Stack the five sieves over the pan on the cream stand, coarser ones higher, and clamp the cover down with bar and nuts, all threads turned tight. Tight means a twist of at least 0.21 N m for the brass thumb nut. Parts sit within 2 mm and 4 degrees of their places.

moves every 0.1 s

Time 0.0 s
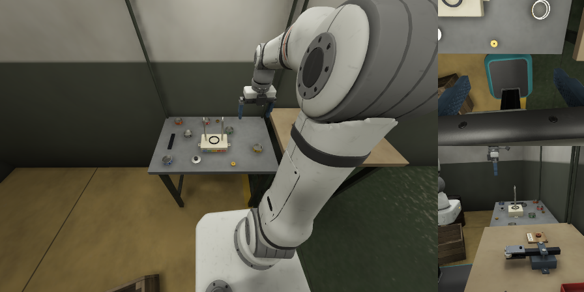C550 R536600377500600501599500511110e534514288 E494550

hold
B501500502
B503500509
B505500519
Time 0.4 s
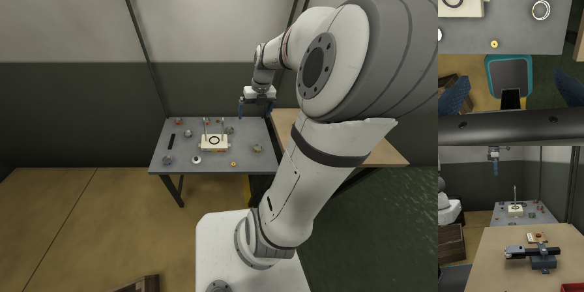C550 R536600377500600501599500511110e534514288 E494550

B507500533
R499500500 B510501545
B513501558
B516502568
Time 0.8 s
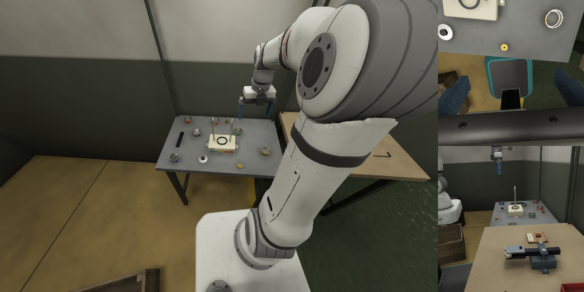C550 R536600377500600501599500511110e534514288 E494550

R499500501 B517502578
R499500500 B519503586
B521504593
B522505599
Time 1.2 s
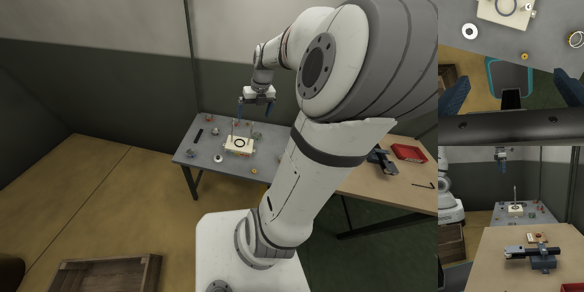C550 R535600377500600501599500511110e534514288 E494550

R499500500 B523505603
B525508606
B527511602
B523507594
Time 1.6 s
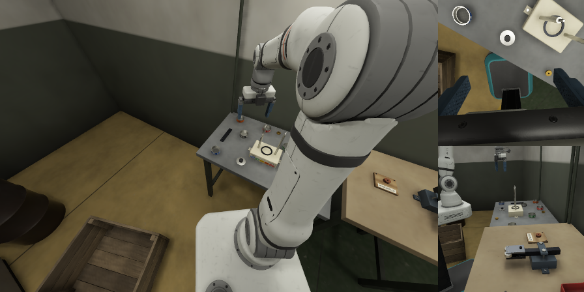C550 R536601376501600500599499511110e536514285 E494550

B522507591
B524514577
B522513574
B520510573
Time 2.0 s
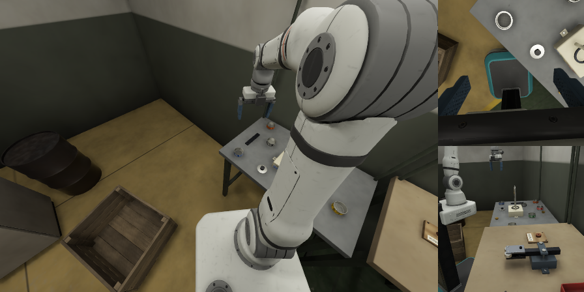C550 R536601376501600500599499511110e536514286 E494550

B522516563
B520517559
R498502502 B515513554
B514516546
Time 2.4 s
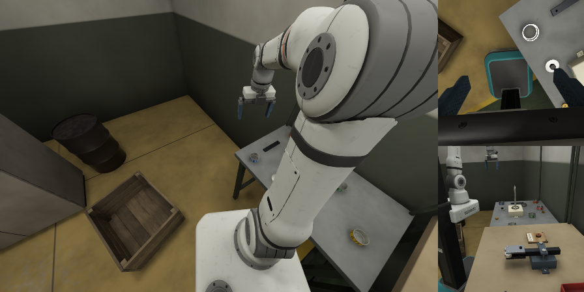C550 R535600377500600501599500511110e533514288 E494550

B512520535
B508518531
B505519522
B502521510
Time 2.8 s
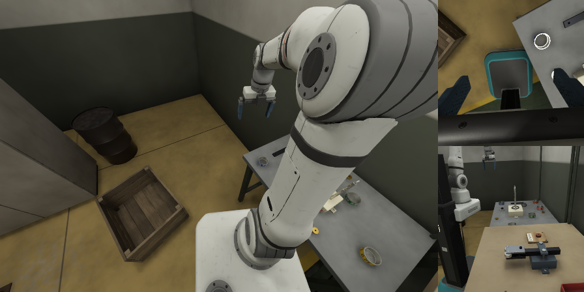C550 R535600377500600501599500511110e533514288 E494550

hold
R501500500
hold
hold
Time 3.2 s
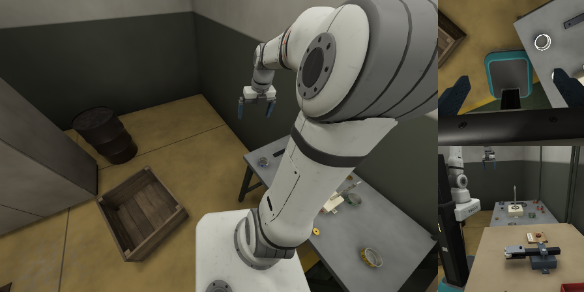C550 R536600377500600501599500511110e534514288 E494550

hold
hold
hold
hold
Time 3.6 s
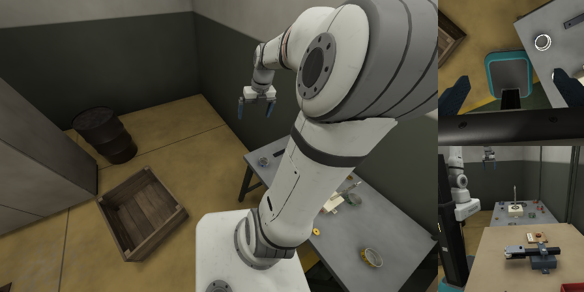C550 R536600377500600501599500511110e534514288 E494550

R500492500 B500500500
R501487500
R506494501
R514506499499501500466
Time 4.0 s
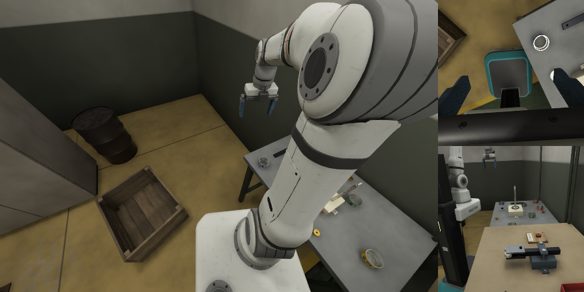C550 R537597377500600501599500511110e534514287 E494550

R525518499
R533528501500501500500
R539532501500502500500
R542532499500502500500
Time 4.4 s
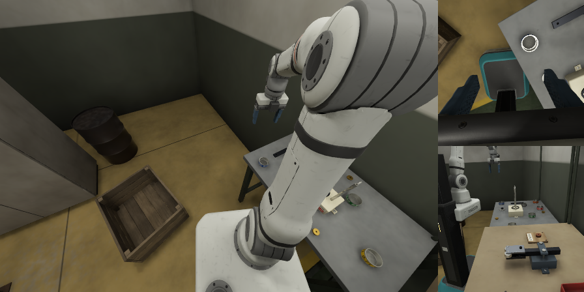C550 R549607377500600500600500509085e537515292 E494550

R544531500500502500500
R544531501500502499500
R545530500500502499500
R545529500501502499500
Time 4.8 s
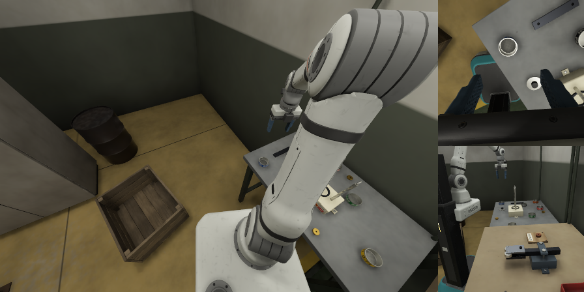C550 R571622377500600500600500505076e544518300 E494550

R546528500501502500500
R546528500500502500500
R546528501500502499500
R546528501500502499500
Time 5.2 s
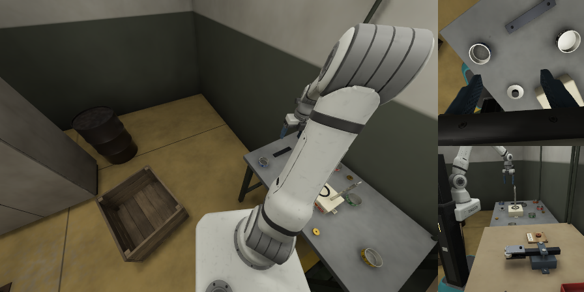C550 R590634378500600500600500502076e554522309 E494550

R545528500500502499500
R545529500500502499500
R544530500500502500500
R543532500500502500500
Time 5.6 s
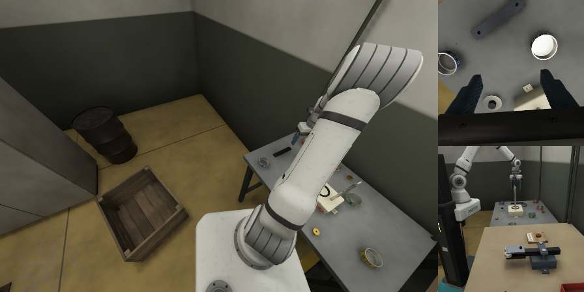C550 R609647378499600500600501499076e566530317 E494550

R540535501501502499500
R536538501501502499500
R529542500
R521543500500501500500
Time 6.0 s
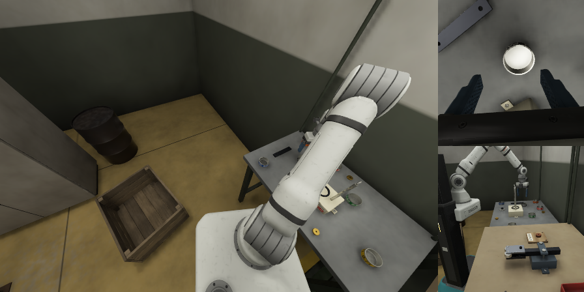C550 R623664378500600500600500497076e579541324 E494550

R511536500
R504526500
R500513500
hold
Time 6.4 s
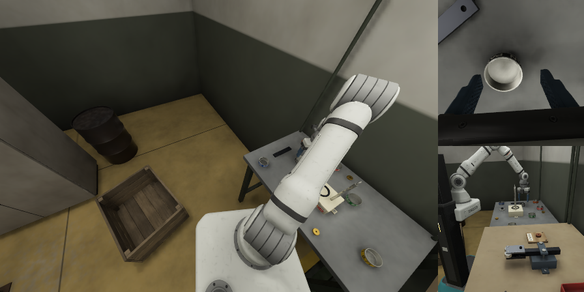C550 R625674378500600500600500497076e584549328 E494550

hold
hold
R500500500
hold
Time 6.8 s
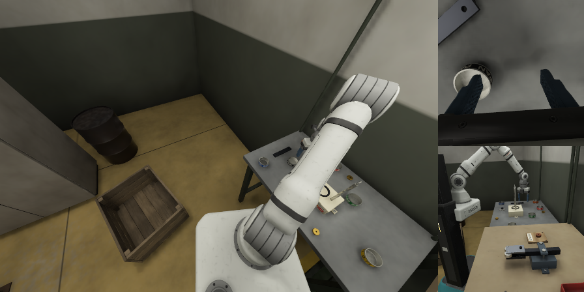C550 R625673378500600500600500497076e584548328 E494550

hold
hold
R487500496500501500500
R473500493500502500500
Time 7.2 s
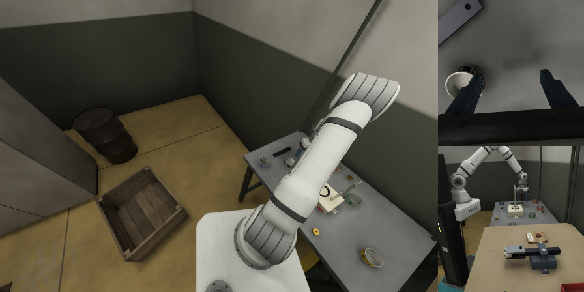C550 R621674377500600500600500496076e583548328 E494550

R460500490500503499500
R457501489500504500500
R466505491500505500500
R479507495500505500500
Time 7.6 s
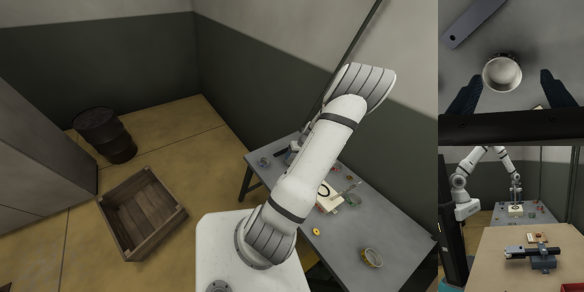C550 R608674374500600500600500490076e576542328 E494550

R490505498
hold
hold
R501500500
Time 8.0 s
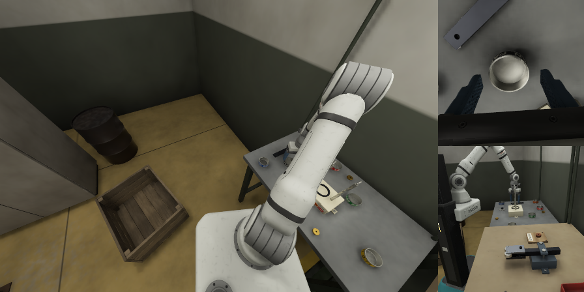C550 R605676373500600500599500488076e574542328 E494550

hold
hold
R498508499
R497516499
R497518499
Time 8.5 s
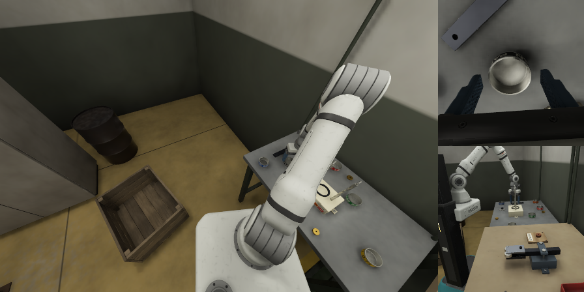C550 R604679373500600500599500488076e575544330 E494550

R499514499499500500473
R500508500
R500504500
R500501500
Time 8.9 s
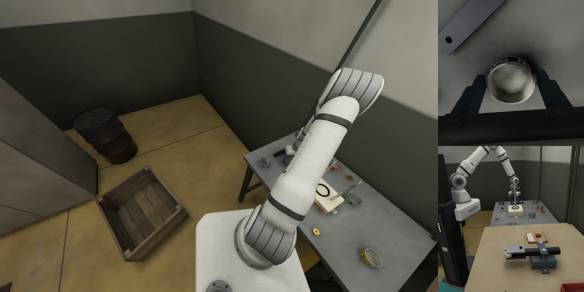C550 R604683373500600499599500488062e576546332 E494550

hold
hold
hold
hold
R500487500501500500490
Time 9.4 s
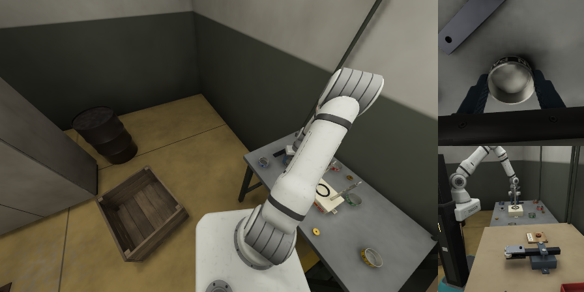C550 R604683373500600499599500488056e576546332 E494550

R500473500
R501460499
R501453499
R502449498
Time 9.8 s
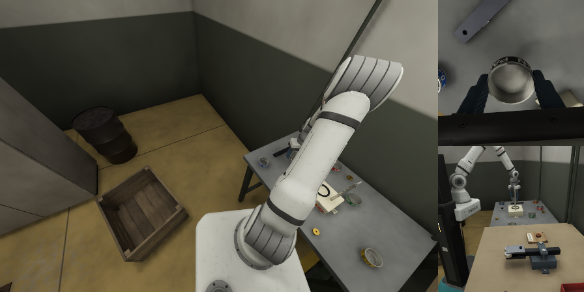C550 R604669373500600500599500488056e572537324 E494550

R503447496
R505447493
R507448491
R509449488
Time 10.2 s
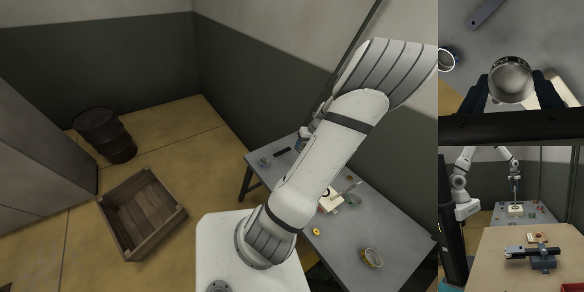C550 R607643369500600501599500488056e565527312 E494550

R511451485499501500500
R514454479
R516458473500501501500
R518464467
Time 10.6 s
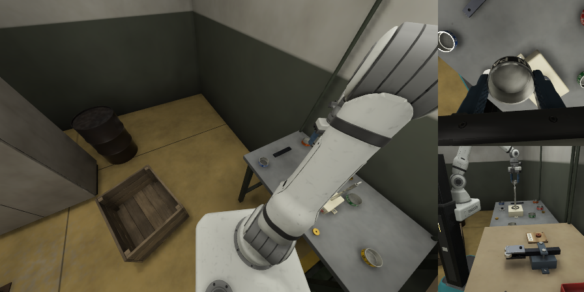C550 R613625359500600501599500487056e560521300 E494550

R520471462500501500500
R521479458
R521485455499501500500
R520492453499501500500
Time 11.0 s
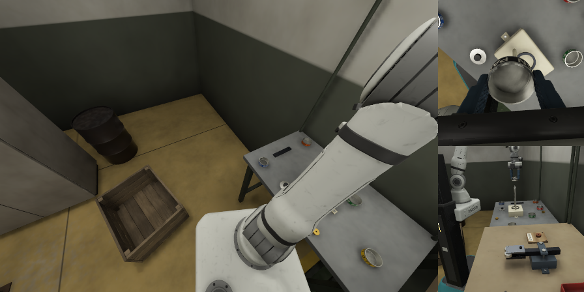C550 R622616342499600500599501486056e557517290 E494550

R519499454
R513508462500501500500
R508514474
R504518486
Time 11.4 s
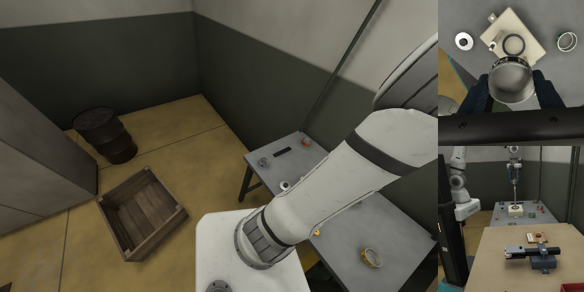C550 R627620327499600501599501484056e558516285 E494550

R502518495499500499500
R500512499
hold
hold
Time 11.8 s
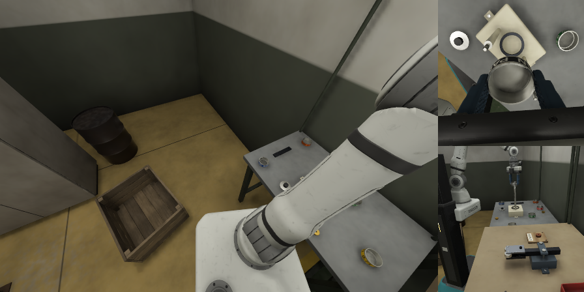C550 R627624327500600500599500485056e559517285 E494550

hold
R501510500
R502522499
R502533499
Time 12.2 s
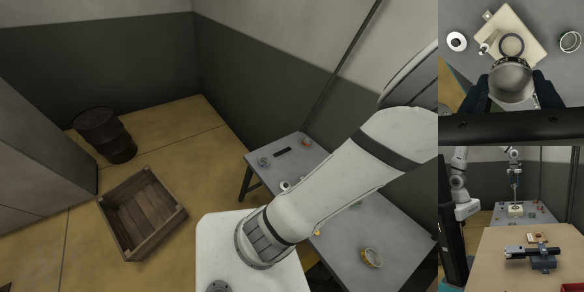C550 R628630326500600500599500485056e562518287 E494550

R501539499
R500542499
R500543499
R500543500
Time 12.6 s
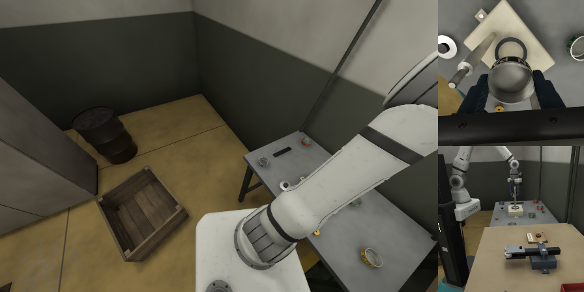C550 R628648326500600500599500485056e571522292 E494550

R500540500
R500532500
R500522500
R500510500
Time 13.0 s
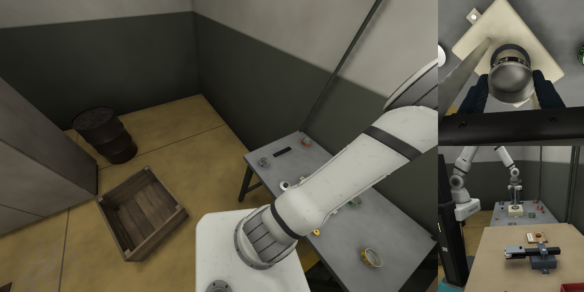C550 R628661326500600500599500484056e580528297 E494550

hold
hold
hold
R500500500
R500506500
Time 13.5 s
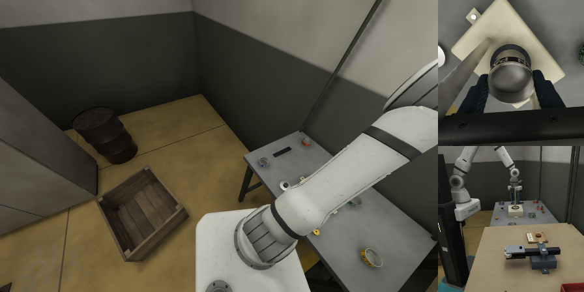C550 R628661326500600500599500485056e580528297 E494550

R499515499
R500520499
R500518500
R500514500
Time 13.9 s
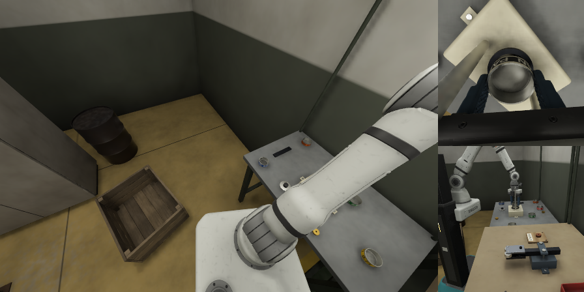C550 R628668326500600500599500484056e584532300 E494550

R499511500
R499507500
R500503500
hold
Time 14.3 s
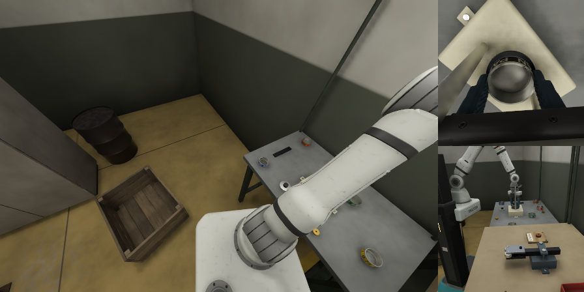C550 R628671326500600500599500484056e586533301 E494550

hold
hold
R500500500500500501510
hold
hold
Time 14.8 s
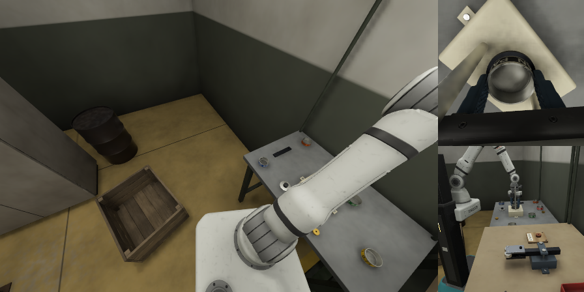C550 R628671326500600500599500484056e586533301 E494550

hold
hold
hold
hold
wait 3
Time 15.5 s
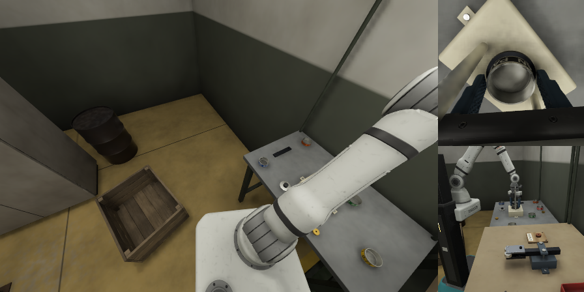C550 R628671326500600500599500484066e587533301 E494550

R500487500
R500473500500500499510
R499460500
R499453501
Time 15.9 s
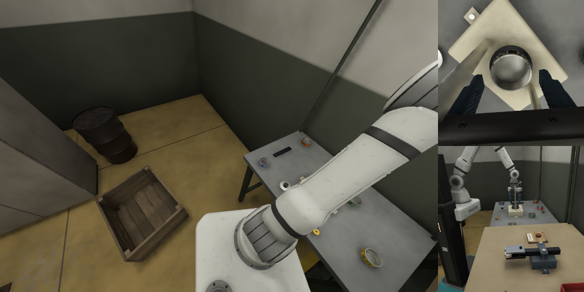C550 R628661326501600500599499484076e580528297 E494550

R498448503
R496446504
R493446507
R490448510500500501500
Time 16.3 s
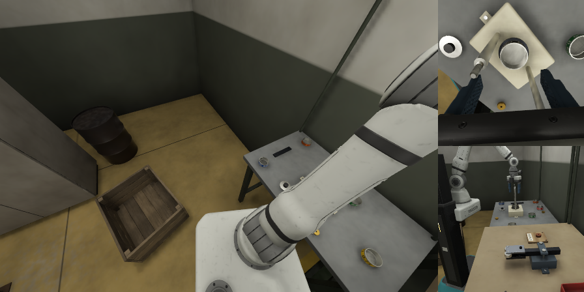C550 R626639328501600500599499484076e566520290 E494550

R486453514
R480460518
R475473522
R470486526
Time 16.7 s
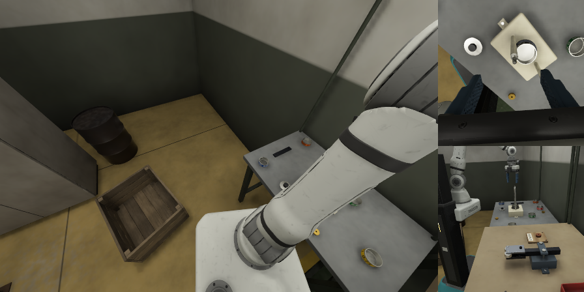C550 R618622335500600500599500485076e555516286 E494550

R465501530
R462511532
R461520531
R462525530
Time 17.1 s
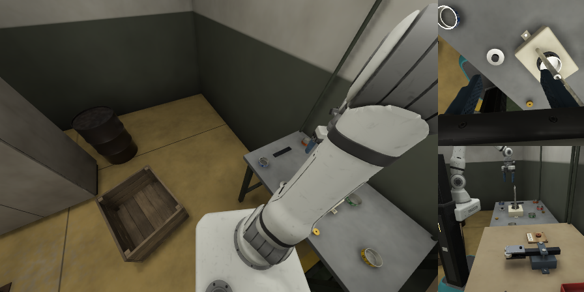C550 R602625348500600500599500485076e551516290 E494550

R463529528
R465531528
R465533526
R466534525
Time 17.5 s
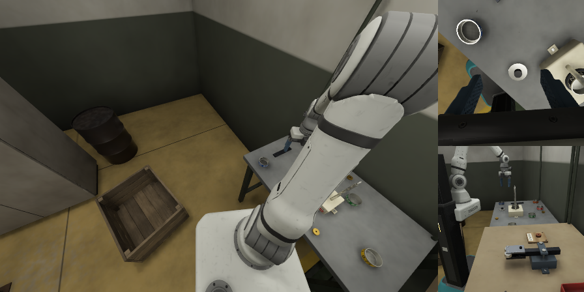C550 R587638359500600499599500485076e551518299 E494550

R466536524
R467537523
R470540521
R473542519
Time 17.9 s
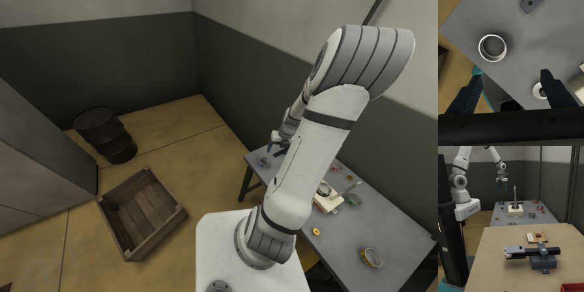C550 R574652368500600500599500484076e551524314 E494550

R480545514
R487546509
R493538504
R498527501
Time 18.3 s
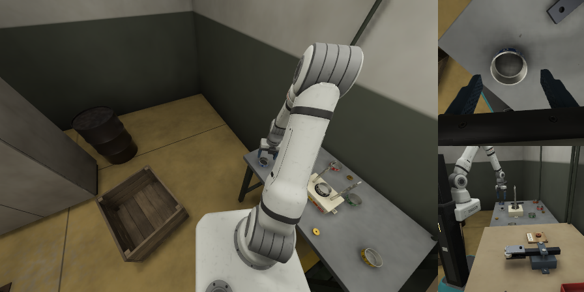C550 R566672373500600500599500484076e553534328 E494550

R500514499
hold
hold
hold
hold
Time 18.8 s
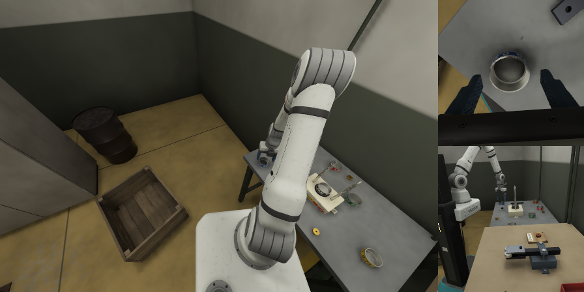C550 R566676373500600500599500484076e554536331 E494550

R498508500
R497515499
R498518499
R499514499500500499473
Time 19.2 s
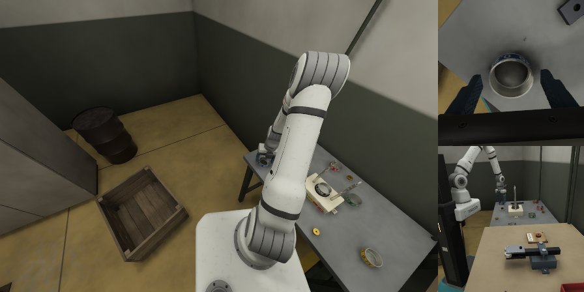C550 R565681373499600500599500484076e554539334 E494550

R500509500
hold
hold
hold
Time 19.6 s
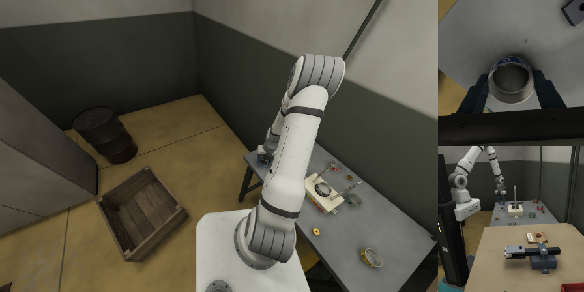C550 R565683373500600500599500484057e554540336 E494550

hold
hold
hold
R500487499500500500490
R500473498
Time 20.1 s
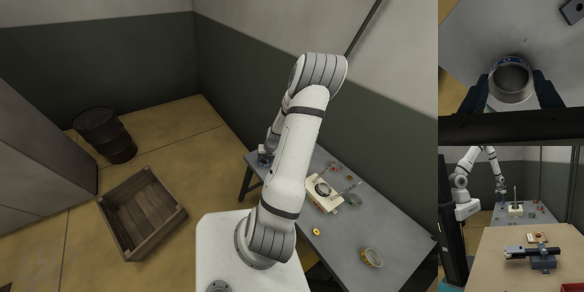C550 R565680373500600500599500484056e554539335 E494550

R499459491
R500453482
R501453472
R504458464
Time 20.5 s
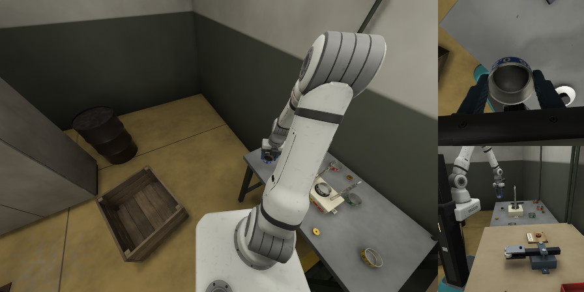C550 R566661364500600501599500485056e550526318 E494550

R508464458
R513469455
R519474454
R524477455
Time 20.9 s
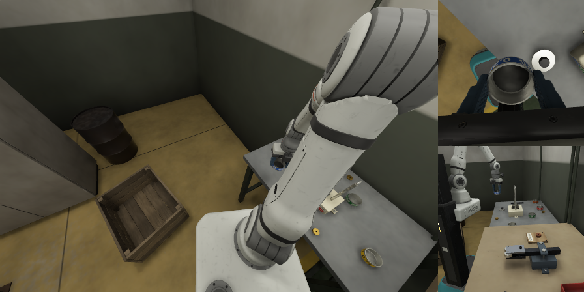C550 R571650348500600501599500485056e547517297 E494550

R530479458
R535481461
R541484466499500500500
R546485471
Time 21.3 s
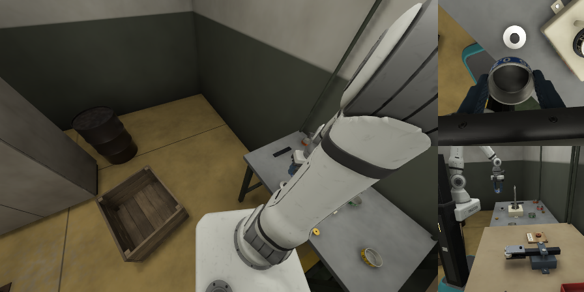C550 R585642331500600501599500485056e545514284 E494550

R550487477
R553490483
R556495490
R557500496
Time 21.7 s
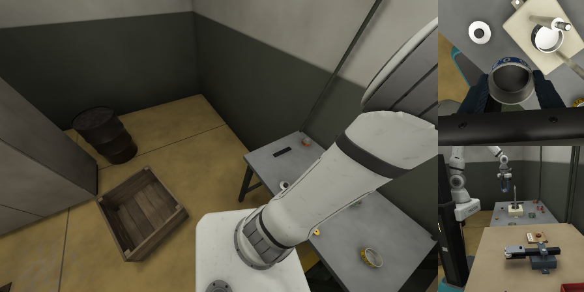C550 R610637324500600500599500485056e552515284 E494550

R552508502
R545517506
R532528507
R521536506
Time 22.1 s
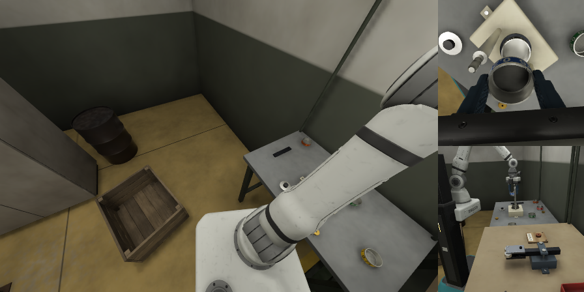C550 R626646326500600499599500484056e568521290 E494550

R511534504
R504527501
R500515500
hold
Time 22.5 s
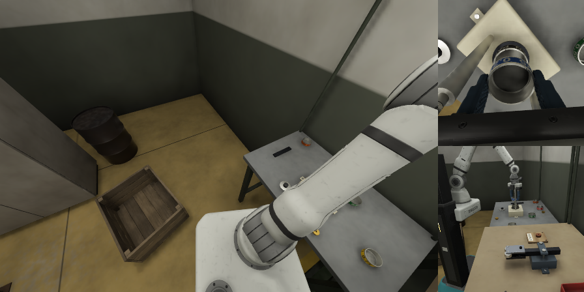C550 R628655326500600500599500484056e576526295 E494550

R500500500
hold
R500502500
R500510500
R500518500
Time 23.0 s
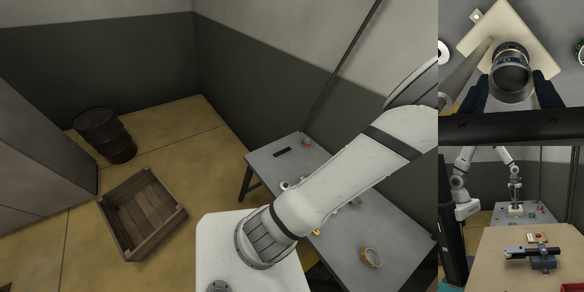C550 R628656326500600500599500484056e578526296 E494550

R500519500
R499516500
R499512500
R500509500
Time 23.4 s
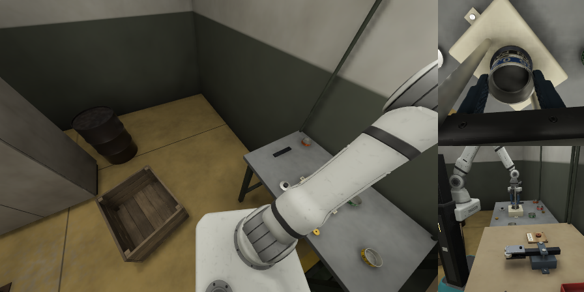C550 R628664326500600500599500484056e582530298 E494550

R501505500
hold
hold
hold
R499500500500500501510
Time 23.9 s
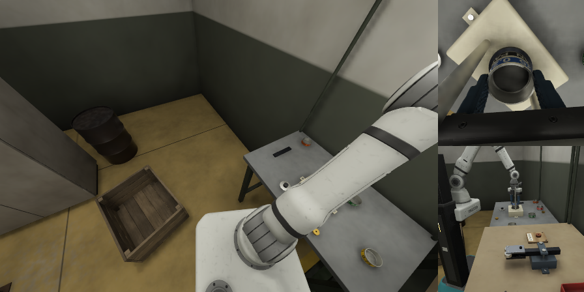C550 R628665326501600500599499484056e583530299 E494550

hold
hold
hold
hold
hold
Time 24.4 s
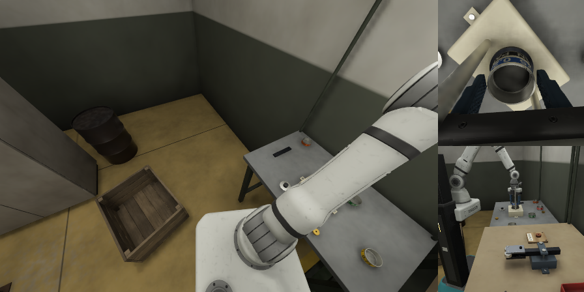C550 R628665326500600500599500485066e583530299 E494550

R501487500
R501474500500500500510
R502460499
R504454499
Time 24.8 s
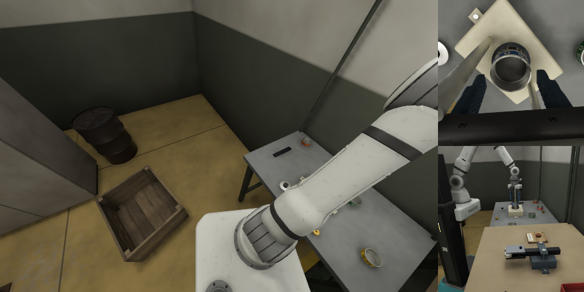C550 R628655326500600500599500485067e577526295 E494550

R510458499500501500500
R515468498
R522483497500502500500
R529497496500503500500
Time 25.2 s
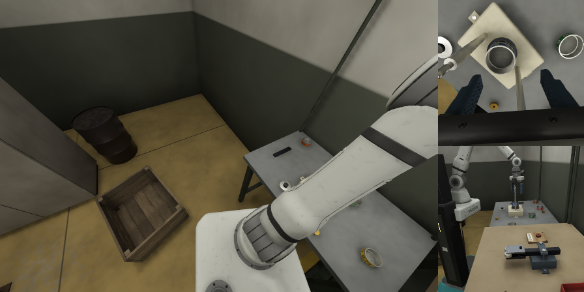C550 R634641325500600500599500483076e572523291 E494550

R536512494500504500500
R542522492500504500500
R544529490500504500500
R543531489500504500500
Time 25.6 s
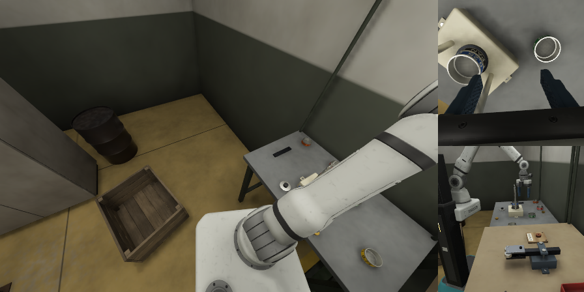C550 R651649322499600500597501477076e586531293 E494550

R540534489500504499500
R536537489500504499500
R528540492500503499500
R519541494500502499500
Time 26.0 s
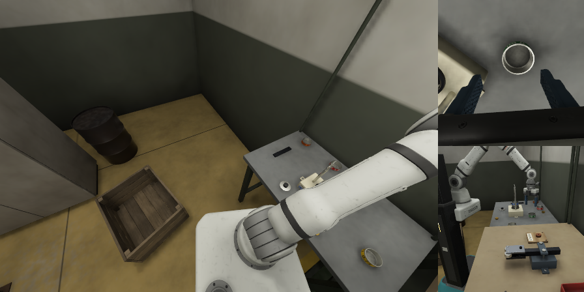C550 R666665318499600500596501472076e602544294 E494550

R509535497
R503525498
R500513500
R499504500
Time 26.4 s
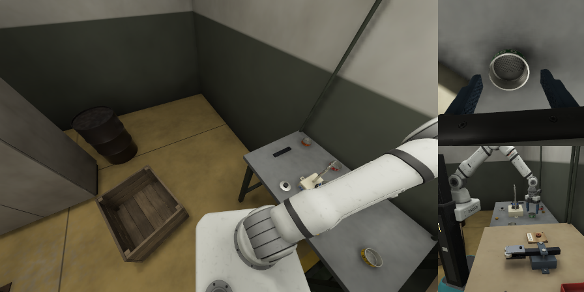C550 R668676317500600500596500471076e608550295 E494550

hold
hold
R499508501
R499515502
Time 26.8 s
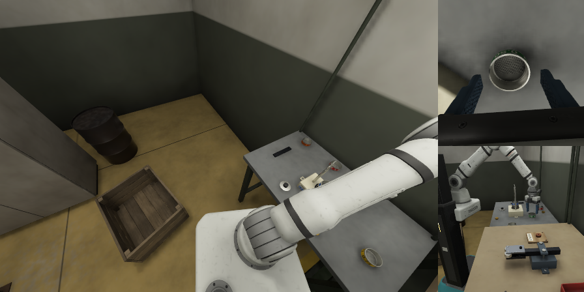C550 R668676317500600500596500471076e608551296 E494550

R499517501
R500513500500500500473
R499508500
R500504500
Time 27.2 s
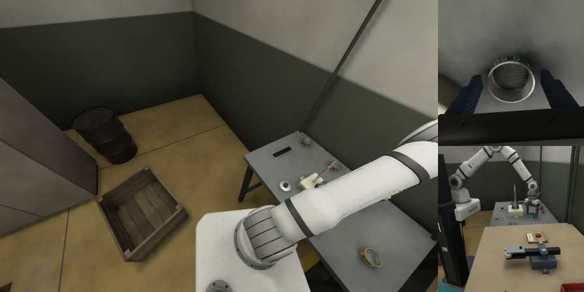C550 R668683318500600500596500471076e611554297 E494550

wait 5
R500499500500500500490
hold
hold
R500500500
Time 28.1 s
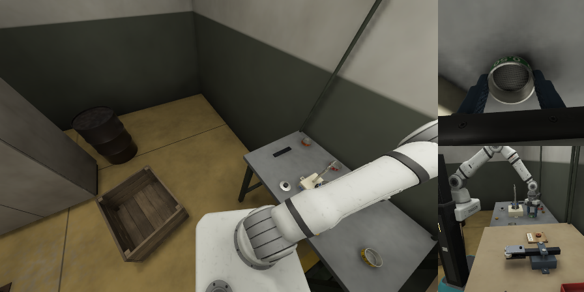C550 R668683318500600500596500471056e611555297 E494550

R500493500
R500481500
R498467502
R495455505
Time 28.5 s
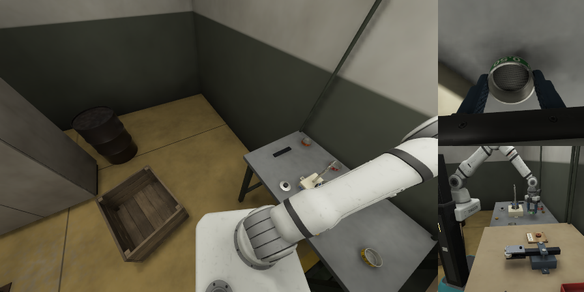C550 R668676318500600500596500471056e607550296 E494550

R489451509500499500500
R480453514500498501500
R471459517500497501500
R465464518500496500500
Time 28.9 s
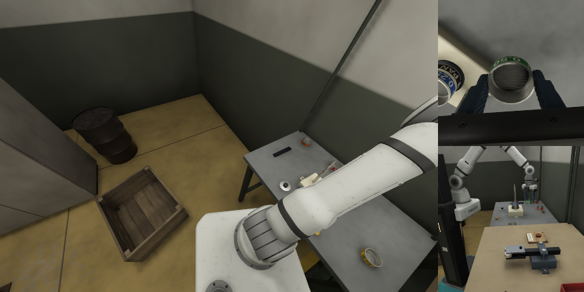C550 R658655324500600500597500474056e595538295 E494550

R459468515500495500500
R455471511500495501500
R454476506500496501500
R455483501500496500500
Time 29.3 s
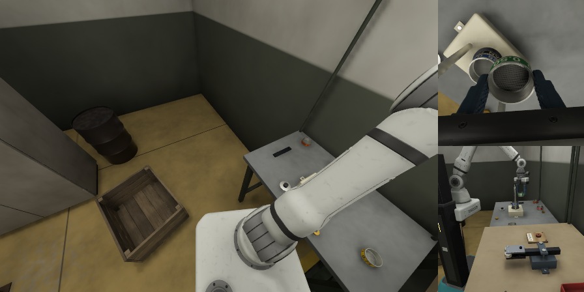C550 R639643328500600500598500481056e579526294 E494550

R460493498500496500500
R470505495500497501500
R482514495
R493518498
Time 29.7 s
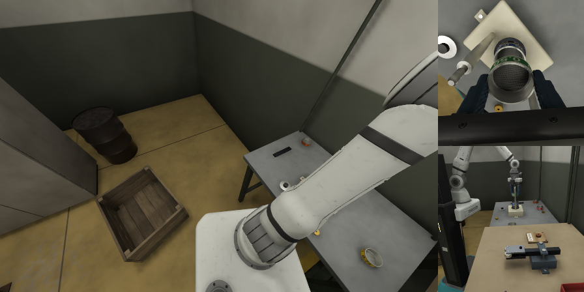C550 R628646326500600500599500484056e571522292 E494550

R498514500
R500507500
hold
hold
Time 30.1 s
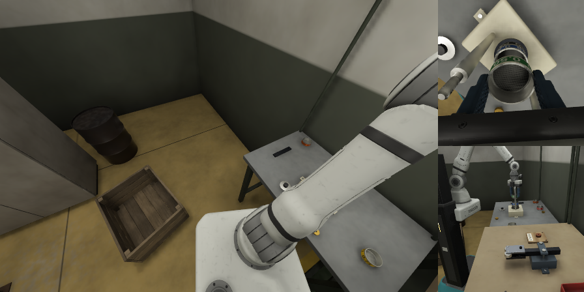C550 R628649326500600500599500484056e573523293 E494550

R500500500
R500505500
R499515500
R499520500
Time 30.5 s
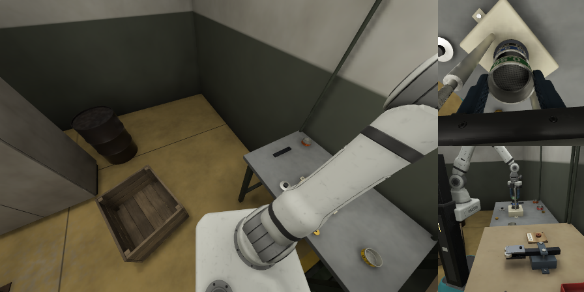C550 R628652326500600500599500484056e575524294 E494550

R500519500
R500514500
R500510500
R500506500
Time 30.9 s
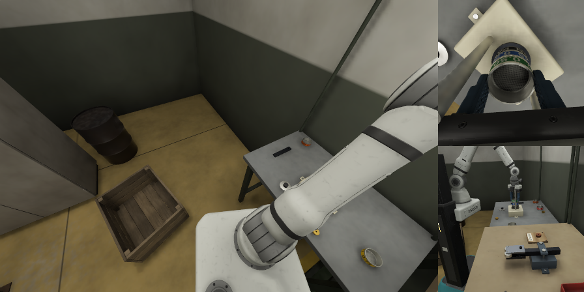C550 R628659326500600500599500484056e579527296 E494550

R500503500
hold
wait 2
R500500500500499500510
hold
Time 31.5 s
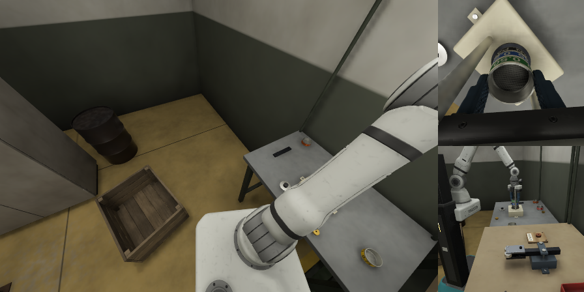C550 R628659326500600500599500485057e579527297 E494550

R500500500500500500500
hold
hold
hold
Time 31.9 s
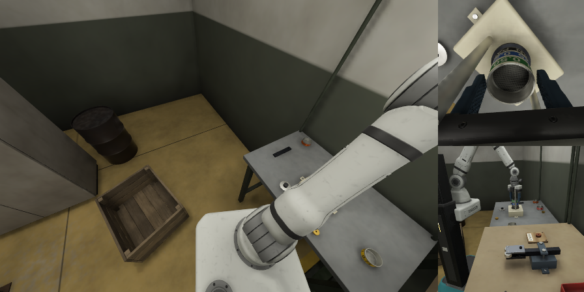C550 R628659326500600500599500485066e579527297 E494550

R500488500
R500474499500500500510
R502461496
R504456493
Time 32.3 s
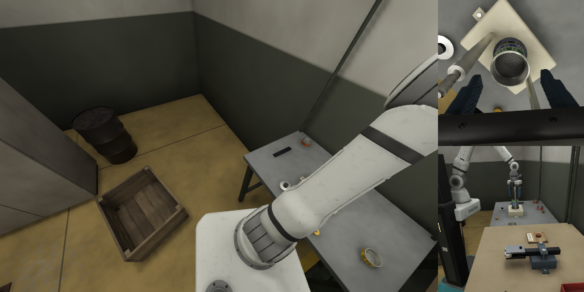C550 R628647325500600500599500485076e573523293 E494550

R507461487
R509471480
R513485471
R516496463
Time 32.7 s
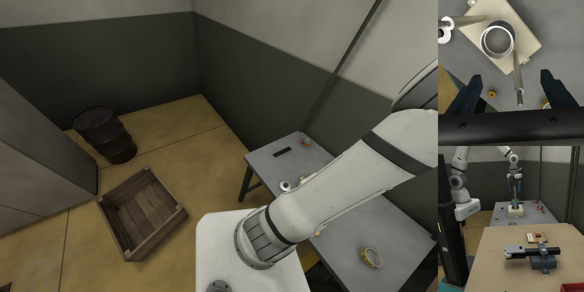C550 R633637315500600500599500485076e567520286 E494550

R517507457
R518516454
R517521454
R517524455
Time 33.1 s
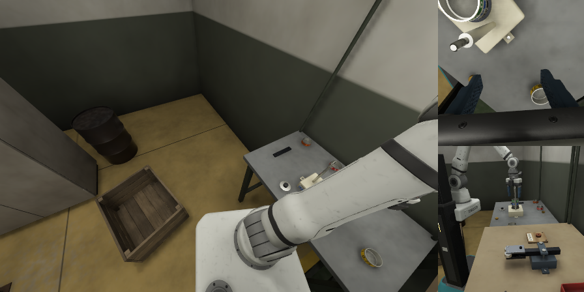C550 R640643296500600500599500485076e573521280 E494550

R515525456
R515526456500500500500
R515527456
R514528456
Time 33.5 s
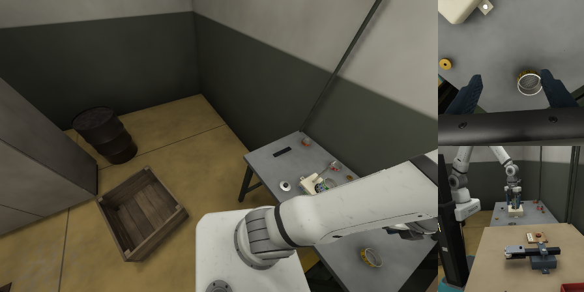C550 R646653280500600501599501485076e584526274 E494550

R512529457
R511530460
R509531467
R507532475
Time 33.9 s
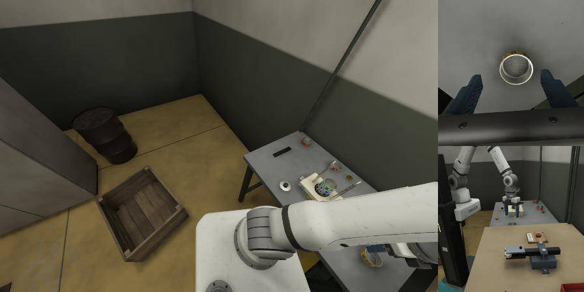C550 R651668262499600501599501485076e595534266 E494550

R504529487
R501523495
R500512500
R499504500
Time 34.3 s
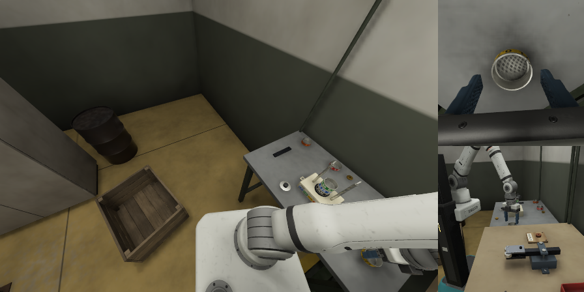C550 R652676259500600500599500485076e602540263 E494550

hold
hold
R501508501
R502515502
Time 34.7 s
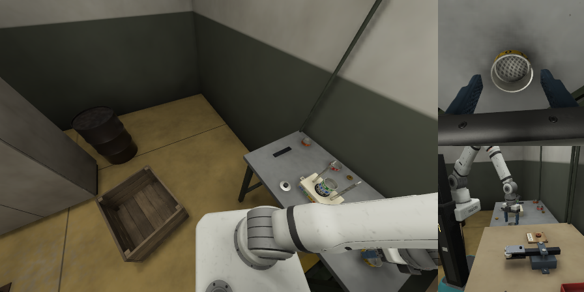C550 R652678260500600500599500485076e603540263 E494550

R501518502
R500514501500500500473
R500508500
R500504500
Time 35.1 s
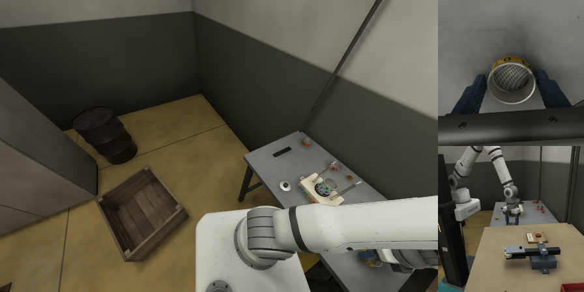C550 R652683260500600500599500485066e606544263 E494550

hold
R500500500
hold
hold
R500500500500500500490
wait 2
R500487500
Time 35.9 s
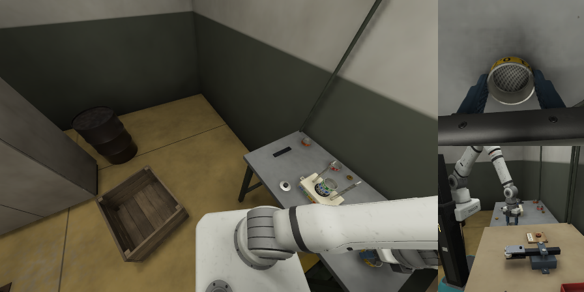C550 R652683260500600500599500485056e606544263 E494550

R499473501
R495459506
R491453511
R488452519
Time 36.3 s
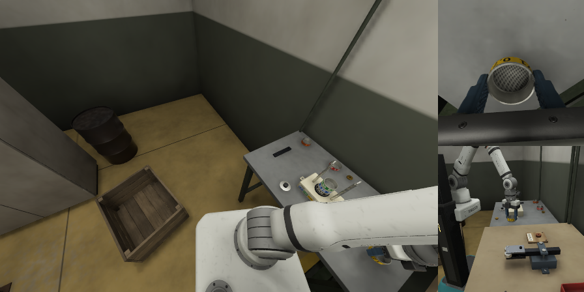C550 R650668262500600500599500485056e596535265 E494550

R485454524
R482457529
R482458532500500500500
R483460534
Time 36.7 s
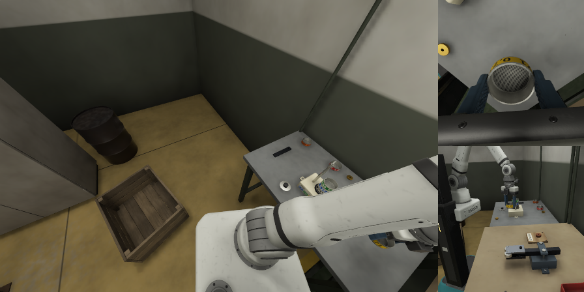C550 R643649274500600500599500485056e579524271 E494550

R484461535
R484462536
R485462537
R486462539
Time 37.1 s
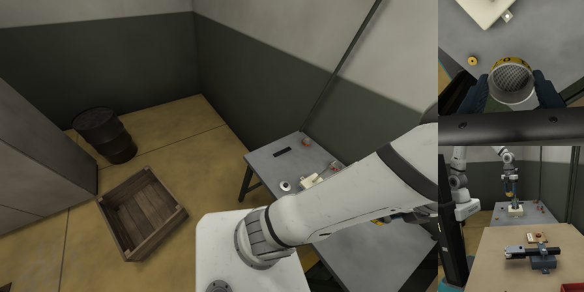C550 R636633289500600500599499485056e564517275 E494550

R488463539
R488465541
R489467542
R491474543
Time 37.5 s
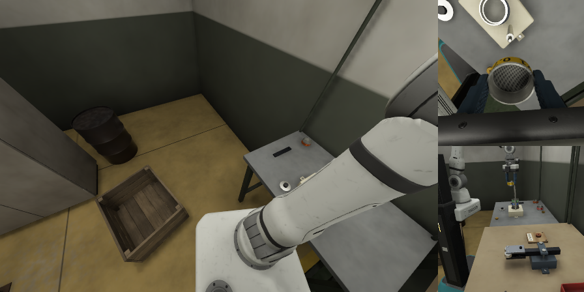C550 R631618306500600500599500485056e554515278 E494550

R492483542
R495497536
R497511529
R498529521
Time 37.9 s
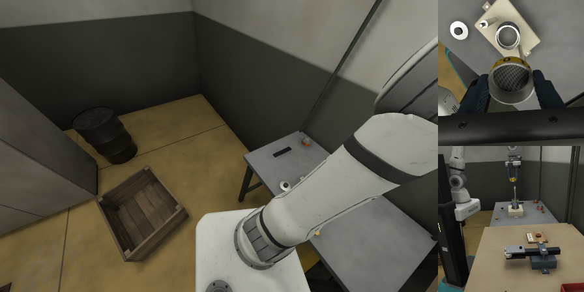C550 R628615320500600500599500485056e556516282 E494550

R499543516
R499550510
R500549505
R500539501
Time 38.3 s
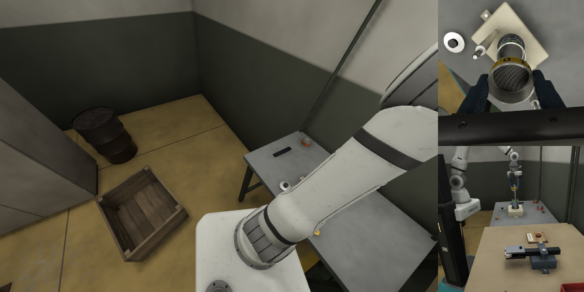C550 R628633326500600500599500485056e565519289 E494550

R499528500
R499514500
R500505500
hold
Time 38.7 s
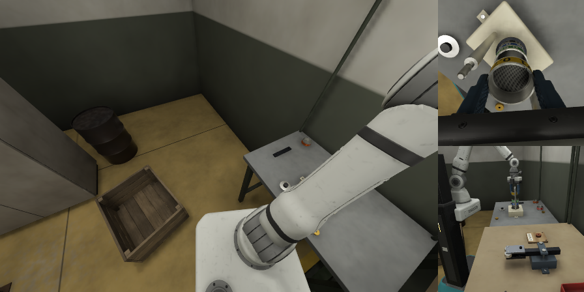C550 R628643326500600500599500485056e569521291 E494550

hold
R500509500
R499518500
R500520500
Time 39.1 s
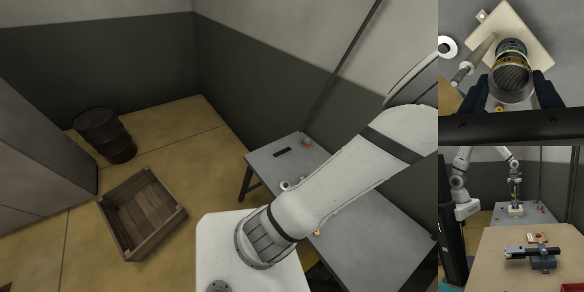C550 R628647326500600500599500485056e572523292 E494550

R500516500
R500512499
R499509499
R500505500
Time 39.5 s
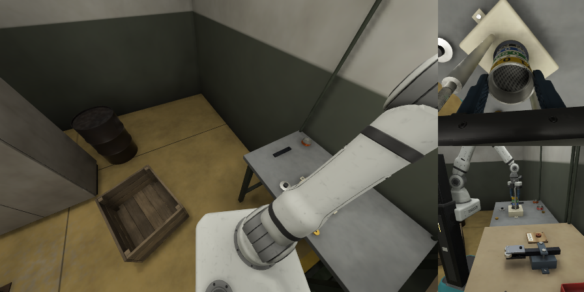C550 R628653326500600500599500485056e575525294 E494550

hold
hold
R500500500
R500500500500500500510
hold
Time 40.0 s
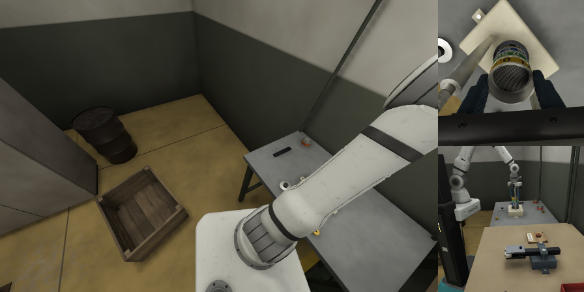C550 R628653326500600500599500485056e575525294 E494550

hold
hold
hold
hold
R500487501
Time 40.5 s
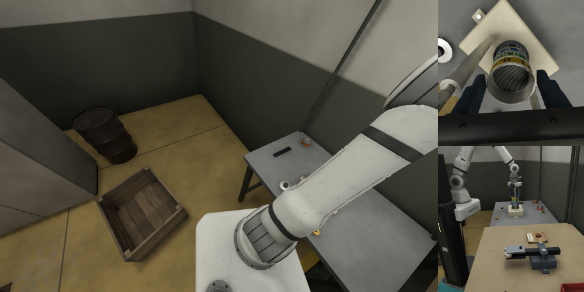C550 R628653326500600500599500485066e575525294 E494550

R499475502500500500510
R496470507
R494474515
R492482527
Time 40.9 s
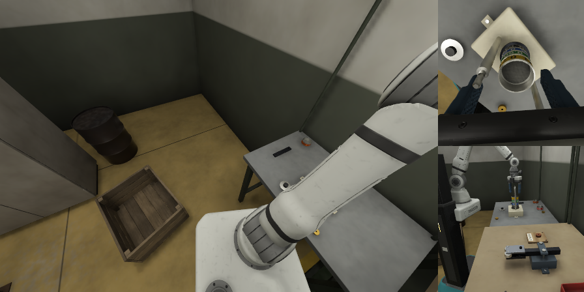C550 R626641331500600500599500485076e568521292 E494550

R491491537
R491501545
R494510550
R497516552
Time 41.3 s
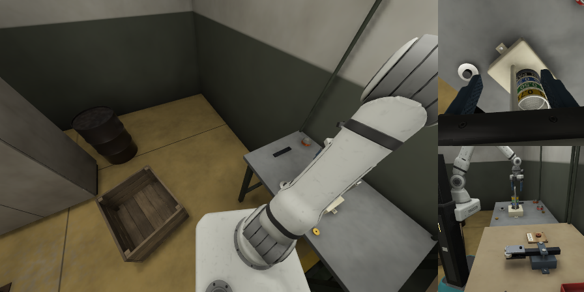C550 R622642350500600500599500485076e569524300 E494550

R500519551
R504521549
R507522549
R509523548
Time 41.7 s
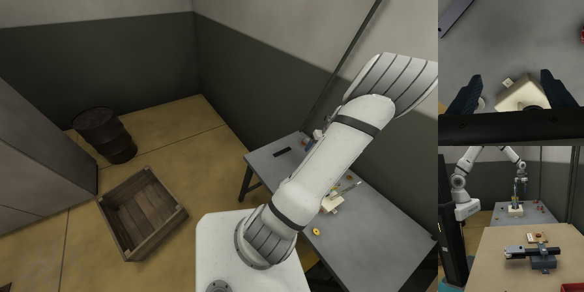C550 R624651371500600500599500485076e575533315 E494550

R512523548
R515523546
R517523546
R520522545
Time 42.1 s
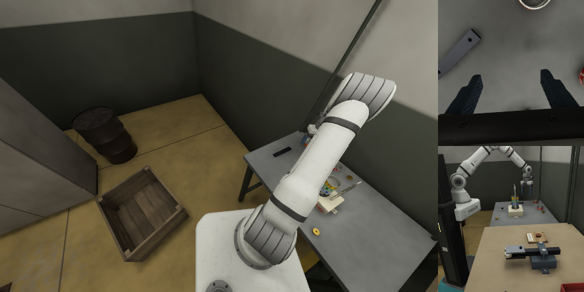C550 R630661391499600500599500485076e582548329 E494550

R523522544
R527521542
R529519539
R526517531
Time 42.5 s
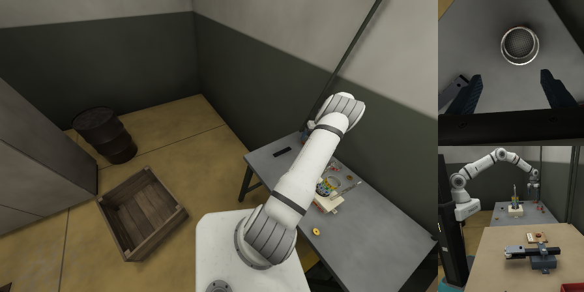C550 R641669408499600500599501485076e589569341 E494550

R521515521
R513514511
R506514504
R501509500
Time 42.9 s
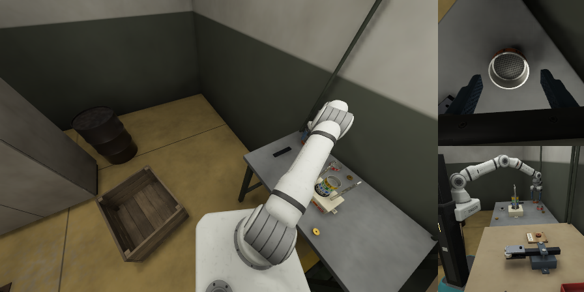C550 R645675413499600500599501485076e593581344 E494550

R500503499
hold
hold
R499508502
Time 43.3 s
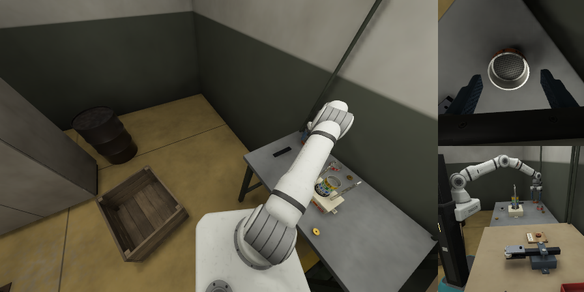C550 R645676413500600500599500485076e593581344 E494550

R498515503
R498517502
R499513501500500500473
R500508500
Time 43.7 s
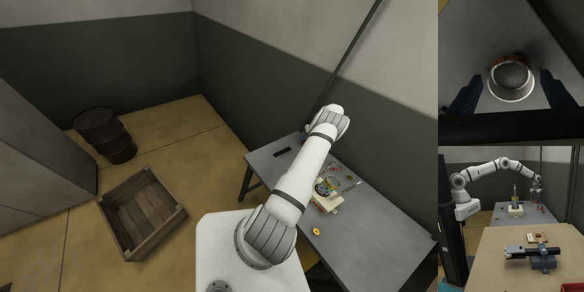C550 R645682414500600500599500485071e593586346 E494550

R500504500
hold
hold
hold
hold
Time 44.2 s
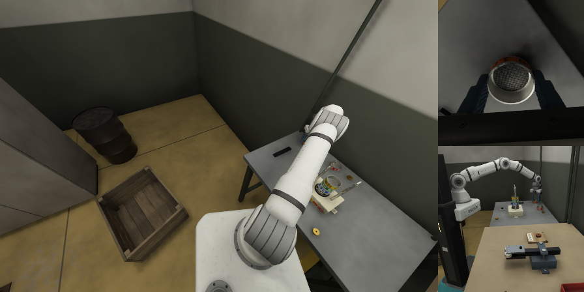C550 R645683413500600500599500485056e594586346 E494550

R500488500500500500490
R500475498500500500490
R502463490500500499490
R504460481
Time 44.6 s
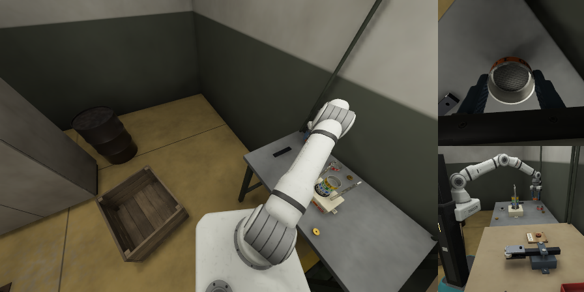C550 R645674412500600500599500485056e593579344 E494550

R506460471
R505463463
R503466458
R502468456
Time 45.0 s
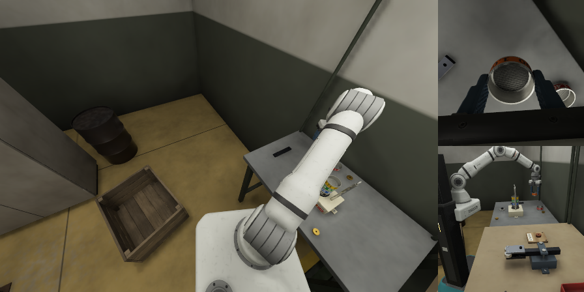C550 R647657395501600501599499485056e591561334 E494550

R500469455
R498469455
R496469455
R494469456
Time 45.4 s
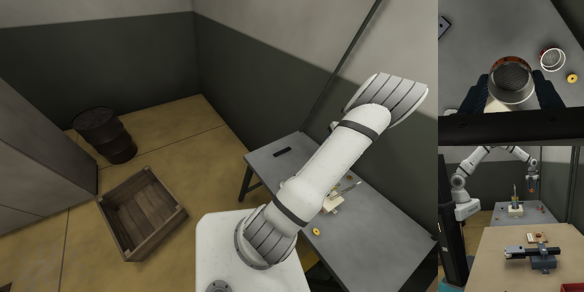C550 R646644376501600501599499485056e587545321 E494550

R492470456
R491470456
R489471456
R488472455
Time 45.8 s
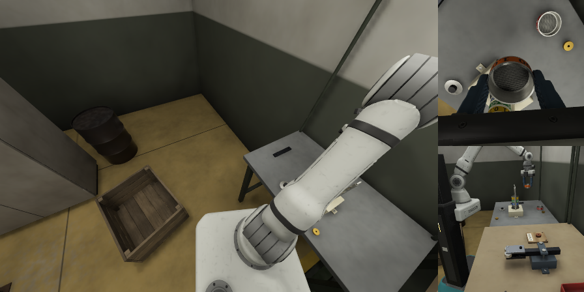C550 R642632357501600500599499485056e579531307 E494550

R486473455
R483475455
R481480455
R479486457
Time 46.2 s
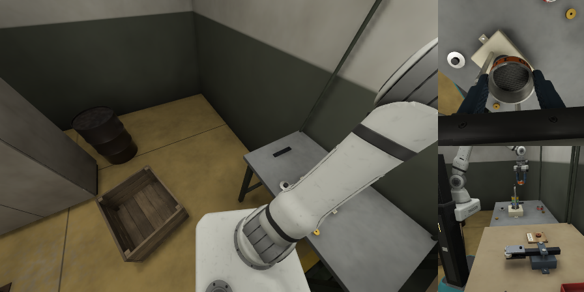C550 R635623338501600500599499485056e568522293 E494550

R480497464
R483509471499500501500
R487523481
R491531488
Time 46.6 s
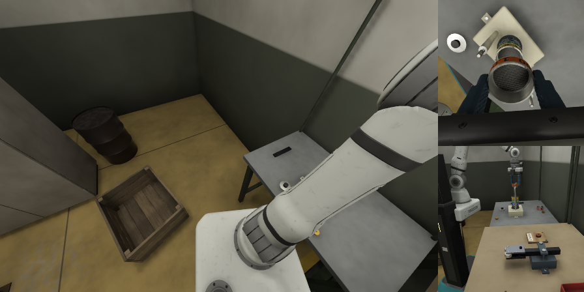C550 R629626328500600500599500485056e562518287 E494550

R495531494
R498525498
R500514500
R500504500
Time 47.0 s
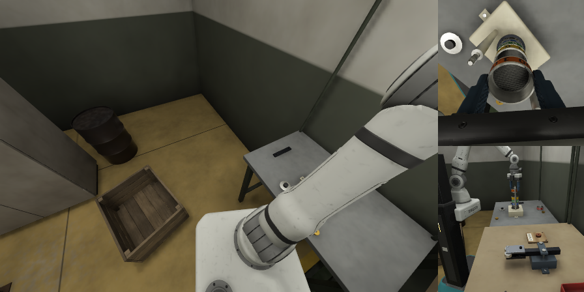C550 R628637326500600500599500485056e566520289 E494550

hold
hold
R500510501
R500519501
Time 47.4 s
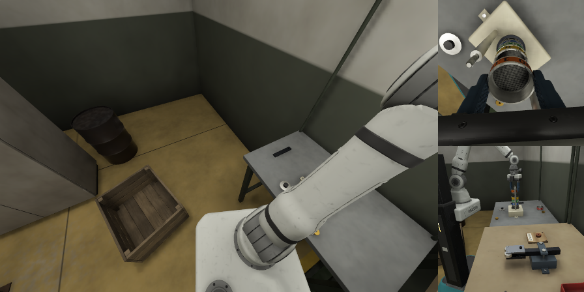C550 R628638326500600500599500485056e567520290 E494550

R500521500
R500516500
R500512500
R500509500
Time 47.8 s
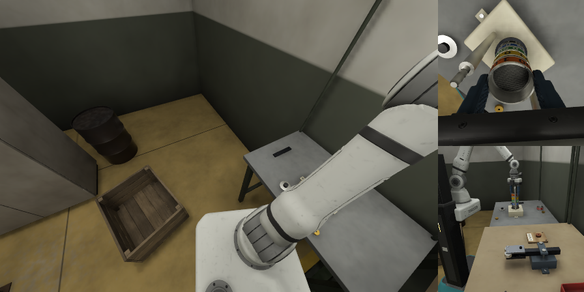C550 R628646326500600500599500485056e571522292 E494550

hold
hold
R500501500
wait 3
R500500500500500500511
hold
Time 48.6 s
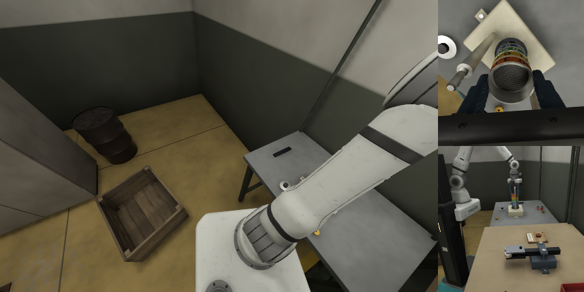C550 R628647326500600500599500485056e572523292 E494550

hold
hold
hold
hold
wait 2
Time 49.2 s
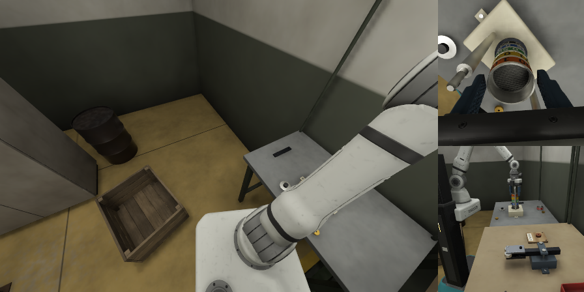C550 R628647326500600500599500485067e572523292 E494550

R500488500
R501476500500500500509
R507469501
R514470502
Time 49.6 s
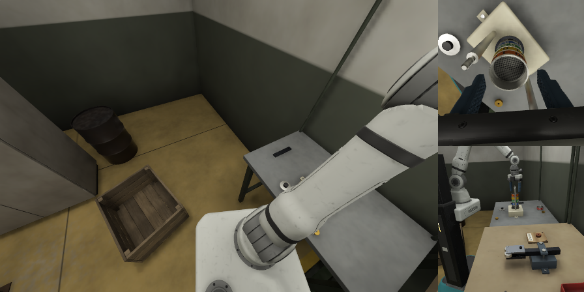C550 R630637327500600500599500485072e568521290 E494550

R524478507
R531488511
R538500517
R542509522
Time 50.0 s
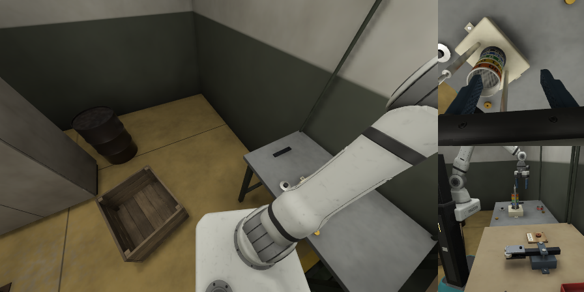C550 R643633332500600500599500485076e574524292 E494550

R541517527
R538523530
R534527532
R530529532
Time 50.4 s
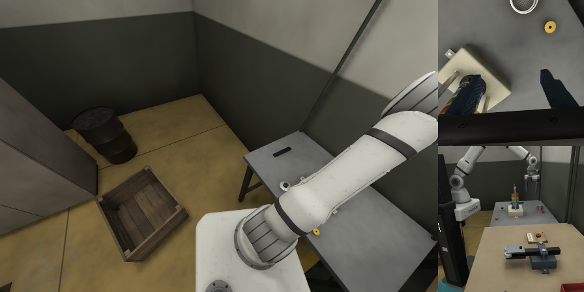C550 R657642343499600499599501485076e589536302 E494550

R526532533
R523534534
R519537533
R516540531
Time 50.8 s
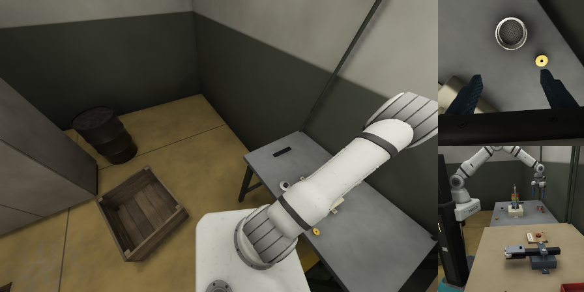C550 R668658359499600499599501485076e600551313 E494550

R511542528
R507541523
R503534513
R501525505
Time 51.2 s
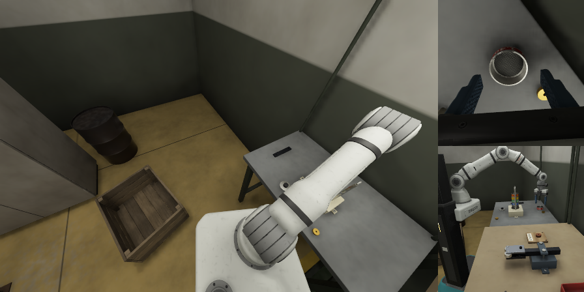C550 R670672366499600499599500485076e606566320 E494550

R500513501
hold
hold
hold
hold
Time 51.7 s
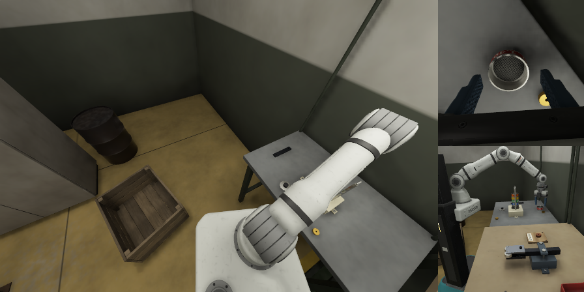C550 R670676367500600500599500485076e607567321 E494550

hold
R498508500
R497515501
R497518501
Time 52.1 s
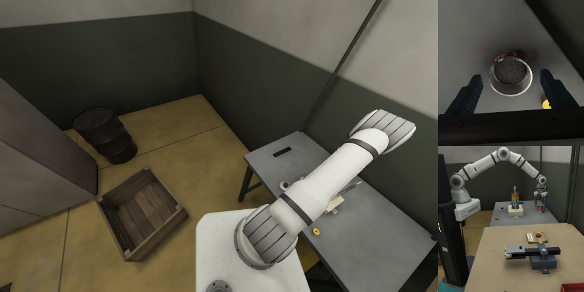C550 R670680367500600500599500485076e607569322 E494550

R499514501500500500473
R500508500
R501503500
hold
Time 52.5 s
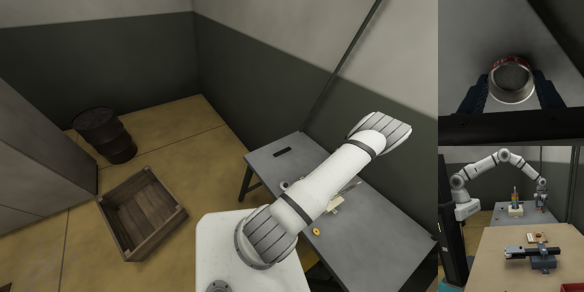C550 R670683367500600500599500485057e608571322 E494550

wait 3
R500501500500500500490
hold
hold
R499489500
R499476498
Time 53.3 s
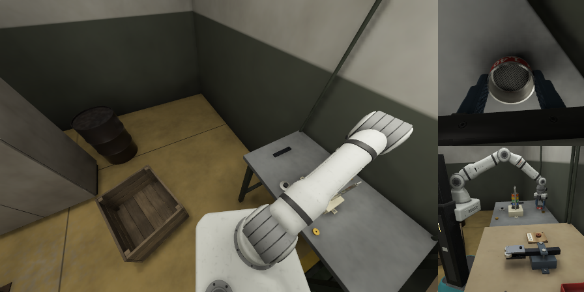C550 R669682367500600500599500485056e608570322 E494550

R497461494
R494455487
R489454481
R483457475
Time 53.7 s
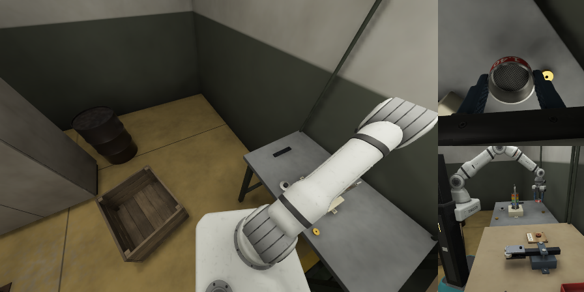C550 R666662361500600500599500485056e602557317 E494550

R479460471
R476463469
R474466469
R472468469
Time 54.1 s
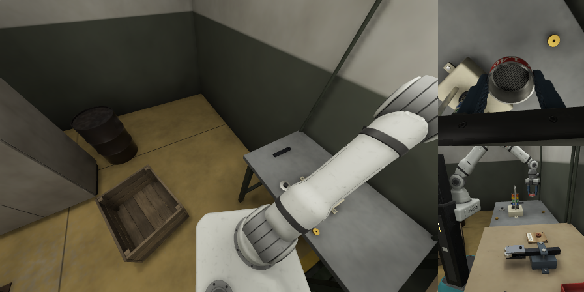C550 R656647348500600500599500485056e592540307 E494550

R470470470
R468471470
R466472471
R465473472
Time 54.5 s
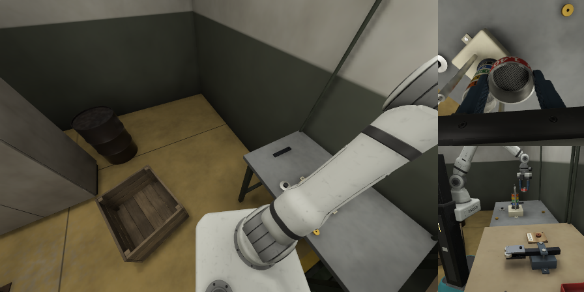C550 R642635335500600500599500485056e578527296 E494550

R464475475
R465479478
R472487484
R481496490
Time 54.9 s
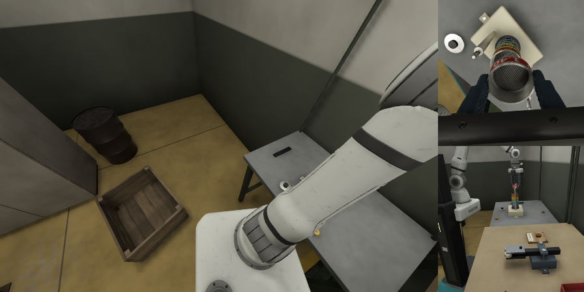C550 R629628327500600500599500485056e564519288 E494550

R491506496
R497511499
R500508500
hold
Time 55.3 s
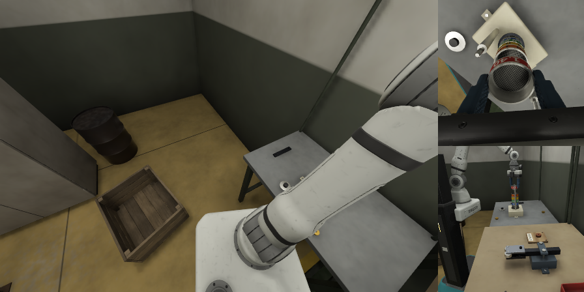C550 R628631326500600499599500485056e563518287 E494550

R500500500
hold
R500502500
R500510500
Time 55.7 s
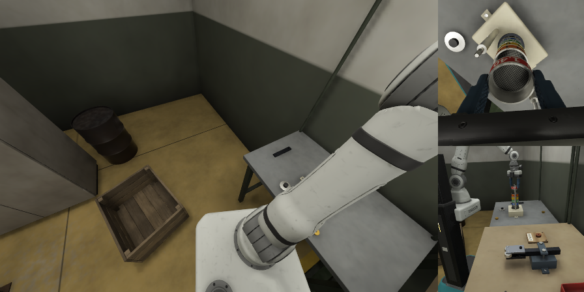C550 R628632326500600500599500485056e563519288 E494550

R499518500
R499520500
R500516500
R500511500
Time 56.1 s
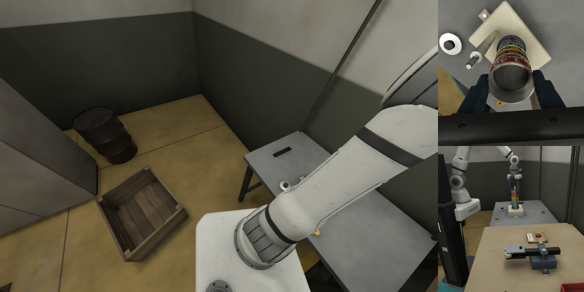C550 R628639326500600500599500485056e567520290 E494550

R500509500
R500505500
hold
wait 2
R500500500500500500510
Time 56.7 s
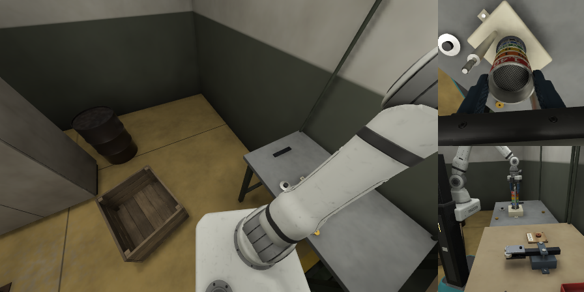C550 R628641326500600500599500485056e568521290 E494550

hold
hold
hold
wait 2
R499490500
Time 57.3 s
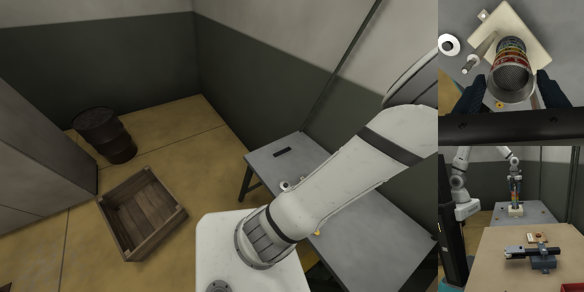C550 R628641326500600500599500485066e568521290 E494550

R498480500500500500476
R491475502
R482478504
R470485508
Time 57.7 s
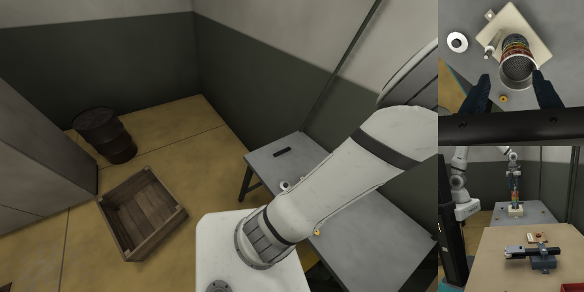C550 R625633327500600500599500485055e561518287 E494550

R460493510
R455504512
R455515513
R458525513
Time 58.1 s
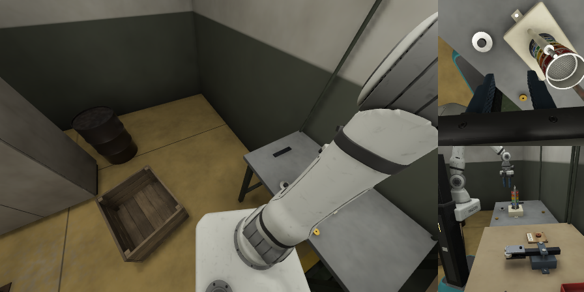C550 R608632331500600500599500485042e552515286 E494550

R462533511
R469540509
R476545507
R484549505
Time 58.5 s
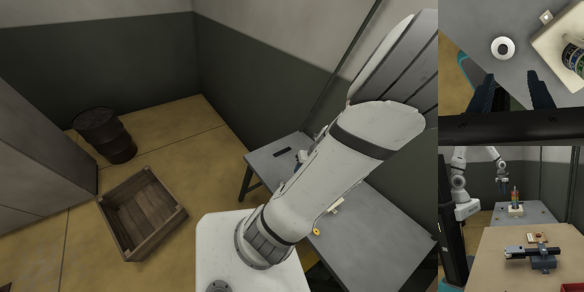C550 R592650336500600499599500485042e555518294 E494550

R489550504
R493549503
R496546501
R499537500
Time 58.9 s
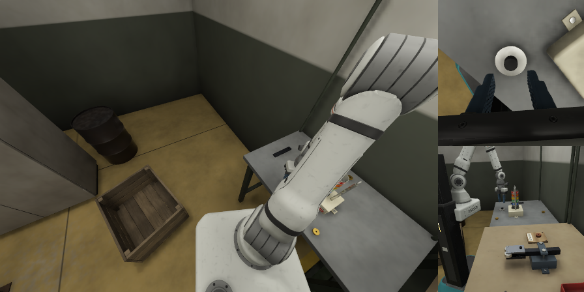C550 R589671337500600499599500485042e566526309 E494550

R500526500
R500513500
hold
hold
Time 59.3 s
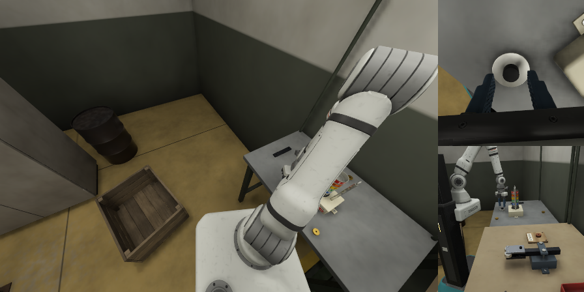C550 R589678337500600500599500485042e571531314 E494550

hold
hold
R500506499
R499512499
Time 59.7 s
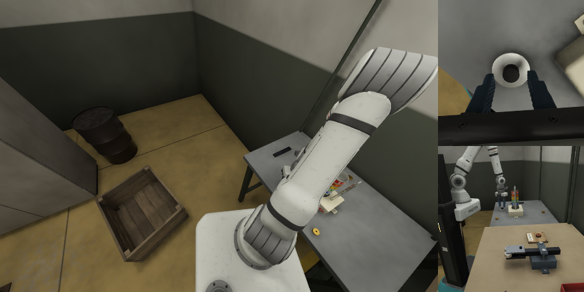C550 R589679337500600500599500485042e571531315 E494550

R499513499
R500510500500500500472
R500506500
R500503500
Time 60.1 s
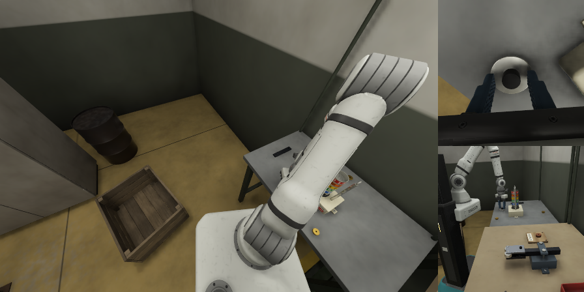C550 R589683337500600500599500485037e574535318 E494550

R500501500
hold
hold
hold
hold
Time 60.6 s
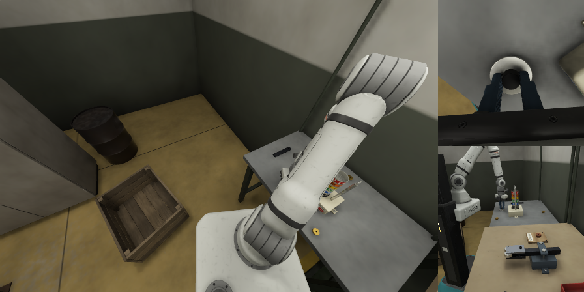C550 R589683337500600500599500485023e574535318 E494550

R500487500
R501472499
R502458498
R503450497
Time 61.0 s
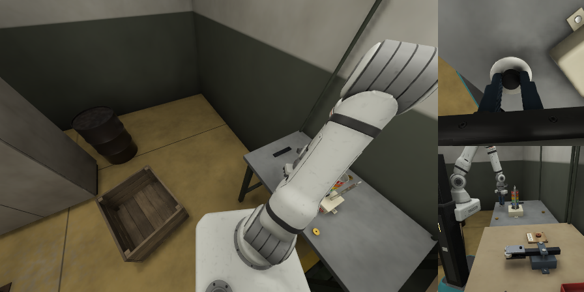C550 R589673336500600500599500485023e568528311 E494550

R506446495500500500500
R510445492
R516447490
R521450489
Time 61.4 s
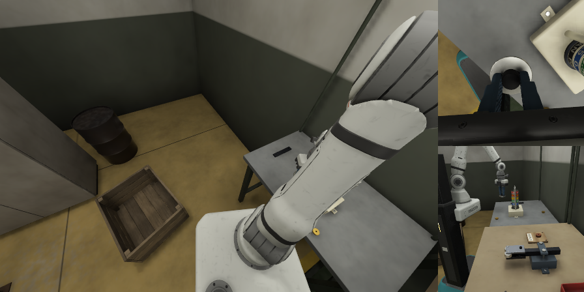C550 R594647333500600500599500485023e555517292 E494550

R528455487
R534460486
R541466487
R545471489
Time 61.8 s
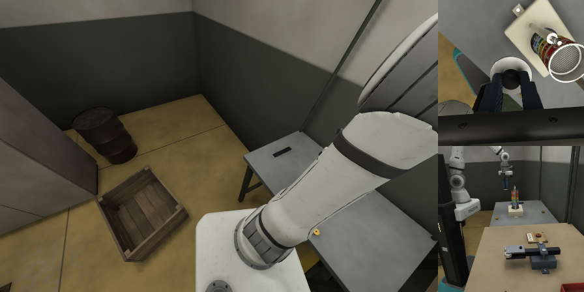C550 R609631327500600500599500485023e551515284 E494550

R547474492
R545477496
R534484500
R522491502
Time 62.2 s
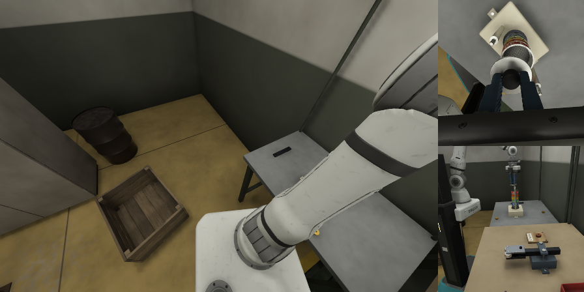C550 R625623326499600500599500485023e557516284 E494550

R510501501
R503509500
R500509500
hold
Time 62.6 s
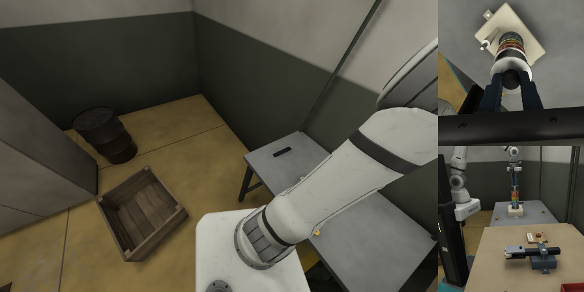C550 R627625326500600500599500485023e560517286 E494550

hold
hold
R500510500
R500519500
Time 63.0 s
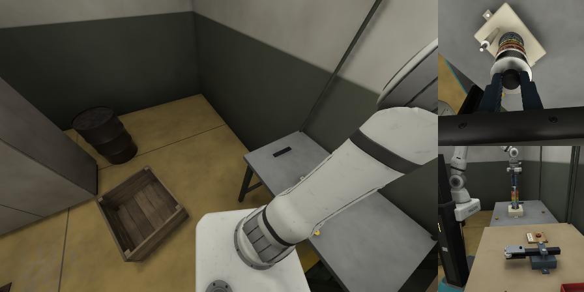C550 R627628326500600500599500485023e561517286 E494550

R500521501
R500516501
R500511500
R500509499
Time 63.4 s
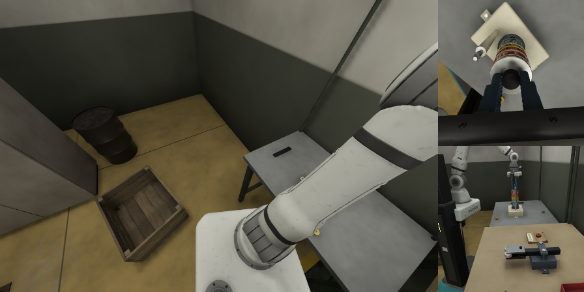C550 R628634326500600500599500485023e564519288 E494550

R500505500
hold
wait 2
R500500500500500500510
hold
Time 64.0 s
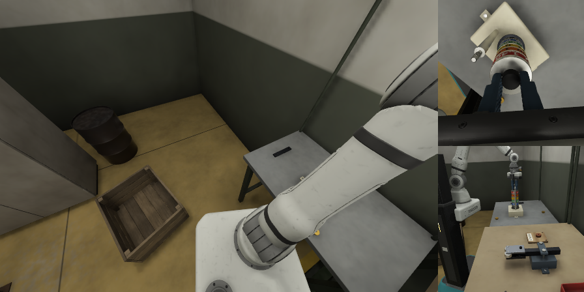C550 R628635326500600500599500485024e565519288 E494550

hold
hold
hold
hold
R499488501
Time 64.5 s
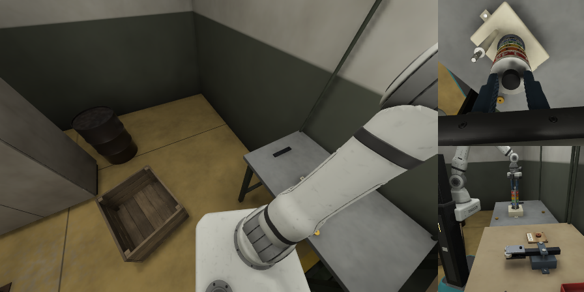C550 R627635326500600500599500485033e565519288 E494550

R499476503500501500510
R496470511500504500500
R493472520500508500500
R489481530500512500500
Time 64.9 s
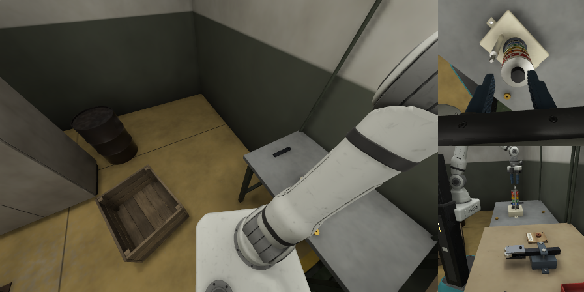C550 R626624331500600500598500479043e560517287 E494550

R486492537500514500500
R484506542500516500500
R484517546500518500500
R484526546500518500500
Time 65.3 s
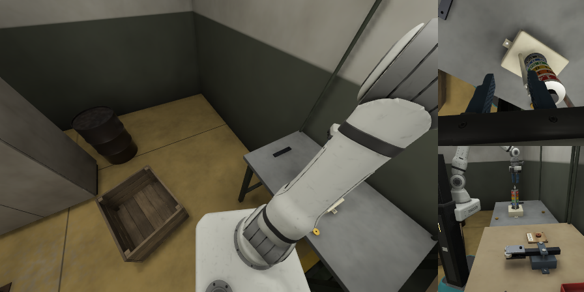C550 R618626350500600499589499454043e560519294 E494550

R485531544501517500500
R485535541501516500500
R486536540501516500500
R487537539501516500500
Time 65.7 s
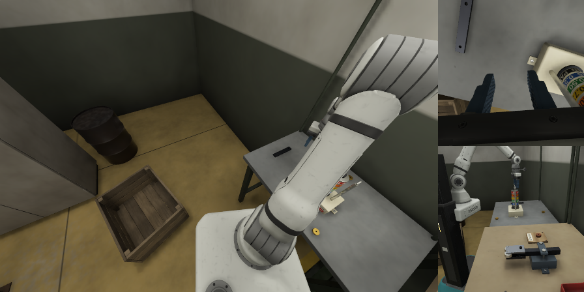C550 R612641368500600500575500434043e565526308 E494550

R487539538500515500500
R487540537500515500500
R487540537501514500500
R487540536501514500500
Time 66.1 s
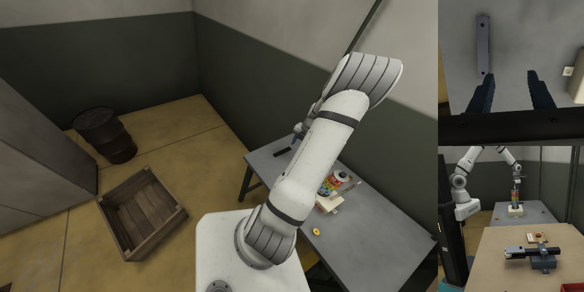C550 R606658384500600500560500420043e569536323 E494550

R488540535501514500500
R490542530501512500500
R493542522500508500500
R496536512500504500500
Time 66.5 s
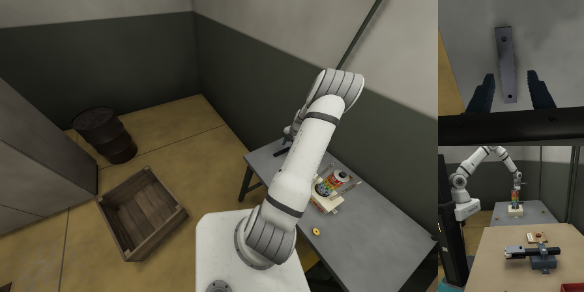C550 R603673394500600499547500412043e572549337 E494550

R499527504501502500500
R500514500
hold
hold
hold
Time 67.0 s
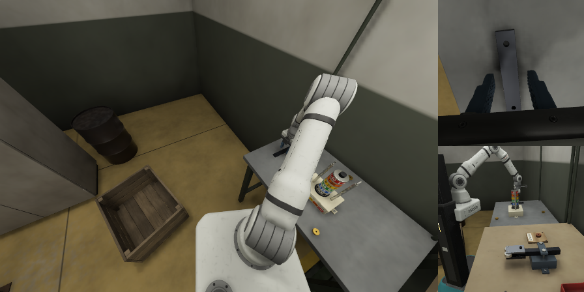C550 R602681396500600500546500411043e573553341 E494550

hold
R498504499500499500500
R496509499
R496511500500499500500
R498509500500499500473
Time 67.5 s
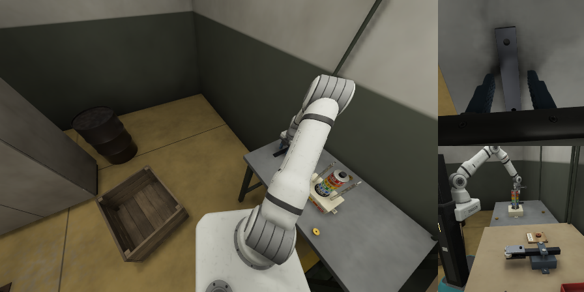C550 R601684395500600500547500412043e573555342 E494550

R500505500
R500503500
hold
R500500500
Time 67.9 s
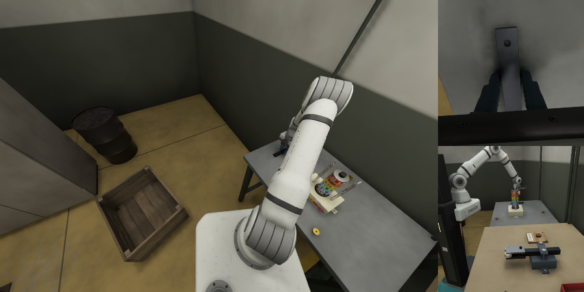C550 R601686395500600500547500412028e573556342 E494550

hold
hold
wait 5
R500498500
hold
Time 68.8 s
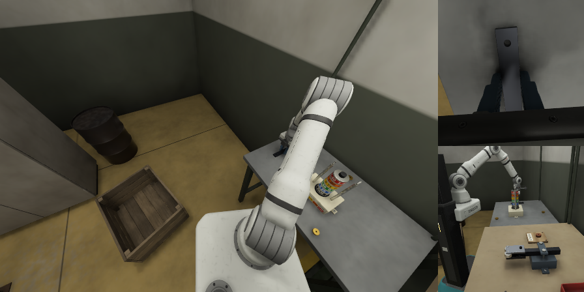C550 R601685395500600500547500412024e573556342 E494550

hold
hold
R500486499
R500472497500499500500
R501458490500494500500
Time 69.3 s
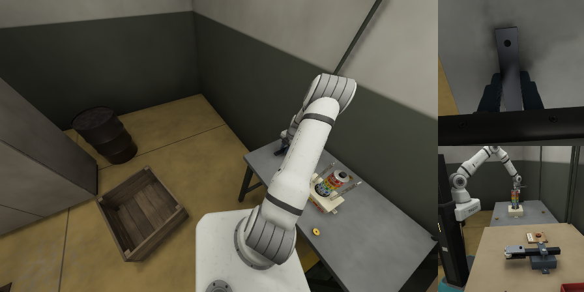C550 R601680395500600500548500412024e572552340 E494550

R502451482500489500500
R504449474500484500500
R506451469500481500500
R507455466499479500500
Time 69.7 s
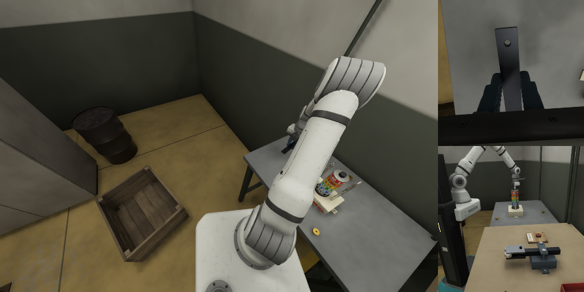C550 R603660385500600501565500424024e568538327 E494550

R509456465499478500500
R510457464499477500500
R511458462500476500500
R512460461500475500500
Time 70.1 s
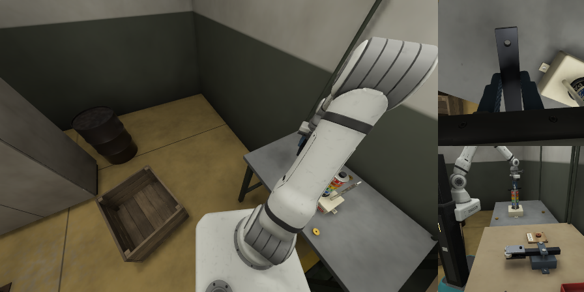C550 R607642370500600500587500450024e564526310 E494550

R513461461500475501500
R515462460499474501500
R517464459499473500500
R518468458500472499500
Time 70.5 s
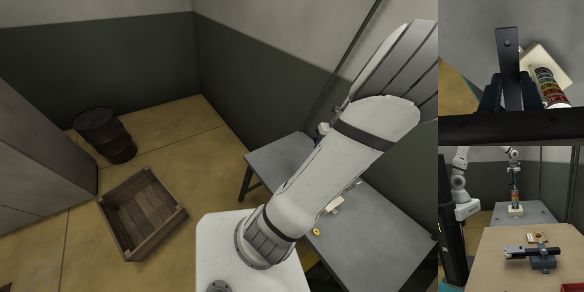C550 R613626353500600500599500486024e558519296 E494550

R519472458500472500500
R520478459499472500500
R521484461499473500500
R520494466500475500500
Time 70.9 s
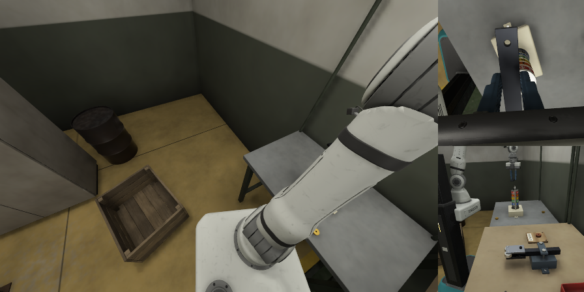C550 R621617336500600500596500526024e555516286 E494550

R518502472500479500500
R512510481500486500500
R507512490499493500500
R503508496
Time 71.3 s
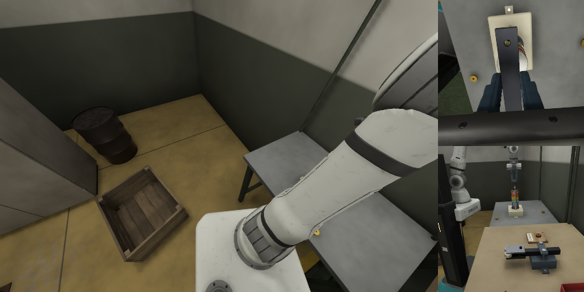C550 R627620327500600500588500547024e558516285 E494550

R501503499500499499500
hold
hold
R500506501
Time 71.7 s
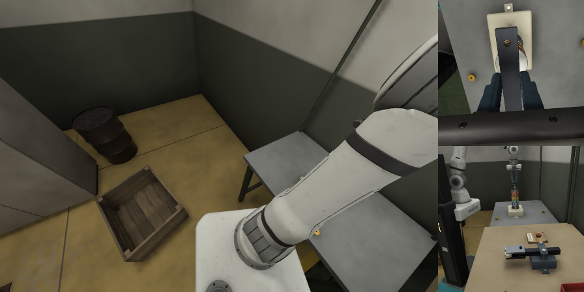C550 R627621327500600500588500548024e558517285 E494550

R500514500
R500515500
R500511500
R500509500
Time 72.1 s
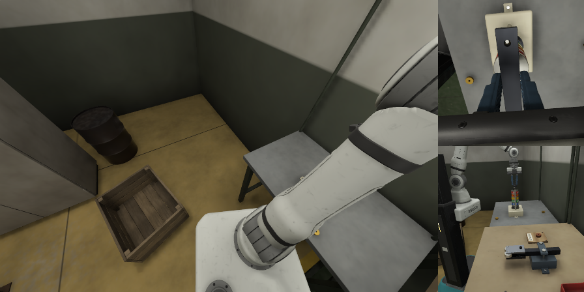C550 R627626327500600500588500548024e560517286 E494550

R500508500
R500505500
hold
hold
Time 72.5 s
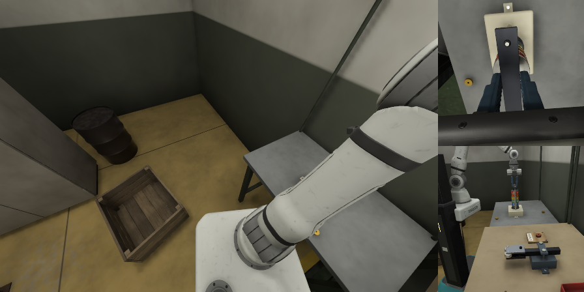C550 R627629327500600500588500548024e562518287 E494550

hold
R500501500
R500502500
R500503500
R501502499
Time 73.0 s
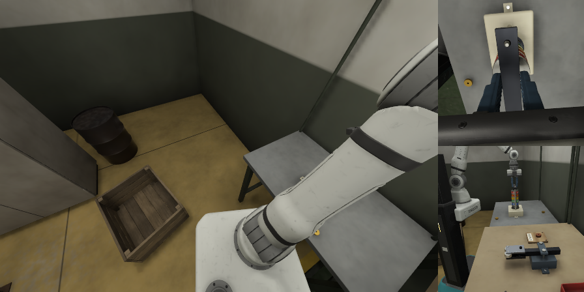C550 R627630327500600500588500548024e562518287 E494550

R500501500
R498500500
R499500500
R501500500
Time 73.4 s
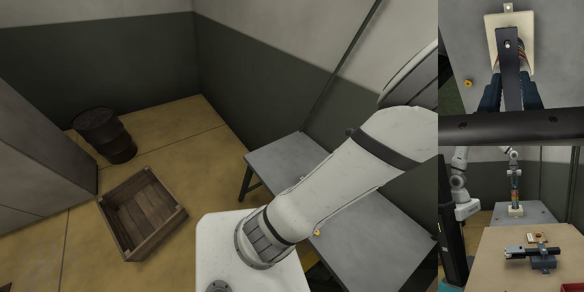C550 R627631327501600500588499548024e562518287 E494550

R501502500
R500503500
R499502500
hold
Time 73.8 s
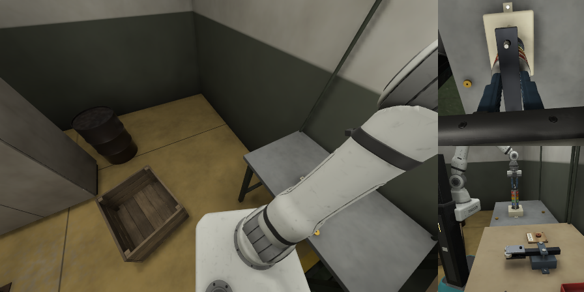C550 R627632327501600500588500548024e563518288 E494550

hold
R500501500500500501510
hold
hold
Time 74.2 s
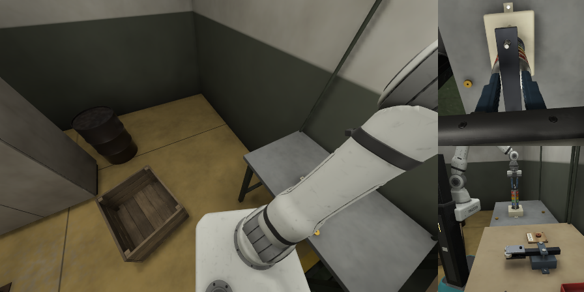C550 R627632327500600500588500548027e563519288 E494550

hold
hold
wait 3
R500492500
R500484500
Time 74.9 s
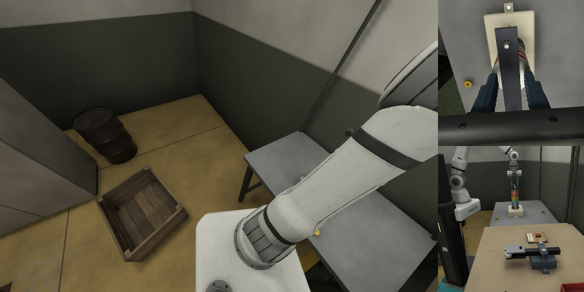C550 R627631327500600500588500548034e563518287 E494550

R500476500
R500473500
R500476500
R500483500
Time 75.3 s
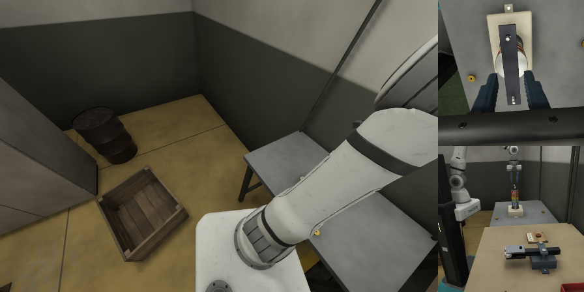C550 R627621327500600500588500548034e558517285 E494550

R500491500
hold
hold
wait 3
R500501500
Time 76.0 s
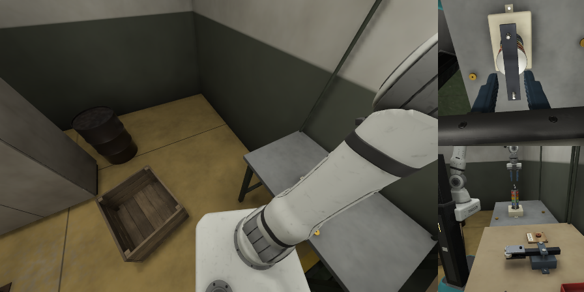C550 R627618327500600500588500548034e557516284 E494550

hold
hold
hold
B502500504
B508500517
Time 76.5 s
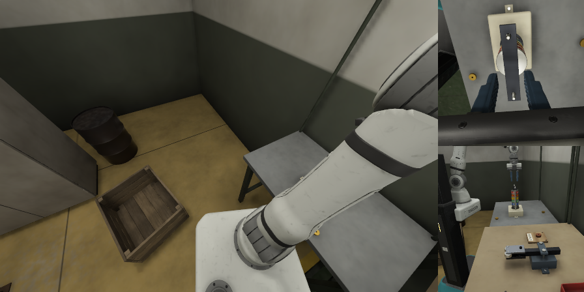C550 R627619327500600500588500548034e557516285 E494550

B517501536
R499501503 B524501556
R499500503 B530501572
R500500501500499500500 B532502586
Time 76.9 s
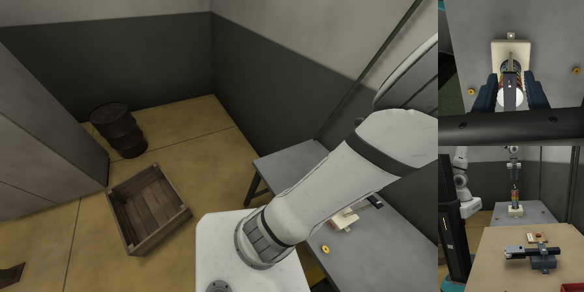C550 R627619327500600500588500548034e558516282 E494550

B533502592
B529502590
B523502579
B516504560
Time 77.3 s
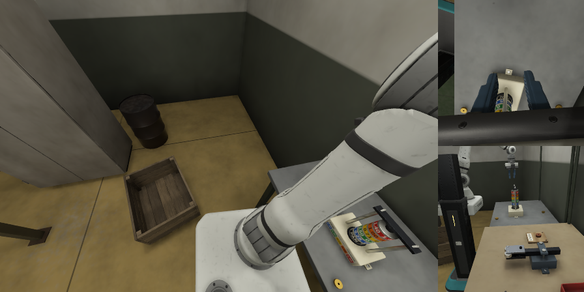C550 R627619327500600500587500548034e558516283 E494550

hold
R501500498
hold
R500499498500501500500
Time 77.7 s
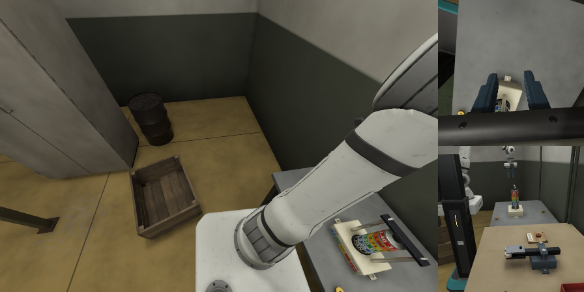C550 R627619327500600500587500548034e557516285 E494550

hold
hold
hold
R500500500
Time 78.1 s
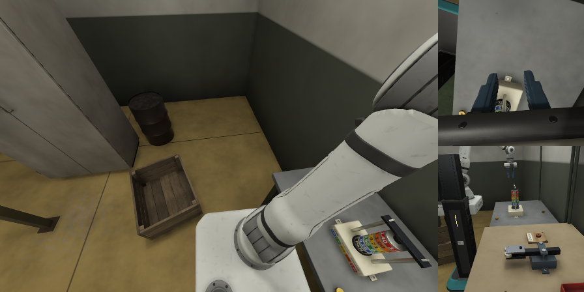C550 R627619327500600500588500548034e557516284 E494550

hold
hold
hold
B500500500 E493500
E474500
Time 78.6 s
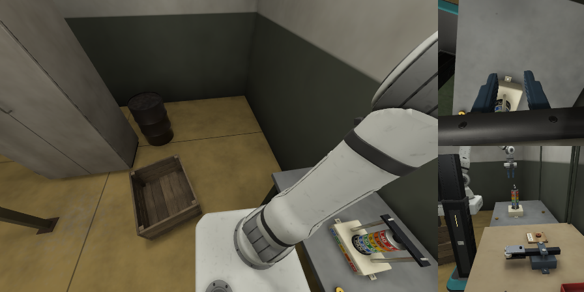C550 R626619329500600500587500549034e557516285 E494550

E444500
E411500
E382500
E359500
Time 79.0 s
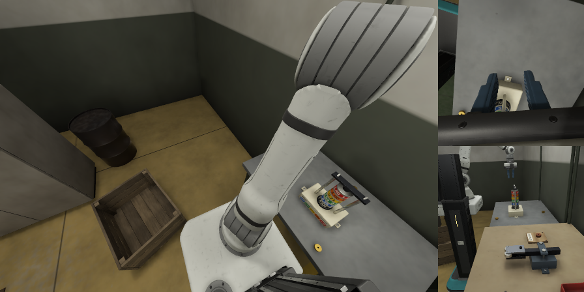C550 R582619368500600500563500577034e534516302 E472550

E347500
E345500
E354500
E374500
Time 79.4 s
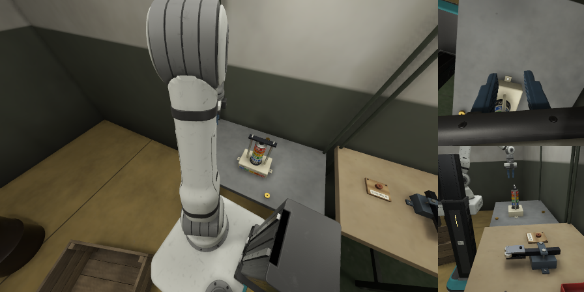C550 R484619391500600500504500600034e485516309 E435550

E402500
E437500
hold
hold
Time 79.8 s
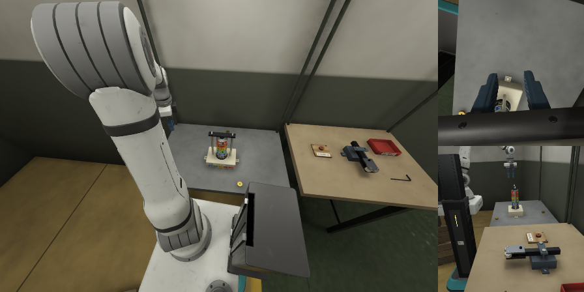C550 R441619380500600500477500597034e464516302 E419550

hold
hold
hold
hold
R500492500
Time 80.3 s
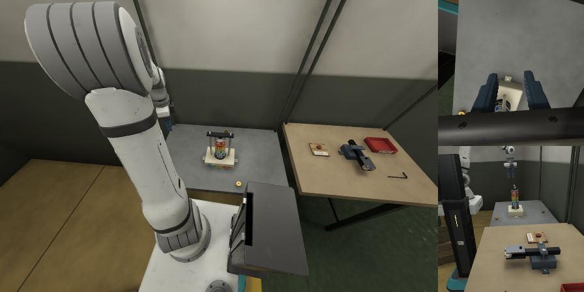C550 R440618380500600500476500597034e464516302 E419550

R501487500
R506493497500499500500
R513505493500498500511
R522516489500497500500
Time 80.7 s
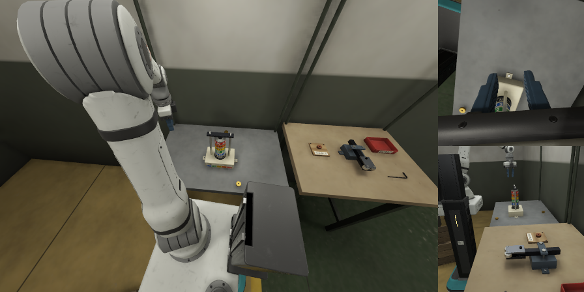C550 R444618378500600500474500597034e465516299 E419550

R531523484500497500500
R537527481500496500500
R540528480500495500500
R541528479500495500500
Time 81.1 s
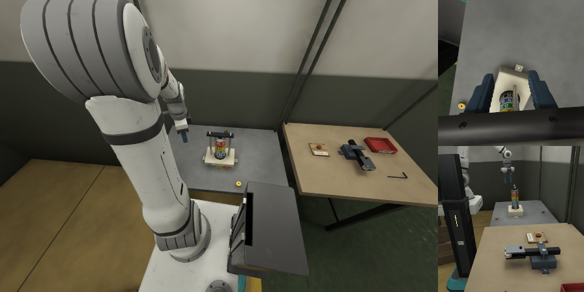C550 R459629370499600500468500595045e469515297 E419550

R541526479500495500500
R542525479500495499500
R542524479500495499500
R542524479500495500500
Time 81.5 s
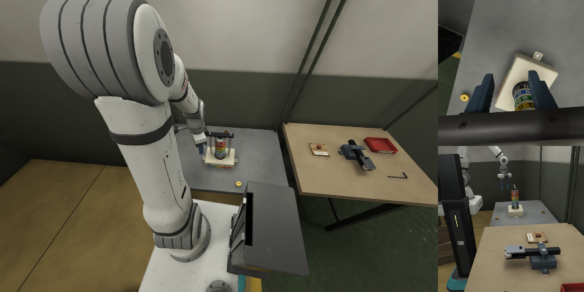C550 R475639363500600500462500592045e473515297 E419550

R542524479500494500500
R542524479500494499500
R542525479500495499500
R542526479500495499500
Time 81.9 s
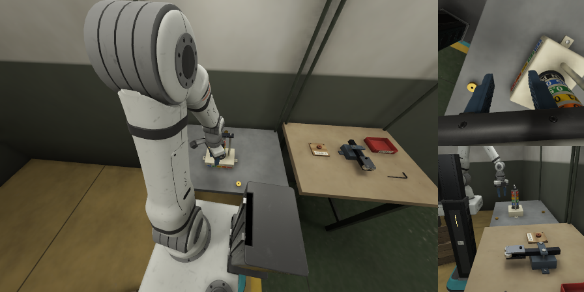C550 R495650353499600500454499589045e479516300 E419550

R542526479500495499500
R541527480500495499500
R540529481500495500500
R539532482500495500500
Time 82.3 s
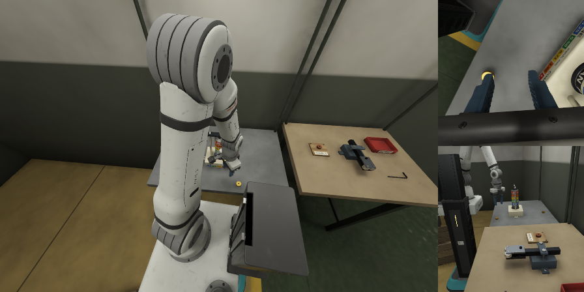C550 R513662344499600500447499585045e490520308 E419550

R537533483500496499500
R530532485500496499500
R523530489
R514526494500498499500
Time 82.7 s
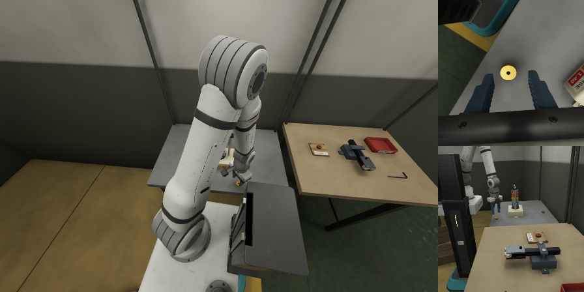C550 R524676339499600500444499583045e505528316 E419550

R506520498
R501511500
hold
hold
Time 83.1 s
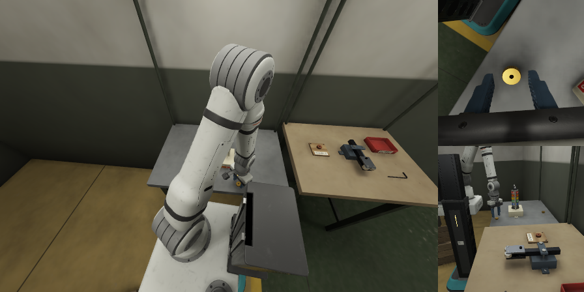C550 R525680339500600500443500582045e510532320 E419550

hold
hold
R501506501
R502512502
R502514502
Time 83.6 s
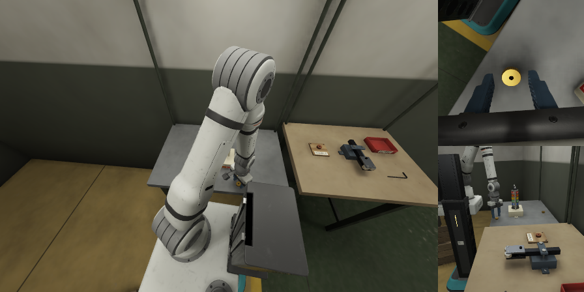C550 R525682339500600500443500582045e512534322 E419550

R501511501500500500474
R500506500
R500503500
hold
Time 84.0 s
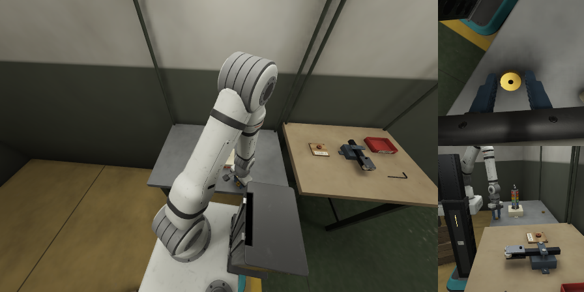C550 R526685339500600500443500582037e514536324 E419550

hold
hold
hold
hold
R500486500
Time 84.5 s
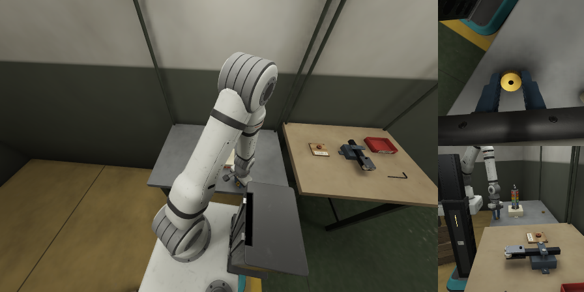C550 R526685339500600500443500582027e514536324 E419550

R500471501
R498457503
R497449507499498500500
R495446512499496500500
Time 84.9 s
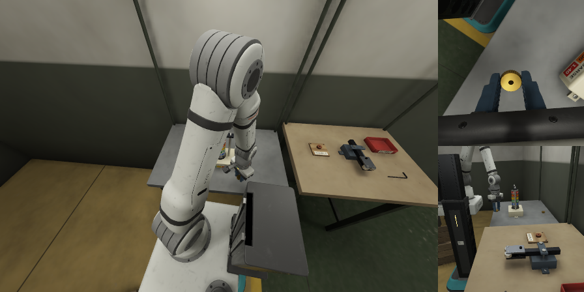C550 R525669341500600500442500581027e503525312 E419550

R493447517500495500500
R491449523500494501500
R490451528500493501500
R489454531500492501500
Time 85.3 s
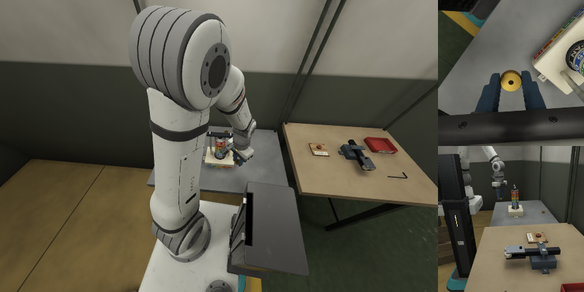C550 R521645351500600500434500575027e489517300 E419550

R489456533500491500500
R489458536500491500500
R489459538500490500500
R490459538500490501500
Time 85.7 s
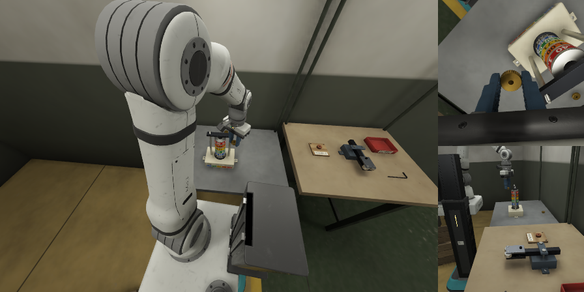C550 R516627366500600499424501565027e483516297 E419550

R491461536500491501500
R493469531501492500500
R494479524501494500500
R497492513500497500500
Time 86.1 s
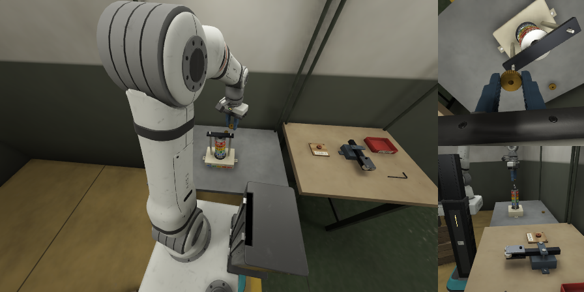C550 R513615378500600500418500557027e482516300 E419550

R499501505500499500500
R500504502
hold
R500500500
hold
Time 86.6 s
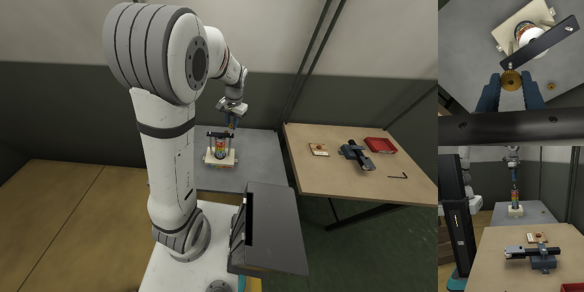C550 R513616379500600500418500557027e482517301 E419550

hold
hold
R500512500
R500523500
R500525500
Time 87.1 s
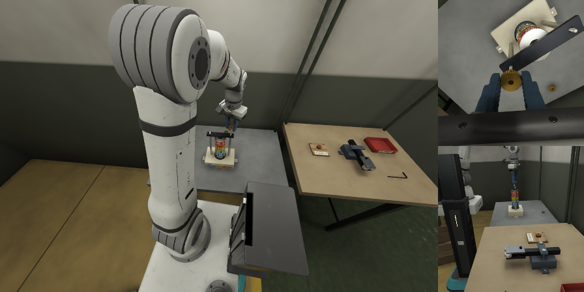C550 R513621379500600500418500557027e483517303 E419550

R500520500
R500515499
R500512499
R500507499
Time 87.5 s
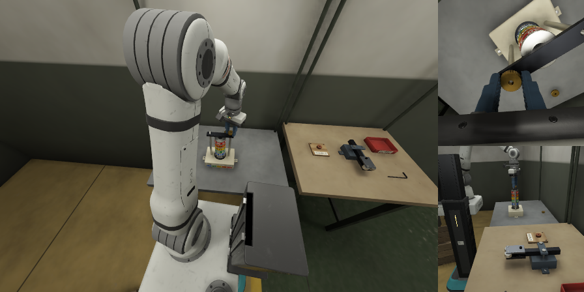C550 R513628379500600500418500557027e484518306 E419550

hold
hold
R500504500499521500500
R500504500499543500500
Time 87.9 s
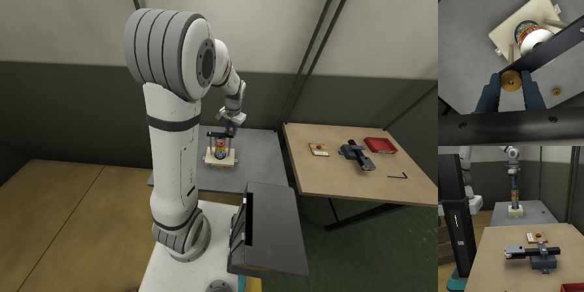C550 R513628379500600500424500565027e485518307 E419550

R500504500500553500500
R500503500500554500500
R500503500499554500500
R500503500499554500500
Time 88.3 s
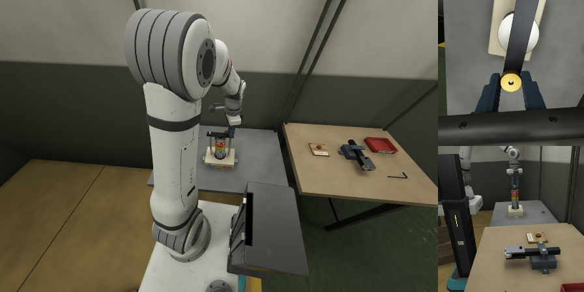C550 R513628379500600500481500598027e485518307 E419550

R500503499500554500500
R500503499500555500500
R500503499499555500500
R500503499499554500500
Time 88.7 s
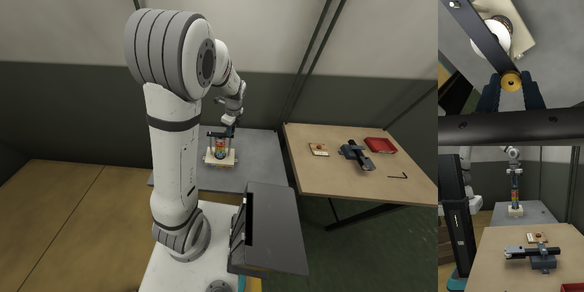C550 R513628379500600501556500583027e485518307 E419550

R500503499499554500500
R500502499499554500500
R500502499499554500500
R500502499499554500500
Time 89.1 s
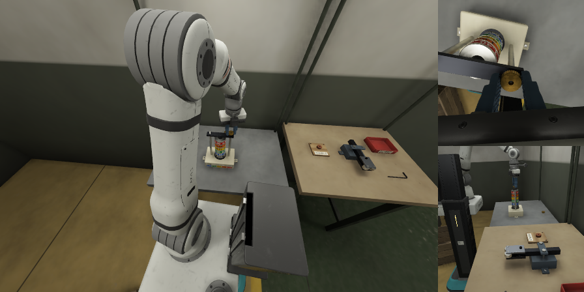C550 R513628379500600501599500510027e485518306 E419550

R499502499499555500500
R499502499499555500500
R499502499499554500500
R499502499499554500500
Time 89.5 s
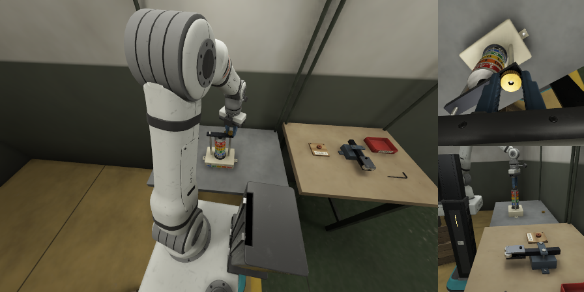C550 R513628379500600500583500445027e484519307 E419550

R499502499500554500500
R499502499500554500500
R499501499499555500500
R499501499499555500500
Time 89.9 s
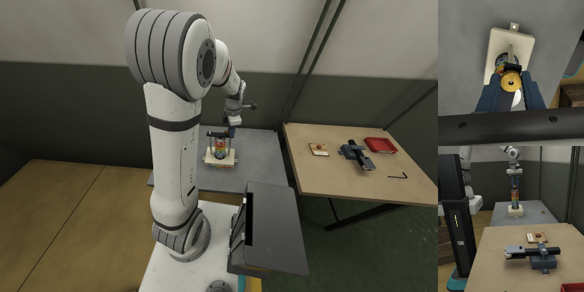C550 R513628379500600500521500402027e485518307 E419550

R499501499499554500500
R499501500499554500500
R499501500499554500500
R499501500499554500500
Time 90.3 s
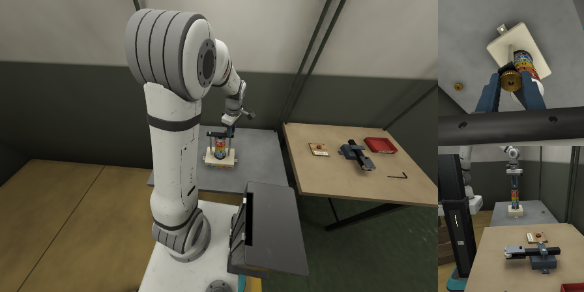C550 R513628379500600500446500416027e485519307 E419550

R499501500500555500500
R499501500500555500500
R499501500499554500500
R499500500499550500500
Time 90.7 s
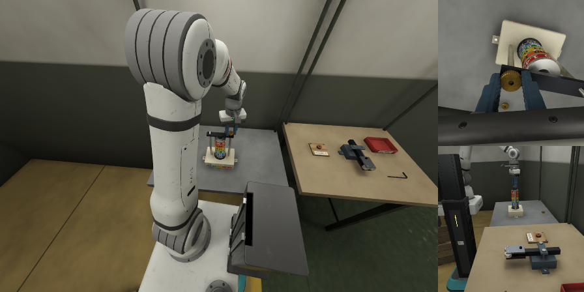C550 R513628379500600500402500479027e485519307 E419550

R500500500500533500500
hold
hold
hold
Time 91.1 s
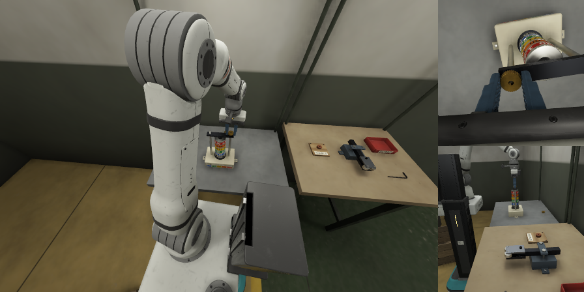C550 R513628379500600500401500517027e485519307 E419550

R500501500500497500510
R500501500500491500500
R500501500500473500500
R499501500500455500500
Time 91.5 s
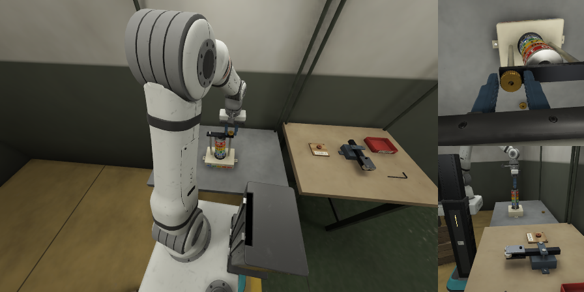C550 R513628379500600500400500499037e485519307 E419550

R499500500500445500500
R500499500500443500500
R500499500500443501500
R500500500500443501500
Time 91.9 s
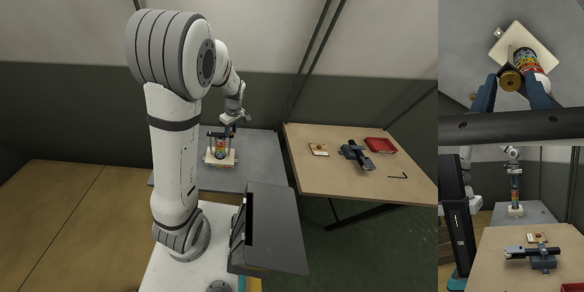C550 R513628379500600500425500434037e485519307 E419550

R500500500500444500500
R500500500500444500500
R500500500500443501500
R500500500500443501500
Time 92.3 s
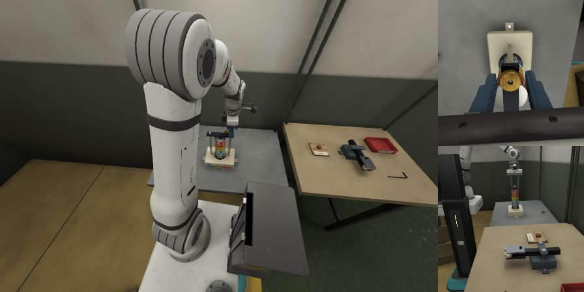C550 R513628379500600500508500400037e485519307 E419550

R500500500500443501500
R500500500500443500500
R500500500500443500500
R500500500500443501500
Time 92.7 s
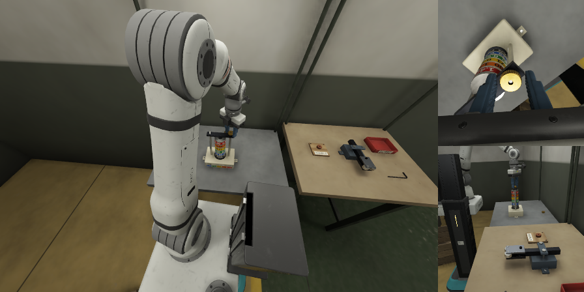C550 R513628379500600500579500439037e485519307 E419550

R500500500500444501500
R500500500501444500500
R500500500501443500500
R500499500500443500500
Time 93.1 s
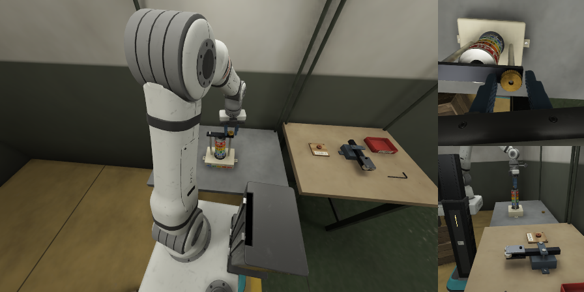C550 R513628379500600500599500516037e485518307 E419550

R500500500500443500500
R500500500500443500500
R500500500500443500500
R500499500500444501500
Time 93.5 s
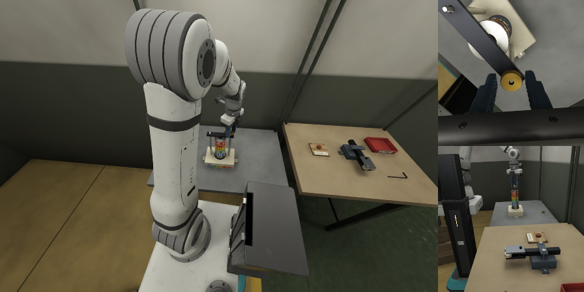C550 R513628379500600500563500578037e485519307 E419550

R499500500500444501500
R500500500500443500500
R500500500500443500500
R500500500500443500500
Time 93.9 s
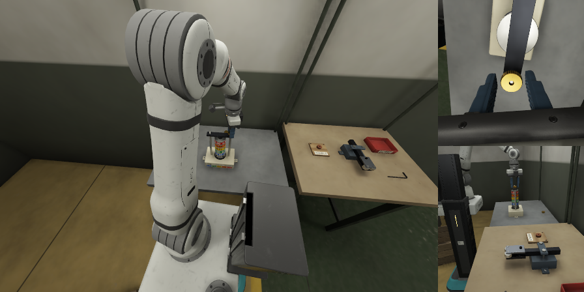C550 R513628379500600500475500597037e485519307 E419550

R500500500500443501500
R500500500500448501463
R500500500501469500500
R500500500501496500500
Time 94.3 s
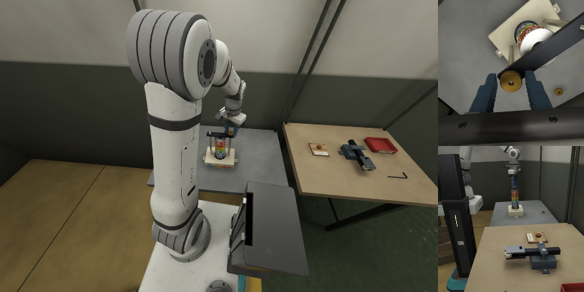C550 R513628379500600499421500561037e485519307 E419550

R500499500500525500500
R500499500499546500500
R500499500500555499500
R500500500500557499500
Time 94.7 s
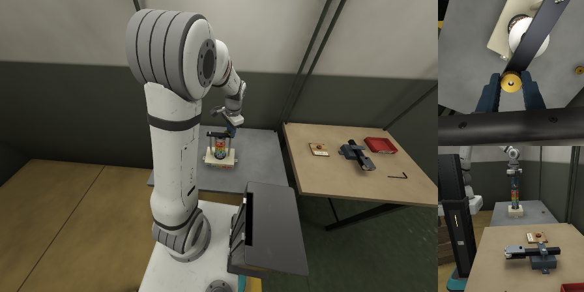C550 R513628379499600500453500588027e485519307 E419550

R500499500500557499500
R500499500499557500500
R500499499499557500500
R500500499499557500500
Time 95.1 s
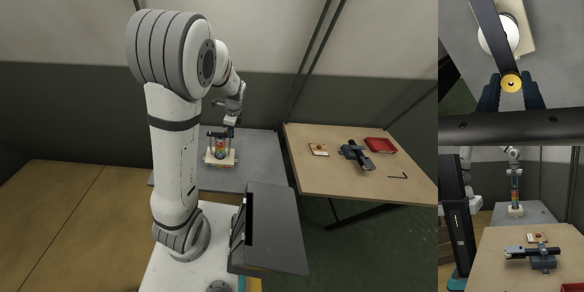C550 R513628379500600500543500590027e485519307 E419550

R500500499499557500500
R500500499499557500500
R500500499499557500500
R500499499499557500500
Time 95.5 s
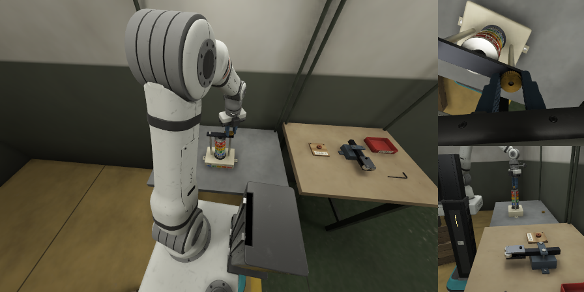C550 R513628379500600500596500529027e485519307 E419550

R500499499499557500500
R500500499499557500500
R499500499499557500500
R499500499499557500500
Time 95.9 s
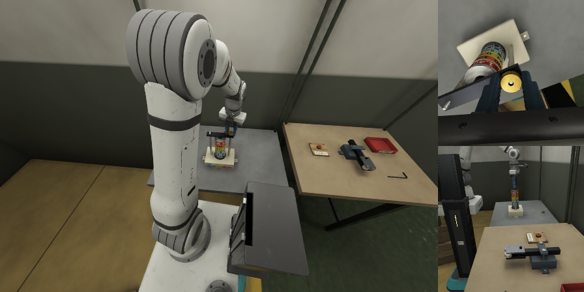C550 R513628379500600500586500449027e485519307 E419550

R499500499500557500500
R499499499500557499500
R499499499499557499500
R499500499499557500500
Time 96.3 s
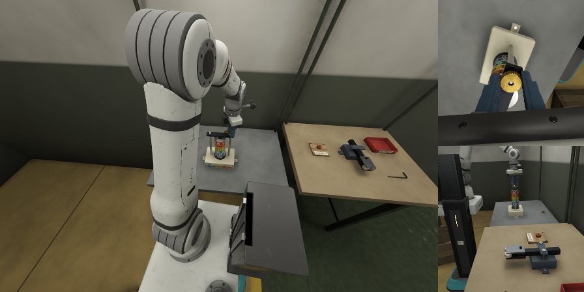C550 R513628379500600500520500402027e485519307 E419550

R499500499500557500500
R499500499500557500500
R499500500500557500500
R499500500500557500500
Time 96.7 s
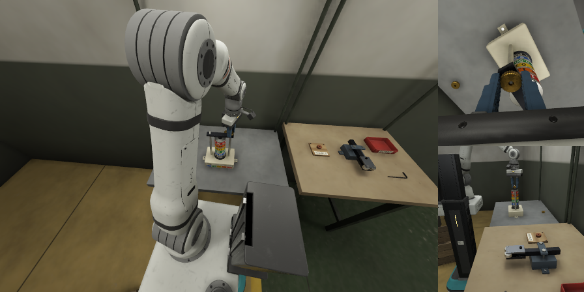C550 R513628379500600500441500419026e485519307 E419550

R499500500500557500500
R499500500499557500500
R499500500499557500500
R499500500500553499500
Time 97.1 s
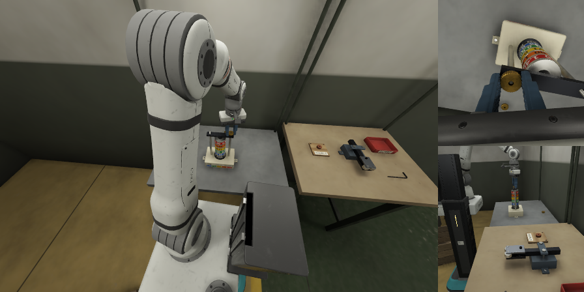C550 R513629379500600500401500488026e485519307 E419550

R499500500500534500500
R500500500500513500500
hold
hold
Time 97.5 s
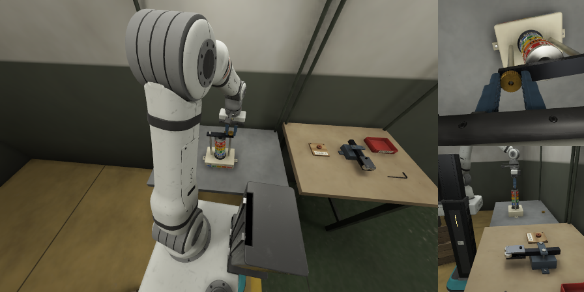C550 R513629379500600500402500519026e485519307 E419550

R500500500500497500510
R500500500500491500500
R500500500500473500500
R500500500500454500500
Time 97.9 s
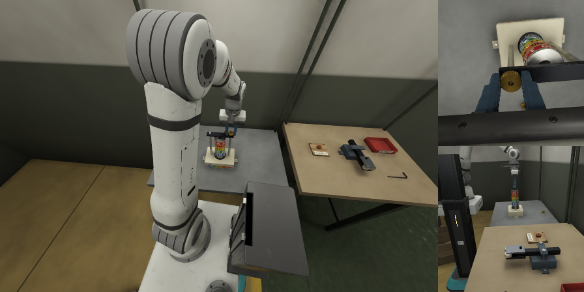C550 R513629379500600500400500501026e485519307 E419550

R500500500500445500500
R499500500500443501500
R499500500500443501500
R500499500500443500500
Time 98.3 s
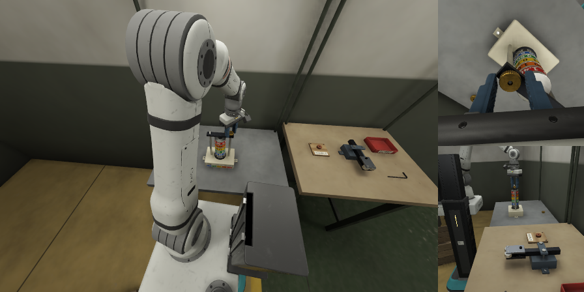C550 R513629379500600500424500435036e485519307 E419550

R500499500500443500500
R500500500500443501500
R500500500500443501500
R500500500500443501500
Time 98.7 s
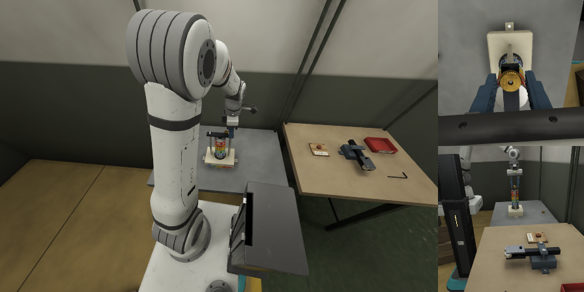C550 R513629379500600500507500400036e485519307 E419550

R500500500500443500500
R500500500501443500500
R500500500500443501500
R500499500500443501500
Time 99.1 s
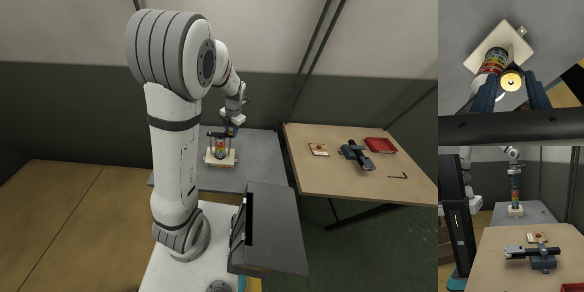C550 R513628379500600500578500438036e485519307 E419550

R500500500500443500500
R500500500500443500500
R500500500500443500500
R500500500500443501500
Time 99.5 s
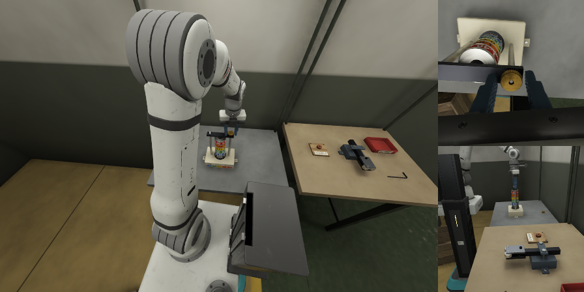C550 R513628379500600500600500506036e485519307 E419550

R500500500500443501500
R500500500501443500500
R500500500501443500500
R500499500500443500500
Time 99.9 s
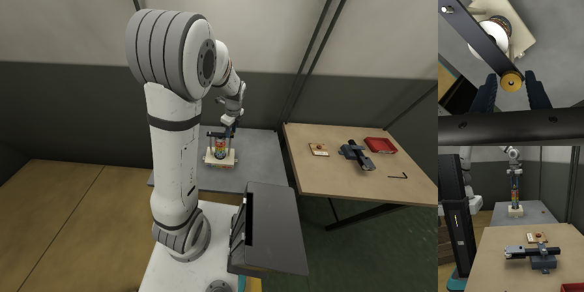C550 R513629379500600500554500584036e485519307 E419550

R500499500500443500500
R500500500500443500500
R500500500500443501500
R500500500500443501500
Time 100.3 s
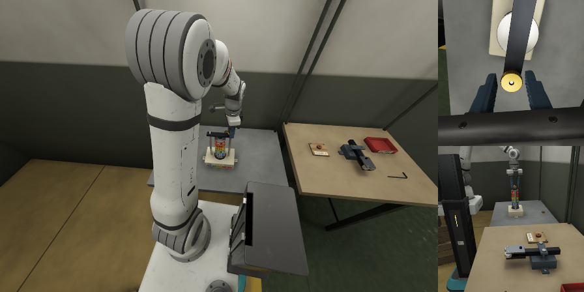C550 R513628379500600500475500597036e485519307 E419550

R500500500500443500500
R499500500500448500464
R499500500500469500500
R500500500500496500500
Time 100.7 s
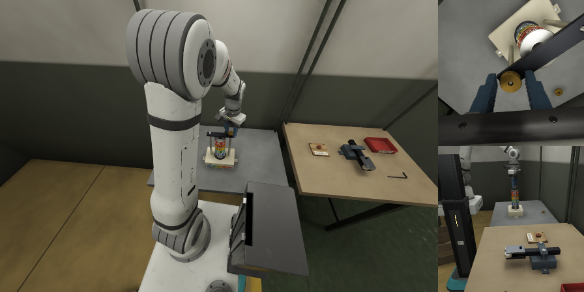C550 R513629379500600499419500559036e485519307 E419550

R500500500500525500500
R500499500500546500500
R500500500500555500500
R500500500500557499500
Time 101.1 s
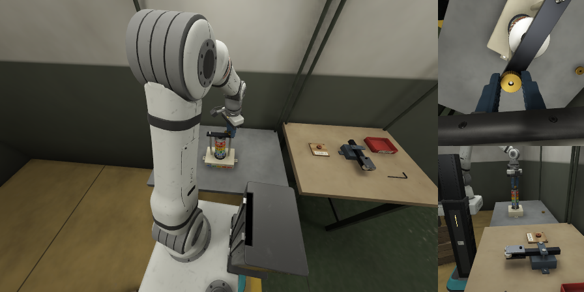C550 R513629379500600500462500592027e485519307 E419550

R500500500500557499500
R500500500500557499500
R500500499500557500500
R500499499500557500500
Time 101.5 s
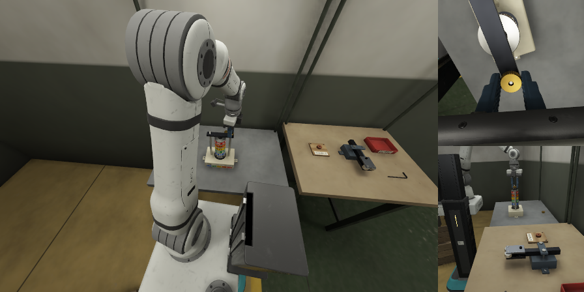C550 R513629379500600500542500591027e485519307 E419550

R500500499499557500500
R500500499499557500500
R500500499499557500500
R500500499499557500500
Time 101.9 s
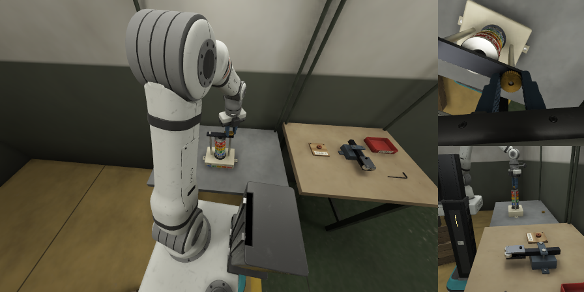C550 R513629379500600500595500530027e485519307 E419550

R500500499499557500500
R500499499499557500500
R499500499499557499500
R499500499500557499500
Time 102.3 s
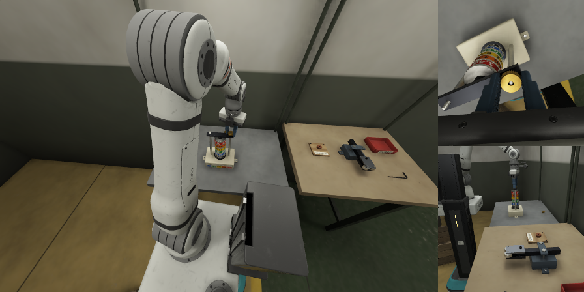C550 R513629379500600500586500450027e485519307 E419550

R499500499500557500500
R499500499500557500500
R499500499499557500500
R499500499499557500500
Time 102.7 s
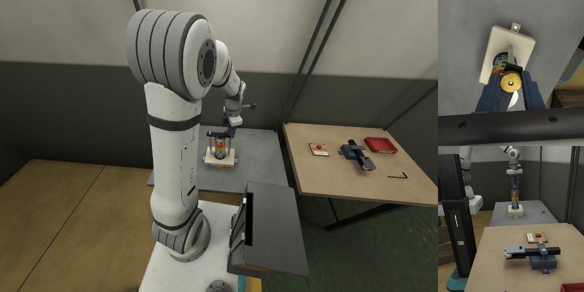C550 R513629379500600500521500402026e485519307 E419550

R499500499499557500500
R499500499500557500500
R499500499499557499500
R499500499499557500500
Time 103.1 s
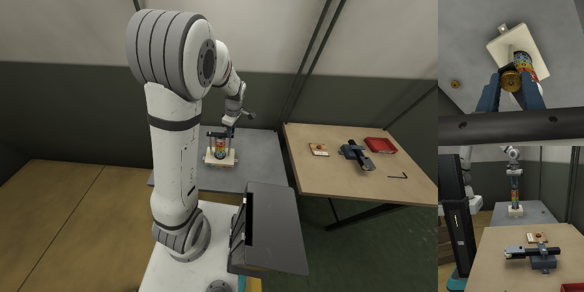C550 R513629379500600500442500419026e485519307 E419550

R499500500500557500500
R499500500500557500500
R499500500500557500500
R499500500499553500500
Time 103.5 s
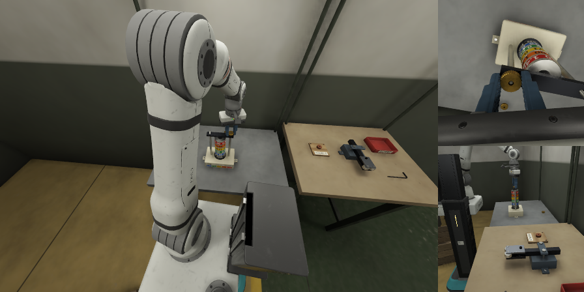C550 R513629379500600500401500488026e485519307 E419550

R500500500499534500500
R500500500500513500500
hold
hold
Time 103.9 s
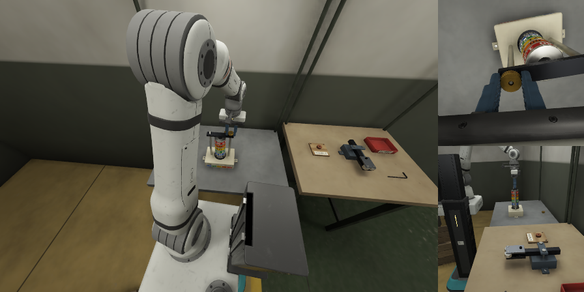C550 R513629379500600500402500518026e485519307 E419550

R500500500500497500510
R500500500500491500500
R500500500500473500500
R500500500500454500500
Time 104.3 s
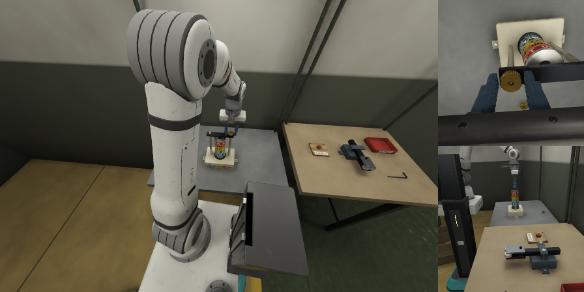C550 R513629379500600500400500500036e485519307 E419550

R499499500500445500500
R499499500500443500500
R500500500500443501500
R500500500500443501500
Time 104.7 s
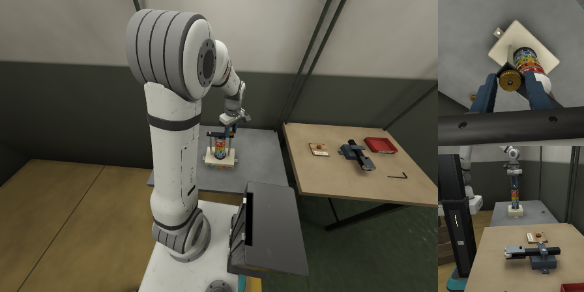C550 R513629379500600500424500435036e485519307 E419550

R500500500500443501500
R500500500500443500500
R500500500501443500500
R500500500500443501500
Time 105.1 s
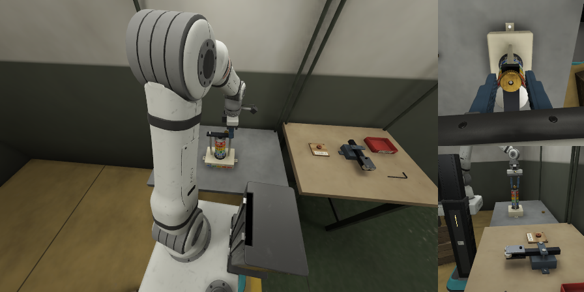C550 R513629379500600500508500400036e485519307 E419550

R500499499500443501500
R500500500500443500500
R500500500500444500500
R500500500500444500500
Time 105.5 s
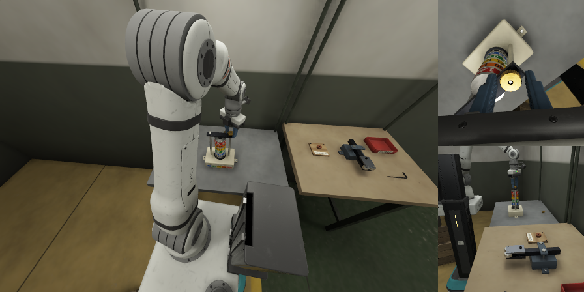C550 R513629379500600500579500438036e485519307 E419550

R500500500500443501500
R500500500500443501500
R500500500500443500500
R500500500500443500500
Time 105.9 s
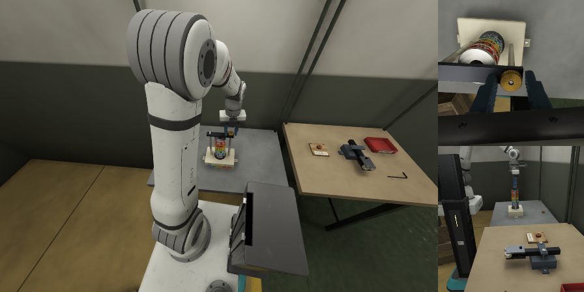C550 R513629379500600500600500506036e485519307 E419550

R500499500500443500500
R500499500500443501500
R500500500500443501500
R500500500501443500500
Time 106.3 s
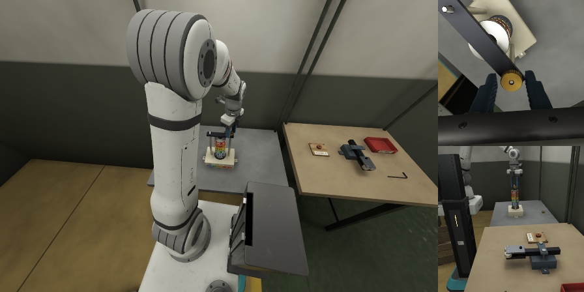C550 R513629379500600499554501584036e485519307 E419550

R500500500501443500500
R499500500500443500500
R500500500500443500500
R500500500500443501500
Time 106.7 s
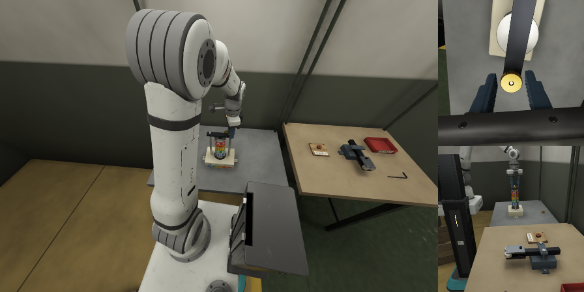C550 R513629379500600500485500599036e485519307 E419550

R500500500500444501500
R500500500500448500464
R500500500500469500500
R500499500500496500500
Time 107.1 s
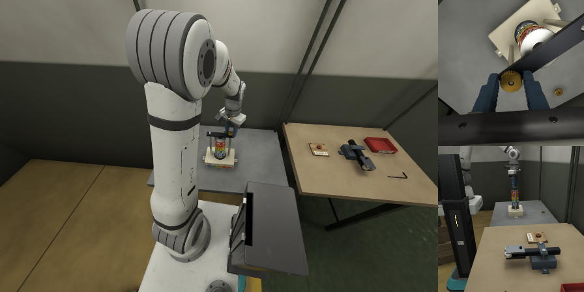C550 R513629379500600500420500559028e485519307 E419550

R500500500500525500500
R500500500500546500500
R500500500500555499500
R500500500500557499500
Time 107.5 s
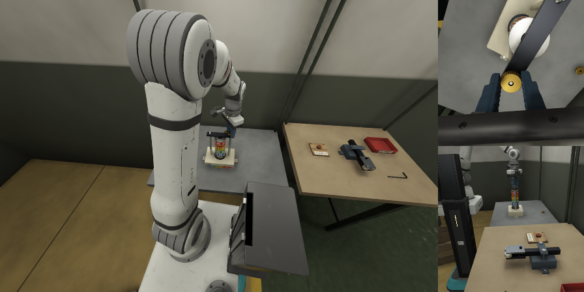C550 R513629379500600500453500588026e485519307 E419550

R500500500500557499500
R500500500500557500500
R500500499499557500500
R500500499499557500500
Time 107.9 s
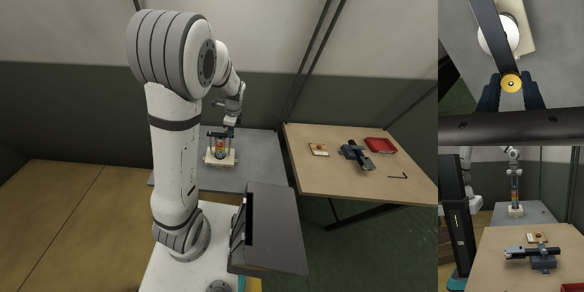C550 R513629379500600500543500590026e485519307 E419550

R500500499499557500500
R500500499499557500500
R500500499499557500500
R500500499499557500500
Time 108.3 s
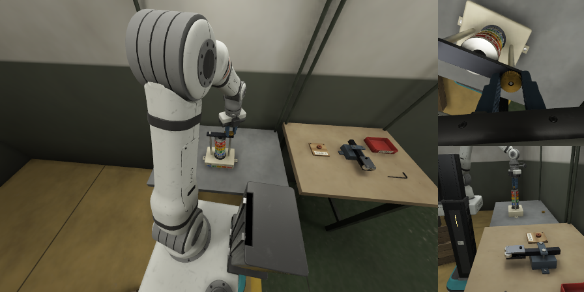C550 R513629379500600500596500529026e485519307 E419550

R500500499499557500500
R500500499499557500500
R499500499499557500500
R499500499499557500500
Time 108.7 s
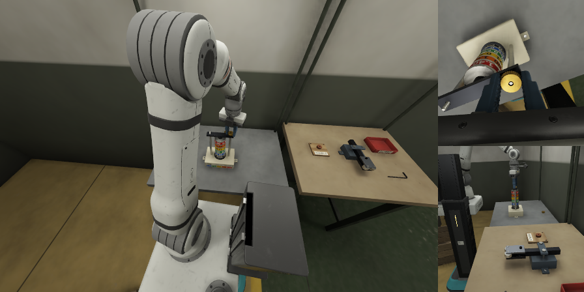C550 R513629379500600500586500449026e485519307 E419550

R499500499499557500500
R499500499499557499500
R499500499499557499500
R499500499500557499500
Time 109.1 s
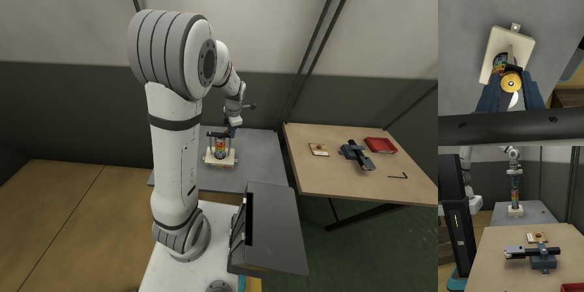C550 R513629379500600500521500402026e485519307 E419550

R499500499500557500500
R499500499500557500500
R499500500499557500500
R499500500499557500500
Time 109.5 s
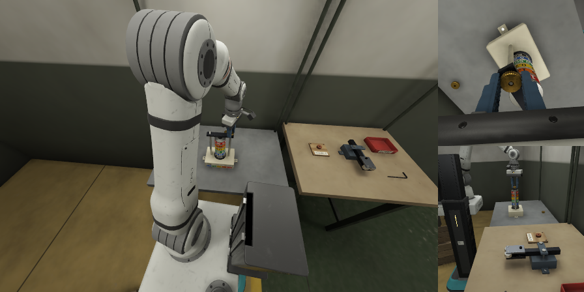C550 R513629379500600500450500413026e485519307 E419550

R499500500500557500500
R499500500500557500500
R499500500500557500500
R499500500500553500500
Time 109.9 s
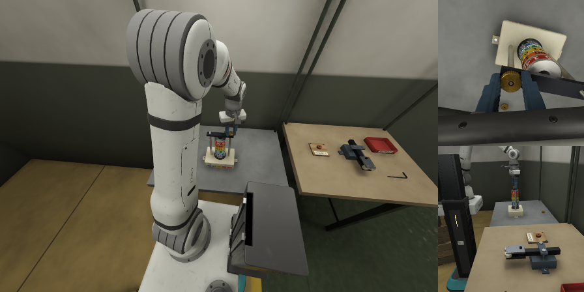C550 R513629379500600500401500488026e485519307 E419550

R499500500499534500500
hold
R500500500500502500500
hold
hold
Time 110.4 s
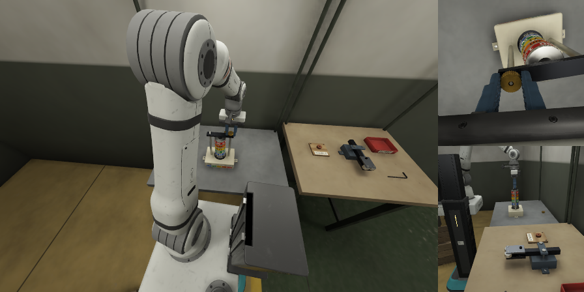C550 R513629379500600500402500518026e485519307 E419550

R500500500500500500510
R500500500500500500509
hold
hold
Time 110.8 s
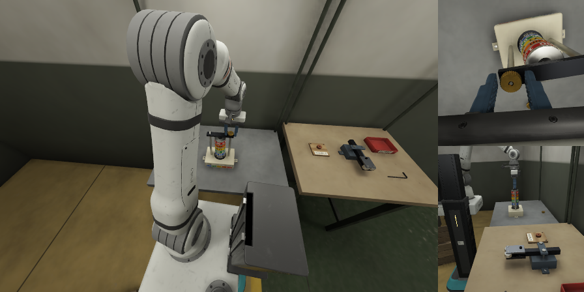C550 R513629379500600500402500518035e485519307 E419550

R500499500500496500500
R500499500500479500500
R500500500500460500500
R500500500500451500500
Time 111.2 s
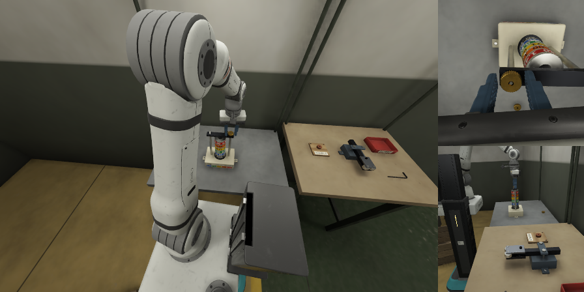C550 R513629379500600500401500489035e485519307 E419550

R499500500500449500500
R499500500500449501500
R500500500500449501500
R501500500500448501500
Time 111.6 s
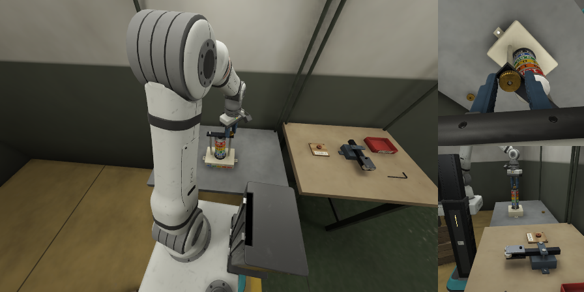C550 R513629379500600499428499431035e485519307 E419550

R500500500501448500500
R500500500501449500500
R500499500500449500500
R500499500500449501500
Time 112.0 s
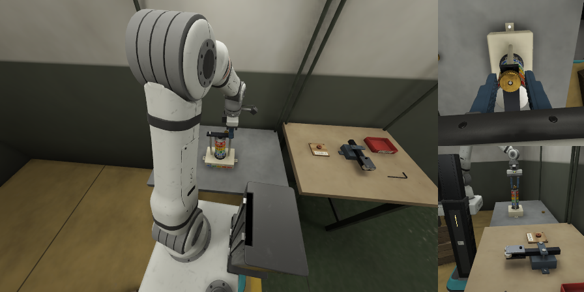C550 R513629379500600500494500400035e485519307 E419550

R499500500500448501500
R500500500500448500500
R500500500500449500500
R500500500500449500500
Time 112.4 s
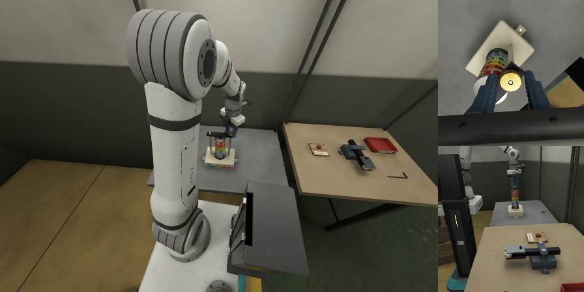C550 R513629379500600500564500423035e485519307 E419550

R500500500500449500500
R500500500500448500500
R500500500500448500500
R500500500500449501500
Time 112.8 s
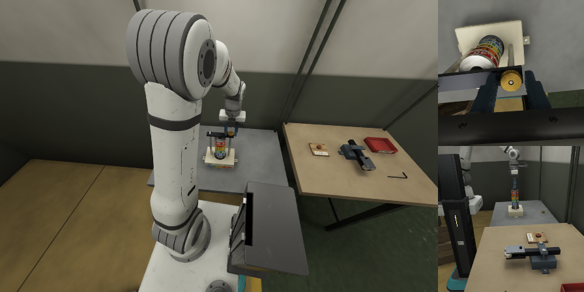C550 R513629379500600500600500497035e485519307 E419550

R500500500500452501500
R500500500500469500500
hold
hold
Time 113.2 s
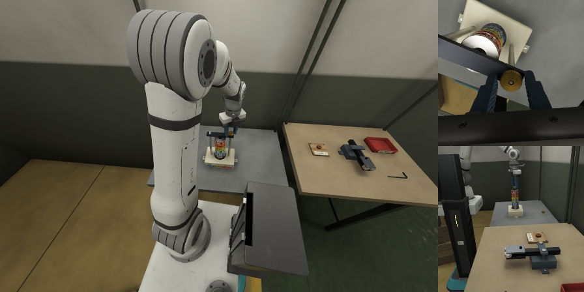C550 R513629379500600500591500542035e485519307 E419550

R500499500500500500465
hold
hold
hold
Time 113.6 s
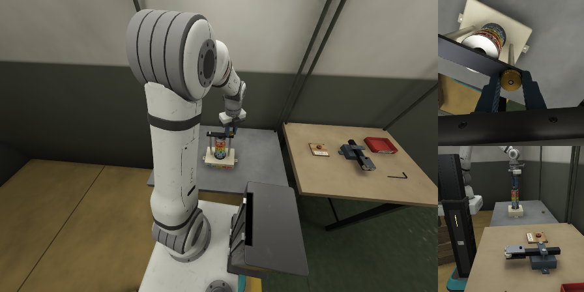C550 R513629379500600500591500542028e485519307 E419550

hold
hold
R499500500500504500500
R499500500500523500500
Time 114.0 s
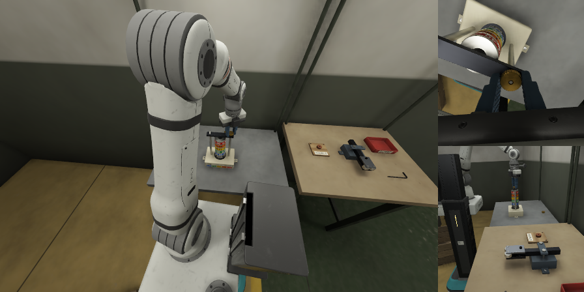C550 R513629379500600500593500537027e485519307 E419550

R499500500500544500500
R499500500500555500500
R500500500500557499500
R500500500500558499500
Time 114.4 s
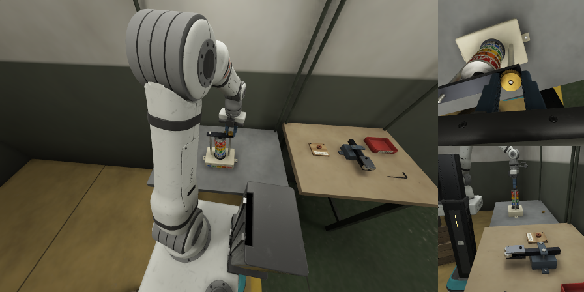C550 R513629379500600500592500460027e485519307 E419550

R500500500500558499500
R500500500499557500500
R500500500499557500500
R500500500499557499500
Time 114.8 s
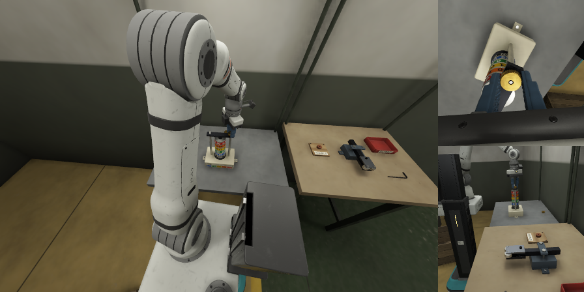C550 R513629379499600500542500409027e485519307 E419550

R500500500500557499500
R500500500499557499500
R500500499499557499500
R500500499499557499500
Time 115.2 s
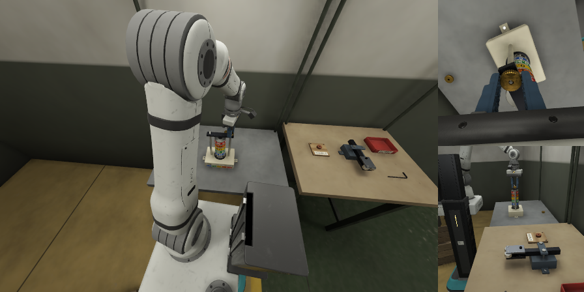C550 R513629379500600500452500412027e485519307 E419550

R500500499500557500500
R500500499500558500500
R500500499500559500500
R499500500499559500500
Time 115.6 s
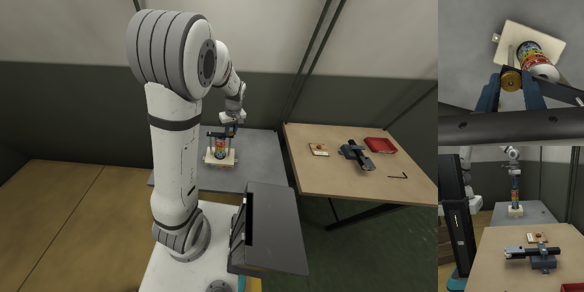C550 R513629379500600500406500466028e485519307 E419550

R499500500500555500500
R499500500500535500500
hold
hold
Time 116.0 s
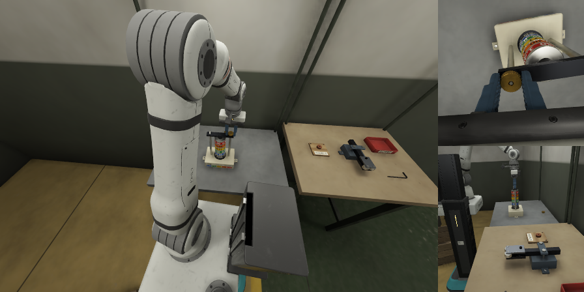C550 R513629379500600500401500517027e485519307 E419550

R500500500500501500500
hold
R500500500500501500510
hold
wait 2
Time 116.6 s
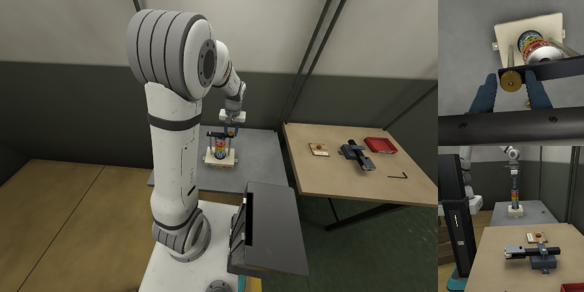C550 R513629379500600500402500518037e485519307 E419550

hold
hold
R500491500
R500484501500498500500
R500484505500492500500
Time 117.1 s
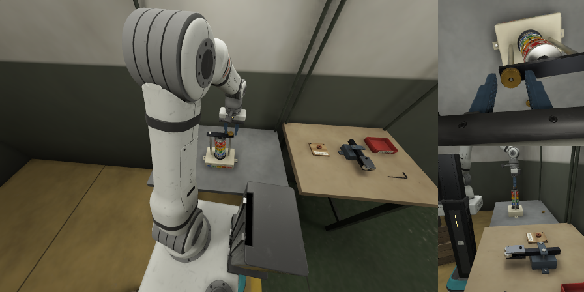C550 R513626379500600500401500517037e484518306 E419550

R499489510500485500507
R499494515500479500500
R499497518500474500500
R500501522500469500500
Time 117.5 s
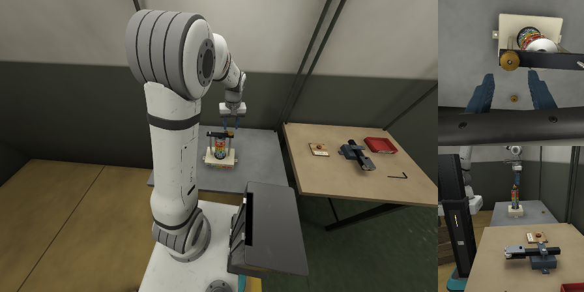C550 R513623383500600500400500494044e485519308 E419550

R500504524500466500500
R499507525500464500500
R499509525500462500500
R499512526500462501500
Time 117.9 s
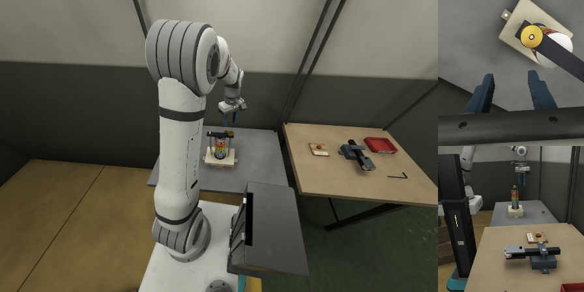C550 R512625395500600499420500440044e486523317 E419550

R500514526500462501500
R500516525501462500500
R500518525501462500500
R499520526500462500500
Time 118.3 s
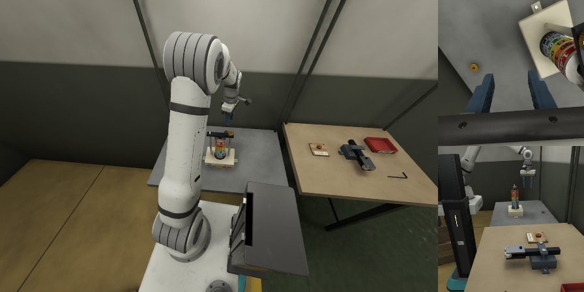C550 R512631404500600500457500410044e488529328 E419550

R500522526500462501500
R500524526501462501500
R500525525501462500500
R499527525500462500500
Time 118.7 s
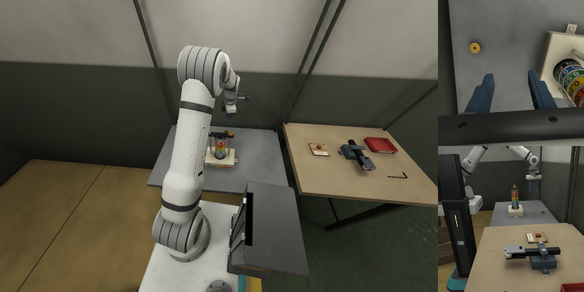C550 R512642417500600500519500402044e490538339 E419550

R499530525500462500500
R500533526501463500500
R500535526501463500500
R500539525500462500500
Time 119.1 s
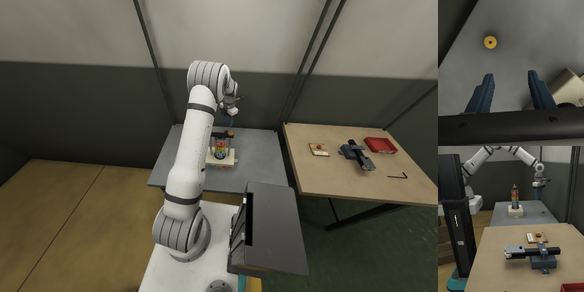C550 R512655428500600500567500426044e492550350 E419550

R500542524500462501500
R500543522500466501500
R500541519501472500500
R499534512501482500500
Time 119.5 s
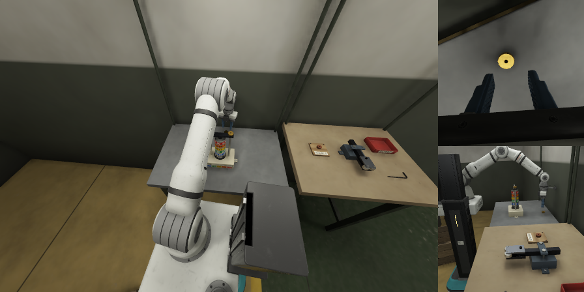C550 R512673437500600499594500467044e494566361 E419550

R499524505501492500500
R500512501
R500504500
hold
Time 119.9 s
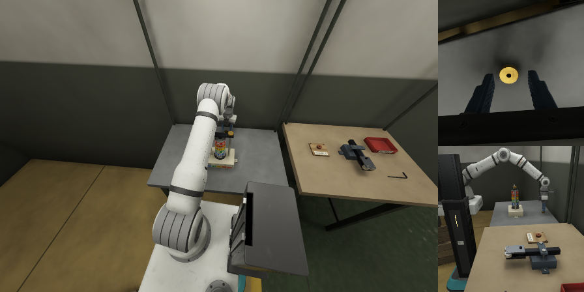C550 R512680438500600500597500474044e494570363 E419550

hold
R498505499
R497511499
R497513499
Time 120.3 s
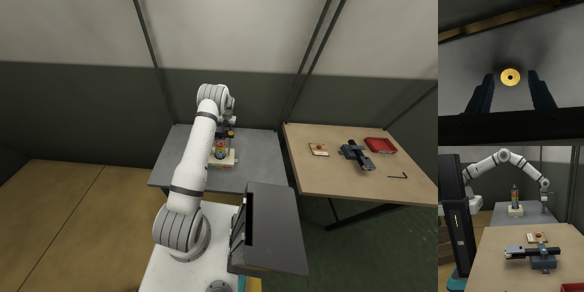C550 R511682438500600500596500474044e494571363 E419550

R499510500500500500475
R500506500
hold
hold
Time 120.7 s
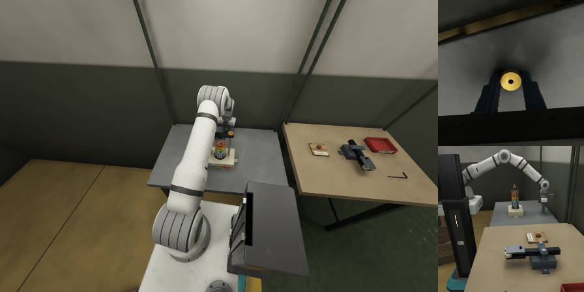C550 R511685438500600500596500474027e494573364 E419550

R500500500
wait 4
R500488499500499500500
R498475497500495500500
R494463490500484500500
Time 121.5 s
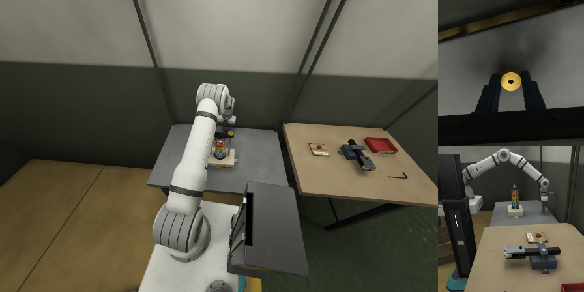C550 R511682438500600500597500475027e493570362 E419550

R489460483500471500500
R486461478500464500500
R485465476499461500500
R486468476499460500500
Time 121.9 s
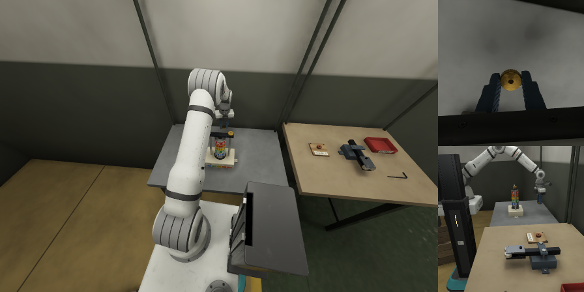C550 R505664429500600500597500524027e490554354 E419550

R486470475499460500500
R487471475500460501500
R488472475500460501500
R488473475500460500500
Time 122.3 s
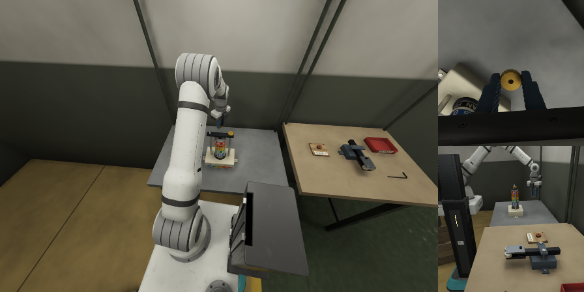C550 R500652419500600500567500574027e486541343 E419550

R488473474500460500500
R489473474499460500500
R489473474499460500500
R489473474499460500500
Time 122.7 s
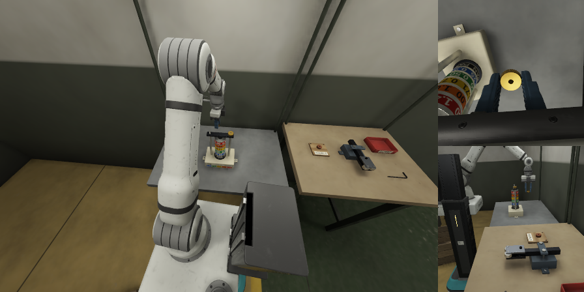C550 R495641407500600500515500599027e482531331 E419550

R490473474500460501500
R491473474500460501500
R491473473500460500500
R491472473500460500500
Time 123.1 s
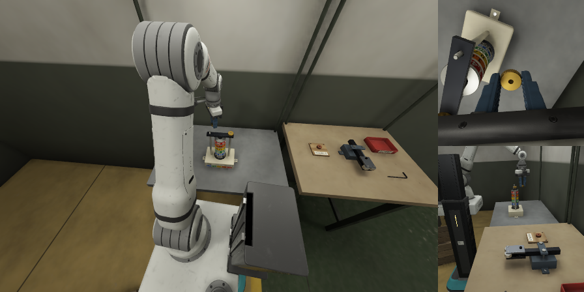C550 R491630396500600500458500591027e479522318 E419550

R491472473499460500500
R492472474499461500500
R493473475500463500500
R495479480500471501500
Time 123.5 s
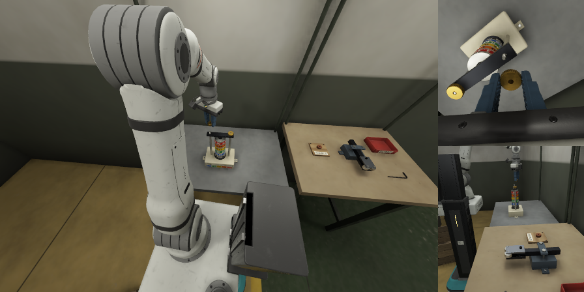C550 R488619386500600500419500559027e476517303 E419550

R497487486499480501500
R499497493499489500500
R500503498500495500500
R500504499
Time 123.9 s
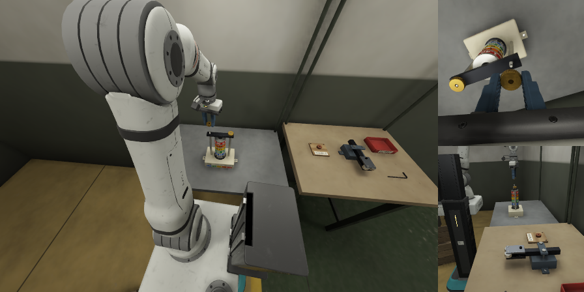C550 R487615381500600500407500536027e475515299 E419550

hold
hold
hold
R500511501
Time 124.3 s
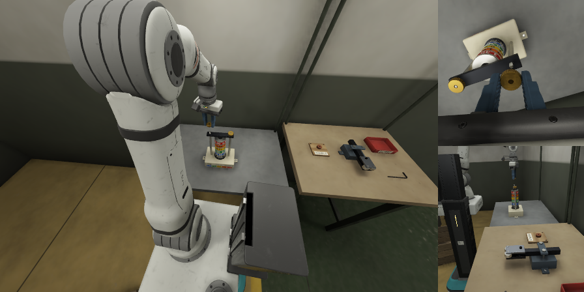C550 R487616381500600500407500536027e475515299 E419550

R500522501
R500525501
R499520500
R499515500
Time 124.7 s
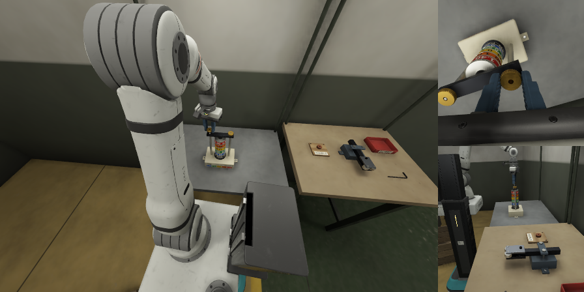C550 R487625381500600500407500536027e476517304 E419550

R500512500
R500508500
hold
hold
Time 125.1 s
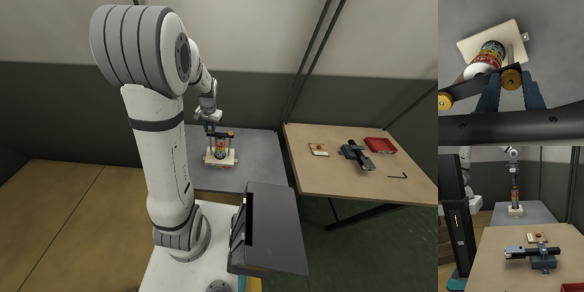C550 R487628382500600500407500536027e476517306 E419550

R500502500500521500500
R500502500500543500500
R500502500500553500500
R500502500500554500500
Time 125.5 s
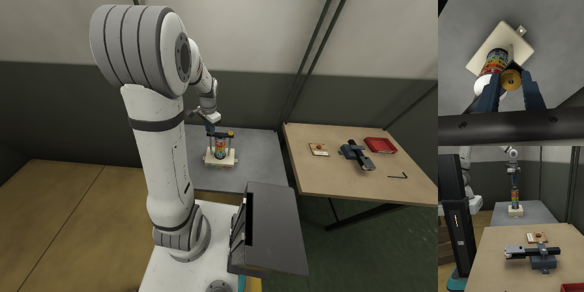C550 R487628381500600500442500581027e476517305 E419550

R500502499500555499500
R500502499500555499500
R500502499500554500500
R500502499499554500500
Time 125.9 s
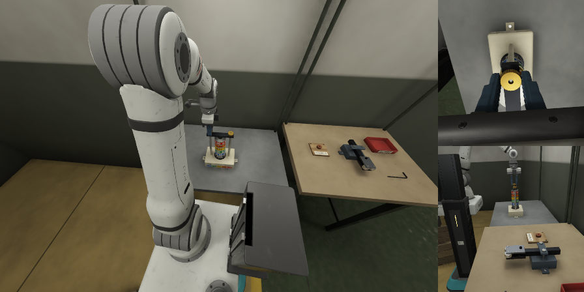C550 R487628381500600500516500599027e476517305 E419550

R500502499499554500500
R500502499500554500500
R500502499500554500500
R499502499499554500500
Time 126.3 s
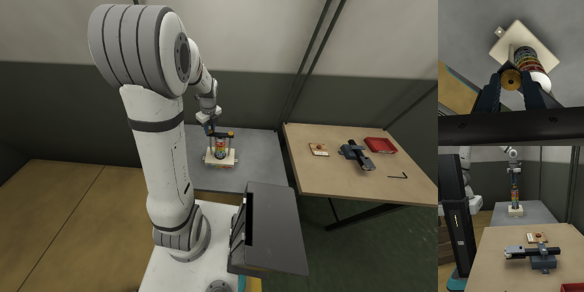C550 R487628381500600500575500567027e476517305 E419550

R499501499499555500500
R499501499500555500500
R499501499500554500500
R499501499499554500500
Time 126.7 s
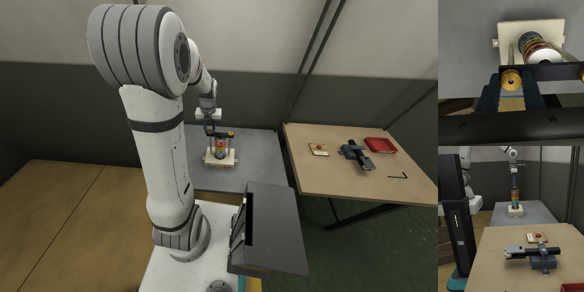C550 R487628381500600501599500485027e476517305 E419550

R499501499499554500500
R499501499499554500500
R499501500499554500500
R499501500499555500500
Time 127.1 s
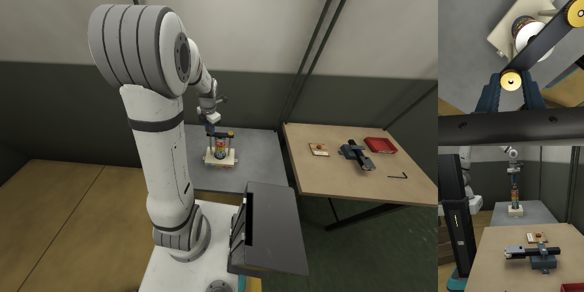C550 R487628381500600500560500420027e476517305 E419550

R499501500500555499500
R499501500500554499500
R499501500499554500500
R499501500499554500500
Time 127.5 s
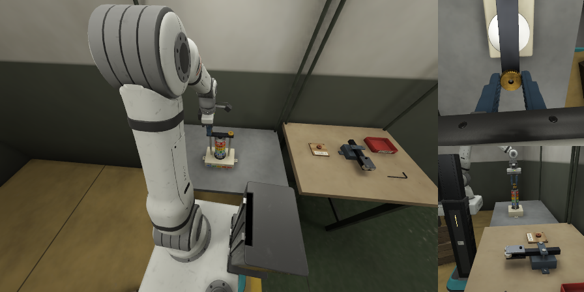C550 R487628381500600500485500401027e476517305 E419550

R499500500500554500500
R499500500500555500500
R499500500500555500500
R499500500500554500500
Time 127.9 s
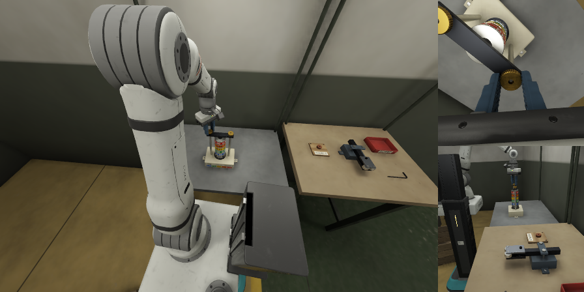C550 R487628381500600500420500440027e476517305 E419550

R500500500500554500500
R500500500500551500500
R500500500500533500500
hold
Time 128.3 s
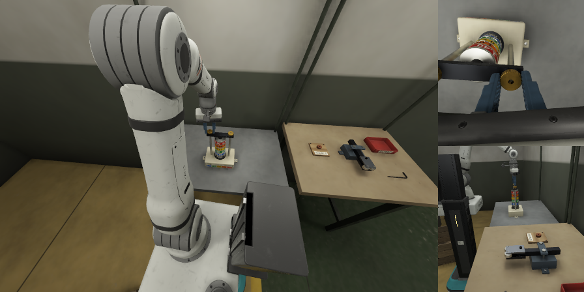C550 R487628381500600500400500492027e476517305 E419550

hold
hold
R499500499500497500510
R499500499500491500509
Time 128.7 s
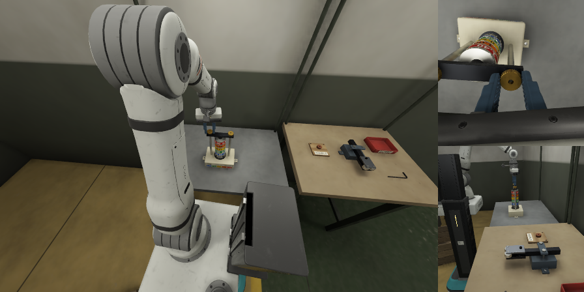C550 R487628381500600500400500493028e476517305 E419550

R500500499499473500500
R500500500500455500500
R500500500500445500500
R500500500500443500500
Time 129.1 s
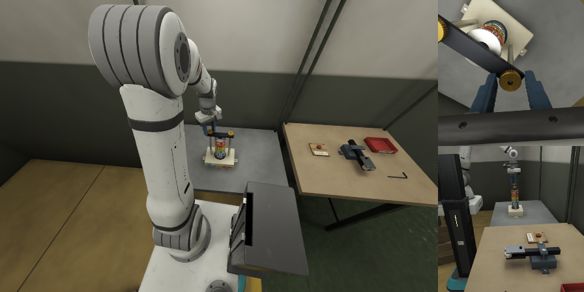C550 R487628381500600500426500432036e476517305 E419550

R500500500500443501500
R500500500500443501500
R500500500500443500500
R500500500500443500500
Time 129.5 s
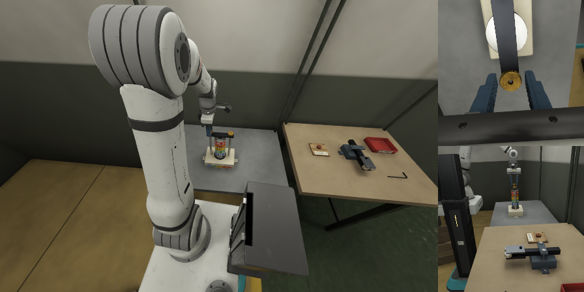C550 R487628381500600500500500400036e476517305 E419550

R500500500500443500500
R500500500500443501500
R500500500500443501500
R500500500500444500500
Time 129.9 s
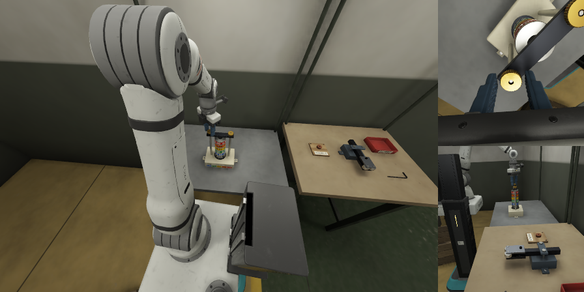C550 R487628381500600500574500433036e476517305 E419550

R500500500500444500500
R500499500500443500500
R500499500500443500500
R500500500500443500500
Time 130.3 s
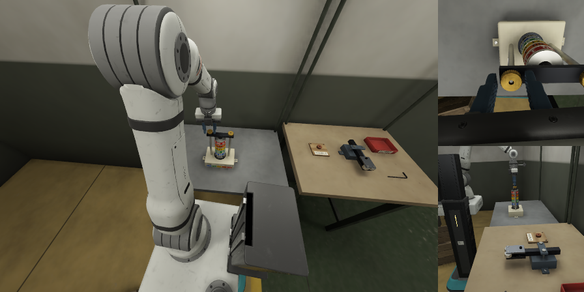C550 R487628381500600500600500509036e476517305 E419550

R500500500500443500500
R500500500500443500500
R500500500500443500500
R500500500500443500500
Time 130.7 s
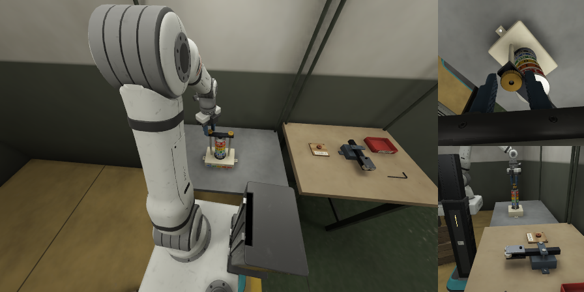C550 R487628381500600500561500580036e476517305 E419550

R500500500500443501500
R500500500500444501500
R500500500500444500500
R500500500500443500500
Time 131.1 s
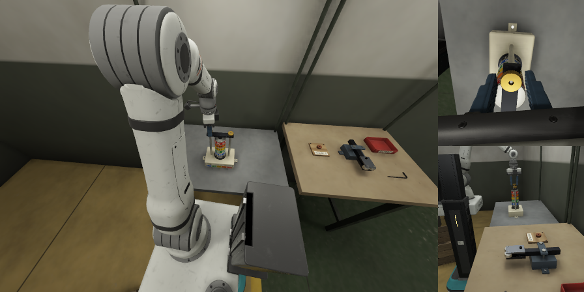C550 R487628381500600500483500598036e476517305 E419550

R500500500500443500500
R500500500500443500500
R500499500500443500500
R500499500500447501464
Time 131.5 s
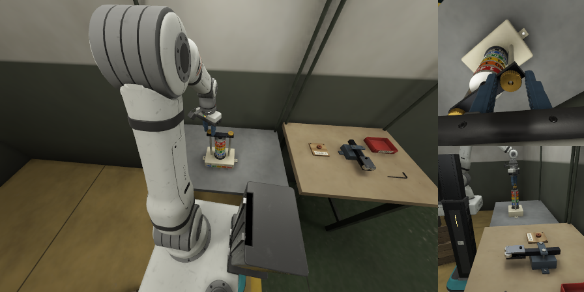C550 R487628381500600500416500554036e476517305 E419550

R500500500500469501500
R500500500500496500500
R500500500500525499500
R500500500500546499500
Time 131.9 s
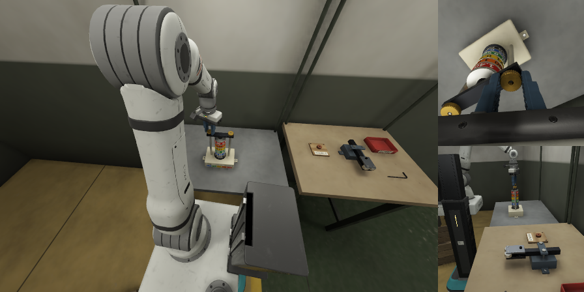C550 R487628381500600500420500559027e476517305 E419550

R500500500500555500500
R500500500500557499500
R500500500500557499500
R500500500500557500500
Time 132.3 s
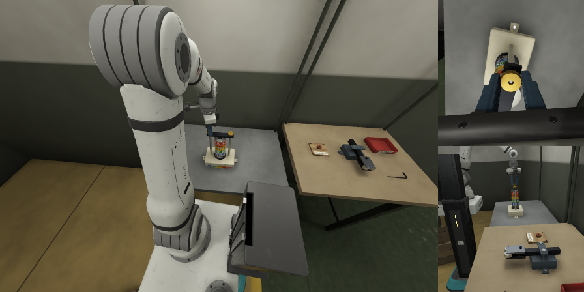C550 R487628381500600500479500598027e476517305 E419550

R500500500500557500500
R500500500499557499500
R500500500499557500500
R499500500500557500500
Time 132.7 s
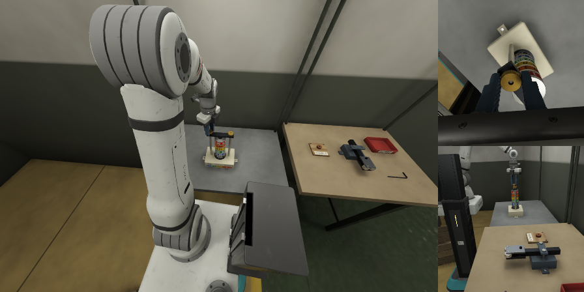C550 R487628381500600500566500575027e476517305 E419550

R499500500500557500500
R499500500500557500500
R499500500500557499500
R500500500500557500500
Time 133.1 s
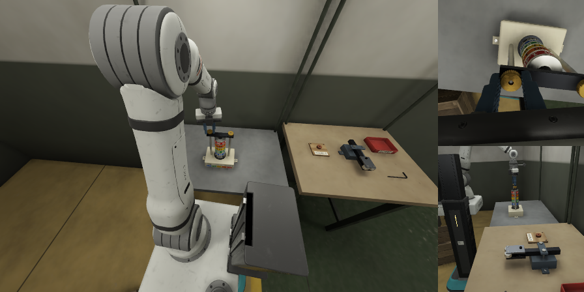C550 R487628381500600500600500502027e476517305 E419550

R499500500500557500500
R499500500500557499500
R499500500500557500500
R499500500500557500500
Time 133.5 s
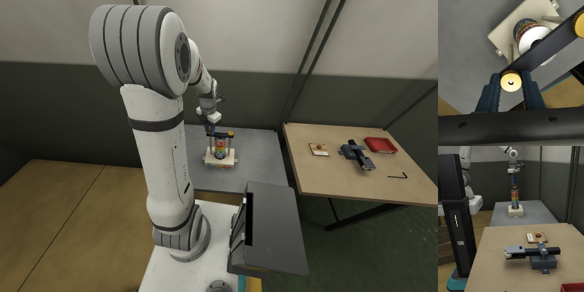C550 R487628381500600500569500427027e476517305 E419550

R499500500499557500500
R499500500499557500500
R499500500500557499500
R499500500500557499500
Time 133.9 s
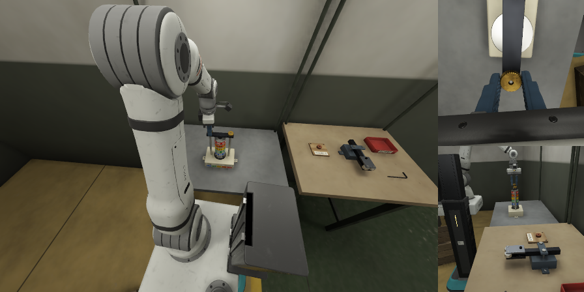C550 R487628381500600500503500400027e476517305 E419550

R499500500499557500500
R499500500500557500500
R499500500500557500500
R499500500500557500500
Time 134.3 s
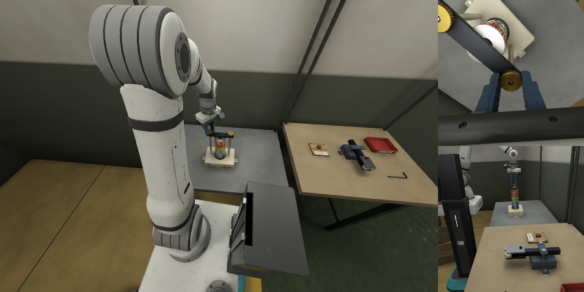C550 R487628381500600500422500438027e476517305 E419550

R499500500500557500500
R499500500500554500500
R499500500500534500500
R499500500500513500500
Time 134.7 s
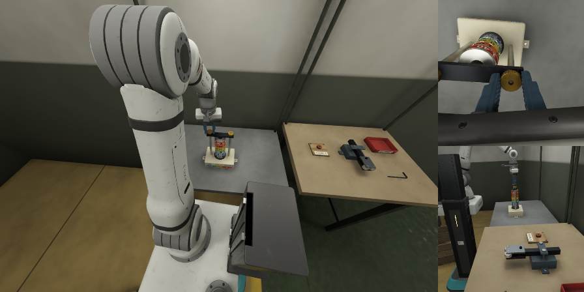C550 R487628381500600500400500493027e476517305 E419550

hold
hold
R499500500500497500510
R499500500500491500509
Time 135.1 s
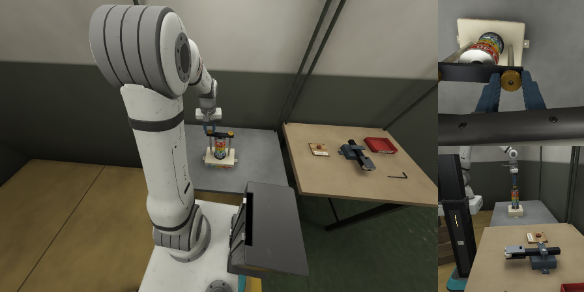C550 R487628381500600500400500494027e476517305 E419550

R499500500500472500500
R500500500500454500500
R501500500500445500500
R500500500500443500500
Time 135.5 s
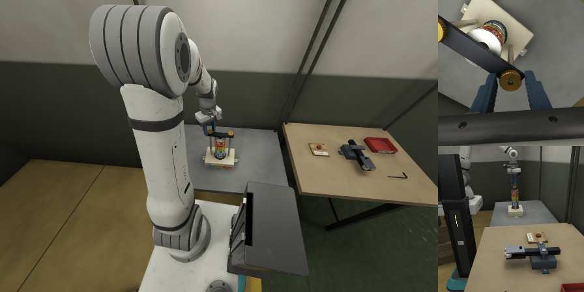C550 R487628381500600500426500433036e476517305 E419550

R500500500500443500500
R500499500500443501500
R500499500500443501500
R500500500500443500500
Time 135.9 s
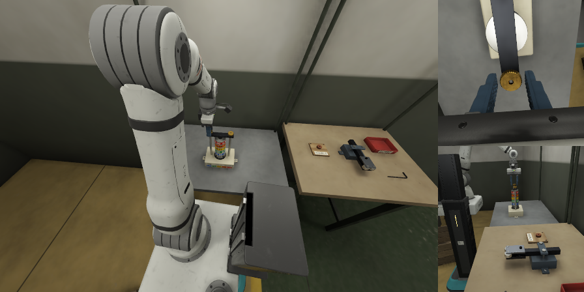C550 R487628381500600500489500401036e476517305 E419550

R500500500500443500500
R500500500500443500500
R500500500500443500500
R500500500500443500500
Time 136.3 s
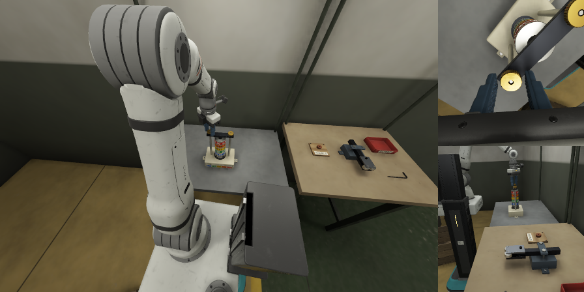C550 R487628381500600500574500432036e476517305 E419550

R500500500500443500500
R500500500499443500500
R500500500499443500500
R500500500500443501500
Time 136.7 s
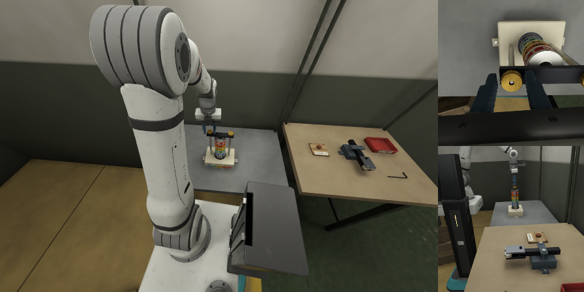C550 R487628381500600500600500509036e476517306 E419550

R500499500500443501500
R500499499500443500500
R500500500500443500500
R500500500500444500500
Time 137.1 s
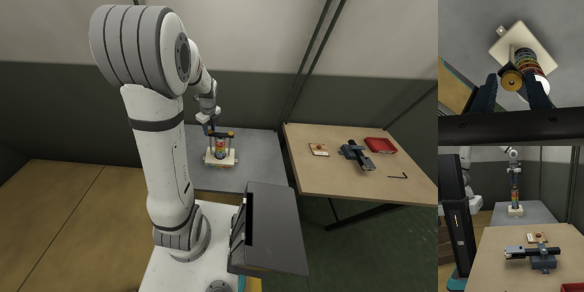C550 R487628381500600500568500573036e476517305 E419550

R500500500500444501500
R500500500500443501500
R500500500500443500500
R500500500500443500500
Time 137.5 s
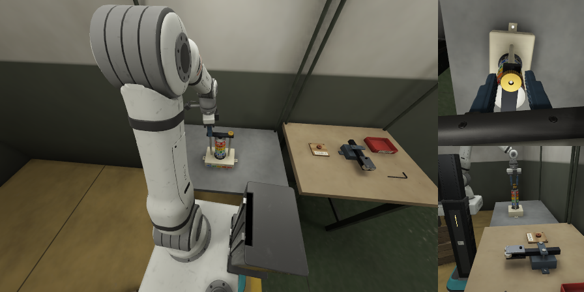C550 R487628381500600500482500598036e476517305 E419550

R500500500500443500500
R500500500500443501500
R500500500500443501500
R500500500500447500464
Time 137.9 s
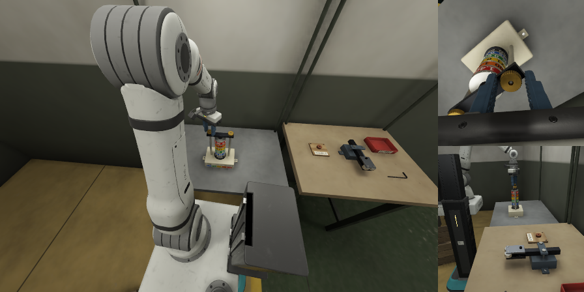C550 R487628381500600500416500554036e476517306 E419550

R500500500500469500500
R500499500500496500500
R500499500500525500500
R500499500501546500500
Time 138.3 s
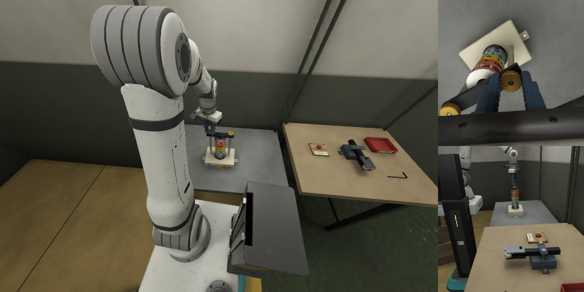C550 R487628381500600499419500559027e476517306 E419550

R500499500500555500500
R500499500500557499500
R500499500500557499500
R500499500500557499500
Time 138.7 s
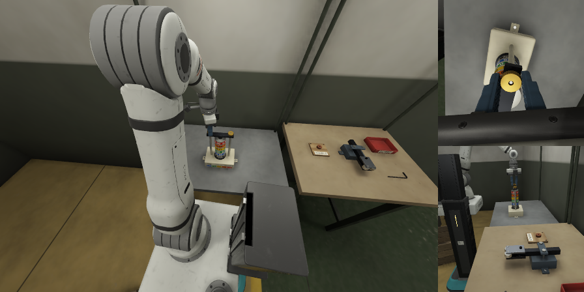C550 R487629381500600500489500599027e476517305 E419550

R500499500500557500500
R500499500500557500500
R500499500500557499500
R500500499500557499500
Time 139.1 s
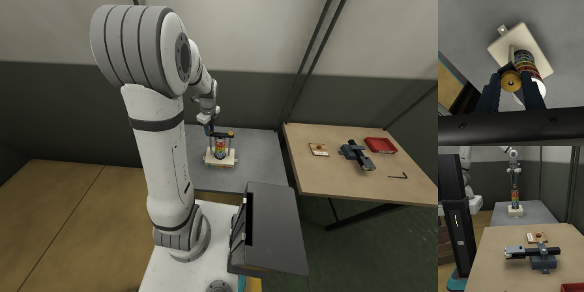C550 R487629381500600500558500582027e476517305 E419550

R500499499500557500500
R500499499500557500500
R500499499500557499500
R500499499500557499500
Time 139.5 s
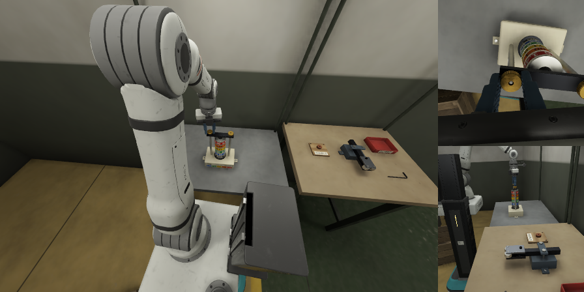C550 R487629381500600500600500502027e476517305 E419550

R500499499500557499500
R499499499500557500500
R499499499499557500500
R499499499499557499500
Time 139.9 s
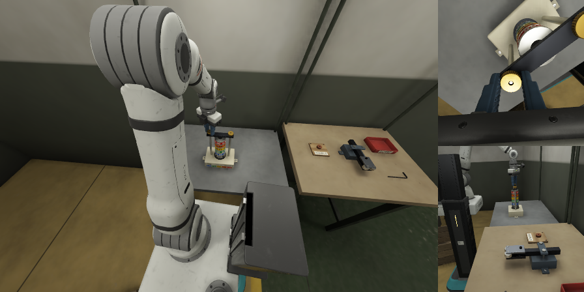C550 R487629381500600500569500427027e476517305 E419550

R499500499499557499500
R499500499500557500500
R499500499500557500500
R499499500500557500500
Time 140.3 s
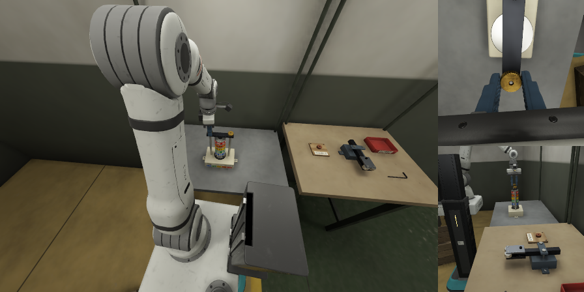C550 R487629381500600500503500400027e476517305 E419550

R499500500500557500500
R499500500500557500500
R499500500500557500500
R499500500499557499500
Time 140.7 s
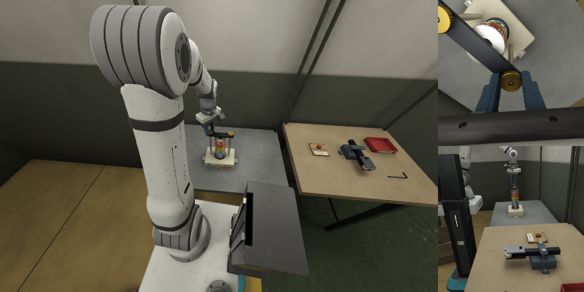C550 R487629381500600500422500438027e476517305 E419550

R499500500499557499500
R499499500500553500500
R499499500501534500500
R499499500500513500500
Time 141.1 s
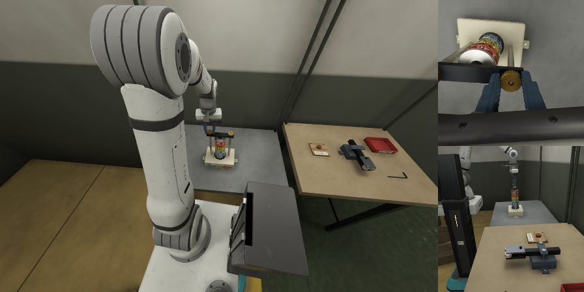C550 R487629381500600500400500494027e476517305 E419550

hold
hold
R499499500500497500510
R499499500500491500500
R499499500500472500500
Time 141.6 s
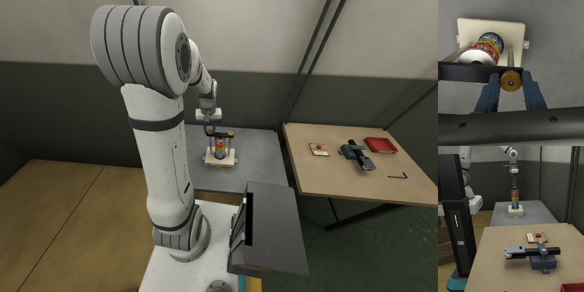C550 R487629381500600500401500489033e476517306 E419550

R500500500500454500500
R501500500500445500500
R500500500500443501500
R500500500500443501500
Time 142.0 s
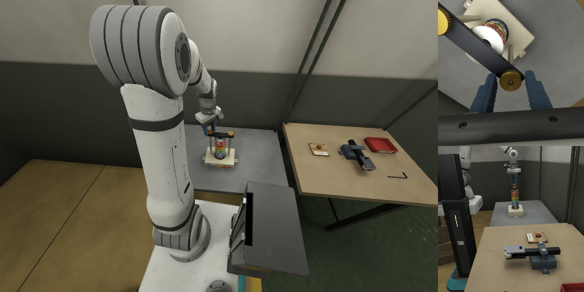C550 R487629381500600500433500425037e476517306 E419550

R500500500500443500500
R500500500500443500500
R500500500500443501500
R500500500500443501500
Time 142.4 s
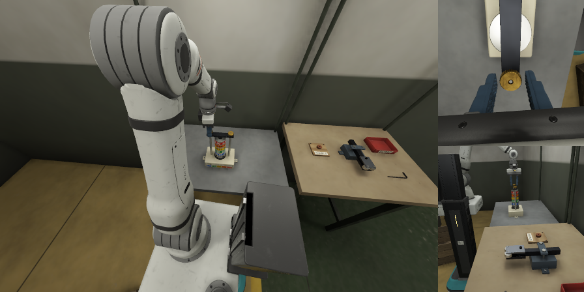C550 R487629381500600500510500401037e476517306 E419550

R500500500500443500500
R500500500500443500500
R500500500500443500500
R500500500500443501500
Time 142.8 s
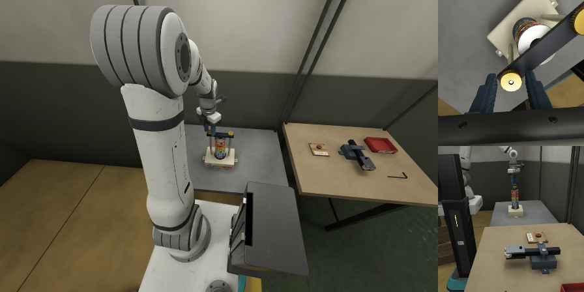C550 R487629381500600500574500433037e476517306 E419550

R500499500500443501500
R500499500500443500500
R500500500500443500500
R500500500500443500500
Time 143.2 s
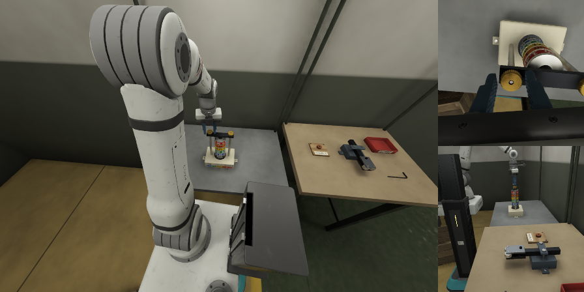C550 R487629381500600500598500520037e476517306 E419550

R500500500500444500500
R500500500500444500500
R500500500500443501500
R500500500500443501500
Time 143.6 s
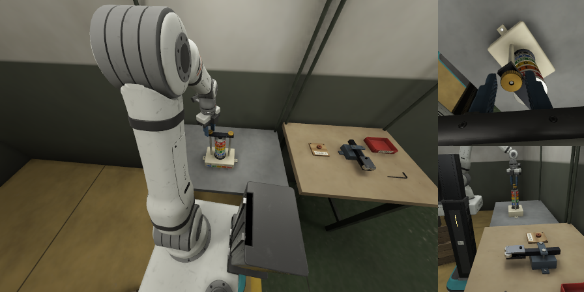C550 R487629381500600500561500579037e476517306 E419550

R500500500500443500500
R500500500500443500500
R500499500500443500500
R500500500500443501500
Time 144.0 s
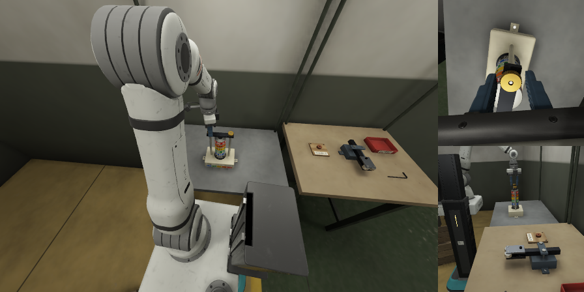C550 R487629381500600500472500596037e476517306 E419550

R499500499500443501500
R500500500500443500500
R500499500501447500463
R500500500500469500500
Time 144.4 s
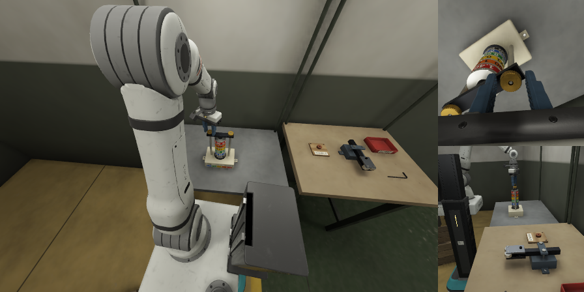C550 R487629381500600500411500546033e476517305 E419550

R500500500500496500500
R500500500500525500500
R500500500500546500500
R500500500500556500500
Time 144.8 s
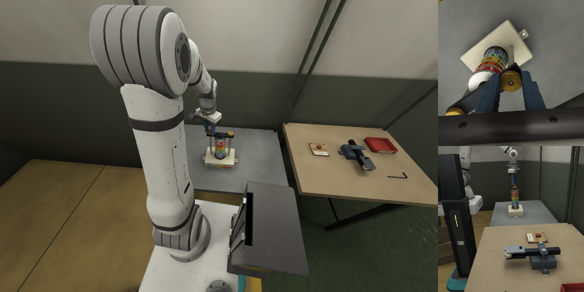C550 R487629381500600500426500567027e476517305 E419550

R500500500500557500500
R500500500500557499500
R500500500500557499500
R500500500500557500500
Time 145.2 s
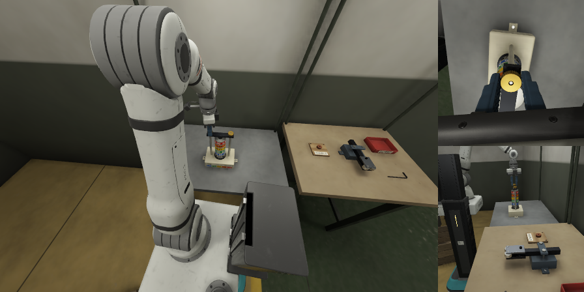C550 R487629381500600500499500600027e476517305 E419550

R500500500500557500500
R500500499500557500500
R500500499500557499500
R500500499499557499500
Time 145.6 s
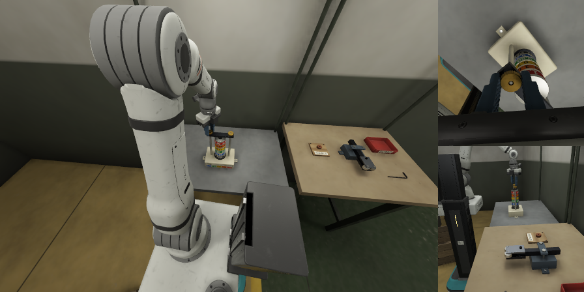C550 R487629381500600500574500568027e476517305 E419550

R500500499500557500500
R500500499500557500500
R500500499500557500500
R500500499499557500500
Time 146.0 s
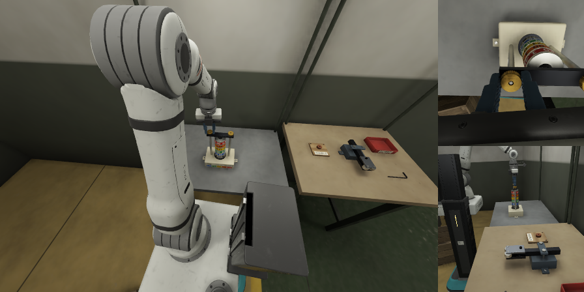C550 R487629381500600500600500502026e476517305 E419550

R499500499499557500500
R499500499499557499500
R499500499500557499500
R499500499500557500500
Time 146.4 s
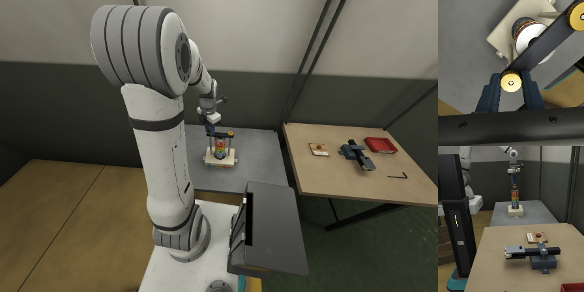C550 R487629381500600500561500421026e476517306 E419550

R499500499500557500500
R499500499500557500500
R499500499500556500500
R499500500500556500500
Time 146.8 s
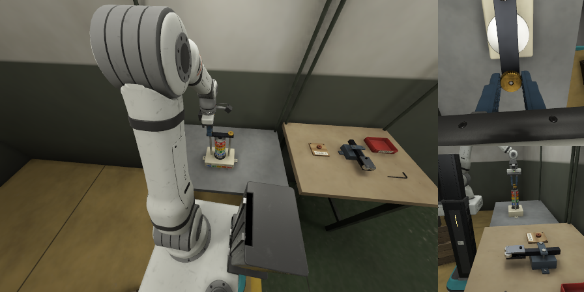C550 R487629381500600500493500400026e476517305 E419550

R499500500500557500500
R499500500500557500500
R499500500500557499500
R499500500500557499500
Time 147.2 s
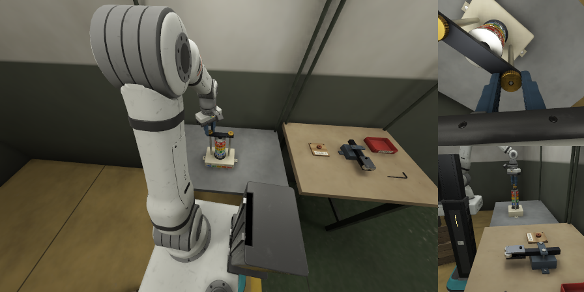C550 R487629381500600500416500446026e476517306 E419550

R499500500500553500500
R499500500500534500500
R499500500500513500500
hold
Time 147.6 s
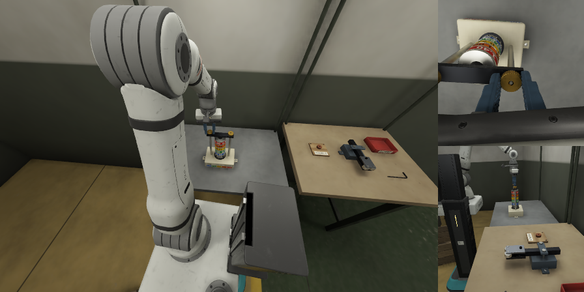C550 R487629381500600500400500494026e476517306 E419550

hold
R499500500500500500510
R499500500500500500509
hold
hold
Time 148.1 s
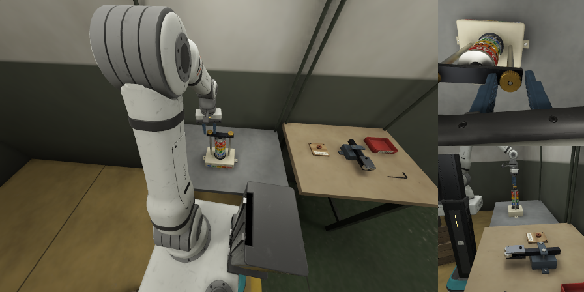C550 R487629381500600500400500494035e476517306 E419550

R501500500500496500500
R501500500500477500500
R500500500500456500500
R500500500500445500500
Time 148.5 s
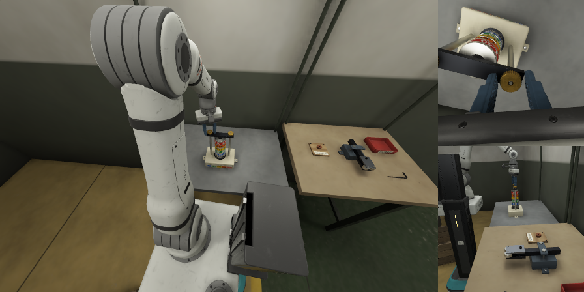C550 R487629381500600500407500463035e476517306 E419550

R500499500500443500500
R500499500500443501500
R500500500500443501500
R500500500500443500500
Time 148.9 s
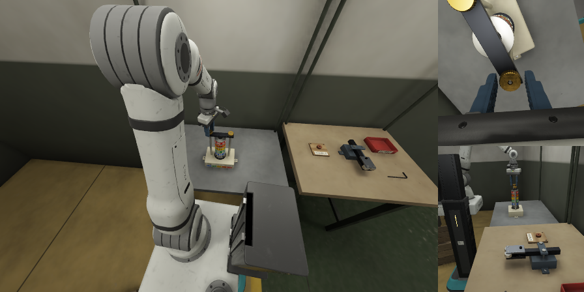C550 R487629381500600500465500406035e476517306 E419550

R500500500500443500500
R500500500500443500500
R500500501500443501500
R500500500500443501500
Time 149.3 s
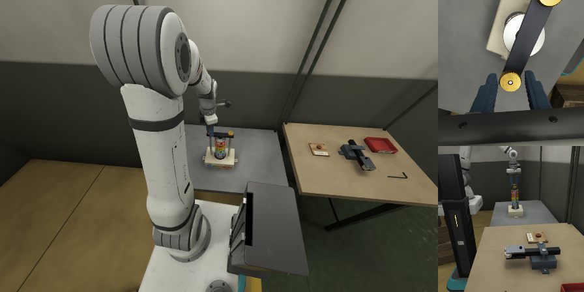C550 R487629381500600500536500407035e476517306 E419550

R500500500500443500500
R500500500500443500500
R499500500500443500500
R500500500500443500500
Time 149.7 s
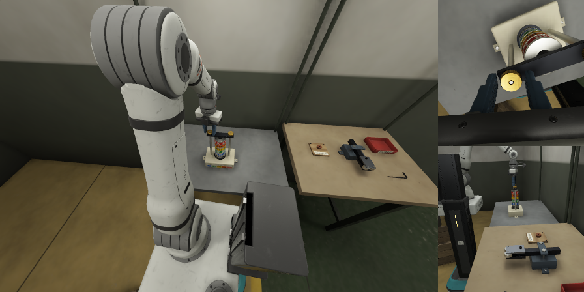C550 R487629381500600500596500474035e476517306 E419550

R500499500500443500500
R500499500500443500500
R500500500500446500500
R500500500500466500500
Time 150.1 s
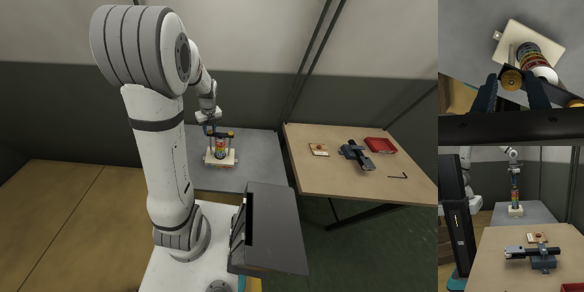C550 R487629381500600500585500552035e476517305 E419550

R500500500500487500500
hold
R500500500500500500465
hold
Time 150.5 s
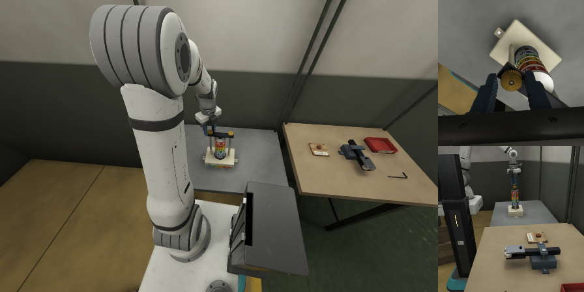C550 R487629381500600500579500562035e476517306 E419550

hold
hold
hold
hold
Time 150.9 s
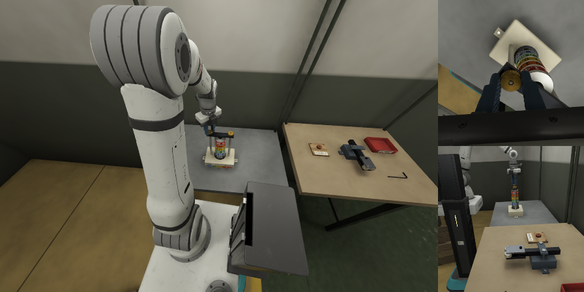C550 R487629381500600500579500562026e476517306 E419550

R500500500500504500500
R500500500500523500500
R500500500500544500500
R499500500500555500500
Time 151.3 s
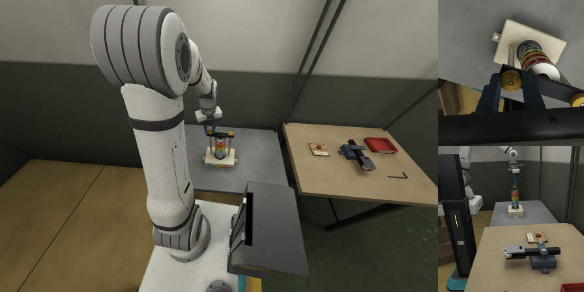C550 R487629381500600500594500534026e476517306 E419550

R499500500500557500500
R499500499500557500500
R499500499500557500500
R499500499500558500500
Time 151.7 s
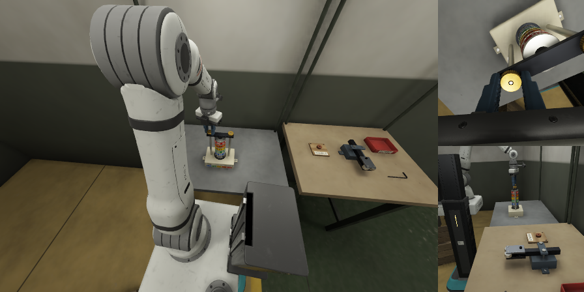C550 R487629381500600500583500444026e476517305 E419550

R499500499499558500500
R499500500499557499500
R499500500499557499500
R499500500500557499500
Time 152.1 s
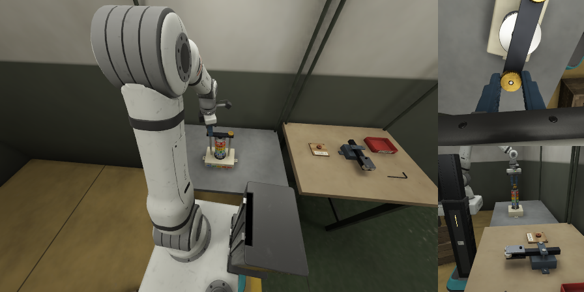C550 R487629381500600500515500401026e476517306 E419550

R499500500500558500500
R500500500500559500500
R501500500500559500500
R500500499500558500500
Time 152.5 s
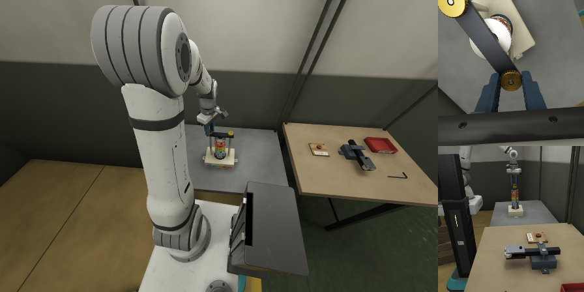C550 R487629381500600500437500422028e476517306 E419550

R500500499500558499500
R500500499500559499500
R499500500500554500500
R499500500500536500500
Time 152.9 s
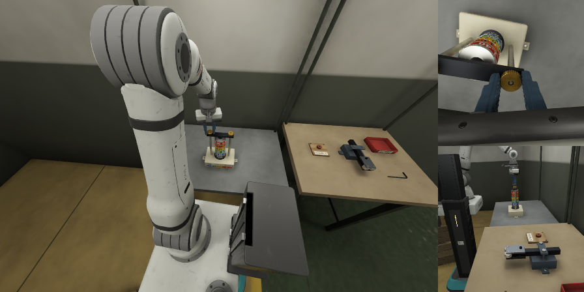C550 R487629381500600500401500489027e476517306 E419550

hold
R499500500500503500500
hold
R499500500500501500510
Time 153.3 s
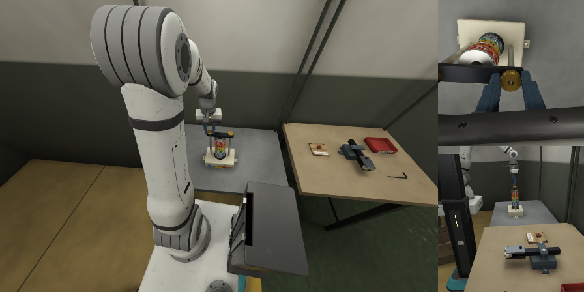C550 R487629381500600500400500494026e476517306 E419550

hold
hold
hold
hold
hold
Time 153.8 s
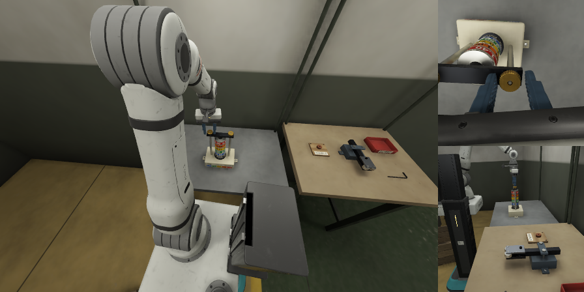C550 R487629381500600500400500495036e476517306 E419550

R501490500
R502481500500498500508
R507477499500492500500
R512480498500485500500
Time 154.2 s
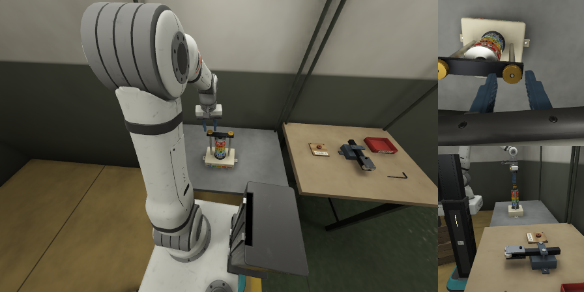C550 R488623381500600500400500490038e476516303 E419550

R519484499500479500500
R523488498500474500500
R526492497499470500500
R527496497499469500500
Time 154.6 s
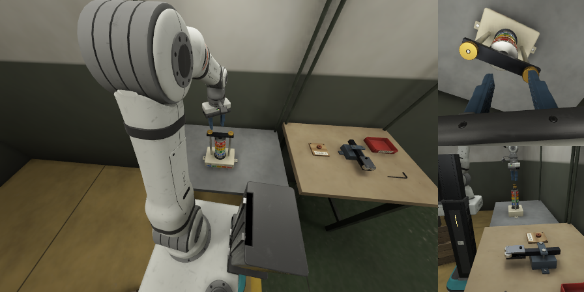C550 R496618380500600500408500461044e478516300 E419550

R528500497500468500500
R527504497500468501500
R524507498500471500500
R521510498500476500500
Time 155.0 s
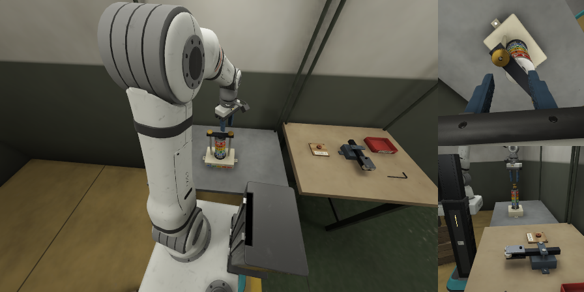C550 R508619379500600500439500421044e481517302 E419550

R514515499500483500500
R508519499500490500500
R503520500
R501519499
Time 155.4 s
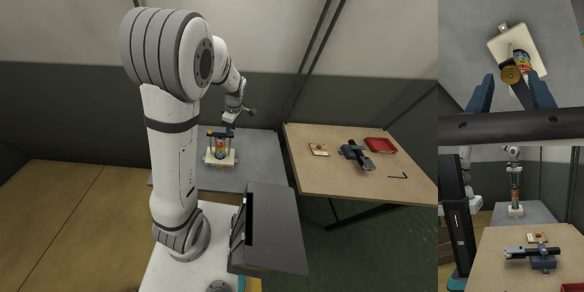C550 R513626379500600500453500412044e484518306 E419550

R500512499
hold
hold
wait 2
R500500500500500500460
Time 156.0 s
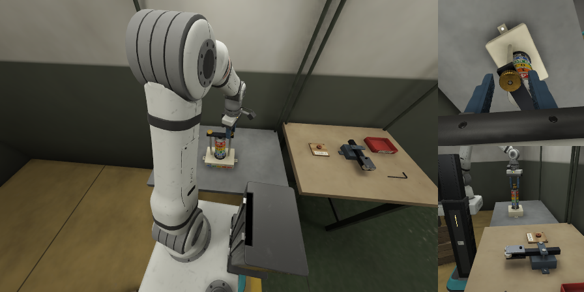C550 R513629379500600500453500412044e485519307 E419550

R500500500500500500460
R500500500500500500460
R500500500500500500466
hold
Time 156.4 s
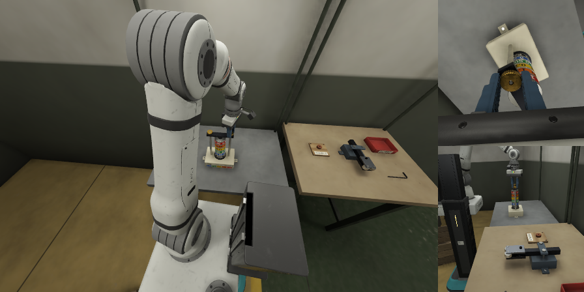C550 R513629379500600500453500412027e485519307 E419550

hold
R499500499500509500500
R499500499500526500500
R499500500500539500500
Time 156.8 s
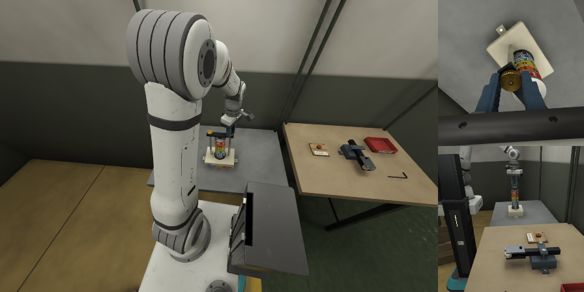C550 R513629379500600500435500424027e485519307 E419550

R499500499500544500500
R500500499499545500500
R500500499499545500500
R499500499500545500500
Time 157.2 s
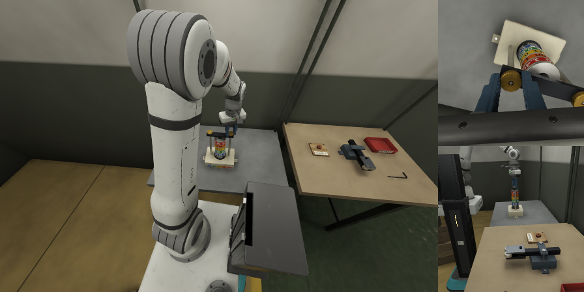C550 R513629379500600500403500477028e485519307 E419550

R499500500500545499500
R499500500500535500500
R499500500500517500500
R499500500500506500500
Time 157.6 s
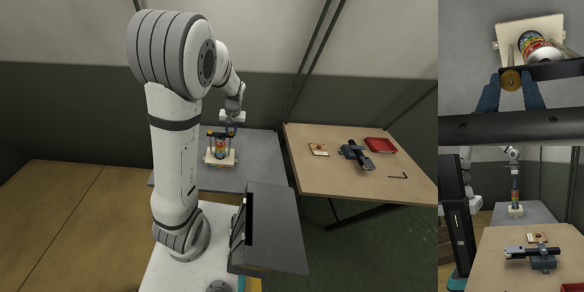C550 R513629379500600500401500515027e485519307 E419550

hold
hold
R499500499500501500510
hold
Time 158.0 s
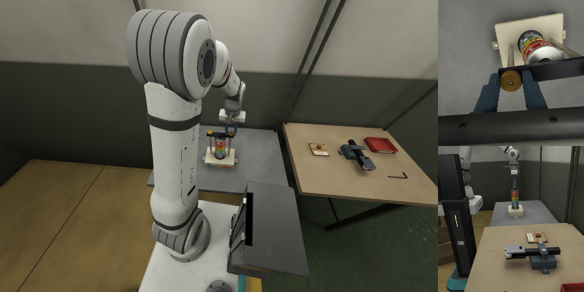C550 R513629379500600500401500516029e485519307 E419550

hold
hold
hold
hold
R500490500500500500540
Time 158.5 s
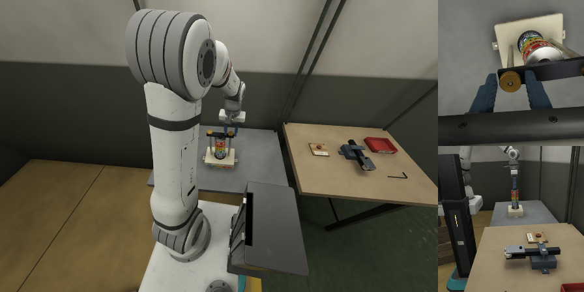C550 R513629379500600500401500517036e485519307 E419550

R500479500500500500540
R498468498500500500540
R495463496500500500538
R489463490500499500500
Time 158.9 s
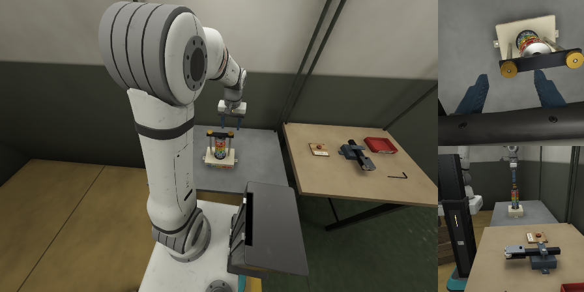C550 R511615377500600500401500517064e482516301 E419550

R483467484500498500500
R478474478499497500500
R476481476499496500500
R479488479500496500500
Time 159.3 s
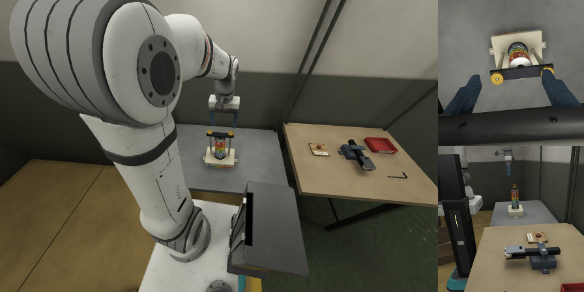C550 R502605368501600500401501512080e476513288 E419550

R485493485500497501500
R492497493
hold
hold
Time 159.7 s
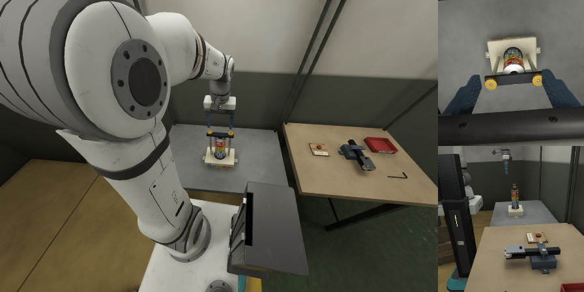C550 R499604365500600500400500510080e474513282 E419550

hold
hold
hold
hold
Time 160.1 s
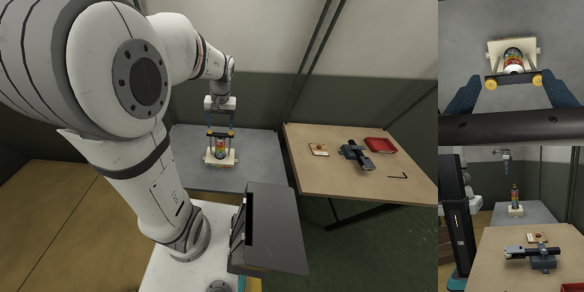C550 R499604365500600500400500510080e474513282 E419550

hold
hold
hold
hold
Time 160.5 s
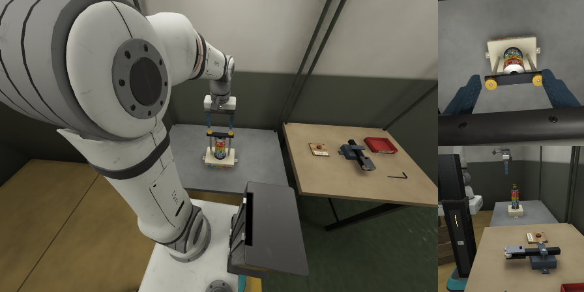C550 R499604365500600500400500510080e474513283 E419550

done
